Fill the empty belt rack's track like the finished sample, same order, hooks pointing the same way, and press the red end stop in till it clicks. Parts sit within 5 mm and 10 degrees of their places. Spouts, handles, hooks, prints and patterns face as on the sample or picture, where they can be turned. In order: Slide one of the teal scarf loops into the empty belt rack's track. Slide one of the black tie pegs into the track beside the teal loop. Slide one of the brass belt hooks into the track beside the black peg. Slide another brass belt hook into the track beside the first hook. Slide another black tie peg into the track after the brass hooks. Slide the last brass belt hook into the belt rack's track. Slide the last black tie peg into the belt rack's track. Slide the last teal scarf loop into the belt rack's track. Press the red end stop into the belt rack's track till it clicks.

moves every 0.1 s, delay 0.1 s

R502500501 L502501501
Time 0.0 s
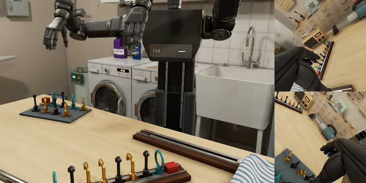C515 R421523513500600500471500404081t513490603i518589604m503590605r489590602l476588586e423511604 L496516450500600500529500596081t513510603i518411604m503410605r489410602l476412586e578459479

R502498501 L502498501
R501493501e499491498 L502492501e499491501
R501484501e499482498 L501484501e499483501
R501475501e499475497 L501475501e499475501
R502468501e498470495 L502468501e500471501
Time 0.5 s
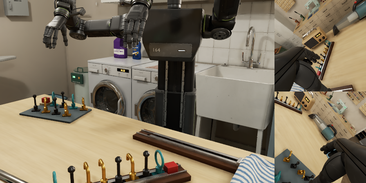C515 R421521513500600500471500404081t513490603i518589604m503590605r489590602l476588586e423509604 L496514450500600500529500596081t513510603i518411604m503410605r489410602l476412586e579457480

R502466501e498469495 L502467501e500469501
R502467500e498468496 L502467501e500469501
R501471500e499469497 L502471501e499470501
R501472501e499470498 L501472501e499471501
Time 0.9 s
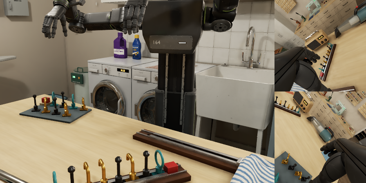C515 R421510513500600500471500404081t513490603i518589604m503590605r489590602l476588586e423500603 L496503450500600500529500596081t513510603i518411604m503410605r489410602l476412586e579448480

R501473501e499471498 L501473501e499471501
R502473501e499471498 L501474501e499471501
R502474501e499472498 L502474501e499471500
R502478501e500471500 L502478501e499472500
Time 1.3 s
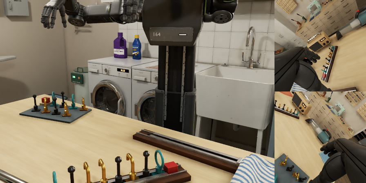C515 R421501513500600500471500404081t513490603i518589604m503590605r489590602l476588586e423491603 L496494450500600500529500596081t513510603i518411604m503410605r489410602l476412586e579439480

R502485501e500478500 L502485501e499479499
Le499487500
hold
hold
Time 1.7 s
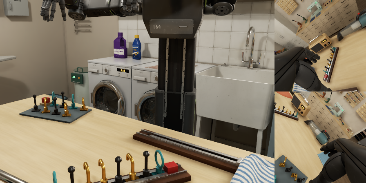C515 R421495513500600500471500404081t513490603i518589604m503590605r489590602l476588586e423484604 L496489450500600500529500596081t513510603i518411604m503410605r489410602l476412586e578432479

hold
R502505501500497500500t500503501i500497501m500497500r500497500l500498501 L507500499
R503513501499493500500t500509501i500491501m500491500r500491500l500494503 L513500498
R505527501499486500500t500512501i500488501m500488500r500488500l500492504e505512508 L525500495
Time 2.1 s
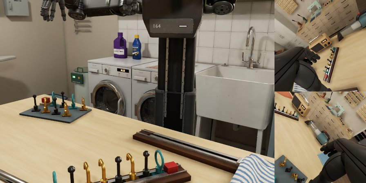C515 R421496513500600500472500404081t513491604i518587605m503588605r489588602l476587586e423484604 L497488449500600500529500596081t513510603i518411604m503410605r489410602l476412586e579432479

R508541502498479499500t500512500i500488500m500488500r500488500e508521510 L537500492
R510556502498472499500t500511500i500490500m500488500r500488500l501494503e510532509 L551500488
R511568502498466498500t500511500i500489500m500488500r500488500l501491502e511537507 L562501484
R512574501498462498500t500513500i500489500m500488500r500488500l500487502e509535502 L569501482
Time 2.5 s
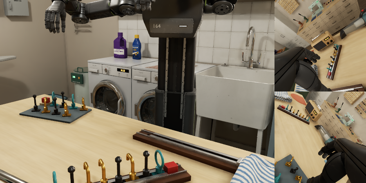C515 R423509513501600499495499400054t513506605i518572606m503573605r490573602l477578590e426489607 L508488446500600500529500596081t513510603i518411604m503410605r489410602l476412586e588431478

R513577501497460497500t500512500i500489500m500488500r500488500l500486501e506526498 L572501482500500500500
R514578501497460497500t500502500i500499500m500499500r500495500l500492500 L573501482
R513578502498460497500t501513497i500492498m500496499r500495500l500494500 L571501483
R512575502498462497500t500502500i500496500m500497500r500498500l500499500 L565501485e556513513
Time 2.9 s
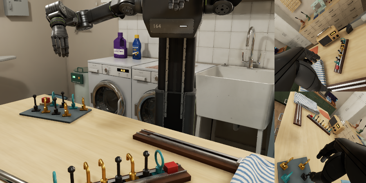C515 R427533513506600498537496407034t513516605i518563606m503563605r490561602l477564592e428499607 L530488440499600500529500596081t513510603i518411604m503410605r489410602l476412586e609433479

R511572501499463497500t500503500i500496500l500497500 L556501487e546511514
R510564501499468498500t501509498i500495499m500497499 L542501490
R508554501499472498500t500500501i500501500m500499500l500499500 L529501493
R505541503500480499500i500501500
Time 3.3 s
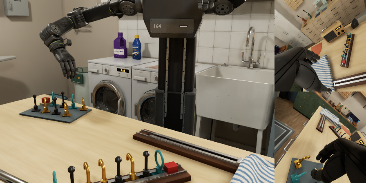C515 R431555513510600500570493429020t513525603i518556605m503558605r490559602l477561592e423496599 L547488436499600500529500596081t513510603i518411604m503410605r489410602l476412586e625438482

R503528503500486500500t499495501e490488476 L508501499
R501516503e495493487
Re497494493
Rt500499500
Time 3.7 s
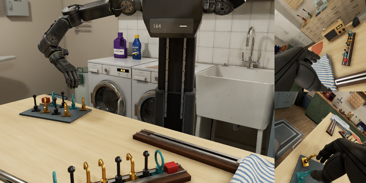C515 R431564514510599501580493440025t513521604i518558605m503559605r490559602l477561592e419493591 L550488435500600500529500596081t513510603i518411604m503410605r489410602l476412586e628439483

hold
hold
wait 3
R502501501 L503501502
hold
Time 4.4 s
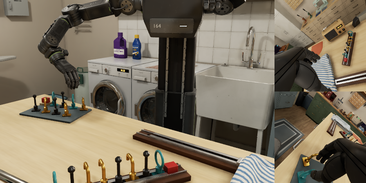C515 R431564514510599502580493441026t513520604i518558605m503559605r490559602l477561592e419492590 L550488435500600500529500596081t513510603i518411604m503410605r489410602l476412586e628439483

hold
hold
hold
R500505499
R499510499
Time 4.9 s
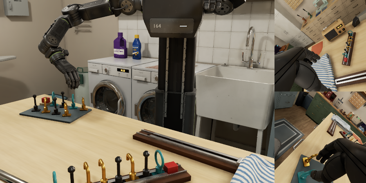C515 R432564514510599502580493441026t513520604i518558605m503559605r490559602l477561592e419492590 L550489435500600500529500596081t513510603i518411604m503410605r489410602l476412586e629439483

R499519498
R499528499500501500500
R500535499
R501537499
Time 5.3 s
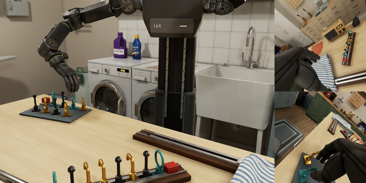C515 R431569513510599502580493440026t513520604i518558605m503559605r490559602l477561592e421498590 L550489435500600500529500596081t513510603i518411604m503410605r489410602l476412586e629439483

R501534500500500500500
R502529500
R502521500
R501514500
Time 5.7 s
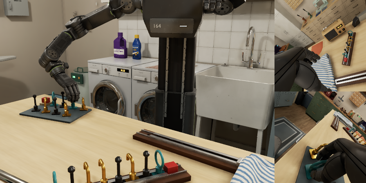C515 R431580513511599502580492440026t513520604i518558605m503559605r490559602l477561592e424509589 L550489435500600500529500596081t513510603i518411604m503410605r489410602l476412586e629439483

R501508500
hold
R501502501
hold
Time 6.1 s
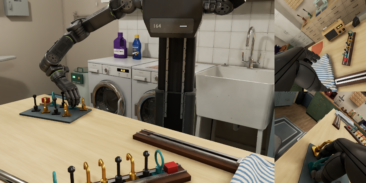C515 R431584513511599502580492440026t513520604i518558605m503559605r490559602l477561592e425511588 L550489435500600500529500596081t513510603i518411604m503410605r489410602l476412586e629439483

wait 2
Rt500503500i500498500m500497500r500497500l500497500
Rt500505500i500496500m500495500r500495500l500495500
Rt500505500m500495500r500495500
Rt500505500i500496500m500495500r500495500l500495500
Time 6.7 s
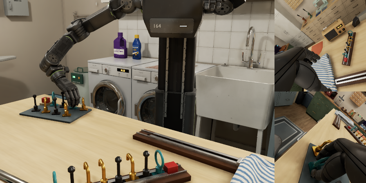C515 R431584513511599502580492440020t513523605i518556605m503555605r490556602l477558592e425511588 L550489435500600500529500596081t513510603i518411604m503410605r489410602l476412586e629439483

Rt500504500i500496500m500495500r500495500l500494500
Rt500504500i500496500m500495500r500495500l500494500
Rt500505500i500496500m500495500r500494500l500494500
Rt500499500i500496500m500500499r500494500l500494500
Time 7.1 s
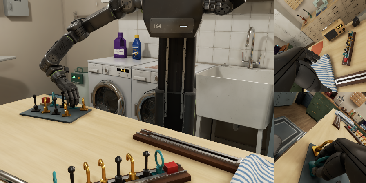C515 R431584513511599502580492440011t513527605i518551605m503550606r490550602l476551592e425511588 L550489435500600500529500596081t513510603i518411604m503410605r489410602l476412586e629439483

Rt500502499i500499500m500498499
Rt500507498i500499499m500497499
Rt501512497i500497499m500496499
Rt501510498i500497499m500497499
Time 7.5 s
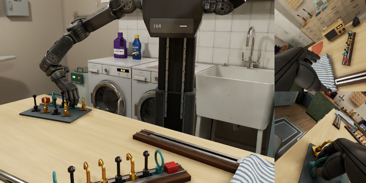C515 R431584513511599502580493440010t513528605i518551605m503550606r490545602l476546592e425511588 L550489435500600500529500596081t513510603i518411604m503410605r489410602l476412586e629439483

R501500500t500508498
R501496500t500507498m501496499
R501490500i499496499
R501480501
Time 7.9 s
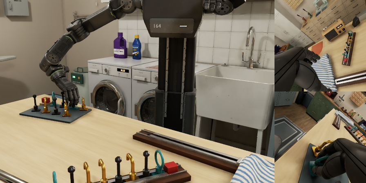C515 R431583513511599502580493440009t513529605i518551605m503550606r490544602l476546592e425511588 L550489435500600500529500596081t513510603i518411604m503410605r489410602l476412586e629439483

R501470501
R502463500e486463503
R504460498500501500500
R513465490500504500500
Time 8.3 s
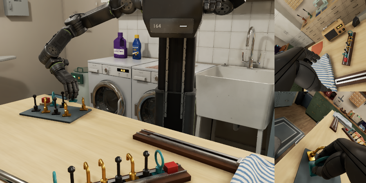C515 R431574513510599501580493440009t513529605i517551605m504550606r490544602l476546592e422504589 L550489435500600500529500596081t513510603i518411604m503410605r489410602l476412586e629439483

R523472481500508500500t500509497i500495498m500495497
R536483469500512499500t499508498m500496498
R545492460500516499500t499507498i500496499
R552497454499518499500t499508497i500496499
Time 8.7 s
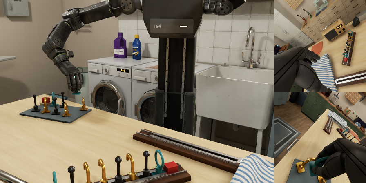C515 R438565507510599501574493433009t513528605i518550605m504550606r490544602l476546592e420497589 L550488435500600500529500596081t513510603i518411604m503410605r489410602l476412586e629439484

R555499451499519500500t500510497
R557499450499519500500t500511496i500495498m500495498
R558499449499520500500
R558499449498520500500
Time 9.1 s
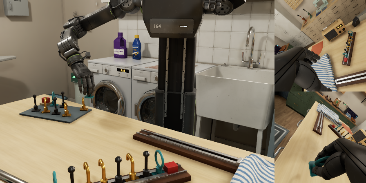C515 R455565492510599500559494420009t513529604i518550605m503550606r490544602l476546592e423509582 L550488435500600500529500596081t513510603i518411604m503410605r489410602l476412586e629439484

R557499449498520500500t500510497
R557500449498520500500
R555502451498520500500
R551508455499518500500
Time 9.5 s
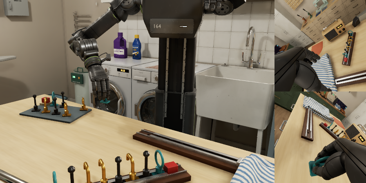C515 R473565475510599497541493409009t513529604i518550605m503550606r490544602l476546592e431525569 L550489435500600500529500596081t513510603i518411604m503410605r489410602l476412586e629439484

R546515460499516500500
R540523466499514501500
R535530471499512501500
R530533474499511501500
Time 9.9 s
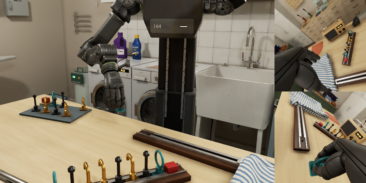C515 R487569462509599494524492403009t513529604i518550605m503550606r490544602l476546592e444537556 L550489435500600500529500596081t513510603i518411604m503410605r489410602l476412586e629439484

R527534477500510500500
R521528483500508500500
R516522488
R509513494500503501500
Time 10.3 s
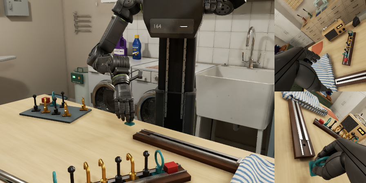C515 R495579455509599493514492401009t513529604i518550605m503550606r490544602l476546592e456543550 L550489435500600500529500596081t513510603i518411604m503410605r489410602l476412586e629439484

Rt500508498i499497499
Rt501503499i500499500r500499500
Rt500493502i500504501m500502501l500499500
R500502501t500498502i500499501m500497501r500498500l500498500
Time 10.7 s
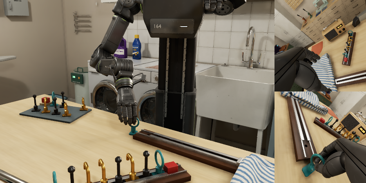C515 R496581454508599493513492401000t513537602i518547604m503545604r490544602l476546592e459544549 L550489435500600500529500596081t513510603i518411604m503410605r489410602l476412586e629439484

Ri500499501m500497501
Rt500502501i500497501
R500500501t500494500i500504500m500508500r500510500l500510500
Rt500487500i500510500m500511500r500513500l500515500
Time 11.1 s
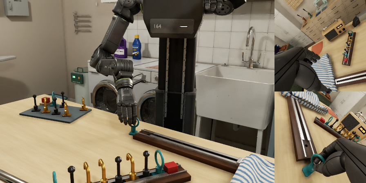C515 R496581454508599493513492401000t513535604i518546605m503543605r490543602l476544592e459545549 L550489435500600500529500596081t513510603i518411604m503410605r489410602l476412586e629439484

Rt500486500i500512500m500514500
Rr500508500
Ri500504500r500505500l501504499
hold
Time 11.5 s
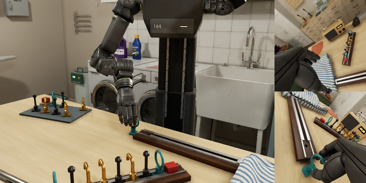C515 R496581454508599493513492401024t513521604i518558605m503557605r489556602l476559592e459544548 L550489435500600500529500596081t513510603i518411604m503410605r489410602l476412586e629439484

hold
Rl500501500
R500500501
R500496501
R500490501
R500480501
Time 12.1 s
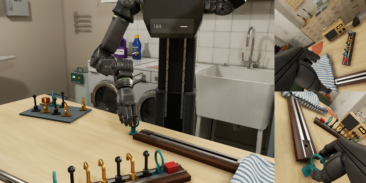C515 R496581454508599493513492401026t513520604i518559605m503558605r489559602l477561591e459544548 L550489435500600500529500596081t513510603i518411604m503410605r489410602l476412586e629439484

R500470501
R500462501
R500458501
R500458501
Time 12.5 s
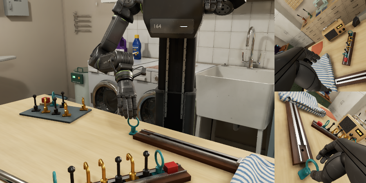C515 R496572454508599493512492401026t513520604i518559605m503558605r489559602l477561591e458543547 L550489435500600500529500596081t513510603i518411604m503410605r489410602l476412586e629439484

R500462501
R500470501e491489487
R500480501e491490489
R500489501e492492492
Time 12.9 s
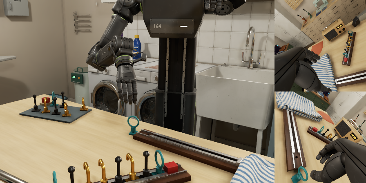C515 R496560454508599493513492401026t513520604i518559605m503558605r489559602l477561591e456541544 L550489435500600500529500596081t513510603i518411604m503410605r489410602l476412586e629439484

hold
hold
hold
hold
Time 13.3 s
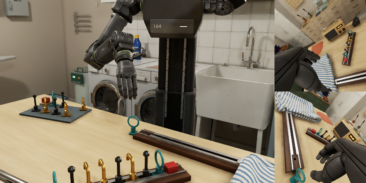C515 R496557454508599493513492401026t513520604i518559605m503558605r489559602l477561591e454539542 L550489435500600500529500596081t513510603i518411604m503410605r489410602l476412586e629439484

hold
R499501502
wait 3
R500501501502504501500e498495492
R501501500506508502500e497490484
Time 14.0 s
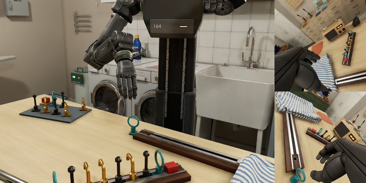C515 R496557454508599493513492401026t513520604i518559605m503558605r489559602l477561591e454539542 L550489435500600500529500596081t513510603i518411604m503410605r489410602l476412586e629439484

R504500498511515502500e488474468
R506500497515521503500e471443449
R503506497516523503500e469432445
R498515498515522503500e477437453
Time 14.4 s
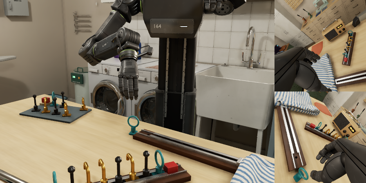C515 R498557453506600504497504400026t513520604i518559605m503558605r489559602l477561591e451533535 L550488435500600500529500596081t513510603i518411604m503410605r489410602l476412586e629439484

R495525500511516502500e488456469
R496533501e494472481
R498538501e497482488
R498541501e501492493
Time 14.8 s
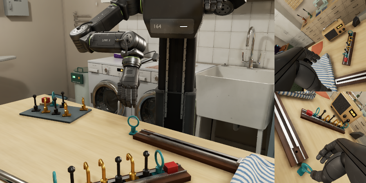C515 R498565453505599515480515403026t513520604i518559605m503558605r489559602l477561591e445517523 L550489435500600500529500596081t513510603i518411604m503410605r489410602l476412586e629439484

R499542501e504501497
R500542501e507508500
R500538502
R500532502
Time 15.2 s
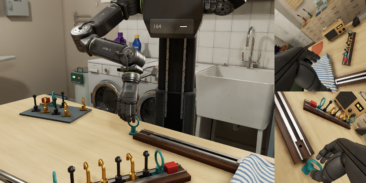C515 R497578453505599515480516403026t513520604i518559605m503558605r489559602l477561591e446516522 L550489435500600500529500596081t513510603i518411604m503410605r489410602l476412586e629439484

R500523501
R500516501
R500509501
hold
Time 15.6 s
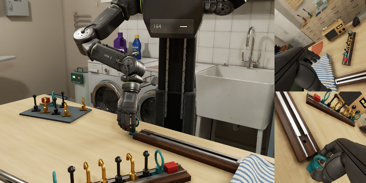C515 R497585453505599515480516403026t513520604i518559605m503558605r489559602l477561591e448520522 L550489435500600500529500596081t513510603i518411604m503410605r489410602l476412586e629439484

hold
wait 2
Rt500505500i500495500m500495500r500494500l500495500
hold
Rt500505500i500495500m500495500r500494500l500495500
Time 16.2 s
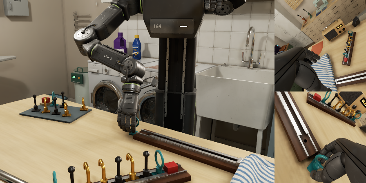C515 R497586453505599515480516403024t513521604i518558605m503557605r489558602l477560592e448520522 L550489435500600500529500596081t513510603i518411604m503410605r489410602l476412586e629439484

Rt500504500i500495500m500495500r500494500l500495500
Rt500504500i500495500m500495500r500494500l500495500
Rt500504500i500495500m500495500r500494500l500495500
Rt500499500i500499500m500495500r500494500l500495500
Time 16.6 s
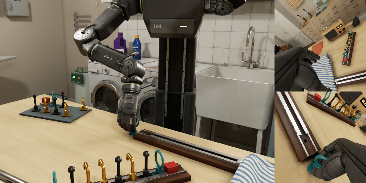C515 R497586453505599515480516403013t513526605i518552606m503551605r489549603l477553592e448520522 L550489435500600500529500596081t513510603i518411604m503410605r489410602l476412586e629439484

Rt500504499i500498499m500499499r500497500l500495500
R500501501t500510497i500496498
Rt500510497
R500499501i499496499m500498499r500499499l500498500
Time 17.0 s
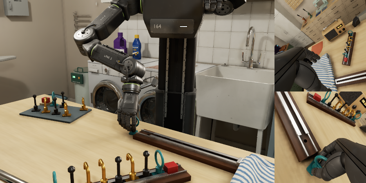C515 R497586453505599515480516403011t513526605i518550605m503549605r489545603l476547592e448520522 L550489435500600500529500596081t513510603i518411604m503410605r489410602l476412586e629439484

R500495501t501507498i499495499m500497499
R500489501500499500500
R500483501499495500500t501506499i500494498
R500481501499487500500
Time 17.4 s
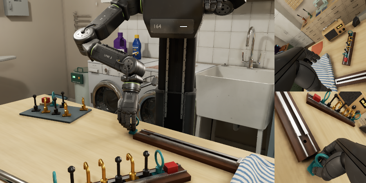C515 R497584453505599515480516403010t513528604i518551606m503550605r489544602l476545592e448520522 L550489435500600500529500596081t513510603i518411604m503410605r489410602l476412586e629439484

R499484502498477500500
R499489502498469500500e484480501
R498494503498463500500
R498497502498460499500t500508497
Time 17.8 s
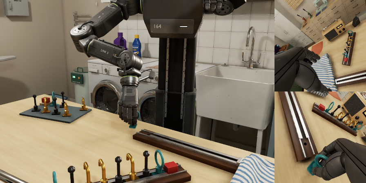C515 R497579453502599514500514401010t513527605i518550605m503550605r489543602l476545592e444516523 L550489435500600500529500596081t513510603i518411604m503410605r489410602l476412586e629439484

R498500502497459499500t500509497
R498502502497459498500t501510497i499494498m501497499
R498504502497459498500
R498506502497459498500
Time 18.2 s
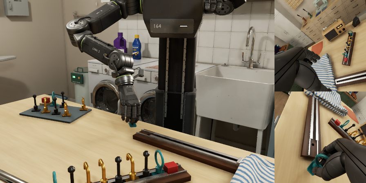C515 R497579454497599512542512410010t513528604i518550605m503550605r489543602l476545592e440510523 L550489435500600500529500596081t513510603i518411604m503410605r489410602l476412586e629439484

R498507502497460498500m500496498
R498507502498465498500
R499505501499473499500
R500503501499481499500
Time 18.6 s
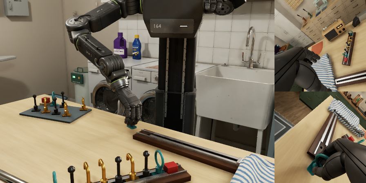C515 R496581454495600507576509436009t513528604i517550605m503550605r489543602l476545592e440509522 L550489435500600500529500596081t513510603i518411604m503410605r489410602l476412586e629439484

hold
hold
hold
hold
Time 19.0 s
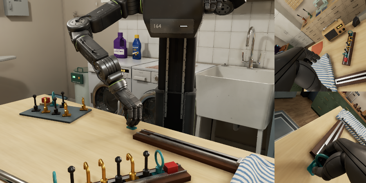C515 R496581454494600506586508449009t513528604i517550605m503549605r489543602l476545592e442509521 L550489435500600500529500596081t513510603i518411604m503410605r489410602l476412586e629439484

hold
R501501500501498500500
R502501499501496499500
R503501497502494499500
R505501496502493499500
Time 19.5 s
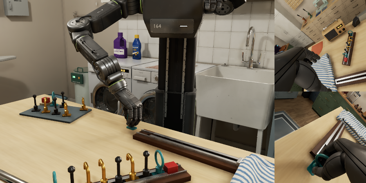C515 R496581454495600506587508451009t513528604i517550605m503549605r489543602l476545592e442510520 L550489435500600500529500596081t513510603i518411604m503410605r489410602l476412586e629439484

R508501494502494499500
R511501492
R513501491
R515501490500499500500
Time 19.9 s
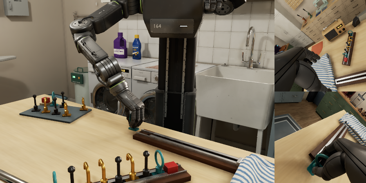C515 R498581452495600508590508457009t513528604i517550605m503549605r489543602l476545592e446511518 L550489435500600500529500596081t513510603i518411604m503410605r489410602l476412586e629439484

R516502489
R517502488e517498486
R518502487t499509497e519498485
R520502486e521498485
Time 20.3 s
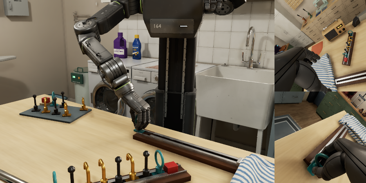C515 R503582448495600508590508458009t513528604i517550605m503549605r489543602l476545592e451512514 L550489435500600500529500596081t513510603i518411604m503410605r489410602l476412586e629439484

R522502484e525499484
R523501483
R521500485
R517500489
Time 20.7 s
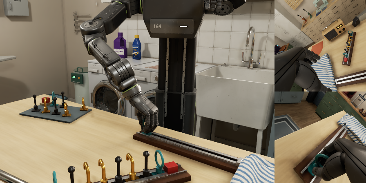C515 R509582443495600508590508458009t512528604i517550605m503549605r489543602l476545592e458512509 L550489435500600500529500596081t513510603i518411604m503410605r489410602l476412586e629439484

R510500494
R505501498
hold
R500501501
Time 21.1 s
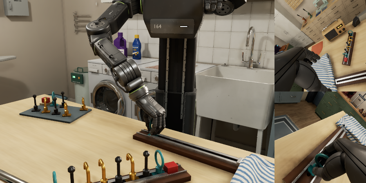C515 R514582440495600508590508458009t512528604i517550605m503549605r489543602l476545592e464512507 L551489435500600500529500596081t513510603i518411604m503410605r489410602l476412586e629439484

hold
hold
R500500501t501507498i500495499m500498499
Rt500502500i500498500m500499500
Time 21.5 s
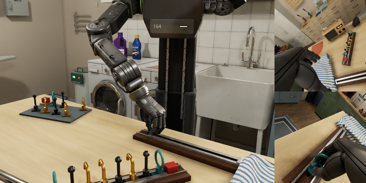C515 R514582440495600508590508458009t512528604i517550605m503549605r489543602l476545592e464512507 L550489435500600500529500596081t513510603i518411604m503410605r489410602l476412586e629439484

R500499501t500499500i500501500m500501500l500501500
R500499501t500499500i500501500m500501500r500502500l500502500
R499498501t500498500i500502500m500502500r500503500l500503500
R499497501t500498500i500503500m500503500r500504500l500503500
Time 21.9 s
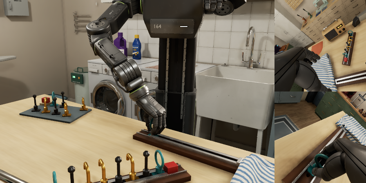C515 R514582440495600508590508458012t512526604i518551606m503551605r489544602l476546592e464512507 L550489435500600500529500596081t513510603i518411604m503410605r489410602l476412586e629439484

R499493501t500495500i500506500m500506500r500508500l500506500
R500485501i500506500m500506500r500509500l500509500
R500472501m500505500r500509500l500508500
R499459502r500507501l500508500
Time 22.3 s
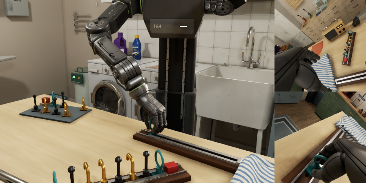C515 R514580440495600508590508458022t512522604i518556606m503556605r489551602l476552592e463511507 L551489435500600500529500596081t513510603i518411604m503410605r489410602l476412586e629439484

R496451504
R490450507500501499500e474470502
R475460514500504499500r500501500l501501500
R459474523500507499500
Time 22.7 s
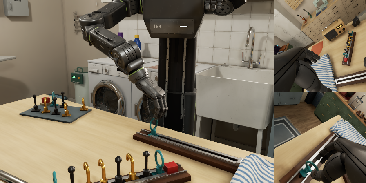C515 R513566440495600508590508457025t512521604i518558606m503558605r489558602l476560592e456504507 L551489435500600500529500596081t513510603i518411604m503410605r489410602l476412586e629439484

R444488532499510499500
R433497538499512499500
R428502541499513499500e445491555
R425505543499513499500e450490558
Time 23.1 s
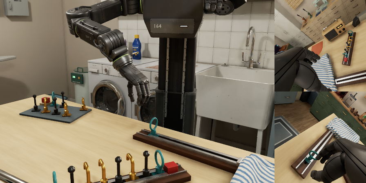C515 R498559448497600507586506449025t512520604i518558606m503558605r489559602l477560592e440499517 L551489435500600500529500596081t513510603i518411604m503410605r489410602l476412586e629439484

R425506543499513499500e456489560
R425506542499513500500
R426505542499513500500
R426505542499513500500
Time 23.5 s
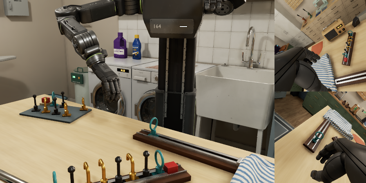C515 R475561461499600505578504437025t512520604i518558606m503558605r489559602l477560592e425497536 L550489435500600500529500596081t513510603i518411604m503410605r489410602l476412586e629439484

R426505542499513500500
R426506542499513500500
R426505542499513500500
R426505542499513500500
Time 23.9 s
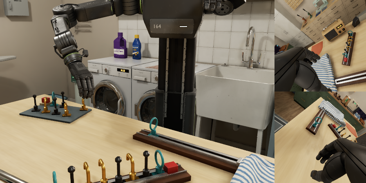C515 R451562474500600504568503427025t512520604i518558606m503558605r489559602l477560592e418494556 L550488435500600500529500596081t513510603i518411604m503410605r489410602l476412586e629439484

R426505542499513500500
R427505542499513500500
R427505541499513500500
R427504541499513501500
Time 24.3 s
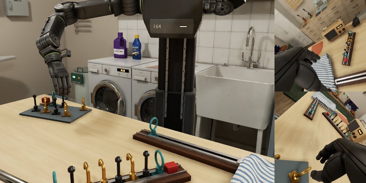C515 R428563487501600502557502418025t512520604i518558606m503558605r489559602l477560592e416490571 L550488435500600500529500596081t513510603i518411604m503410605r489410602l476412586e629439484

R428504541499513501500
R432504539498512501500
R445504532499510501500
R460503523499507501500
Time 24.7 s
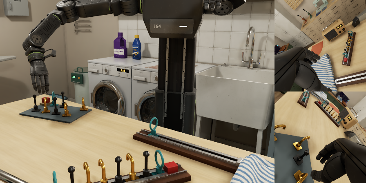C515 R405565500501600501545500411025t512520604i518558606m503558605r489559602l477560592e416487579 L550488435500600500529500596081t513510603i518411604m503410605r489410602l476412586e629439484

R477501513
R490501507
hold
hold
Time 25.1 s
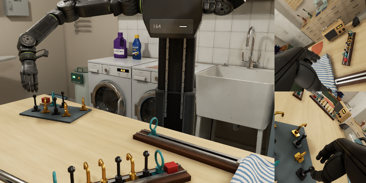C515 R394565505501600500539500408025t512520604i518558606m503558605r489559602l477560592e416487581 L550488435500600500529500596081t513510603i518411604m503410605r489410602l476412586e629439484

hold
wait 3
R502500500
hold
hold
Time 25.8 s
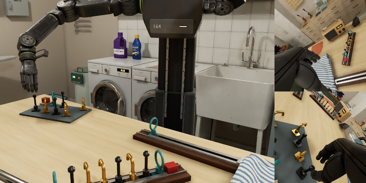C515 R394565506500600500539500408025t512520604i518558606m503558605r489559602l477560592e416486581 L550489435500600500529500596081t513510603i518411604m503410605r489410602l476412586e629439484

hold
R501504501
R501509500
R500518500
R500526500e500507488
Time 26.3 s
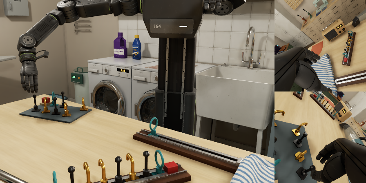C515 R394567506500600500539500408025t512520604i518558606m503558605r489559602l477560592e416487580 L550488435500600500529500596081t513510603i518411604m503410605r489410602l476412586e629439484

R500533500
R501535500
R501533501
R501528501
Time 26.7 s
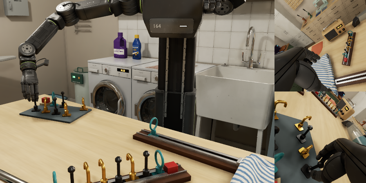C515 R394577505501600500539500408025t512520604i518558606m503558605r489559602l477560592e416491576 L550489435500600500529500596081t513510603i518411604m503410605r489410602l476412586e629439484

R501520501
R501513501
R501507501
hold
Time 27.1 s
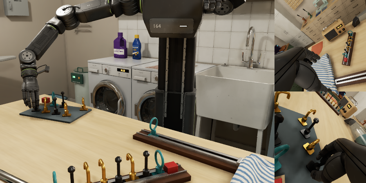C515 R394583505500600500539500408025t512520604i518558606m503558605r489559602l477560592e417495573 L550489435500600500529500596081t513510603i518411604m503410605r489410602l476412586e629439484

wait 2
Rt500503500i500496500m500497500r500497500l500497500
Rt500505500i500493500m500495500r500495500l500495500
Rt500505500m500495500r500495500
Rt500504500i500493499m500495500r500494500l500495500
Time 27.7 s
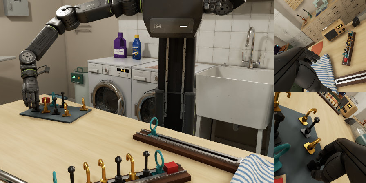C515 R394583505500600500539500408020t512523604i518555606m503556605r489556602l477558592e417496572 L550489435500600500529500596081t513510603i518411604m503410605r489410602l476412586e629439484

Rt500504500i500493499m500495500r500494500l500495500
Rt500504500i500494500m500495500r500494500l500495500
Rt500499500i500499500m500495500r500494500l500495500
Rt500502499i500499499m500499499r500494500l500494500
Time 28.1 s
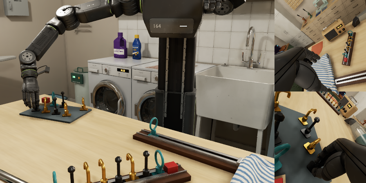C515 R394583505500600500539500408011t512526605i518548606m503550606r489549602l477552592e417495573 L550489435500600500529500596081t513510603i518411604m503410605r489410602l476412586e629439484

Rt501508498i500497498l500495500
Rt501512497i500495498m500499499l500496500
R501500501t501509498i500496499
R501495501
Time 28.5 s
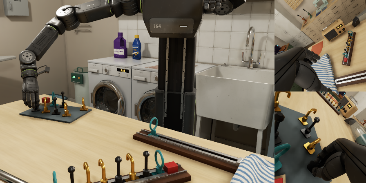C515 R394583505500600500539500408009t513527604i518548605m503550605r489544602l477546592e417495573 L550489435500600500529500596081t513510603i518411604m503410605r489410602l476412586e629439484

R501489501t501506498m501496498
R501477500
R501466501t500506498
R501457501
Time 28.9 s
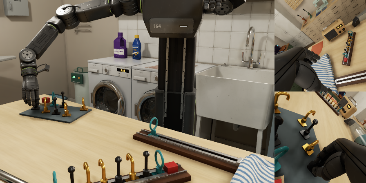C515 R394580505500600500539500408009t513528604i518548605m503550605r489543602l477545592e417494574 L550489435500600500529500596081t513510603i518411604m503410605r489410602l476412586e629439484

R503454501
R510457496500502500500t501508498i499496498m500497499
R521464491500505500500t501509498i499495498
R537476482500508500500
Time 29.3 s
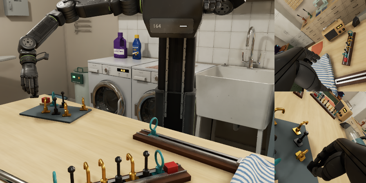C515 R395567505500600500539500408009t512528604i518547605m503550605r489543602l477545592e416486580 L550488435500600500529500596081t513510603i518411604m503410605r489410602l476412586e629439484

R552487474499512500500t501510497m500496498
R564494468499514500500
R570497466498515499500
R573499464498516499500t501509497i499494498
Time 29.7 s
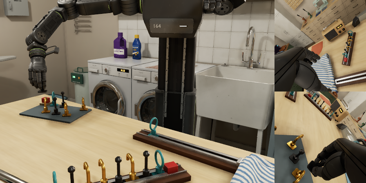C515 R408561498499600501528501404008t513528604i518548605m503550605r489543602l477545592e416484583 L550488435500600500529500596081t513510603i518411604m503410605r489410602l476412586e629439483

R574499464498516499500
R574499464498517500500
R573499463498517500500e501521460
R572500463498517500500e503523453
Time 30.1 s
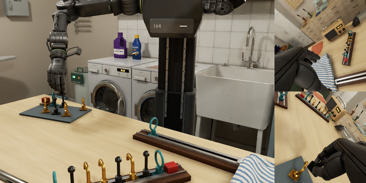C515 R431561487500600500512500401008t513528604i517547605m503550605r489543602l477545592e416487577 L550489435500600500529500596081t513510603i518411604m503410605r489410602l476412586e629439483

R572499463497517500500e508529447
R571499463497517500500e514532441
R572500464498517500500
R571501465498517500500
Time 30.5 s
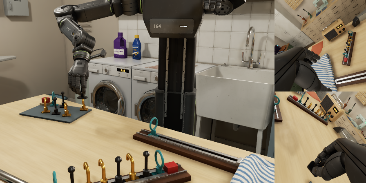C515 R453561475500600499494499400008t513528604i517547605m503550605r489543602l477545592e418496561 L550489435500600500529500596081t513510603i518411604m503410605r489410602l476412586e629439484

R570503466499516500500
R563510470499514500500
R555519474499512500500e540529448
R546530479499510500500e539527458
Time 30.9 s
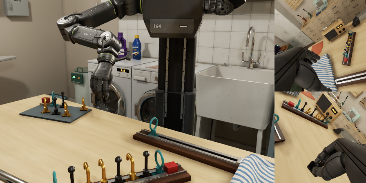C515 R475562464500600498477498403008t513528604i517547605m503550605r489543602l477545592e427508541 L550489435500600500529500596081t513510603i518411604m503410605r489410602l476412586e629439484

R539537482499509501500
R534540484499508501500t500509497
R531539486499507500500
R525533489499505500500
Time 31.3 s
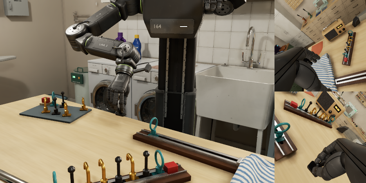C515 R489572457499600498466498406008t513528604i517547605m503550605r489543602l477545592e440517529 L550489435500600500529500596081t513510603i518411604m503410605r489410602l476412586e629439484

R518524492499504500500
R511515496
hold
hold
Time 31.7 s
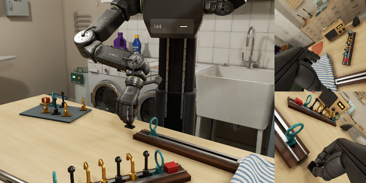C515 R496580453499600497462497408008t512528604i517547605m503550605r489543602l477545592e448523525 L551489435500600500529500596081t513510603i518411604m503410605r489410602l476412586e629439484

hold
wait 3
R499500501
R498500501
hold
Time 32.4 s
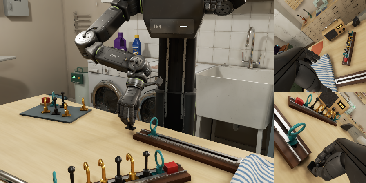C515 R496581453499600497461497408008t512528604i517547605m503550605r489543602l477545592e449524525 L550489435500600500529500596081t513510603i518411604m503410605r489410602l476412586e629439484

hold
hold
Re499494496
R500501501e497485490
Re495475483
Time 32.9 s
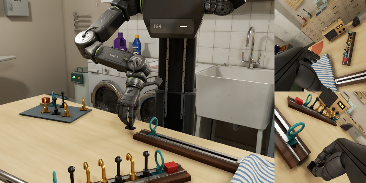C515 R496581453499600497461497408008t512528604i517547605m503550605r489543602l477545592e448523525 L550489435500600500529500596081t513510603i518411604m503410605r489410602l476412586e629439484

Re495466477
Re496462475
Re499464476
R500500500501501500500
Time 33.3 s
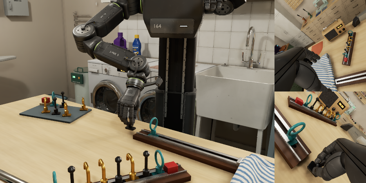C515 R496581453499600497461496408008t512528604i517547605m503550605r489543602l477545592e447515519 L550489435500600500529500596081t513510603i518411604m503410605r489410602l476412586e629439484

R502500500501503500500
R504500498501505499500
R507501498500506499500
R509500496500505499500
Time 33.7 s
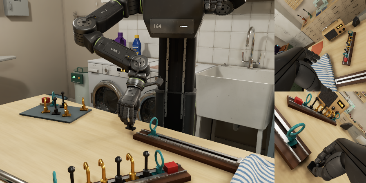C515 R496581453499600497459497409008t512528604i517547605m503550605r489543602l477545592e448510515 L550489435500600500529500596081t513510603i518411604m503410605r489410602l476412586e629439484

R511500495
R512501493500502500500e512498490
R513501492
R513502490
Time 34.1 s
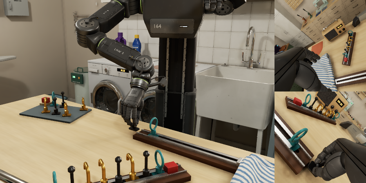C515 R499581451499600498455498411008t512528604i517547605m503550605r489543602l477545592e451511513 L550489435500600500529500596081t513510603i518411604m503410605r489410602l476412586e629439484

R514502489
R515502489
R516502489
R518502487
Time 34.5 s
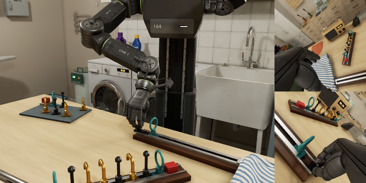C515 R504582447499600498455498411008t512528604i517547605m503550605r489543602l477545592e456511510 L550489435500600500529500596081t513510603i518411604m503410605r489410602l476412586e629439484

R520502486
R523501484
R525501482e529498487
R526500481
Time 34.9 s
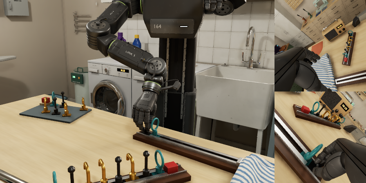C515 R510582443499600498455498411008t512528604i517547605m503550605r489543602l477545592e463512507 L550489435500600500529500596081t513510603i518411604m503410605r489410602l476412586e629439484

R526500480
R527500480
R527500480
R527500481e537507496
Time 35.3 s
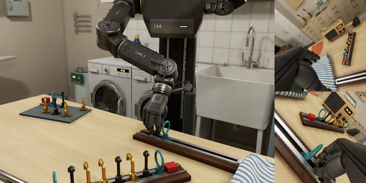C515 R518582436499600498455498411008t512528604i517547605m503550605r489543602l477545592e474513503 L551489435500600500529500596081t513510603i518411604m503410605r489410602l476412586e629439484

R526500481e538508499
R526501481
R526501481
R526501481
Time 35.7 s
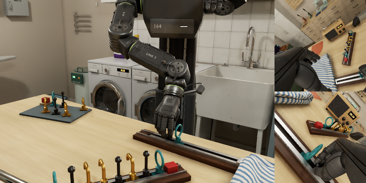C515 R527582429499600498455498411008t512528604i517547605m503550605r489543602l477545592e486515502 L551489435500600500529500596081t513510603i518411604m503410605r489410602l476412586e629439484

R524501482
R519501486
R514501490
hold
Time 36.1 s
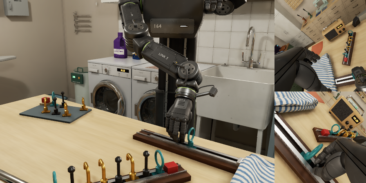C515 R535582423499600498455498411008t512528604i517547605m503550605r489543602l477545592e501514502 L551489435500600500529500596081t513510603i518411604m503410605r489410602l476412586e629439484

hold
hold
hold
hold
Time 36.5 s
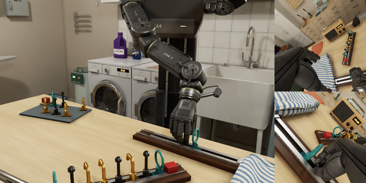C515 R536582422499600498455498411008t512528604i517547605m503550605r489543602l477545592e506513503 L550489435500600500529500596081t513510603i518411604m503410605r489410602l476412586e629439484

R499500501t501508498i500496499
Rt500504499i500498499m500498499
R499499501t500499500i500501500m500501500
Rt500499500r500501500l500501500
R500498501t500498500i500502500m500502500r500502500l500502500
R500497501t500498500i500502500m500502500r500503500l500503500
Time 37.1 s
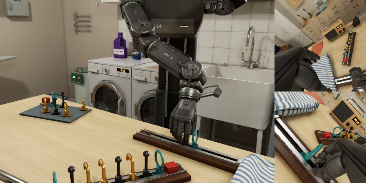C515 R536582422499600498455498411011t512526604i517548605m503552605r489543602l477545592e506513503 L551489435500600500529500596081t513510603i518411604m503410605r489410602l476412586e629439484

R500493501t500496500i500504500m500504500r500505500l500505500
R499486502t501495500i500509500m500506500r500512500l500510500
R499473502r500510500
R498460502r500508500l499510500
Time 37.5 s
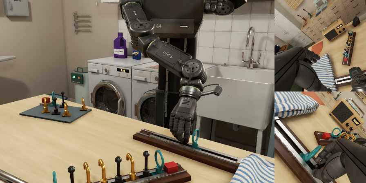C515 R537580422499600498455497411019t512523604i517552605m503555605r489549602l477550592e504512502 L551489435500600500529500596081t513510603i518411604m503410605r489410602l476412586e629439484

R498450502r500505500l500506500e472478487
R496446503m501500500e471475488
R486453509500502500500e465475489
R474463517500503500500e453476493
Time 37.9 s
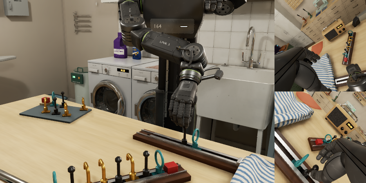C515 R536566422499600497455497411025t512521604i517558605m503558605r489558602l476560592e496507499 L551489435500600500529500596081t513510603i518411604m503410605r489410602l476412586e629439484

R457479526500506500500e442477497
R443492535501507499500e432473502
R433501540501508500500e430470507
R429505543502509500500e433463511
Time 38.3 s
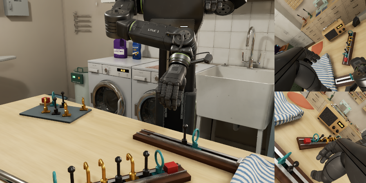C515 R526557428499600496450497413025t512520604i517558605m504558605r489559602l477560592e479501497 L551489435500600500529500596081t513510603i518411604m503410605r489410602l476412586e629439484

R428506544502509500500e440455513
R428507545502509500500e446448516
R428507545502509500500e453445518
R427507545502510500500e455455524 Le498498500
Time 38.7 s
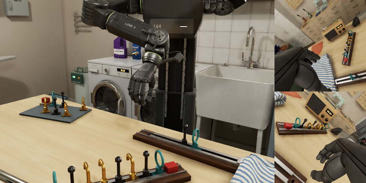C515 R504558441499600497443497418025t512520604i517558605m504558605r489559602l477560592e458489501 L550489435500600500529500596081t513510603i518411604m503410605r489410602l476412586e629439484

R427507545502510499500e454469530
R427507545502510499500e449481539
R428507545502509499500e449489545
R428507544501509500500e450496551
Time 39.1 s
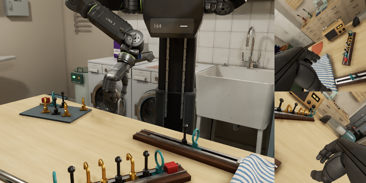C515 R482559455500600498435498424025t512520604i517558605m504558605r489559602l477560592e443477510 L551488435500600500529500596081t513510603i518411604m503410605r489410602l476412586e629439484

R429508544501509500500
R429507543501509500500
R430507543501509500500
R430506543501509500500e465506568
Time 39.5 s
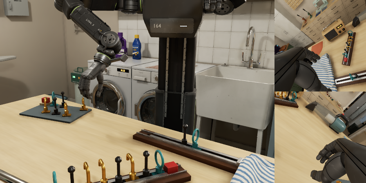C515 R459561468500600499428499430025t512520604i517558605m504558605r489559602l477560592e428477527 L550489435500600500529500596081t513510603i518411604m503410605r489410602l476412586e629439484

R431507543500509500500e471513574
R430507543500509500500e476515577
R430506544500509501500e483511574
R430506544501509501500e489505569
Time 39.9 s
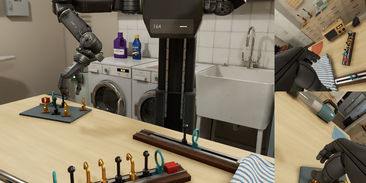C515 R437563481501600499422500438025t512520604i517558605m504558605r489559602l477560592e418481550 L550488435500600500529500596081t513510603i518411604m503410605r489410602l476412586e629439484

R432506543501509501500e495505562
R436506540500508500500
R449504532500507500500
R463503524
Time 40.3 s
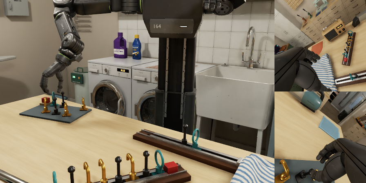C515 R415565495501600500416501445025t512520604i517558605m504558605r489559602l477560592e415483570 L550488435500600500529500596081t513510603i518411604m503410605r489410602l476412586e629439484

R479502514500503501500
hold
hold
hold
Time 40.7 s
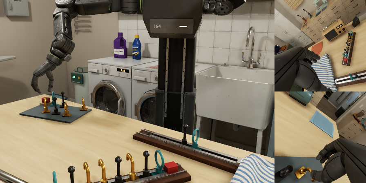C515 R405566501501600500414500449025t512520604i517558605m504558605r489559602l477560592e416483577 L550488435500600500529500596081t513510603i518411604m503410605r489410602l476412586e629439484

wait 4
R502500500
hold
hold
hold
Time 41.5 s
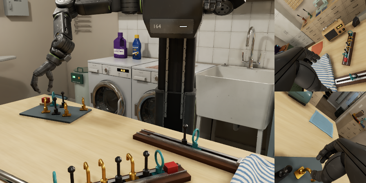C515 R405566501500600500414500449025t512520604i517558605m504558605r489559602l477560592e415483577 L550489435500600500529500596081t513510603i518411604m503410605r489410602l476412586e629439484

hold
R502504500
R502509499
R502518499500501500500
R502526498
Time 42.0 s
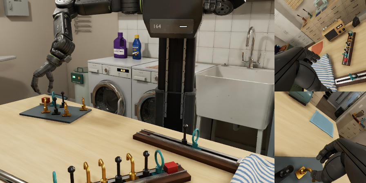C515 R406567500500600500414500449025t512520604i517558605m504558605r489559602l477560592e415483576 L550488435500600500529500596081t513510603i518411604m503410605r489410602l476412586e629439484

R502533499
R502535500
R501533501
R501528501
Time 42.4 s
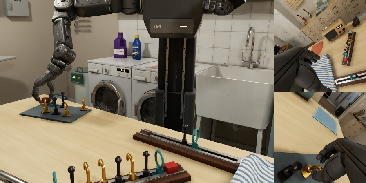C515 R406577500500600500413500450025t512520604i517558605m504558605r489559602l477560592e415486571 L550489435500600500529500596081t513510603i518411604m503410605r489410602l476412586e629439484

R501520501
R501513501
R501507501
hold
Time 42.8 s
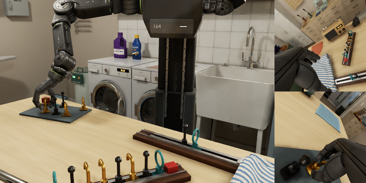C515 R406583500500600500414500450025t512520604i517558605m504558605r489559602l477560592e416489567 L550489435500600500529500596081t513510603i518411604m503410605r489410602l476412586e629439484

hold
hold
Rt500503500i500498500m500498500r500497500l500497500
Rt500505500i500496500m500495500r500494500l500495500
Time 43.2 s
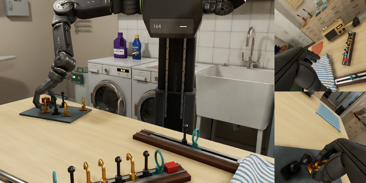C515 R406584500500600500413500450025t512520604i517558605m504558605r489559602l477560592e416489566 L550488435500600500529500596081t513510603i518411604m503410605r489410602l476412586e629439484

Rl500495500
Rt500504500i500496500m500495500r500494500l500495500
Rt500503500i500496500m500495500r500494500l500495500
Rt500504500i500496500m500495500r500494500l500495500
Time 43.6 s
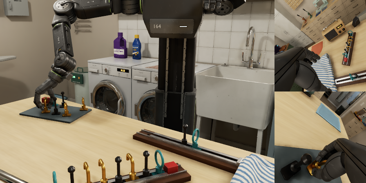C515 R406584500500600500414500450015t513526604i517553605m504553605r489552603l476554592e416489566 L550489435500600500529500596081t513510603i518411604m503410605r489410602l476412586e629439484

Rt500504500i500496500m500495500r500494500l501495500
Rt500499500i500496500m499500500r500494500l501494500
Rt500503499i500499499m500499499r500498500l500497500
Rt501508498i500498499m500498499
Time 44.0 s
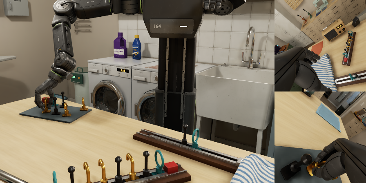C515 R406583500500600500414500450012t513526605i517550606m503550606r489545603l477547592e416489566 L550489435500600500529500596081t513510603i518411604m503410605r489410602l476412586e629439484

R501500500t501511497i500498499
R501496500t501508498
R501490500t500507498i500496499m500497499r500499500l500499500
R501480501m500496498e498487510
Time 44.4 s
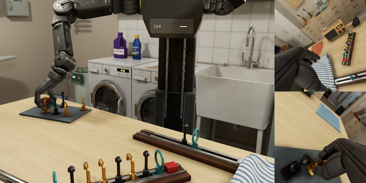C515 R406583500500600500414500450010t513529604i518551605m503550606r489545603l476547592e416489566 L550489435500600500529500596081t513510603i518411604m503410605r489410602l476412586e629439484

R501469501i500495498e498485516
R501460501
R502457500t500508498
R506458498500496500500t501509497i499495499
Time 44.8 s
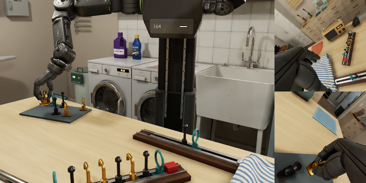C515 R406573500500600500413500450009t513528604i518551605m503550605r489544603l476546592e415485570 L550489435500600500529500596081t513510603i518411604m503410605r489410602l476412586e629439484

R513463495500491500500t501510497
R525473489500482501500
R537483482500473501500i500494498
R548492477500465501500
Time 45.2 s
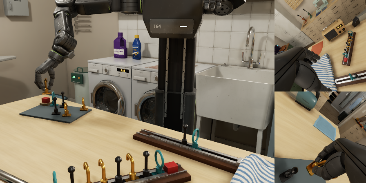C515 R410562498500600500420500440009t513529604i517551605m503550605r489544603l476546592e415483577 L550488435500600500529500596081t513510603i518411604m503410605r489410602l476412586e629439484

R554497473500460500500
R557500472500458500500
R559501472500457500500e499497475
R559501472499457500500
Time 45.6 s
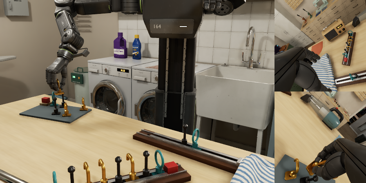C515 R427561489499600500451500413009t513529604i518551605m503550605r489544603l476546592e415483574 L550489435500600500529500596081t513510603i518411604m503410605r489410602l476412586e629439484

R559501472499457500500
R559501472499457499500
R559501472499456499500
R559501472499456499500e507493454
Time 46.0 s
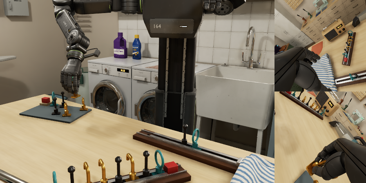C515 R445561480499600500496500400009t513529604i518551605m503550605r489544603l476546592e415482564 L550489435500600500529500596081t513510603i518411604m503410605r489410602l476412586e629439484

R558501472499457499500e510496452
R558500471499457499500e514497448
R559501471499457499500e519495443
R558503471499458499500e523497442
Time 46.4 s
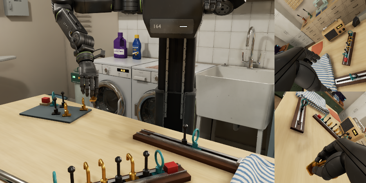C515 R463561471500600500543500410009t513529604i518551605m503550605r489544603l476546592e418481549 L550488435500600500529500596081t513510603i518411604m503410605r489410602l476412586e629439484

R555506472499460499500
R550514475499464499500
R545522479499467499500
R539530483499471499500
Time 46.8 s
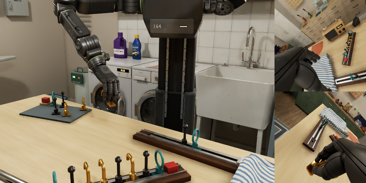C515 R479564462501600500576500435009t513529604i518551605m503550605r489544603l476546592e425483532 L550489435500600500529500596081t513510603i518411604m503410605r489410602l476412586e629439484

R535536485499474499500
R532538487499477499500
R529537488499479499500t500509497m501496498
R524530490499483499500
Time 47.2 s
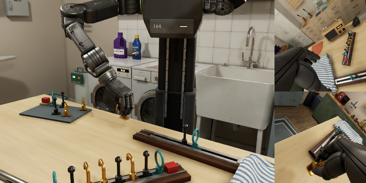C515 R490575456502600500592499460009t513529604i518551605m503550605r489544603l476546592e435496522 L550489435500600500529500596081t513510603i518411604m503410605r489410602l476412586e629439484

R517522493499488499500
R510513497499493500500
hold
hold
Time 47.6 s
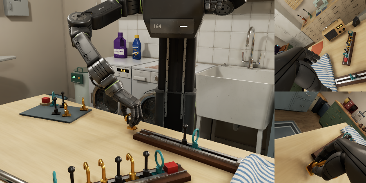C515 R496581454503600500596498472009t513529604i518550605m504550605r489544603l476546592e443505517 L550489435500600500529500596081t513510603i518411604m503410605r489410602l476412586e629439484

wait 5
R499500501
hold
hold
R499501501
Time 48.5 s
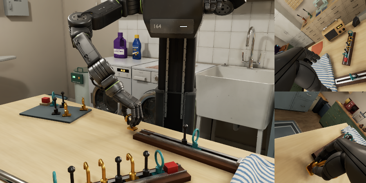C515 R496582454502600500596498473009t513529604i518550605m504550605r489544603l476546592e443505517 L550489435500600500529500596081t513510603i518411604m503410605r489410602l476412586e629439484

hold
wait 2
R501500500e500493498
R503499498499501500500
R505499496498502500500
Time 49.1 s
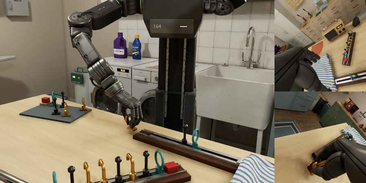C515 R496582454502600500596498473009t513529604i518550605m504550605r489544603l476546592e443505517 L550489435500600500529500596081t513510603i518411604m503410605r489410602l476412586e629439484

R507498494497503500500
R510499493
R512500491
R514501490
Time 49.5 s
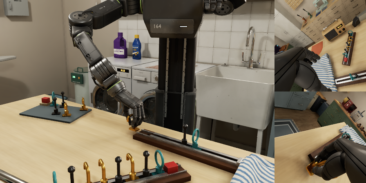C515 R498581452502600497595497470009t513529604i518550605m504550605r489544603l476546592e444504515 L550489435500600500529500596081t513510603i518411604m503410605r489410602l476412586e629439484

R515502490
R517502489
R517502488
R519501486
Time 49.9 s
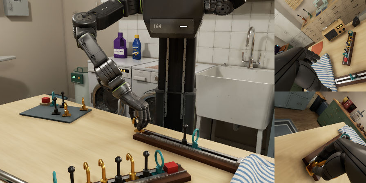C515 R503582448502600497595497470009t513529604i518550605m504550605r489544603l476546592e448505513 L550489435500600500529500596081t513510603i518411604m503410605r489410602l476412586e629439484

R521501485
R524501483
R526501481
R528501480
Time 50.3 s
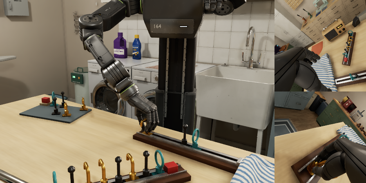C515 R509582443502600497595497470009t513529604i518550605m504550605r489544603l476546592e455507509 L550489435500600500529500596081t513510603i518411604m503410605r489410602l476412586e629439484

R529500479e538500483
R529500480
R527500480
R522500484
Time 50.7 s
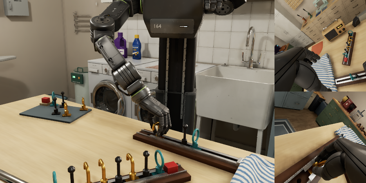C515 R519582436502600497595497470009t513528604i518550605m504550605r489544603l476546592e467508504 L550489435500600500529500596081t513510603i518411604m503410605r489410602l476412586e629439484

R517500489
R510500494t501509497i499494498m500496499
hold
hold
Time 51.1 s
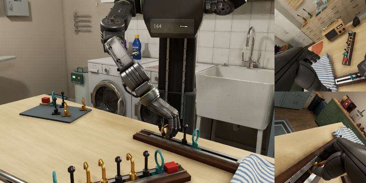C515 R524582432502600497595497470009t513528604i518550605m504550605r489544603l476546592e477509501 L551489435500600500529500596081t513510603i518411604m503410605r489410602l476412586e629439484

hold
hold
Rt501507499i500495499m500497499
R499499501t500502500i500498500m500499500
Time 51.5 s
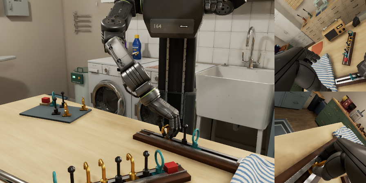C515 R524582432502600497595497470009t513528604i517550605m504549605r489544603l476546592e478509501 L551489435500600500529500596081t513510603i518411604m503410605r489410602l476412586e629439484

Rt500499500i500501500m500501500r500501500l500501500
R499499501i500502500m500502500r500502500l500502500
R499499501t500498499i500502499r500503500l500503500
R499497501t500498500i500503500m500503500r500503500l500503500
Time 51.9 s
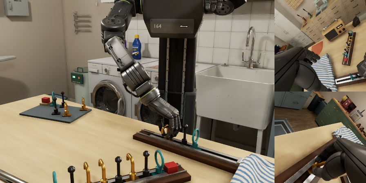C515 R524582431502600497595497470013t513526604i517552605m503551606r489545603l476547592e477509501 L551489435500600500529500596081t513510603i518411604m503410605r489410602l476412586e629439484

R500492502t500495500i500506500m500507500r500507500l500506500
R500485502t500495500r500510500l500510500
R500472502r500508499
R498460502r500507500l500507500
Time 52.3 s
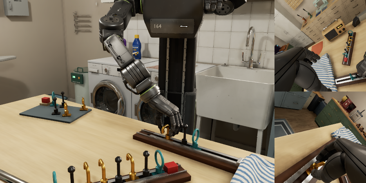C515 R524579432502600497595497470023t513522604i517558605m503557606r489554602l476555592e476508501 L551489435500600500529500596081t513510603i518411604m503410605r489410602l476412586e629439484

R493455507500499500500t500499500e469466497
R485457515500497500500e462466502
R471469528501494500500e452472512
R458482541501491500500e444480522
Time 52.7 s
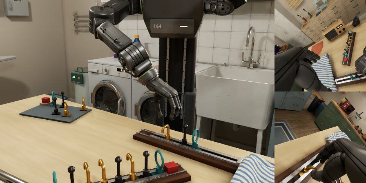C515 R522565434502600496596497472025t513521604i517558605m503558606r489559602l476560592e466499500 L551489435500600500529500596081t513510603i518411604m503410605r489410602l476412586e629439484

R447493551501489500500e440487530
R442500556501488500500e440492538
R439502558502488500500e443493543
R439503559502487500500e448495546
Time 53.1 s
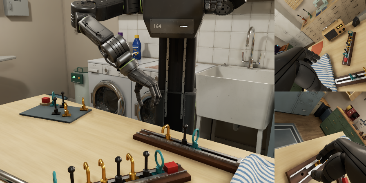C515 R506562448502600497598498482025t513521604i517558605m503558606r489559602l476560592e448494509 L550489435500600500529500596081t513510603i518411604m503410605r489410602l476412586e629439484

R439504560502487500500e453494547
R439504560501487501500
R438504559501487501500
R438504559501487501500
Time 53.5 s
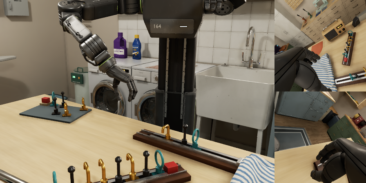C515 R487563467501600498600498496025t513521604i517558605m503558606r489559602l476560592e432492524 L550489435500600500529500596081t513510603i518411604m503410605r489410602l476412586e629439484

R438504559502487501500
R439504559502487501500e475491552
R439504559502487501500e479490551
R439504559501487501500e483490550
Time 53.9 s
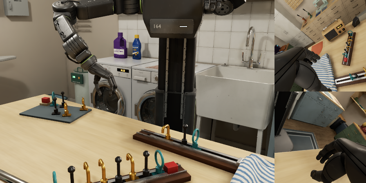C515 R468564485501600499600499510025t513521604i517558605m503558606r489559602l476560592e422491541 L550489435500600500529500596081t513510603i518411604m503410605r489410602l476412586e629439484

R441504558501487500500e486490550
R444504555501488500500
R455504545501490501500
R467503533501493501500
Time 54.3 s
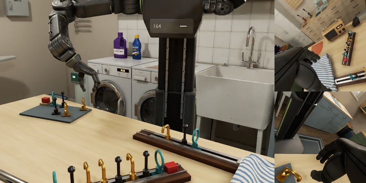C515 R449564503501600499597499523025t513521604i517558605m503558606r489559602l476560592e417488557 L550489435500600500529500596081t513510603i518411604m503410605r489410602l476412586e629439484

R480502519501495501500
R490502510
hold
hold
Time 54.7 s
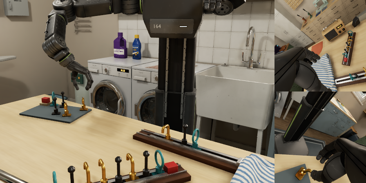C515 R443565509500600500596500528025t513521604i517558605m503558606r489559602l476560592e416487564 L550488435500600500529500596081t513510603i518411604m503410605r489410602l476412586e629439484

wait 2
R501504500
R502509499
R502519498500501500500
R502527498
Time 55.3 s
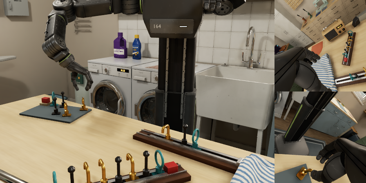C515 R442566509500600500596500528025t513521604i517558605m503558606r489559602l476560592e416488563 L550488435500600500529500596081t513510603i518411604m503410605r489410602l476412586e629439484

R502534499
R501536500
R501533501
R501528501
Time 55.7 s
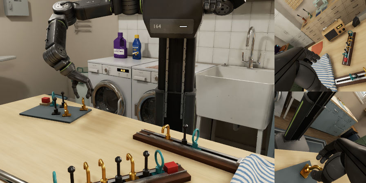C515 R443575508500600500596500527025t513521604i517558605m503558606r489559602l476560592e417491560 L550489435500600500529500596081t513510603i518411604m503410605r489410602l476412586e629439484

R501521501e503506491
R501514501e502503493
Re501500495
hold
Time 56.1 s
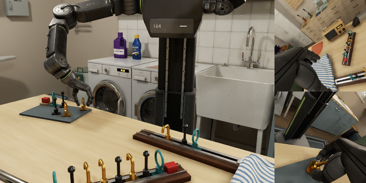C515 R443583508500600500596500527025t513521604i517558605m503558606r489559602l476560592e418495557 L550488435500600500529500596081t513510603i518411604m503410605r489410602l476412586e629439484

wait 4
R501501500
hold
hold
Rt500505500i500495500m500494499r500494500l501494500
hold
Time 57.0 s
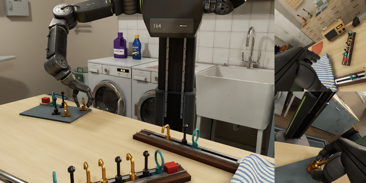C515 R443584508500600500596500527025t513521604i517558605m503558606r489559602l476560592e418495556 L550489435500600500529500596081t513510603i518411604m503410605r489410602l476412586e629438484

Ri500495500m500494500r500494500
Rt500504500i500495500m500495500r500494500l500494500
Rt500503500i500495500m500495500r500494500l500495500
Rt500503500i500495500m500495500r500494500l500495500
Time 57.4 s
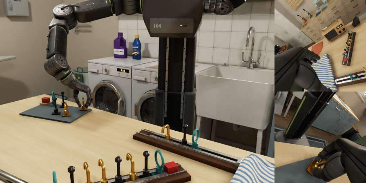C515 R443584508500600500596500527013t513526604i517552606m503551605r489551603l477552592e418495556 L550489435500600500529500596081t513510603i518411604m503410605r489410602l476412586e629438484

Rt500501500i500499500m500499500r500495499l500495500
Rt500505498i500498499
Rt501510497i500496498m500499499
Rt501511497i500495498m500498498
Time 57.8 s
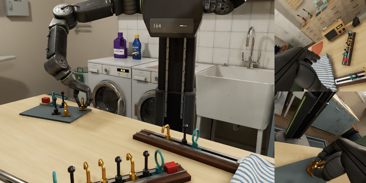C515 R443584508500600500596500527011t513527604i518550606m503550606r489545602l477547592e418495556 L550489435500600500529500596081t513510603i518411604m503410605r489410602l476412586e629438484

R501498501i500494498m500496498r500499500l500499500
R501493501
R505486497500502500500t500505499i499495499
R512481489500505500500m500497499
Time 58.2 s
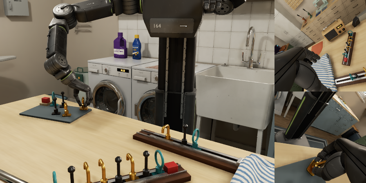C515 R443582508500600500596500527009t513528604i518550605m503550605r489544602l477546592e418494556 L550489435500600500529500596081t513510603i518411604m503410605r489410602l476412586e629438484

R523481478500509500500
R536487465500515500500t500508497
R546493454500519499500t501509497i500495498e507502471
R552497447500523499500t501510497m501497499e510504464
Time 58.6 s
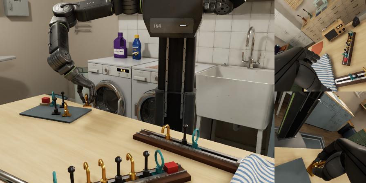C515 R450577501500600500599500517010t513527604i517550606m503549605r489544602l477546592e418493555 L550488435500600500529500596081t513510603i518411604m503410605r489410602l476412586e629438484

R555499444500524499500i500494498e513505461
R557499444500525499500e516506459
R557500444499525499500e519505458
R557500445499525499500e522505457
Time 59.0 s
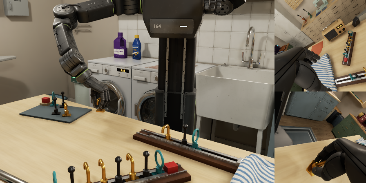C515 R467577483501600501600500491009t513528604i518550606m504550606r489544602l477546592e422495543 L550489435500600500529500596081t513510603i518411604m503410605r489410602l476412586e629439484

R555503446498524499500e525503456
R552505449498522498500e528502456
R547508454498520499500
R542510459499518499500
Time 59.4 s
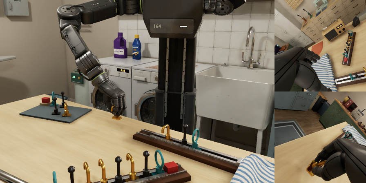C515 R484578466502600500594498466009t513528604i518550606m504550606r489544602l477546592e429497529 L550489435500600500529500596081t513510603i518411604m503410605r489410602l476412586e629439484

R535511466499515499500
R526509474499512499500
R517507484
R509504492499504500500
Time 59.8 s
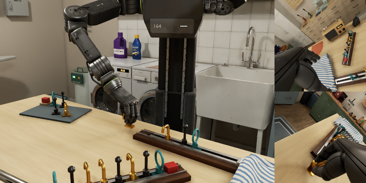C515 R495581455503600500587497452009t513528604i518550606m504550606r489544602l477546592e438499519 L550489435500600500529500596081t513510603i518411604m503410605r489410602l476412586e629439484

hold
hold
hold
hold
hold
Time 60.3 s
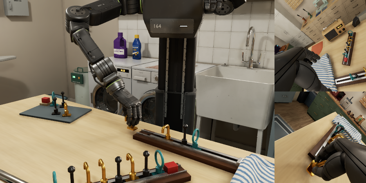C515 R496581454503600499586497450009t513528604i518550606m504550606r489544602l477546592e440499517 L550489435500600500529500596081t513510603i518411604m503410605r489410602l476412586e629439484

hold
R499501501
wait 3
R500500501499500501500
R502500500498500501500
R504500498497500501500
R507500496496501501500
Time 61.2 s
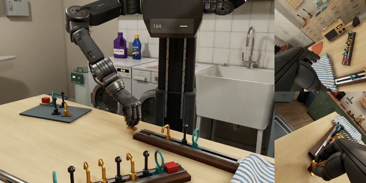C515 R496581454502600498586497450009t513528604i518550606m504550606r489544602l477546592e440499517 L550489435500600500529500596081t513510603i518411604m503410605r489410602l476412586e629439484

R510500494
R512500492t500508498m500495498
R513501491
R514502490
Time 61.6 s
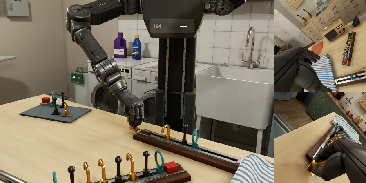C515 R498581452501600495586496449009t513528604i518550606m504550606r489544602l477546592e442498515 L550489435500600500529500596081t513510603i518411604m503410605r489410602l476412586e629439484

R515502489
R516502489e516500487
R518502487
R520501486
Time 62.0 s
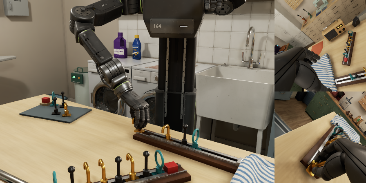C515 R503582448501600495586497449009t513527604i518549605m503549605r489544602l477546592e446499512 L550489435500600500529500596081t513510603i518411604m503410605r489410602l476412586e629439484

R522501484
R523500484
R520500486
R515501490
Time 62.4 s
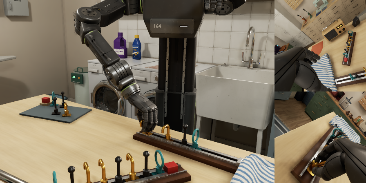C515 R510582443501600495586496449009t513527604i518549605m503549605r489544602l477546592e453501507 L550489435500600500529500596081t513510603i518411604m503410605r489410602l476412586e629439484

R509501494
hold
R501500500
hold
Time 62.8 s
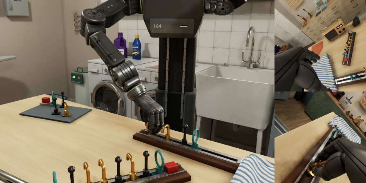C515 R513582440501600495586497449009t513527604i518549605m503549605r489544602l477546592e457502506 L551489435500600500529500596081t513510603i518411604m503410605r489410602l476412586e629439484

hold
Rt500505499i500497499m500498499
R500499501t500501500i500499500m500499500
Rt500499500i500501500m500501500r500501500l500501500
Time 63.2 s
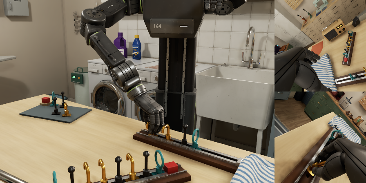C515 R513582440501600495586496449009t513527604i518549605m503549605r489544602l477546592e457502506 L550489435500600500529500596081t513510603i518411604m503410605r489410602l476412586e629439484

Rt500498500i500502500m500502500r500502500l500502500
R499499501t500498500i500503500m500503500r500503500l500503500
R499497501t500497500i500503500m500503500r500504500l500504500
R500493502t500494500i500507500m500507500r500508500l500511500
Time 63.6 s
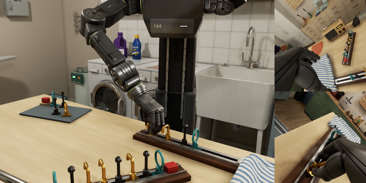C515 R514582440501600495586496449014t512525605i518552606m503551606r489546602l477547592e457502505 L550489435500600500529500596081t513510603i518411604m503410605r489410602l476412586e629439484

R500486502t500496500r500512500l501509500
R500473502r500509500l501507500e492474496
R499460502r500506500l500505500e487464498
R493455505500501500500e483458500
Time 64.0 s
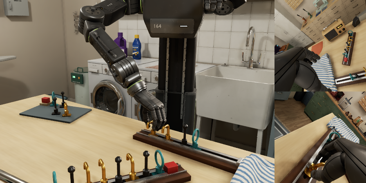C515 R514578440501600495586496449025t512520605i518558606m503558606r489556602l477557592e456498505 L550489435500600500529500596081t513510603i518411604m503410605r489410602l476412586e629439484

R484457510500503500500
R468469520501505500500
R452482529501508500500i499500500
R440493536502511500500e455473535
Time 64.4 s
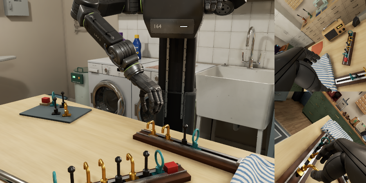C515 R509564442501600494585496447026t512520605i518558606m503558606r489559602l477560592e449486506 L551489435500600500529500596081t513510603i518411604m503410605r489410602l476412586e629439484

R433499540502512500500e452481544
R430502543502513500500e451493553
R429504543501513500500e451501561
R429504543501513500500
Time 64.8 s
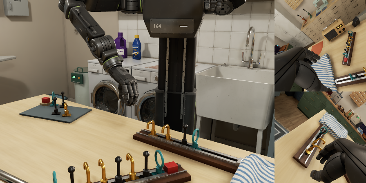C515 R490562453500600496578497437026t512520605i517559606m503558606r489559602l477560592e434479519 L550489435500600500529500596081t513510603i518411604m503410605r489410602l476412586e629439484

R428504543501513500500
R429504543502513500500
R429504544502513500500e474501567
R429505544502513500500e480500565
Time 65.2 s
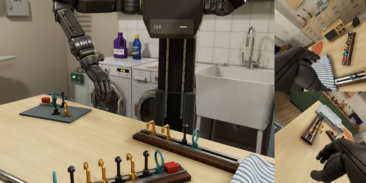C515 R467563466500600496568497426026t512520605i517559606m503558606r489559602l477560592e421481540 L550488435500600500529500596081t513510603i518411604m503410605r489410602l476412586e629439484

R429504543502513500500
R429504542502513500500
R429504542502513500500
R431503541501512500500
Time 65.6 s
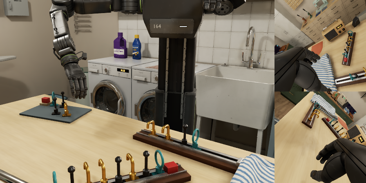C515 R445564480500600498557498418026t512520605i517558606m503558606r489559602l477560592e416482560 L550488435500600500529500596081t513510603i518411604m503410605r489410602l476412586e629439484

R435503539501512501500
R448503532501510501500
R462503523501507500500
R478501513
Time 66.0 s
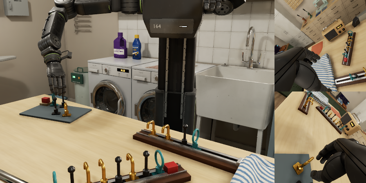C515 R424565492500600499545499411026t512520605i517558606m503558606r489559602l477560592e415483575 L550488435500600500529500596081t513510603i518411604m503410605r489410602l476412586e629439484

R490501507500502500500
hold
hold
hold
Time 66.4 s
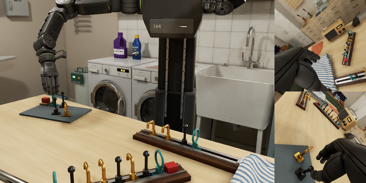C515 R418565496500600499542499409026t512520605i517558606m503558606r489559602l477560592e416483578 L550489435500600500529500596081t513510603i518411604m503410605r489410602l476412586e629439484

hold
hold
R501501500
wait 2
R501504500
R501509501501501500500
R501519501501502500500
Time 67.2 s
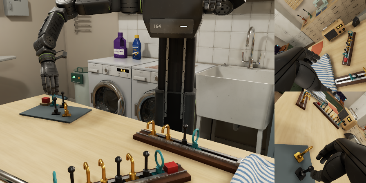C515 R418565496500600499542499409026t512520605i517558606m503558606r489559602l477560592e416483578 L550489435500600500529500596081t513510603i518411604m503410605r489410602l476412586e629439484

R501527501501503500500
R501534501
R500536501e500509482
R501534501
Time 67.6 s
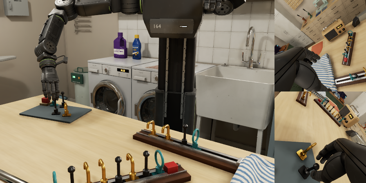C515 R418572496500600501540500408026t512520605i517558606m503558606r489559602l477560592e415485574 L550488435500600500529500596081t513510603i518411604m503410605r489410602l476412586e629439484

R501529501
R500521501
R500514501
hold
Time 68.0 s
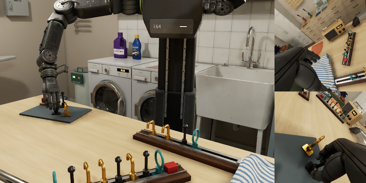C515 R418582496500600501539500408026t512520605i517558606m503558606r489559602l477560592e416489569 L550489435500600500529500596081t513510603i518411604m503410605r489410602l476412586e629439484

hold
R501502500
hold
hold
hold
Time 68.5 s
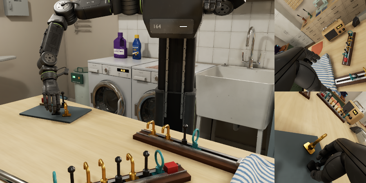C515 R418584496500600501539500408026t512520605i517558606m503558606r489559602l477560592e416490568 L550488435500600500529500596081t513510603i518411604m503410605r489410602l476412586e629439484

Rt500504500i500496500m500496500r500498500l500497500
Rt500506500i500494500m500494500r500496500l500495500
Ri500494500m500494500
Rt500505500i500494500m500494500r500496500l500494500
Rt500505500i500494500m500494500r500496500l500494500
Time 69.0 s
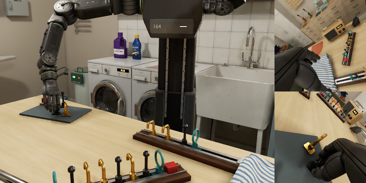C515 R418584496500600501539500408016t513525605i517553606m503553606r489556602l477556592e416490568 L550489435500600500529500596081t513510603i518411604m503410605r489410602l476412586e629439484

Rt500505500i500494500m500494500r500496500l500494500
Rt500502499m500498499r500495500l500493500
Rt500507497i500497498m501498498r500491500l500494500
Rt501512496i500495498m501497498
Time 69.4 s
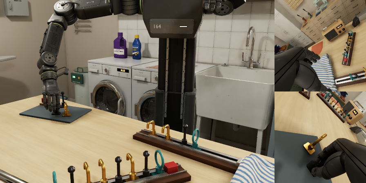C515 R418583496500600501539500408010t513526605i517549606m503549606r489551602l476549592e416490568 L550488435500600500529500596081t513510603i518411604m503410605r489410602l476412586e629439484

Rt501513496i500495498
R500500501i500494498
R501496501t501511497
R501489501t501510497m500495498
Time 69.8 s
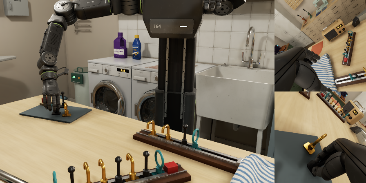C515 R418583496500600501539500408009t513528604i518549606m504550606r489543602l476545592e416490568 L550489435500600500529500596081t513510603i518411604m503410605r489410602l476412586e629439484

R501478501
R500467501
R500459501
R502455500
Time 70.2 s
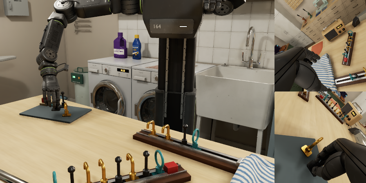C515 R418578496500600501539500408009t513528604i518549606m503550606r489543602l476545592e415487571 L550489435500600500529500596081t513510603i518411604m503410605r489410602l476412586e629439484

R510458496500502500500
R520464491500506500500
R536476482500511500500
R551487474499515500500
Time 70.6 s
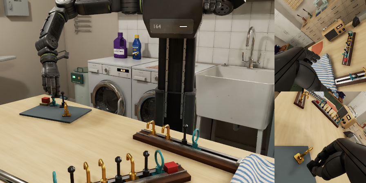C515 R420564495500600500538500407009t513528604i518549606m503550606r489543602l476545592e416483578 L550488435500600500529500596081t513510603i518411604m503410605r489410602l476412586e629439484

R563494467499518500500
R570497463498520500500
R572498462497521499500
R572499461497522500500
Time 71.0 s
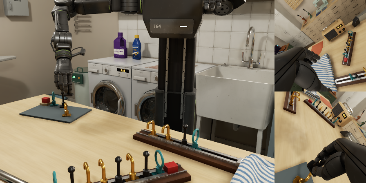C515 R437561486499600502521502402009t513528604i518549606m503550606r489543602l476545592e415482571 L550489435500600500529500596081t513510603i518411604m503410605r489410602l476412586e629439484

R572499462496522499500e511516437
R572499462497522500500
R571500463497521499500
R569503464497520500500
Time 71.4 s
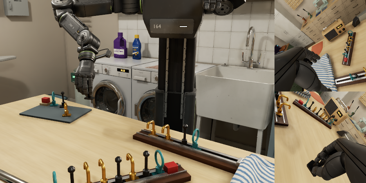C515 R459561473499600500498500400009t513528604i518549606m503550606r489543602l476545592e418487552 L550488435500600500529500596081t513510603i518411604m503410605r489410602l476412586e629439484

R563511468498518500500e537520432
R555520473498516500500e540519439
R546529478499514500500
R539536481499512500500
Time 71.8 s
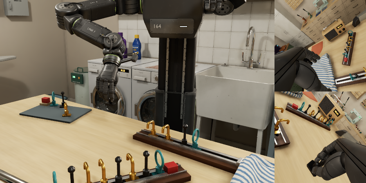C515 R480563462499600498478498403009t513528604i518549606m503550606r489543602l476545592e428495530 L550489435500600500529500596081t513510603i518411604m503410605r489410602l476412586e629439484

R534539483499510500500
R530539485499509500500
R524533489499507500500
R518524492499505500500
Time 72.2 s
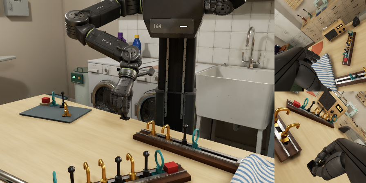C515 R491575456499600498466497406009t513528604i518549606m503550606r489543602l476545592e441504518 L550489435500600500529500596081t513510603i518411604m503410605r489410602l476412586e629439484

R510515496
hold
hold
R500501501
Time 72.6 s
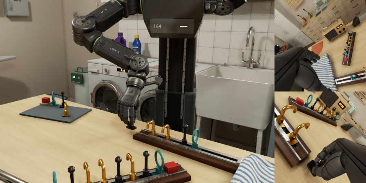C515 R496581454499600497462497408009t513528604i518549606m503550606r489543602l476545592e447509516 L551489435500600500529500596081t513510603i518411604m503410605r489410602l476412586e629439484

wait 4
R499500501
R498500501
hold
R499501501
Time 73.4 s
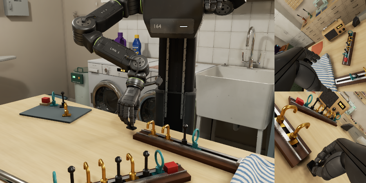C515 R496581454499600497462497408009t513528604i518549606m503550606r489543602l476545592e447509516 L550489435500600500529500596081t513510603i518411604m503410605r489410602l476412586e629439484

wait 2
R501501500500499500500
R503501500500498501500e501494496
R505501498500496501500
R507500497500495501500
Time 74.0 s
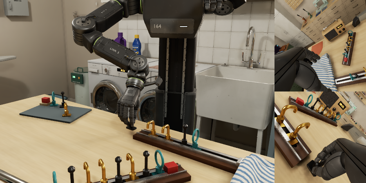C515 R496581453499600497463497407009t513528604i518549606m503550606r489543602l476545592e447509516 L550489435500600500529500596081t513510603i518411604m503410605r489410602l476412586e629439484

R509501495
R511501493500497500500
R513501491
R513501491
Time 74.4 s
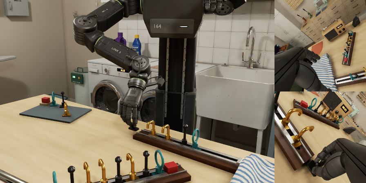C515 R498581452498600497467497406009t513528604i518549606m503550606r489543602l476545592e449509514 L550489435500600500529500596081t513510603i518411604m503410605r489410602l476412586e629439484

R514502490
R515503489
R517503488i499493497
R518502487
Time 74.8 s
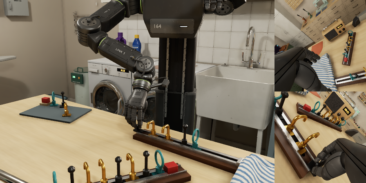C515 R503582448498600497468497405009t513528604i518549606m503550606r489543602l476545592e453510511 L550489435500600500529500596081t513510603i518411604m503410605r489410602l476412586e629439484

R520501486e521498487
R523500484
R525500482
R526500481
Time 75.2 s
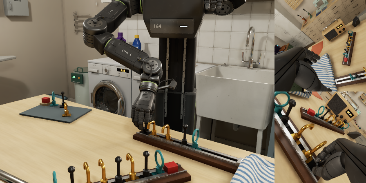C515 R509582443498600497467497405009t513528604i518549605m503549606r489543602l476545592e460510508 L550489435500600500529500596081t513510603i518411604m503410605r489410602l476412586e629439484

R527501480
R527500480
R527500480
R526500481
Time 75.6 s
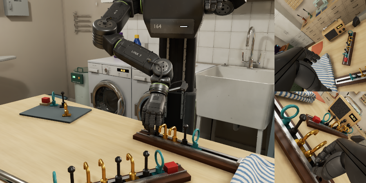C515 R517582437498600497467497406009t513528604i518549605m503549606r489543602l476545592e470511504 L551489435500600500529500596081t513510603i518411604m503410605r489410602l476412586e629439484

R522500484
R516501489
R509500494
hold
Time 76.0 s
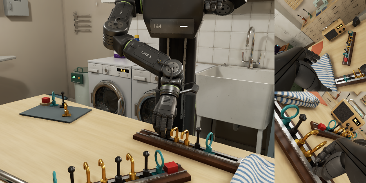C515 R525582431498600497467497406009t513528604i518549605m503549606r489543602l476545592e480512502 L551489435500600500529500596081t513510603i518411604m503410605r489410602l476412586e629439484

R501500500
hold
hold
hold
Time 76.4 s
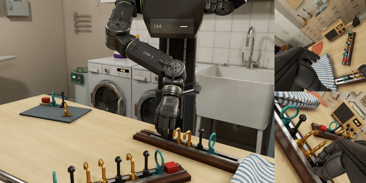C515 R526582430498600497467497406009t513528604i518549605m503549606r489543602l476545592e481512502 L550489435500600500529500596081t513510603i518411604m503410605r489410602l476412586e629439484

Rt500505499i500497499m500497499
Rt499500500i500499500m500499500e499502501
R499499501t500499500i500501500m500501500r500501500l500501500
Rt500499500i500502500m500502500r500502500l500502500
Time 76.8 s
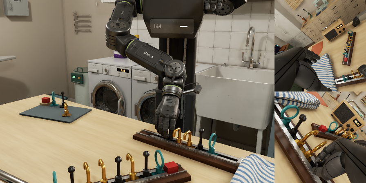C515 R526582430498600497467497405010t513527605i518550605m503550606r489543602l476545592e481512502 L551489435500600500529500596081t513510603i518411604m503410605r489410602l476412586e629439484

R499498501t500498500i500502500m500503500r500503500l500503500
R500497501t500497500i500503500m500503500r500504500l500504500
R500493501t500494500i500507500m500508500r500512500l500509500
R500486501r500510500l500513500
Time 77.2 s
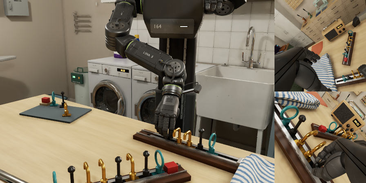C515 R526581430498600497467497406015t513525605i518552606m503552606r489546602l476548592e481513502 L551489435500600500529500596081t513510603i518411604m503410605r489410602l476412586e629439484

R499473501m500504499r500509500
R499460501r500505500
R498451502500499500500
R496447504500498500500
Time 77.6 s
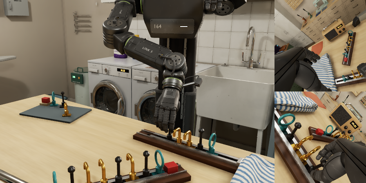C515 R526574430498600497467496406026t513520605i518558605m503558605r489557602l476560592e478510501 L551489435500600500529500596081t513510603i518411604m503410605r489410602l476412586e629439484

R486454510501492500500e466473499
R474465518502484500500e451475507
R457480527503474500500e433478520
R443493536503466500500e421485535
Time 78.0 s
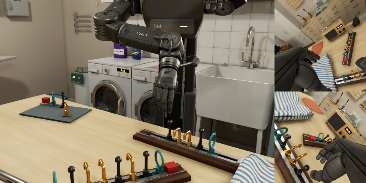C515 R523559432498600497474497403026t513520605i518558605m503558605r489559602l476561592e469503501 L551489435500600500529500596081t513510603i518411604m503410605r489410602l476412586e629439484

R434502542504461500500
R431506545504459500500
R430507545505458500500
R431508545505457500500
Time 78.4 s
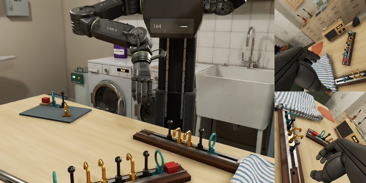C515 R504558444498600500513501401026t513520605i518558605m503558605r489559602l476561592e444498513 L550489435500600500529500596081t513510603i518411604m503410605r489410602l476412586e629439484

R430508545504457501500
R430507544503458501500
R430507544503458501500
R430507544503458502500
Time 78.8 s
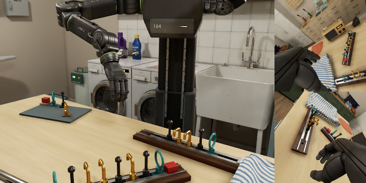C515 R483560458495600504556506417026t513520605i518558605m503558605r489559602l476561592e427491530 L550489435500600500529500596081t513510603i518411604m503410605r489410602l476412586e629439484

R431507544503457502500
R431507544502457502500
R432507545502457502500e489498530
R432507545502457503500e492497523
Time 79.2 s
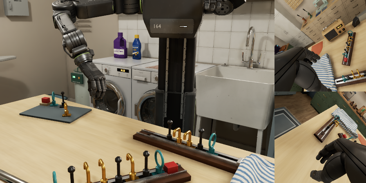C515 R461562472490599504586511451026t513520605i518558605m503558605r489559602l476561592e420490544 L550489435500600500529500596081t513510603i518411604m503410605r489410602l476412586e629439484

R433508544502458503500e494493518
R437507542502461503500e496494513
R448506534501468503500
R463505525501477503500
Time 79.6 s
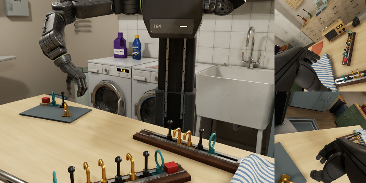C515 R439564485486599500599514494026t513520605i518558605m503558605r489559602l476561592e418489551 L550488435500600500529500596081t513510603i518411604m503410605r489410602l476412586e629439484

R478504516501486502500
hold
hold
hold
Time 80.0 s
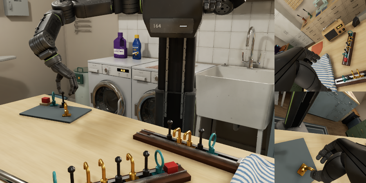C515 R430565491485599497598516514026t513520605i518558605m503558605r489559602l476561592e418489553 L550489435500600500529500596081t513510603i518411604m503410605r489410602l476412586e629439484

hold
hold
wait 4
R502505500
R502510499
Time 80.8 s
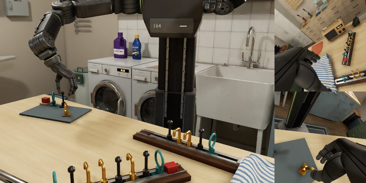C515 R430565491484599498598516515026t513520605i518558605m503558605r489559602l476561592e418489553 L550489435500600500529500596081t513510603i518411604m503410605r489410602l476412586e629438484

R502519499499501500500
R501528499
R501535499
R501537500
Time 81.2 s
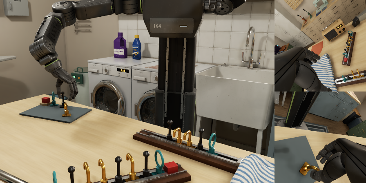C515 R430571491485599497598516514026t513520605i518558605m503558605r489559602l476561592e418491551 L550489435500600500529500596081t513510603i518411604m503410605r489410602l476412586e629438484

R501534500
R501529501
R501522501
R501514501e502503493
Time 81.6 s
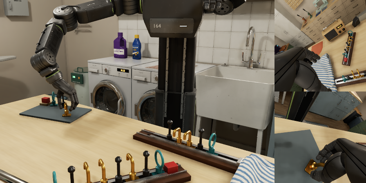C515 R430581491485599497598516514026t513520605i518558605m503558605r489559602l476561592e421496548 L550489435500600500529500596081t513510603i518411604m503410605r489410602l476412586e629438484

R501508501
hold
hold
hold
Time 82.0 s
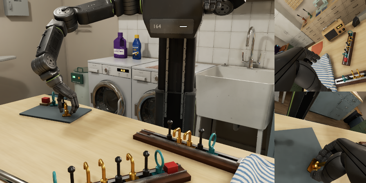C515 R430584491484599497598516514026t513520605i518558605m503558605r489559602l476561592e421498547 L550489435500600500529500596081t513510603i518411604m503410605r489410602l476412586e629439484

hold
Rt500507500i500494500m500495500r500496500l501495500
hold
Rt500507500i500494500m500495500r500496500l500495500
Rt500506500i500494500m500495500r500496500l500494500
Rt500505500i500494500m500495500r500496500l500494500
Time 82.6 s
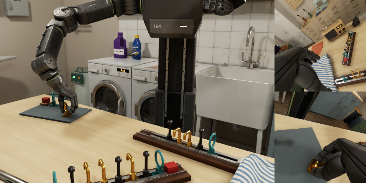C515 R430584491484599497598516514015t513526605i518553606m503554605r489555602l477556592e421498547 L550489435500600500529500596081t513510603i518411604m503410605r489410602l476412586e629439484

Rt500500499i500499499m500495500r500496500l500494500
Rt500500499m500495500r500496500l500494499
R500501501m500495500r500496500l500494499
Rt500506499i500496500m500500499r500493500l500496500
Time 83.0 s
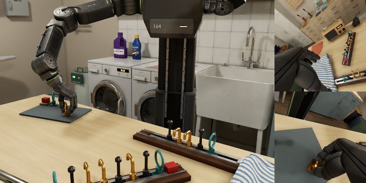C515 R430584491484599497598516514012t513526605i518551605m503548606r489550602l477549592e421498547 L550489435500600500529500596081t513510603i518411604m503410605r489410602l476412586e629439484

Rt501511497i499494499m500500499
Rt500510498i499495499
hold
R501498500i500494498m501498499
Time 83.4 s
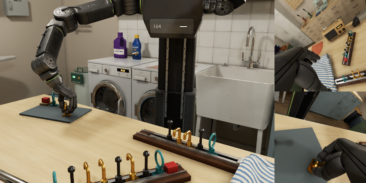C515 R430584491484599497598516514010t512527605i518551606m503548605r489544602l476545592e421498547 L550489435500600500529500596081t513510603i518411604m503410605r489410602l476412586e629439484

R501493500
R506487498500502500500
R514481493500505500500
R528482486500510499500
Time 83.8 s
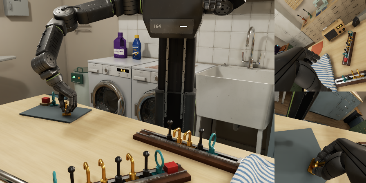C515 R430582490484599497598516514010t512528605i518551606m504549605r489543602l477545592e421497547 L550489435500600500529500596081t513510603i518411604m503410605r489410602l476412586e629439484

R544486476500515499500t502509497
R557492469500520498500t502510497m500497498e506498481
R565497464500523498500t502511497i499493498e510501473
R569499462500524497500m500496499e513501469
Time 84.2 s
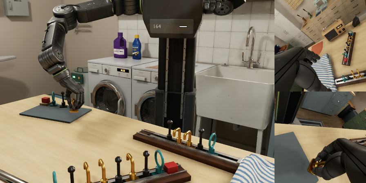C515 R441578484485599499599515500009t512528605i518551606m504549605r489543602l477545592e421495545 L550488435500600500529500596081t513510603i518411604m503410605r489410602l476412586e629439484

R571500462500525497500m500496499e515501468
R571500462499524497500i499492497e518502465
R571501463499524497500e521502464
R568502464498523497500e524501462
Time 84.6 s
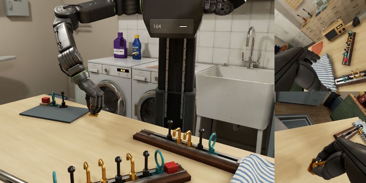C515 R463577472487599504596513474009t512528605i518551606m503549606r489543602l477545592e426496535 L550489435500600500529500596081t513510603i518411604m503410605r489410602l476412586e629439484

R564505466498522497500e527499461
R559508470498520498500e528501464
R553511473498518498500e530501465
R544511477498515498500
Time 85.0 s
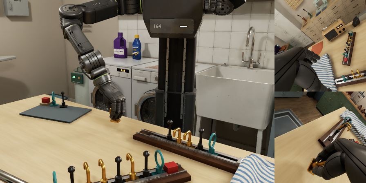C515 R483579461491599506587511452009t512528605i517551606m503549606r489543602l477545592e434497523 L550489435500600500529500596081t513510603i518411604m503410605r489410602l476412586e629439484

R533509483499512499500
R521506490499508499500
R511503495
hold
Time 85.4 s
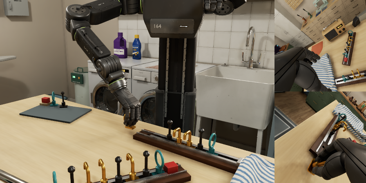C515 R495581454493600506579509440009t512528605i517551606m503549606r489543602l477545592e441498515 L550489435500600500529500596081t513510603i518411604m503410605r489410602l476412586e629439484

hold
hold
R500501501
hold
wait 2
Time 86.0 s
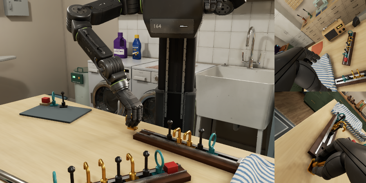C515 R496582454494600505578508438009t512528605i517551606m503549606r489543602l477545592e442498515 L550489435500600500529500596081t513510603i518411604m503410605r489410602l476412586e629439484

R499501501
hold
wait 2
R501500501499501501500
R502500500498503501500
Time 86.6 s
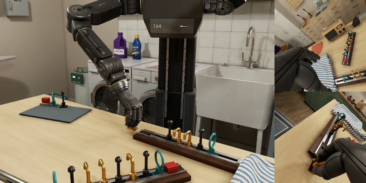C515 R496582453494600505578508438009t512528605i517551606m503549606r489543602l477545592e442498515 L550489435500600500529500596081t513510603i518411604m503410605r489410602l476412586e629439484

R504500498497504502500
R506500496496505502500
R509500494
R512500492498503501500
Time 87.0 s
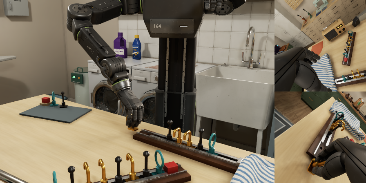C515 R497582452492600503575508435009t512528605i517551606m503549606r489543602l477545592e443497514 L550489435500600500529500596081t513510603i518411604m503410605r489410602l476412586e629439484

R514501491
R515502490
R516502490e516500487
R516502489
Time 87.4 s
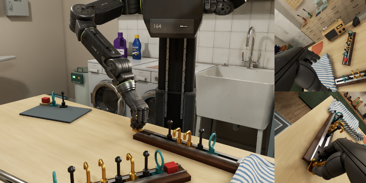C515 R501582449491600502574508433009t512528605i517551606m503549606r489543602l477545592e446498511 L550489435500600500529500596081t513510603i518411604m503410605r489410602l476412586e629439484

R517502487
R519501486
R522501484
R524501484
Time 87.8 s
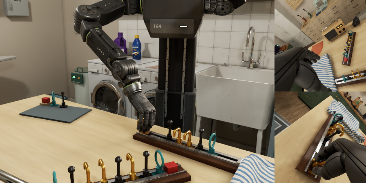C515 R507583445491600502574508433009t512528605i517551606m503549606r489543602l477545592e452499508 L550489435500600500529500596081t513510603i518411604m503410605r489410602l476412586e629439484

R521501486
R516501490
R510500494
hold
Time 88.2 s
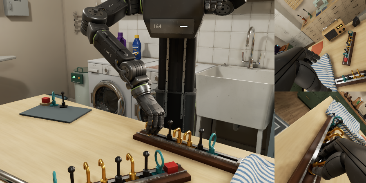C515 R513583440491600502574508433009t512528605i517551605m503549606r489543602l477545592e458501504 L551489435500600500529500596081t513510603i518411604m503410605r489410602l476412586e629439484

hold
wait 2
Rt501507498i500493498m500497499
Rt500502499i500498499m500499499
R499499501t500499500i500501500m500501500r500501500l500501500
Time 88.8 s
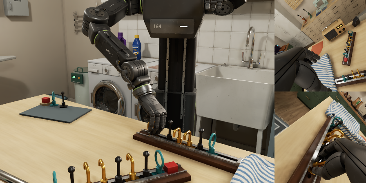C515 R514583439491600502574508433009t512528605i517551606m503549606r489543602l477545592e460501504 L550489435500600500529500596081t513510603i518411604m503410605r489410602l476412586e629439484

Rt500499500i500502500m500502500r500502500l500502500
R499498501t500499500i500502500m500502500r500503500l500503500
R500497501t500498500i500502500m500503500r500503500l500503500
R500493502t500495500i500505500m500506500r500507500l500507500
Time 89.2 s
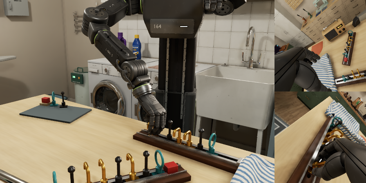C515 R514582439491600502574508433013t512526605i518553606m503551606r489545602l477547592e460501504 L550489435500600500529500596081t513510603i518411604m503410605r489410602l476412586e629439484

R500486502t500494500i500506500m500508500r500512500l499512500
R500473502i500504500m500506500e491477498
R499461502r500508500l501507500e487470499
R494454506500501500500l501503500e481465502
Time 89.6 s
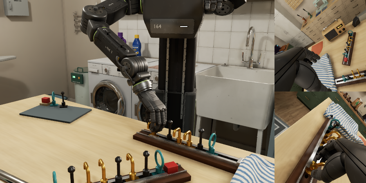C515 R514578439491600502574508433025t512521605i518558606m503558606r489556602l476557592e458498504 L550489435500600500529500596081t513510603i518411604m503410605r489410602l476412586e629439484

R487456512500502499500e474466508
R473467524500503499500
R459480535500505499500
R447492545500507499500
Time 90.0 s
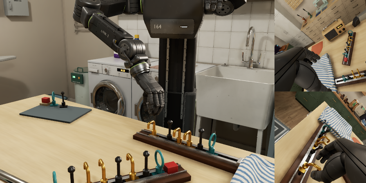C515 R511565442492600501573507432026t512520605i518558606m503559606r489559602l477560592e451488506 L551489435500600500529500596081t513510603i518411604m503410605r489410602l476412586e629439484

R440499550500508498500
R437502554500508498500e446492558
R436504555500509498500e451493562
R436504555500509498500e456491566
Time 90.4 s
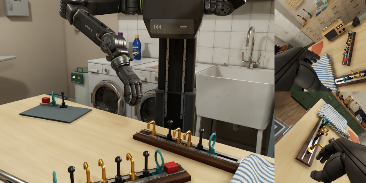C515 R493562456493600501568505426026t512520605i518558606m503559606r489559602l477560592e434485520 L550489435500600500529500596081t513510603i518411604m503410605r489410602l476412586e629439484

R436505555500509498500
R437504555500508498500
R436505555500508499500
R437505554500508499500
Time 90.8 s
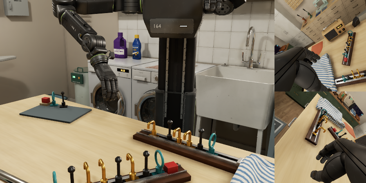C515 R473563473496600501560503420026t512520605i518558606m503559606r489559602l477560592e421483542 L550489435500600500529500596081t513510603i518411604m503410605r489410602l476412586e629439484

R436505554500509499500
R436505554500509499500
R437504554500509499500
R437504555500509499500
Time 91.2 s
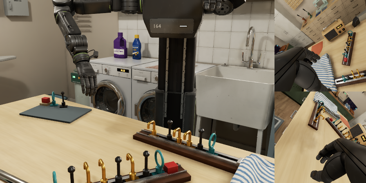C515 R453564490497600501553502415026t512520605i518558606m503559606r489559602l477560592e415482566 L550489435500600500529500596081t513510603i518411604m503410605r489410602l476412586e629439484

R437504554500509499500
R438504552499508498500
R442504549499507499500
R453503540499506499500
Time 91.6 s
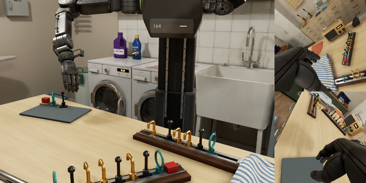C515 R433565506499600500544501410026t512520605i518558606m503559606r489559602l477560592e417482588 L550488435500600500529500596081t513510603i518411604m503410605r489410602l476412586e629439484

R466502529
R481501517500503500500
R491501508
hold
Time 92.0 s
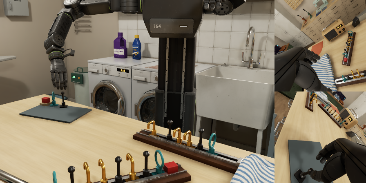C515 R420566517501600499539499408026t512520605i518558606m503559606r489559602l477560592e420482598 L550488435500600500529500596081t513510603i518411604m503410605r489410602l476412586e629439484

hold
hold
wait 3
R502501500
hold
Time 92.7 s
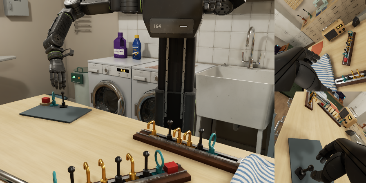C515 R419566518500600500538500408026t512520605i518558606m503559606r489559602l477560592e421482599 L550488435500600500529500596081t513510603i518411604m503410605r489410602l476412586e629439484

hold
hold
R501500501
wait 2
R501504501500499500500
R501509501
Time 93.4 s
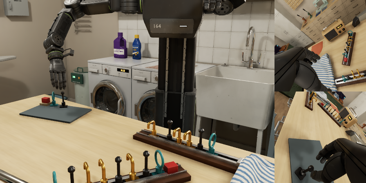C515 R419566518500600500538500408026t512520605i518558606m503559606r489559602l477560592e421482599 L550488435500600500529500596081t513510603i518411604m503410605r489410602l476412586e629439484

R501519501
R502527502500499500500
R501533502
R501535501
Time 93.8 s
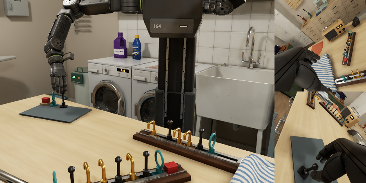C515 R420571518500600500540500408026t512520605i518558606m503559606r489559602l477560592e420482596 L550488435500600500529500596081t513510603i518411604m503410605r489410602l476412586e629439484

R500533501
R500529501
R500522501
R500515501
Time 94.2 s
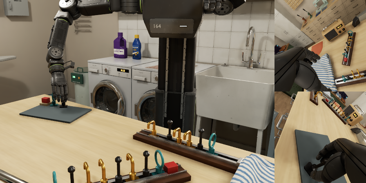C515 R420581518501600500540500408026t512520605i518558606m503559606r489559602l477560592e417483588 L550489435500600500529500596081t513510603i518411604m503410605r489410602l476412586e629439484

R500509501
hold
hold
hold
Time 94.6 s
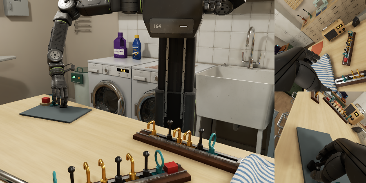C515 R420583518500600500540500408026t512520605i518558606m503559606r489559602l477560592e417484585 L550488435500600500529500596081t513510603i518411604m503410605r489410602l476412586e629439484

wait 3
R500503501
hold
hold
R500503500
hold
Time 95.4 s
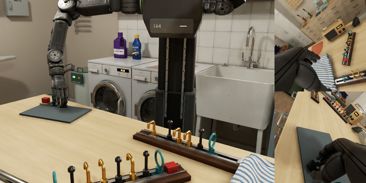C515 R419583518500600500540500408026t512520605i518558606m503559606r489559602l477560592e417484585 L550489435500600500529500596081t513510603i518411604m503410605r489410602l476412586e629439484

hold
hold
Rt501505500i500496500m500496500r500498500l500497500
Rt501507500i500494500m500494500r500496500l500495500
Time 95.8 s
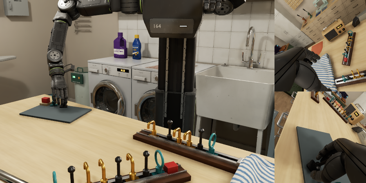C515 R419584518500600500540500408026t512520605i518558606m503559606r489559602l477560592e417484584 L550489435500600500529500596081t513510603i518411604m503410605r489410602l476412586e629439484

Ri500494500m500494500r500496500l500495500
Rt500506500i500494500m500494500r500496500l500494500
Rt500505500i500494500m500494500r500496500l500494500
Rt500505500i500494500m500494500r500496500l500494500
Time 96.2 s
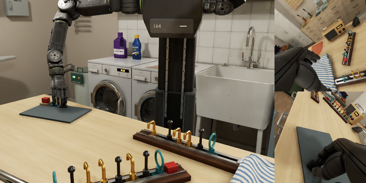C515 R419584518500600500540500408012t513527605i518552606m503551606r489554602l476553592e417484584 L550488435500600500529500596081t513510603i518411604m503410605r489410602l476412586e629439484

Rt500502499i500497499m500498499r500495500l500493499
Rt500508497i500496498r500491500
Rt501513495i500495497m501498498
Rt501513496i499494498
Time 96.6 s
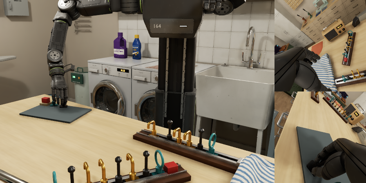C515 R419584518500600500540500408010t513528605i518550606m503550606r489547602l476546591e417484584 L550489435500600500529500596081t513510603i518411604m503410605r489410602l476412586e629439484

R501501501i499493498m501496499
R501497501t501510497m500495498
R502492500
R508486494500502500500
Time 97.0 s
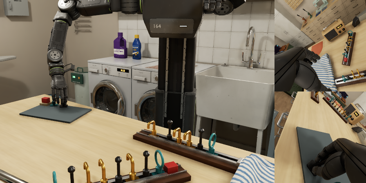C515 R419583518500600500540500408009t513529604i518550606m503550606r489544602l476546591e417484585 L550489435500600500529500596081t513510603i518411604m503410605r489410602l476412586e629439484

R516482487500505500500
R524486480500508500500
R531491475500509500500
R535496472499510500500
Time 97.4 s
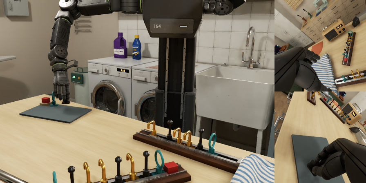C515 R424578514500600501535500406009t513529604i518550606m503550606r489544602l476546591e417483588 L550488435500600500529500596081t513510603i518411604m503410605r489410602l476412586e629439484

R537498470499511500500e497505481 Le499499500
R539499469499511500500e498509479
R540500468498512500500
R544500464498514500500
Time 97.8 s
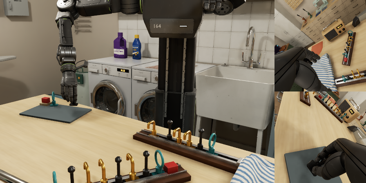C515 R435577505500600501525501403009t513529604i518550606m503550606r489544602l476546591e416484581 L550489435500600500529500596081t513510603i518411604m503410605r489410602l476412586e629439484

R551500457497516500500
R557500452498518500500
R561499449498519500500
R562499449498519500500e514531437
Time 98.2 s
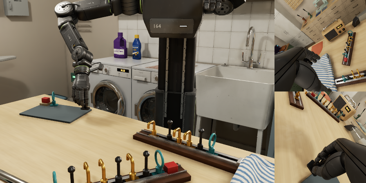C515 R451577491500600500508500400009t513529604i518550606m503550606r489544602l476546591e416492570 L550488435500600500529500596081t513510603i518411604m503410605r489410602l476412586e629439484

R562499450498519500500
R562500450498519500500
R561501451498518500500
R559503453499517500500e541529435
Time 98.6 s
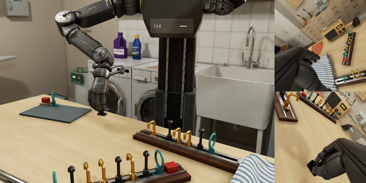C515 R470577475500600499487499401009t513529604i518550606m503550606r489544602l476546591e422502550 L550489435500600500529500596081t513510603i518411604m503410605r489410602l476412586e629439484

R555505457499516501500e545526440
R550508461499515501500e546522447
R545510465499513501500e546520456
R537510472499511500500e540516466
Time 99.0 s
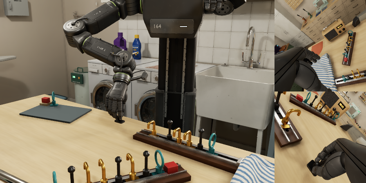C515 R487579461499600498470498405009t513529604i518550606m503550606r489544602l476546591e435512530 L550489435500600500529500596081t513510603i518411604m503410605r489410602l476412586e629439484

R528509479499508500500e532511476
R517506488499505500500
R509504494
hold
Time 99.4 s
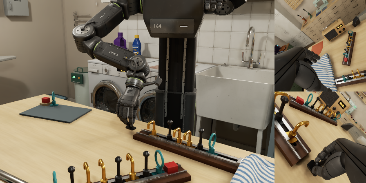C515 R496581454499600498462497408009t513529604i518550606m503550606r489544602l476546591e447517521 L551489435500600500529500596081t513510603i518411604m503410605r489410602l476412586e629439484

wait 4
R499500501
R499499501
hold
R499499501
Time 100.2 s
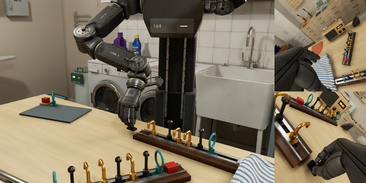C515 R496582453499600497461497408009t513529604i518550606m503550606r489544602l476546591e448517521 L550489435500600500529500596081t513510603i518411604m503410605r489410602l476412586e629439484

hold
Rt500510497i500492497
hold
hold
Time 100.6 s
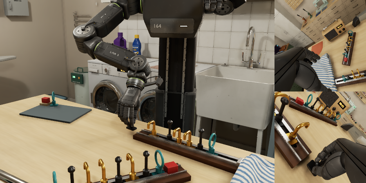C515 R496581453499600497461497408009t513529604i518550606m503550606r489544602l476546591e447517521 L550489435500600500529500596081t513510603i518411604m503410605r489410602l476412586e629439484

R501501500
R503501500
R506501498499499500500
R509500496499498500500
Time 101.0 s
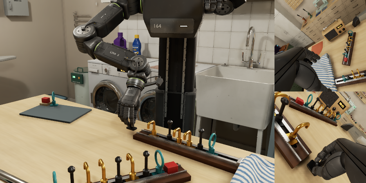C515 R496581453499600497461497408009t513529605i518550605m503550606r489544602l476546591e448517521 L550489435500600500529500596081t513510603i518411604m503410605r489410602l476412586e629439484

R511500494
R512500492
R514501491
R514502490
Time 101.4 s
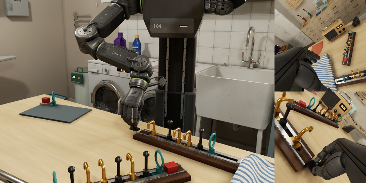C515 R499581451499600497463496407009t513529605i518550605m503550606r489544602l476546591e450518519 L550489435500600500529500596081t513510603i518411604m503410605r489410602l476412586e629439484

R515503489
R516503489
R518502487e518498487
R520502486e520498486
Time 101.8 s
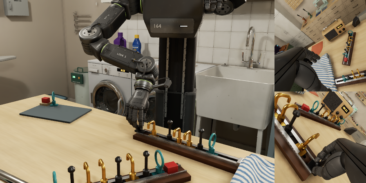C515 R504582447499600497463497407009t513529605i518550605m503550606r489544602l476546591e455519516 L550489435500600500529500596081t513510603i518411604m503410605r489410602l476412586e629439484

R522501484e523497485
R524501483e526498485
R526500481
R527500480
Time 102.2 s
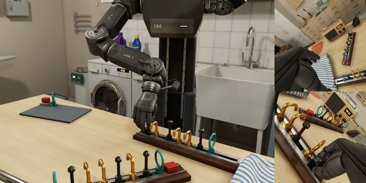C515 R511582442499600497463497407009t513529605i518549605m503550606r489544602l476546591e462519512 L550489435500600500529500596081t513510603i518411604m503410605r489410602l476412586e629439484

R527500480
R526500481
R521500485
R516501489
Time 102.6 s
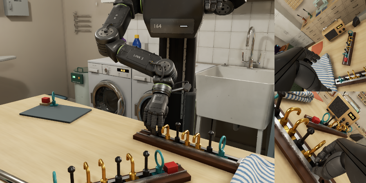C515 R519582436499600497463497407009t512529605i518549605m503550606r489544602l476546591e473519507 L551489435500600500529500596081t513510603i518411604m503410605r489410602l476412586e629439484

R509501494
hold
Rt502510497
hold
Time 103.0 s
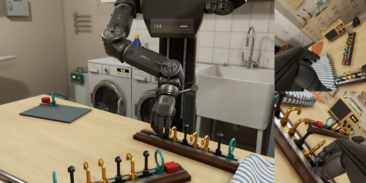C515 R523582433499600497463497407009t512529605i518549605m503550606r489544602l476546591e478519506 L551489435500600500529500596081t513510603i518411604m503410605r489410602l476412586e629439484

hold
hold
R500500501t501505499i499497499m500498499
Rt499500500i500499500m500500501
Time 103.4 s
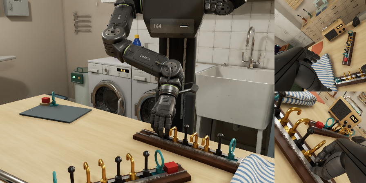C515 R523582432499600497463496407009t513528605i518549605m503550605r489544602l476546591e479519506 L551489435500600500529500596081t513510603i518411604m503410605r489410602l476412586e629439484

R499499501t500499500i500501500m500501500r500501500l500501500
R499499501t500499500i500502500m500502500r500502500l500502500
R499499501t500498500i500502500m500503500r500503500l500503500
R499497501t500497500i500503500m500503500r500504500l500504500
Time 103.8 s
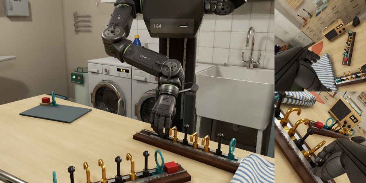C515 R523582432499600497463496407013t513526605i518551606m503552606r489545602l476547591e478519506 L551489435500600500529500596081t513510603i518411604m503410605r489410602l476412586e629439484

R499492501t500493500i500507500m500507500r500512500l500510500
R499485501t500495500l500509501
R499471501r500509500l500509500e489484493
R499458501r500505500l501505500e485477491
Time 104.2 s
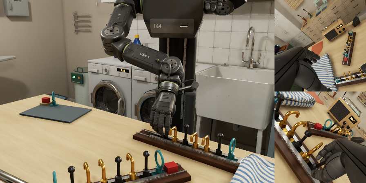C515 R523579432499600497463496407025t512521605i518558606m503558606r489556602l476556592e477518506 L551489435500600500529500596081t513510603i518411604m503410605r489410602l476412586e629439484

R498448503500499499500e481466487
R495446505500498499500e476460488
R484454513501493500500l500501500e463462496
R471467524502486500500e449469507
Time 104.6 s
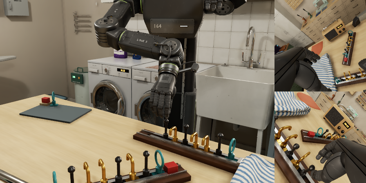C515 R523563433499600496464496407026t512520605i518559606m503559606r489559602l477560592e472510503 L551489435500600500529500596081t513510603i518411604m503410605r489410602l476412586e629439484

R454483536503479500500i499500500e431478524
R442495545503473500500e421481539
R435503551503469500500
R432505553504468500500
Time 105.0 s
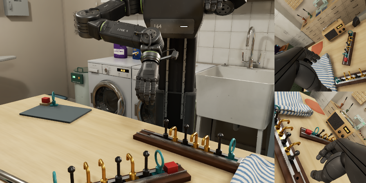C515 R509557443500600498486498401026t512520605i517559606m503559606r489559602l477560592e453502508 L551489435500600500529500596081t513510603i518411604m503410605r489410602l476412586e629439484

R432507554504467500500
R433507554504467500500e440473568
R433507554503467501500e449470569
R433507554503467501500e459467566
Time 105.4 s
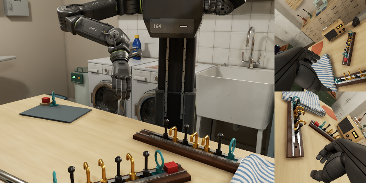C515 R488559460499600502522502402026t512520605i517559606m503559606r489559602l477560592e430496527 L550488435500600500529500596081t513510603i518411604m503410605r489410602l476412586e629439484

R433507554503467501500
R433506554503467501500
R432506553502468501500
R432506552502468502500
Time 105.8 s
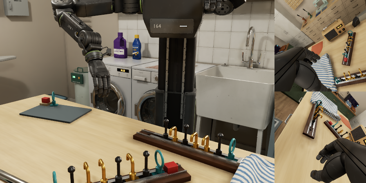C515 R467561477496600505555506417026t512520605i517559606m503559606r489559602l477560592e419487548 L550489435500600500529500596081t513510603i518411604m503410605r489410602l476412586e629439484

R433507552501468502500
R434507553501467502500
R434507553501467502500
R433506553501466502500
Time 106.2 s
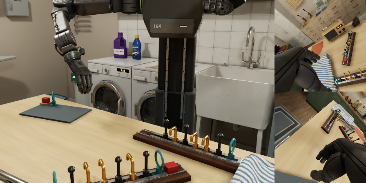C515 R445563493492600504580509440026t512520605i517559606m503559606r489559602l477560592e415484566 L550488435500600500529500596081t513510603i518411604m503410605r489410602l476412586e629439484

R433507554501467503500
R433507554501467503500
R435506553501468503500
R438506550501469503500
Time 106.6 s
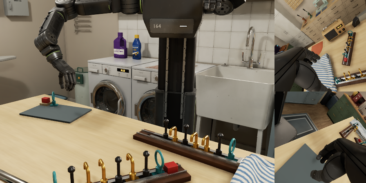C515 R424565509488599501595512472026t512520605i517559606m503559606r489559602l477560592e415484576 L550489435500600500529500596081t513510603i518411604m503410605r489410602l476412586e629439484

R450505541501475503500
R463504531501481503500
R478503519501489502500
R489502510
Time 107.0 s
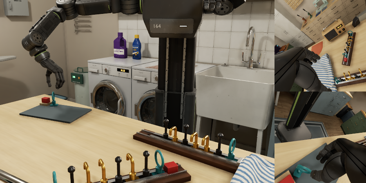C515 R409566522486599497599514499026t512520605i517559606m503559606r489559602l477560592e416484579 L550488435500600500529500596081t513510603i518411604m503410605r489410602l476412586e629439484

hold
hold
hold
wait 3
R502500500
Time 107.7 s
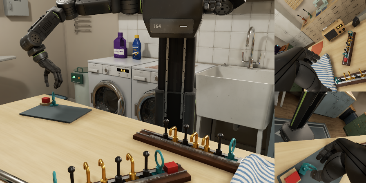C515 R407566523485599498599515502026t512520605i517559606m503559606r489559602l477560592e416484579 L550488435500600500529500596081t513510603i518411604m503410605r489410602l476412586e629439484

hold
hold
R502501501
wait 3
R501504500
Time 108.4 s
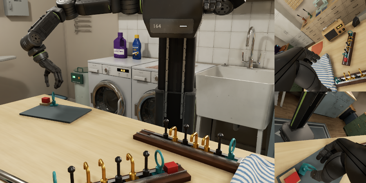C515 R407566523485599498599515502026t512520605i517559606m503559606r489559602l477560592e416484579 L550488435500600500529500596081t513510603i518411604m503410605r489410602l476412586e629439484

R501509500500499500500
R501518500
R501526500500499501500
R501532500e499506483
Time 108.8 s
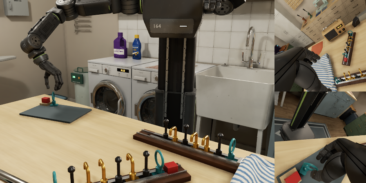C515 R407569523485599498599515502026t512520605i517559606m503559606r489559602l477560592e416484578 L550488435500600500529500596081t513510603i518411604m503410605r489410602l476412586e629439484

R501535500
R501532500
R501527501
R501520501
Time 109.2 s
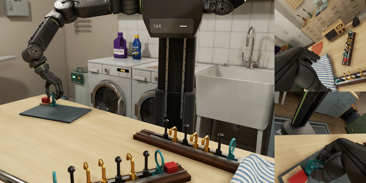C515 R407580523485599498599515503026t512520605i517559606m503559606r489559602l477560592e416487572 L550489435500600500529500596081t513510603i518411604m503410605r489410602l476412586e629439484

R501513501
hold
hold
hold
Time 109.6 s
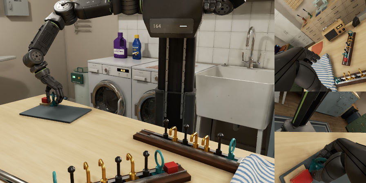C515 R407584523485599498599516503026t512520605i517559606m503559606r489559602l477560592e416489569 L550488435500600500529500596081t513510603i518411604m503410605r489410602l476412586e629439484

hold
Rt500506500i500494500m500493500r501496500l500495500
hold
Rt500506499i500493499m500493499r500496500l500495500
Rt500506499i500493499m500493499r500496500l500495500
Rt500505500i500494500m500494500r500496500l500495500
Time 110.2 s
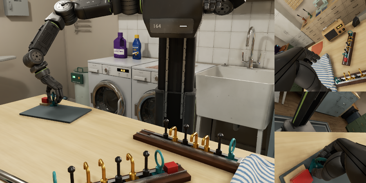C515 R407584523484599498599516503015t512526605i517553606m503553606r490555602l477556592e416489569 L550489435500600500529500596081t513510603i518411604m503410605r489410602l476412586e629439484

Rt500499500i500501500m500495500r500496500l500495500
Rt501504498i500499499m501500499r500492500l500494500
Rt501509496i500498498m501500498
Rt501511497i500496499
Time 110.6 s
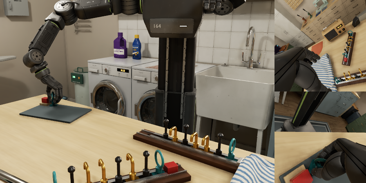C515 R407584523484599498599516503012t513526605i517551605m503549606r490550602l477550592e416489569 L550488435500600500529500596081t513510603i518411604m503410605r489410602l476412586e629439484

Rt500506498i500497499m500498499
R501498500t500505499
R501494500i500496499
R505487497500501500500
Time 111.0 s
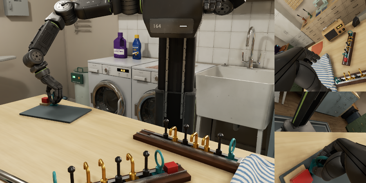C515 R407584523484599498599516503010t513528604i518551605m503551605r490545602l477547592e416489569 L550489435500600500529500596081t513510603i518411604m503410605r489410602l476412586e629439484

R513481492500503500500
R526481482500506499500
R540486471499510499500
R552492461499513499500
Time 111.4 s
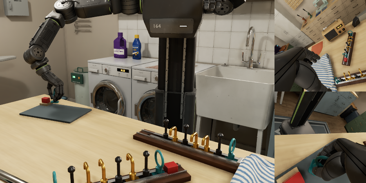C515 R410579521485599498599515500010t513528604i518551605m503550605r490545602l477547592e416487572 L550488435500600500529500596081t513510603i518411604m503410605r489410602l476412586e629439484

R559497456499515498500e500500481
R563499453500516498500t500507499i499496499m500496499e501501474
R564500452500517498500t500508498i499495499e502501470
R565500452499517498500t500509497i500494498e504503466
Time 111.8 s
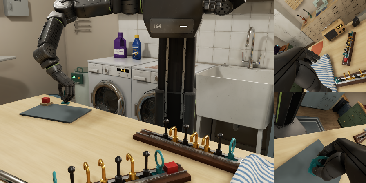C515 R427577507485599500598514485010t513528604i518551605m503550605r490545602l477547592e416488567 L550489435500600500529500596081t513510603i518411604m503410605r489410602l476412586e629439484

R565500452499517498500i500494498e506503462
R565499453499517498500t500510497i500493498m501495498r500498500l500498500e508502459
R565500453499517498500e511502454
R565500452498517498500e515500449
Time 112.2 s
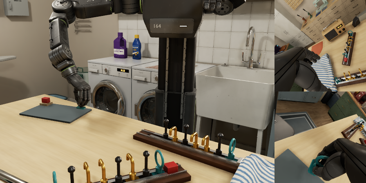C515 R447577492487599503594513467009t513529604i518550605m503550606r490545602l477546592e417489555 L550488435500600500529500596081t513510603i518411604m503410605r489410602l476412586e629439484

R565500452498516498500
R564500452498516498500
R564500453498516498500
R561502455498516498500e533495443
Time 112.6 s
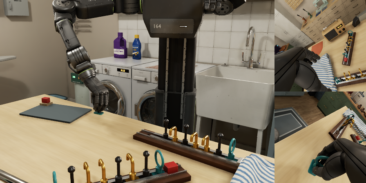C515 R467577477489599504586511451009t513528604i518550605m504550606r490543602l477545592e423489538 L550489435500600500529500596081t513510603i518411604m503410605r489410602l476412586e629439484

R558505458498515499500
R552508461498514499500
R547510465498512499500
R539511471499510499500
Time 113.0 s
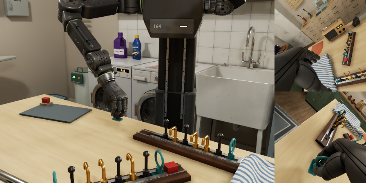C515 R485578463492600504577509437009t513528604i518550605m504550606r490543602l477545592e433489521 L550489435500600500529500596081t513510603i518411604m503410605r489410602l476412586e629439484

R529509479499508499500
R519507487t502510497
R510504493
R504502498499501500500
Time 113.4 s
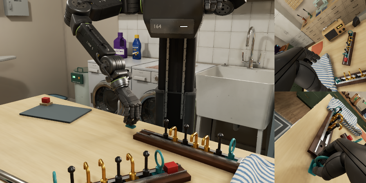C515 R496581455493600505571508430009t513528604i518550605m504550606r490543602l477545592e442492513 L550489435500600500529500596081t513510603i518411604m503410605r489410602l476412586e629439484

Rt501508498i499495498
Rt500506498m500496498
R500501501
Rt500507498
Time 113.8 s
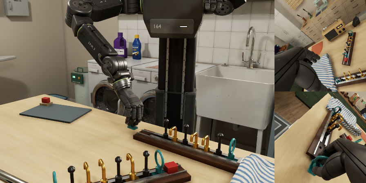C515 R497581454493600504570508429009t513528604i517550605m504549606r490543602l477545592e443493513 L550489435500600500529500596081t513510603i518411604m503410605r489410602l476412586e629439484

Ri500496499m500497499
R501501499500499499500
R501502498500498498500
R503502496500497497500
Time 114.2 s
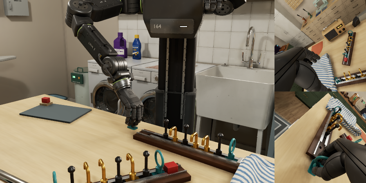C515 R497581454493600504570508429009t513528604i518550605m503549605r490543602l477545592e443493513 L550489435500600500529500596081t513510603i518411604m503410605r489410602l476412586e629439484

R505502495500497497500e506500495
R508502493
R511502492500498499500
R513502491
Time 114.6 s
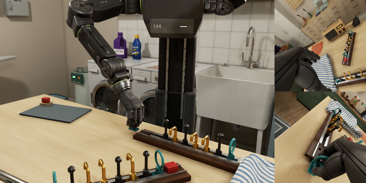C515 R498582452496600504573506432009t513528604i518550605m503550606r490543602l477545592e444494512 L550488435500600500529500596081t513510603i518411604m503410605r489410602l476412586e629439484

R514502491
R515502491
R515502490
R516502489
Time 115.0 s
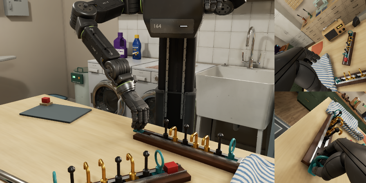C515 R502582449496600504573506432009t513528604i518550605m503550606r490543602l477545592e448496509 L550489435500600500529500596081t513510603i518411604m503410605r489410602l476412586e629439484

R517502487
R520501486
R519501487
R516501489
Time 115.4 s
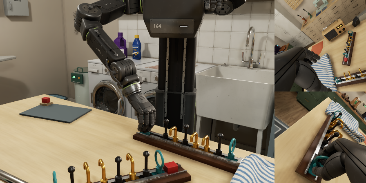C515 R508583444496600504573506432009t513528604i518550605m503549606r490543602l477545592e453498506 L550489435500600500529500596081t513510603i518411604m503410605r489410602l476412586e629439484

R511501493
R506501496
hold
Rt499507498
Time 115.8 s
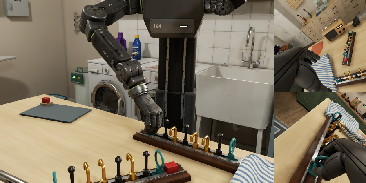C515 R512583441496600504573506432009t513528604i518550605m503549606r490543602l477545592e458499504 L551489435500600500529500596081t513510603i518411604m503410605r489410602l476412586e629439484

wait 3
Rt499505499i500496499
Rt500502500i500499500m500499500
Rt500499500i500501500m500501500r500501500l500501500
Rt500499500i500502500m500502500r500502500l500502500
Rt500498500i500502500m500502500r500503500l500503500
Rt500498500i500503500m500503500r500503500l500503500
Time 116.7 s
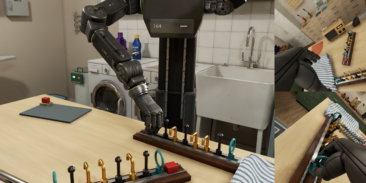C515 R512583441496600504573506432012t513526605i518551606m503551606r490544602l477546592e458499504 L551489435500600500529500596081t513510603i518411604m503410605r489410602l476412586e629439484

Rt500495500i500506500m500507500r500507500l500506500
Rt500495500i500506500r500512500l500511500
hold
Rr500508500l500508500
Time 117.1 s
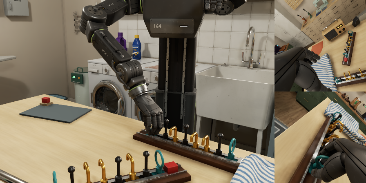C515 R512583441496600504573506432022t513522605i518556606m503557606r490551602l476552592e458499504 L550489435500600500529500596081t513510603i518411604m503410605r489410602l476412586e629439484

hold
hold
R500499501
R500494502
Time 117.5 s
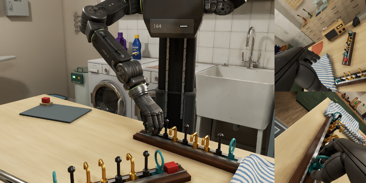C515 R512583441496600504573506432025t513520605i518558606m503558606r490559602l476560592e458499504 L550489435500600500529500596081t513510603i518411604m503410605r489410602l476412586e629439484

R500486502e496484497
R500473502
R499460501
R498451503500501500500
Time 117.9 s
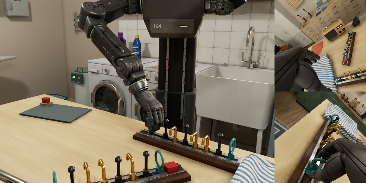C515 R512577441496600504573505432025t513520605i518558606m503558606r490559602l476560592e457496504 L550489435500600500529500596081t513510603i518411604m503410605r489410602l476412586e629439484

R494449506500502500500
R482457514500505500500e475459511
R469469524500509500500e467463519
R454483535500513500500
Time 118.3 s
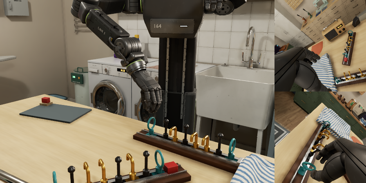C515 R509562443496600504571505430025t513520605i518558606m503558606r490559602l476560592e451485505 L551489435500600500529500596081t513510603i518411604m503410605r489410602l476412586e629439484

R444495544500517499500
R437501549500519499500
R435504551499520499500
R434505552499520499500
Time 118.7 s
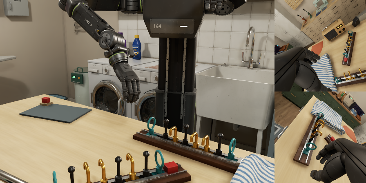C515 R492560455498600504558504418025t513520605i518558606m503558606r490559602l476560592e436478517 L550489435500600500529500596081t513510603i518411604m503410605r489410602l476412586e629439484

R434505552499520500500e458504569
R434505551500520500500
R434506551500520500500
R434506551500520500500
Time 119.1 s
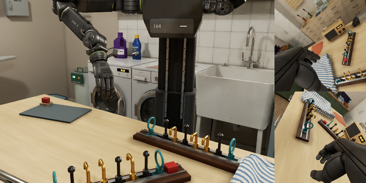C515 R471561471499600503539503408025t513520605i518558606m503558606r490559602l476560592e422480539 L550488435500600500529500596081t513510603i518411604m503410605r489410602l476412586e629439484

R434506551500520500500
R434505551500520500500
R434505551500520500500
R434505551499520501500
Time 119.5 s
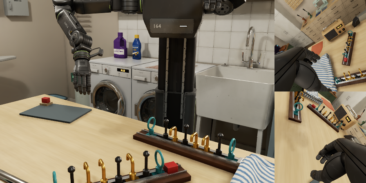C515 R450562487500600502518502402025t513520605i518558606m503558606r490559602l476560592e415482563 L550488435500600500529500596081t513510603i518411604m503410605r489410602l476412586e629439484

R434505551499520501500
R435505550499520501500
R435505550500520501500
R435505550500520501500
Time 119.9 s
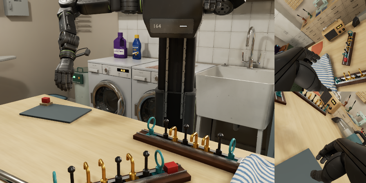C515 R429563503500600501496501400025t513520605i518558606m503558606r490559602l476560592e417482587 L550488435500600500529500596081t513510603i518411604m503410605r489410602l476412586e629439484

R435505550500520501500
R437504549499520501500
R441504546499518501500e514497530
R452503537499515501500e511497523
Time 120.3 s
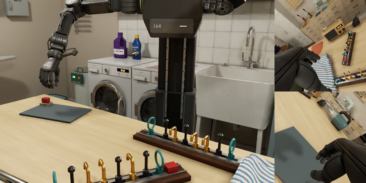C515 R408564518500600500474500403025t513520605i518558606m503558606r490559602l476560592e422481601 L550488435500600500529500596081t513510603i518411604m503410605r489410602l476412586e629439484

R465503527500511501500e508498516
R480502516
hold
R498500503500501500500
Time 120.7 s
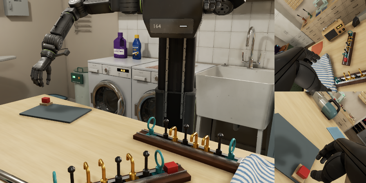C515 R397565527500600500463500407025t513520605i518558606m503558606r490559602l476560592e424481607 L550488435500600500529500596081t513510603i518411604m503410605r489410602l476412586e629439484

hold
hold
R501501501
hold
hold
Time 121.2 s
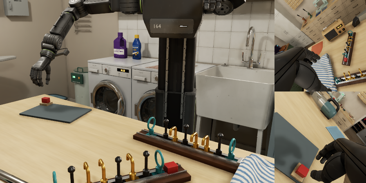C515 R396565527500600500463500407025t513520605i518558606m503558606r490559602l476560592e425480607 L550488435500600500529500596081t513510603i518411604m503410605r489410602l476412586e629439484

R502504500t500498500i500502500m500502500r500501500l500502500
R503509499t500495500i500505500m500506500r500505500l500506500
R504517499t500495500
R503525499
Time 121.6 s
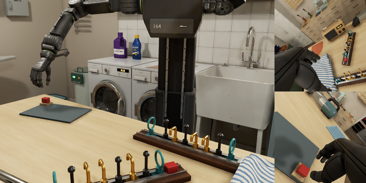C515 R397566527500600500463500407031t513518605i518561606m503562606r490562602l476564592e424481607 L550488435500600500529500596081t513510603i518411604m503410605r489410602l476412586e629439484

R502531500
R502534499
R502531500e492505481
R502526500e493503482
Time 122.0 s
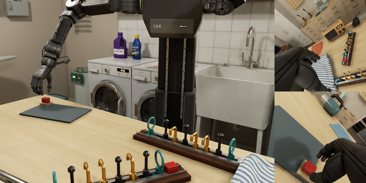C515 R397576527500600500463500407036t513515605i518563606m503564606r490564602l476566592e422483602 L550489435500600500529500596081t513510603i518411604m503410605r489410602l476412586e629439484

R503519501e495501487
R503514501e498502493
hold
hold
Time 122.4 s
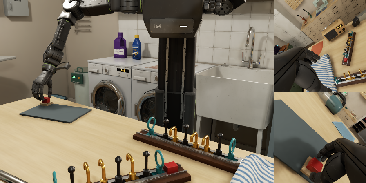C515 R397581527500600500463500407036t513515605i518563606m503564606r490564602l476566592e420484597 L550489435500600500529500596081t513510603i518411604m503410605r489410602l476412586e629439484

hold
R502503500
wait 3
R502503500
R503504500
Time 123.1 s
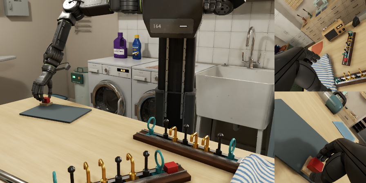C515 R397582527500600500463500407036t513515605i518563606m503564606r490564602l476566592e420484596 L550489435500600500529500596081t513510603i518411604m503410605r489410602l476412586e629439484

R503505500
hold
hold
R502503500
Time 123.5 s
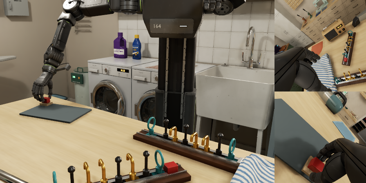C515 R397582527500600500463500407036t513515605i518563606m503564606r490564602l476566592e420484596 L550489435500600500529500596081t513510603i518411604m503410605r489410602l476412586e629439484

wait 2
Rt500506500i500495500m500494500r500496500l501495500
Ri500494500r500495500
Rt500506500i500494500m500494500l500495500
Rt500505500i500494500m500494500r500496500l500495500
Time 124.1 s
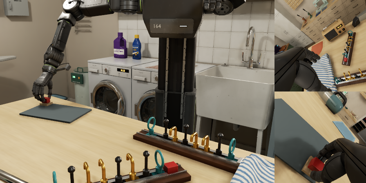C515 R397582527500600500463500407026t513520605i518559606m503559606r490560602l477562592e420484596 L550489435500600500529500596081t513510603i518411604m503410605r489410602l476412586e629439484

Rt500504500i500494500m500494500r500496500l500495500
Rt500504500i500493500m500494500r500496500l500495500
Rt501508498i499495499m501497499r500493500l500493500
Rt502520493i499491496m501495497r500493500
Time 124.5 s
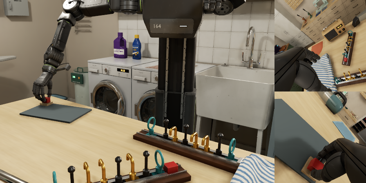C515 R397582527500600500463500407020t513522605i518554606m503555606r490556602l477556592e420484596 L550489435500600500529500596081t513510603i518411604m503410605r489410602l476412586e629439484

Rt503530487i499486494m501493496
Ri499484494m500492496
R502502500i499482494m500489496r500498500l500498500
R502500500t502525489i499481493
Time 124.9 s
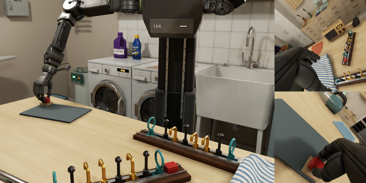C515 R397582527500600500463500407017t513526604i517556606m503556606r490549602l477551592e420484596 L550488435500600500529500596081t513510603i518411604m503410605r489410602l476412586e629439484

R502496500i500480493
R502489500
R506483497
R515480491500501500500
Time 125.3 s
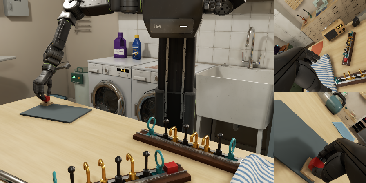C515 R397580527500600500463500407017t513526604i517555606m503555606r490548602l477550592e420484597 L550489435500600500529500596081t513510603i518411604m503410605r489410602l476412586e629439484

R527481482500502500500e501494505
R541487471500503500500e497498492
R552494463500504500500e492500477
R560498456500504501500
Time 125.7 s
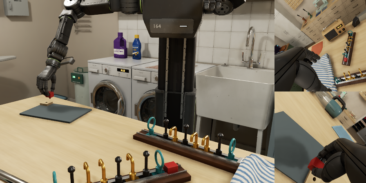C515 R405574521500600501461501408017t513526604i517555606m503555606r490548602l477550592e421482598 L550488435500600500529500596081t513510603i518411604m503410605r489410602l476412586e629439484

R563500454499504500500
R564501454499504500500
R564501454499505500500
R564501454499505500500
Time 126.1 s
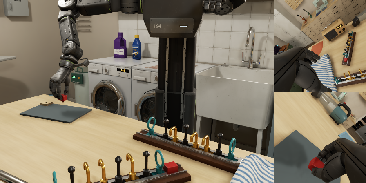C515 R424574506500600501457500410017t513526604i517555606m503555606r490548602l477550592e417483585 L550489435500600500529500596081t513510603i518411604m503410605r489410602l476412586e629439483

R564500455499505500500
R564500455500504500500
R564501455500504500500
R564501454500504500500
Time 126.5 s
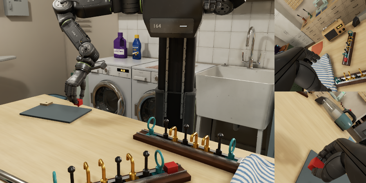C515 R444574491500600500452500412017t513526604i517555606m503555606r490548602l477550592e416488563 L550489435500600500529500596081t513510603i518411604m503410605r489410602l476412586e629439484

R565501454500504500500
R564500454499504500500e532513426
R564500455499505500500e537510429
R564500455499505500500e543511433
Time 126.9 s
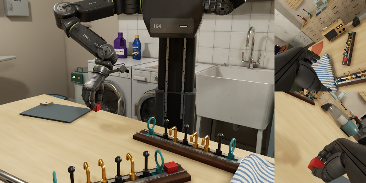C515 R464574476500600500448500415017t513526604i517555606m503555606r490548602l477550592e423494540 L550489435500600500529500596081t513510603i518411604m503410605r489410602l476412586e629439484

R564500455500505500500e549508436
R563501456500504500500e555498437
R561502457500504500500e560492440
R556505460499504500500e562486446
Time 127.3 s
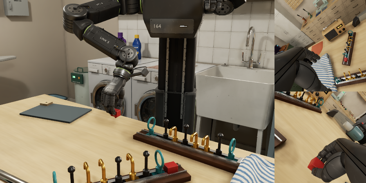C515 R484574462500600501443500418017t513526604i517555606m503555606r490548602l477550592e437497519 L550489435500600500529500596081t513510603i518411604m503410605r489410602l476412586e629439484

R551507463499504500500e559492457
R546509467t501526489e554499468
R539510472499502500500
R530509480499502500500
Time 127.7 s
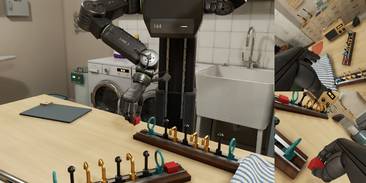C515 R500577449499600500440500420017t513526604i517555606m503555606r490548602l477550592e456495504 L551489435500600500529500596081t513510603i518411604m503410605r489410602l476412586e629439484

R520507487
hold
R504502498500500499500
hold
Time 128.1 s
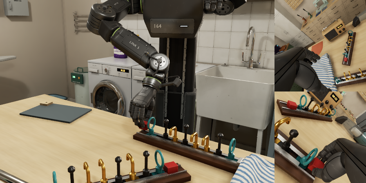C515 R507579445499600500439500421017t512526604i517555606m503556606r490548602l477550592e466498500 L551489435500600500529500596081t513510603i518411604m503410605r489410602l476412586e629439484

hold
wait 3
R498500501
R497499502
hold
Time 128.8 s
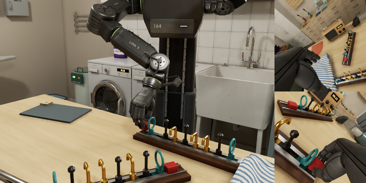C515 R507579445500600500439500421017t512526604i517555606m503556606r490548602l477550592e466498500 L551489435500600500529500596081t513510603i518411604m503410605r489410602l476412586e629439484

hold
R499500501
R499500501
hold
hold
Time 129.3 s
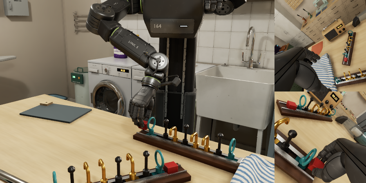C515 R506578445500600500439500421017t512526604i517555606m503556606r490548602l477550592e465498500 L551489435500600500529500596081t513510603i518411604m503410605r489410602l476412586e629439484

R500501501
R501502501499501500500
R502503501498501500500
R502504501t503525490m501488495
R502506501498500500500
R502507500
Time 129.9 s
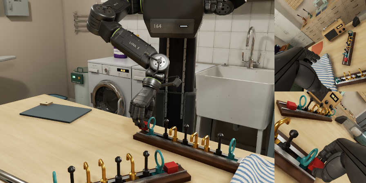C515 R507579445500600499438499421017t512525604i517555606m503556606r490548602l477550592e466499500 L551489435500600500529500596081t513510603i518411604m503410605r489410602l476412586e629439484

R503506499499500500500
R505504497
R507502496
R508501495
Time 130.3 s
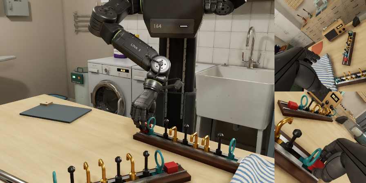C515 R508580444500600498438498421017t512525604i518555606m504555606r490548602l477550592e467500500 L551489435500600500529500596081t513510603i518411604m503410605r489410602l476412586e629439484

R509500495
R508500494
R507500495
R506501496
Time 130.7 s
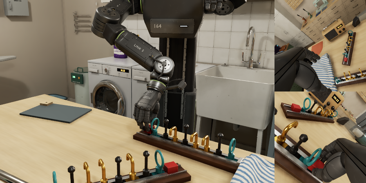C515 R511580442500600498438498421017t512525604i518555606m504555606r490548602l477550592e470501500 L551489435500600500529500596081t513510603i518411604m503410605r489410602l476412586e629439484

hold
hold
R500500500
hold
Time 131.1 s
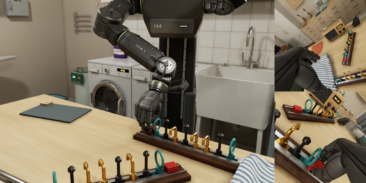C515 R512581441500600498438498421017t512525604i518555606m504555606r490548602l477550592e472501499 L551489435500600500529500596081t513510603i518411604m503410605r489410602l476412586e629439484

hold
hold
R499500502e498494499
R498500503499500499500e497494499
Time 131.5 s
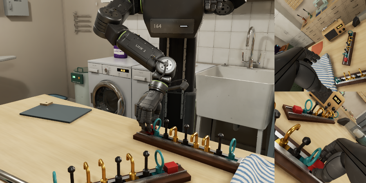C515 R512580441500600498438498421017t512525604i518554606m504555606r490548602l477550592e472501499 L551489435500600500529500596081t513510603i518411604m503410605r489410602l476412586e629439484

R495500505
R493501506498501498500
R493502506
R494503505
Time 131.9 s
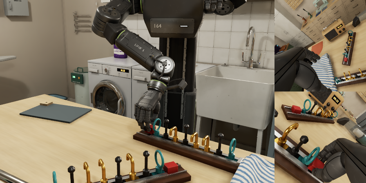C515 R511580442501600496438498422017t512525604i518554606m504555606r490548602l477550592e471500499 L551489435500600500529500596081t513510603i518411604m503410605r489410602l476412586e629439484

R497505504499500499500
R498506502
R499505501
R499504501t504526489i500482493m500489495
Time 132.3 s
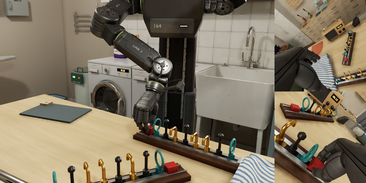C515 R510582442502600495438498422017t512525604i518554606m504555606r490548602l477550592e469501500 L551489435500600500529500596081t513510603i518411604m503410605r489410602l476412586e629439484

hold
hold
Ri498484494
hold
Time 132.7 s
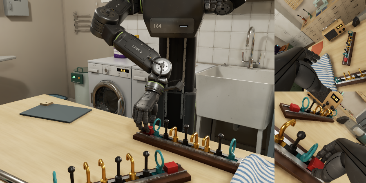C515 R510582442502600495438498422017t513524604i520553605m504555605r490548602l477550592e469501500 L550489435500600500529500596081t513510603i518411604m503410605r489410602l476412586e629439484

hold
R500502501
R500501501
R500499501
R500497501
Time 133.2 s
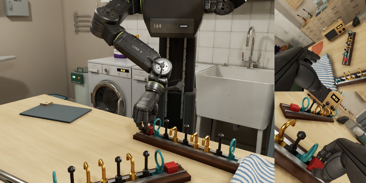C515 R510582442502600495438498422017t513524604i519554605m504555605r490548602l477550592e469501500 L551489435500600500529500596081t513510603i518411604m503410605r489410602l476412586e629439484

R500496501
R500496501
hold
hold
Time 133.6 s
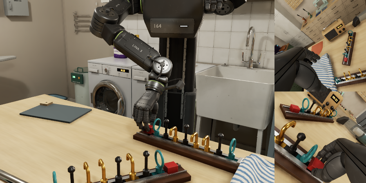C515 R510581442502600495438498422017t513524604i519554605m504555605r490548602l477550592e469501500 L551489435500600500529500596081t513510603i518411604m503410605r489410602l476412586e629439484

hold
R499500501t505527489m500490496
hold
hold
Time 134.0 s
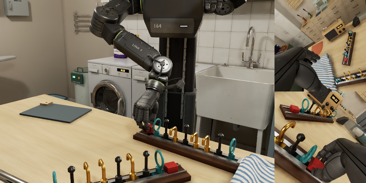C515 R510580442502600495438498422017t513524604i519554605m503555605r490548602l477550592e469500500 L551489435500600500529500596081t513510603i518411604m503410605r489410602l476412586e629439484

hold
R499500501500501501500
R499501501501501502500
R498501502501502503500
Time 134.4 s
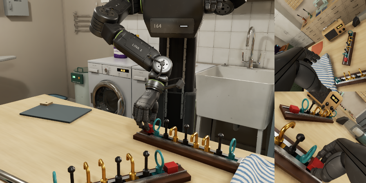C515 R510580442502600495438498422017t515524604i519554605m503554605r490548602l477550592e469500500 L551489435500600500529500596081t513510603i518411604m503410605r489410602l476412586e629439484

R499503502
R499504502t502527489i498483494
R500505501
R499505501
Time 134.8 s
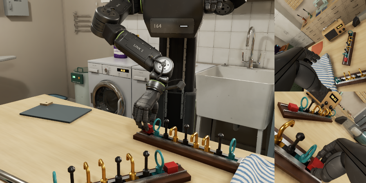C515 R509581443499600497436497423017t515524604i519554606m503554605r490548602l477550592e470501500 L551489435500600500529500596081t513510603i518411604m503410605r489410602l476412586e629439484

R499505501
R499504501
hold
hold
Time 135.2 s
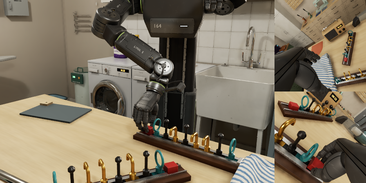C515 R509582443499600496436497423017t514524604i519554606m503554605r490548602l477550592e470502500 L551489435500600500529500596081t513510603i518411604m503410605r489410602l476412586e629439484

hold
R499503501t502532485i498480492m500490496
R500504501t503533484i498479491
R500506501t503533484
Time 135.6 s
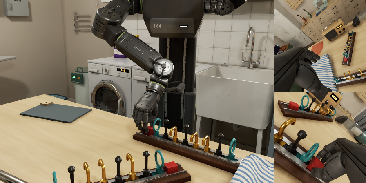C515 R509582443499600496436497423017t514524604i519554606m503554605r490548602l477550592e471502500 L551489435500600500529500596081t513510603i518411604m503410605r489410602l476412586e629439484

R499507501m501489496
R499509501501500500500
R499509501
R499511501
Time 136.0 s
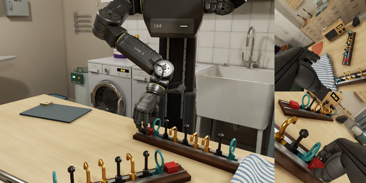C515 R509583442499600496436497423017t513525604i519554605m503554605r490548602l477550592e471503500 L551489435500600500529500596081t513510603i518411604m503410605r489410602l476412586e629439484

R499512501
R499513501e504502499
R499514501t504533483i498480492
hold
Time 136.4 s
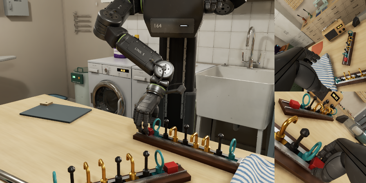C515 R510584443499600497436497423017t513525604i519554605m503555605r490548602l477550592e472503500 L551488436500600500529500596081t513510603i518411604m503410605r489410602l476412586e629439484

hold
R498513501
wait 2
R498511501
R498508501
R498505501
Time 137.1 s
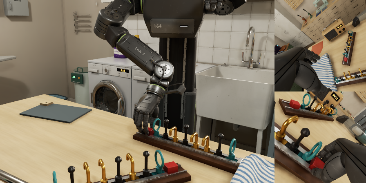C515 R510584442499600496436497423017t513525603i518554605m503555605r490548602l477550592e472503500 L551488436500600500529500596081t513510603i518411604m503410605r489410602l476412586e629439483

R498501501
R498499501
R498497501
hold
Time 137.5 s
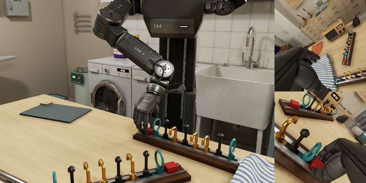C515 R509583442499600497436497423017t513525604i518554605m503555605r490548602l477550592e472503500 L551489435500600500529500596081t513510603i518411604m503410605r489410602l476412586e629439484

hold
hold
Rt503530487i499481493m501489496
R500499502t501515495i499491497m500495498
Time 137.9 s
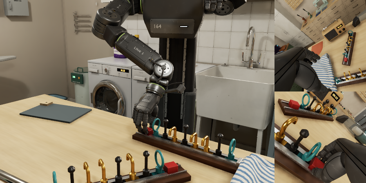C515 R509583442499600497436497423017t513525604i518554606m503555606r490548602l477550592e471502500 L550489435500600500529500596081t513510603i518411604m503410605r489410602l476412586e629439484

Rt500499500i499500500m499500500
Ri500501500m500501500r500501500l500501500
Rt500499500i500502500m500502500r500502500l500502500
Rt500499500i500502500m500502500r500503500l500503500
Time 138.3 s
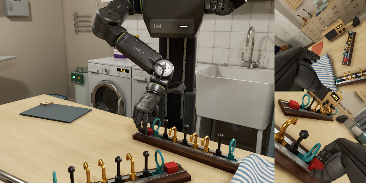C515 R509583442499600497436497423021t513522604i518556606m503556606r490549602l477550592e471502500 L551489435500600500529500596081t513510603i518411604m503410605r489410602l476412586e629439484

Rt500497500i500504500m500504500r500505500l500505500
Rt500491500i500508500m500508500r500511500l500511500
Rt500492500i500506499m501506499l500511500
Rt500495500r500510500l500510500
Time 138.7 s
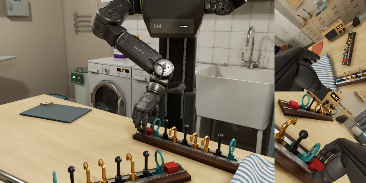C515 R509583442499600497436497423032t513517604i518562606m503562606r490557602l477558592e471502500 L551489435500600500529500596081t513510603i518411604m503410605r489410602l476412586e629439484

Rl500506500
hold
hold
R500498501
R500493501
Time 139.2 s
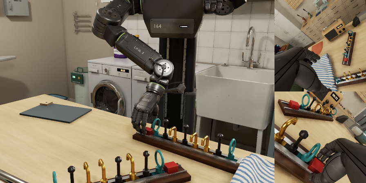C515 R509583442499600497436497423037t513514604i518564605m504564605r490564602l477566592e471502500 L551489435500600500529500596081t513510603i518411604m503410605r489410602l476412586e629439484

R499484501
R498474502e492480496
R496464504e486471497
R494457506e485460496
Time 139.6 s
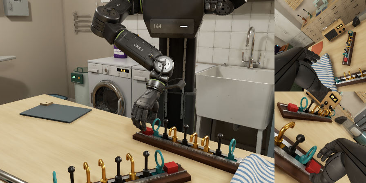C515 R509579442499600497436497423037t513514604i518564605m504564605r490564602l477566592e469499499 L551489435500600500529500596081t513510603i518411604m503410605r489410602l476412586e629439484

R490454509e482454498
R488453511e485447498
R487459511e487453500
R490468509e489464502
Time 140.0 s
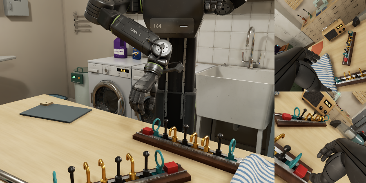C515 R507565444499600497436497423037t513514604i518564605m504564605r490564602l477566592e464487499 L551489435500600500529500596081t513510603i518411604m503410605r489410602l476412586e629439484

R493481506
hold
R498497502
hold
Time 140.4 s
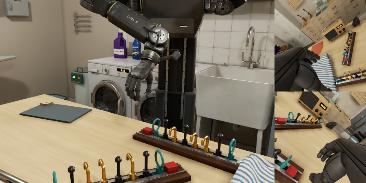C515 R504556446499600497436497423037t513514604i518564605m504564605r490564602l477566592e462478499 L550488435500600500529500596081t513510603i518411604m503410605r489410602l476412586e629439484

hold
hold
hold
hold
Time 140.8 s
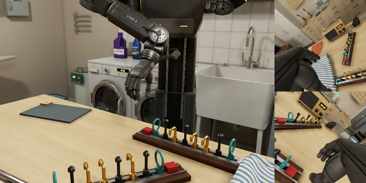C515 R504556446499600497436497423037t513514604i518564605m504564605r490564602l477566592e461478499 L551489435500600500529500596081t513510603i518411604m503410605r489410602l476412586e629439484

hold
hold
hold
hold
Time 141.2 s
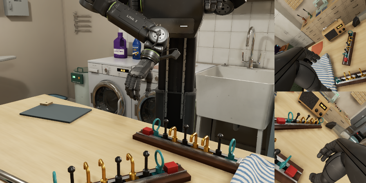C515 R504556446499600497436497423037t513514604i518564605m504564605r490564602l477566592e461478499 L551489435500600500529500596081t513510603i518411604m503410605r489410602l476412586e629439484

hold
hold
hold
hold
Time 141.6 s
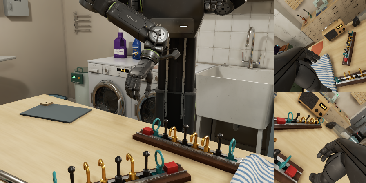C515 R504556446499600497436497423037t513514604i518564605m504564605r490564602l477566592e461478499 L551489435500600500529500596081t513510603i518411604m503410605r489410602l476412586e629439484

done
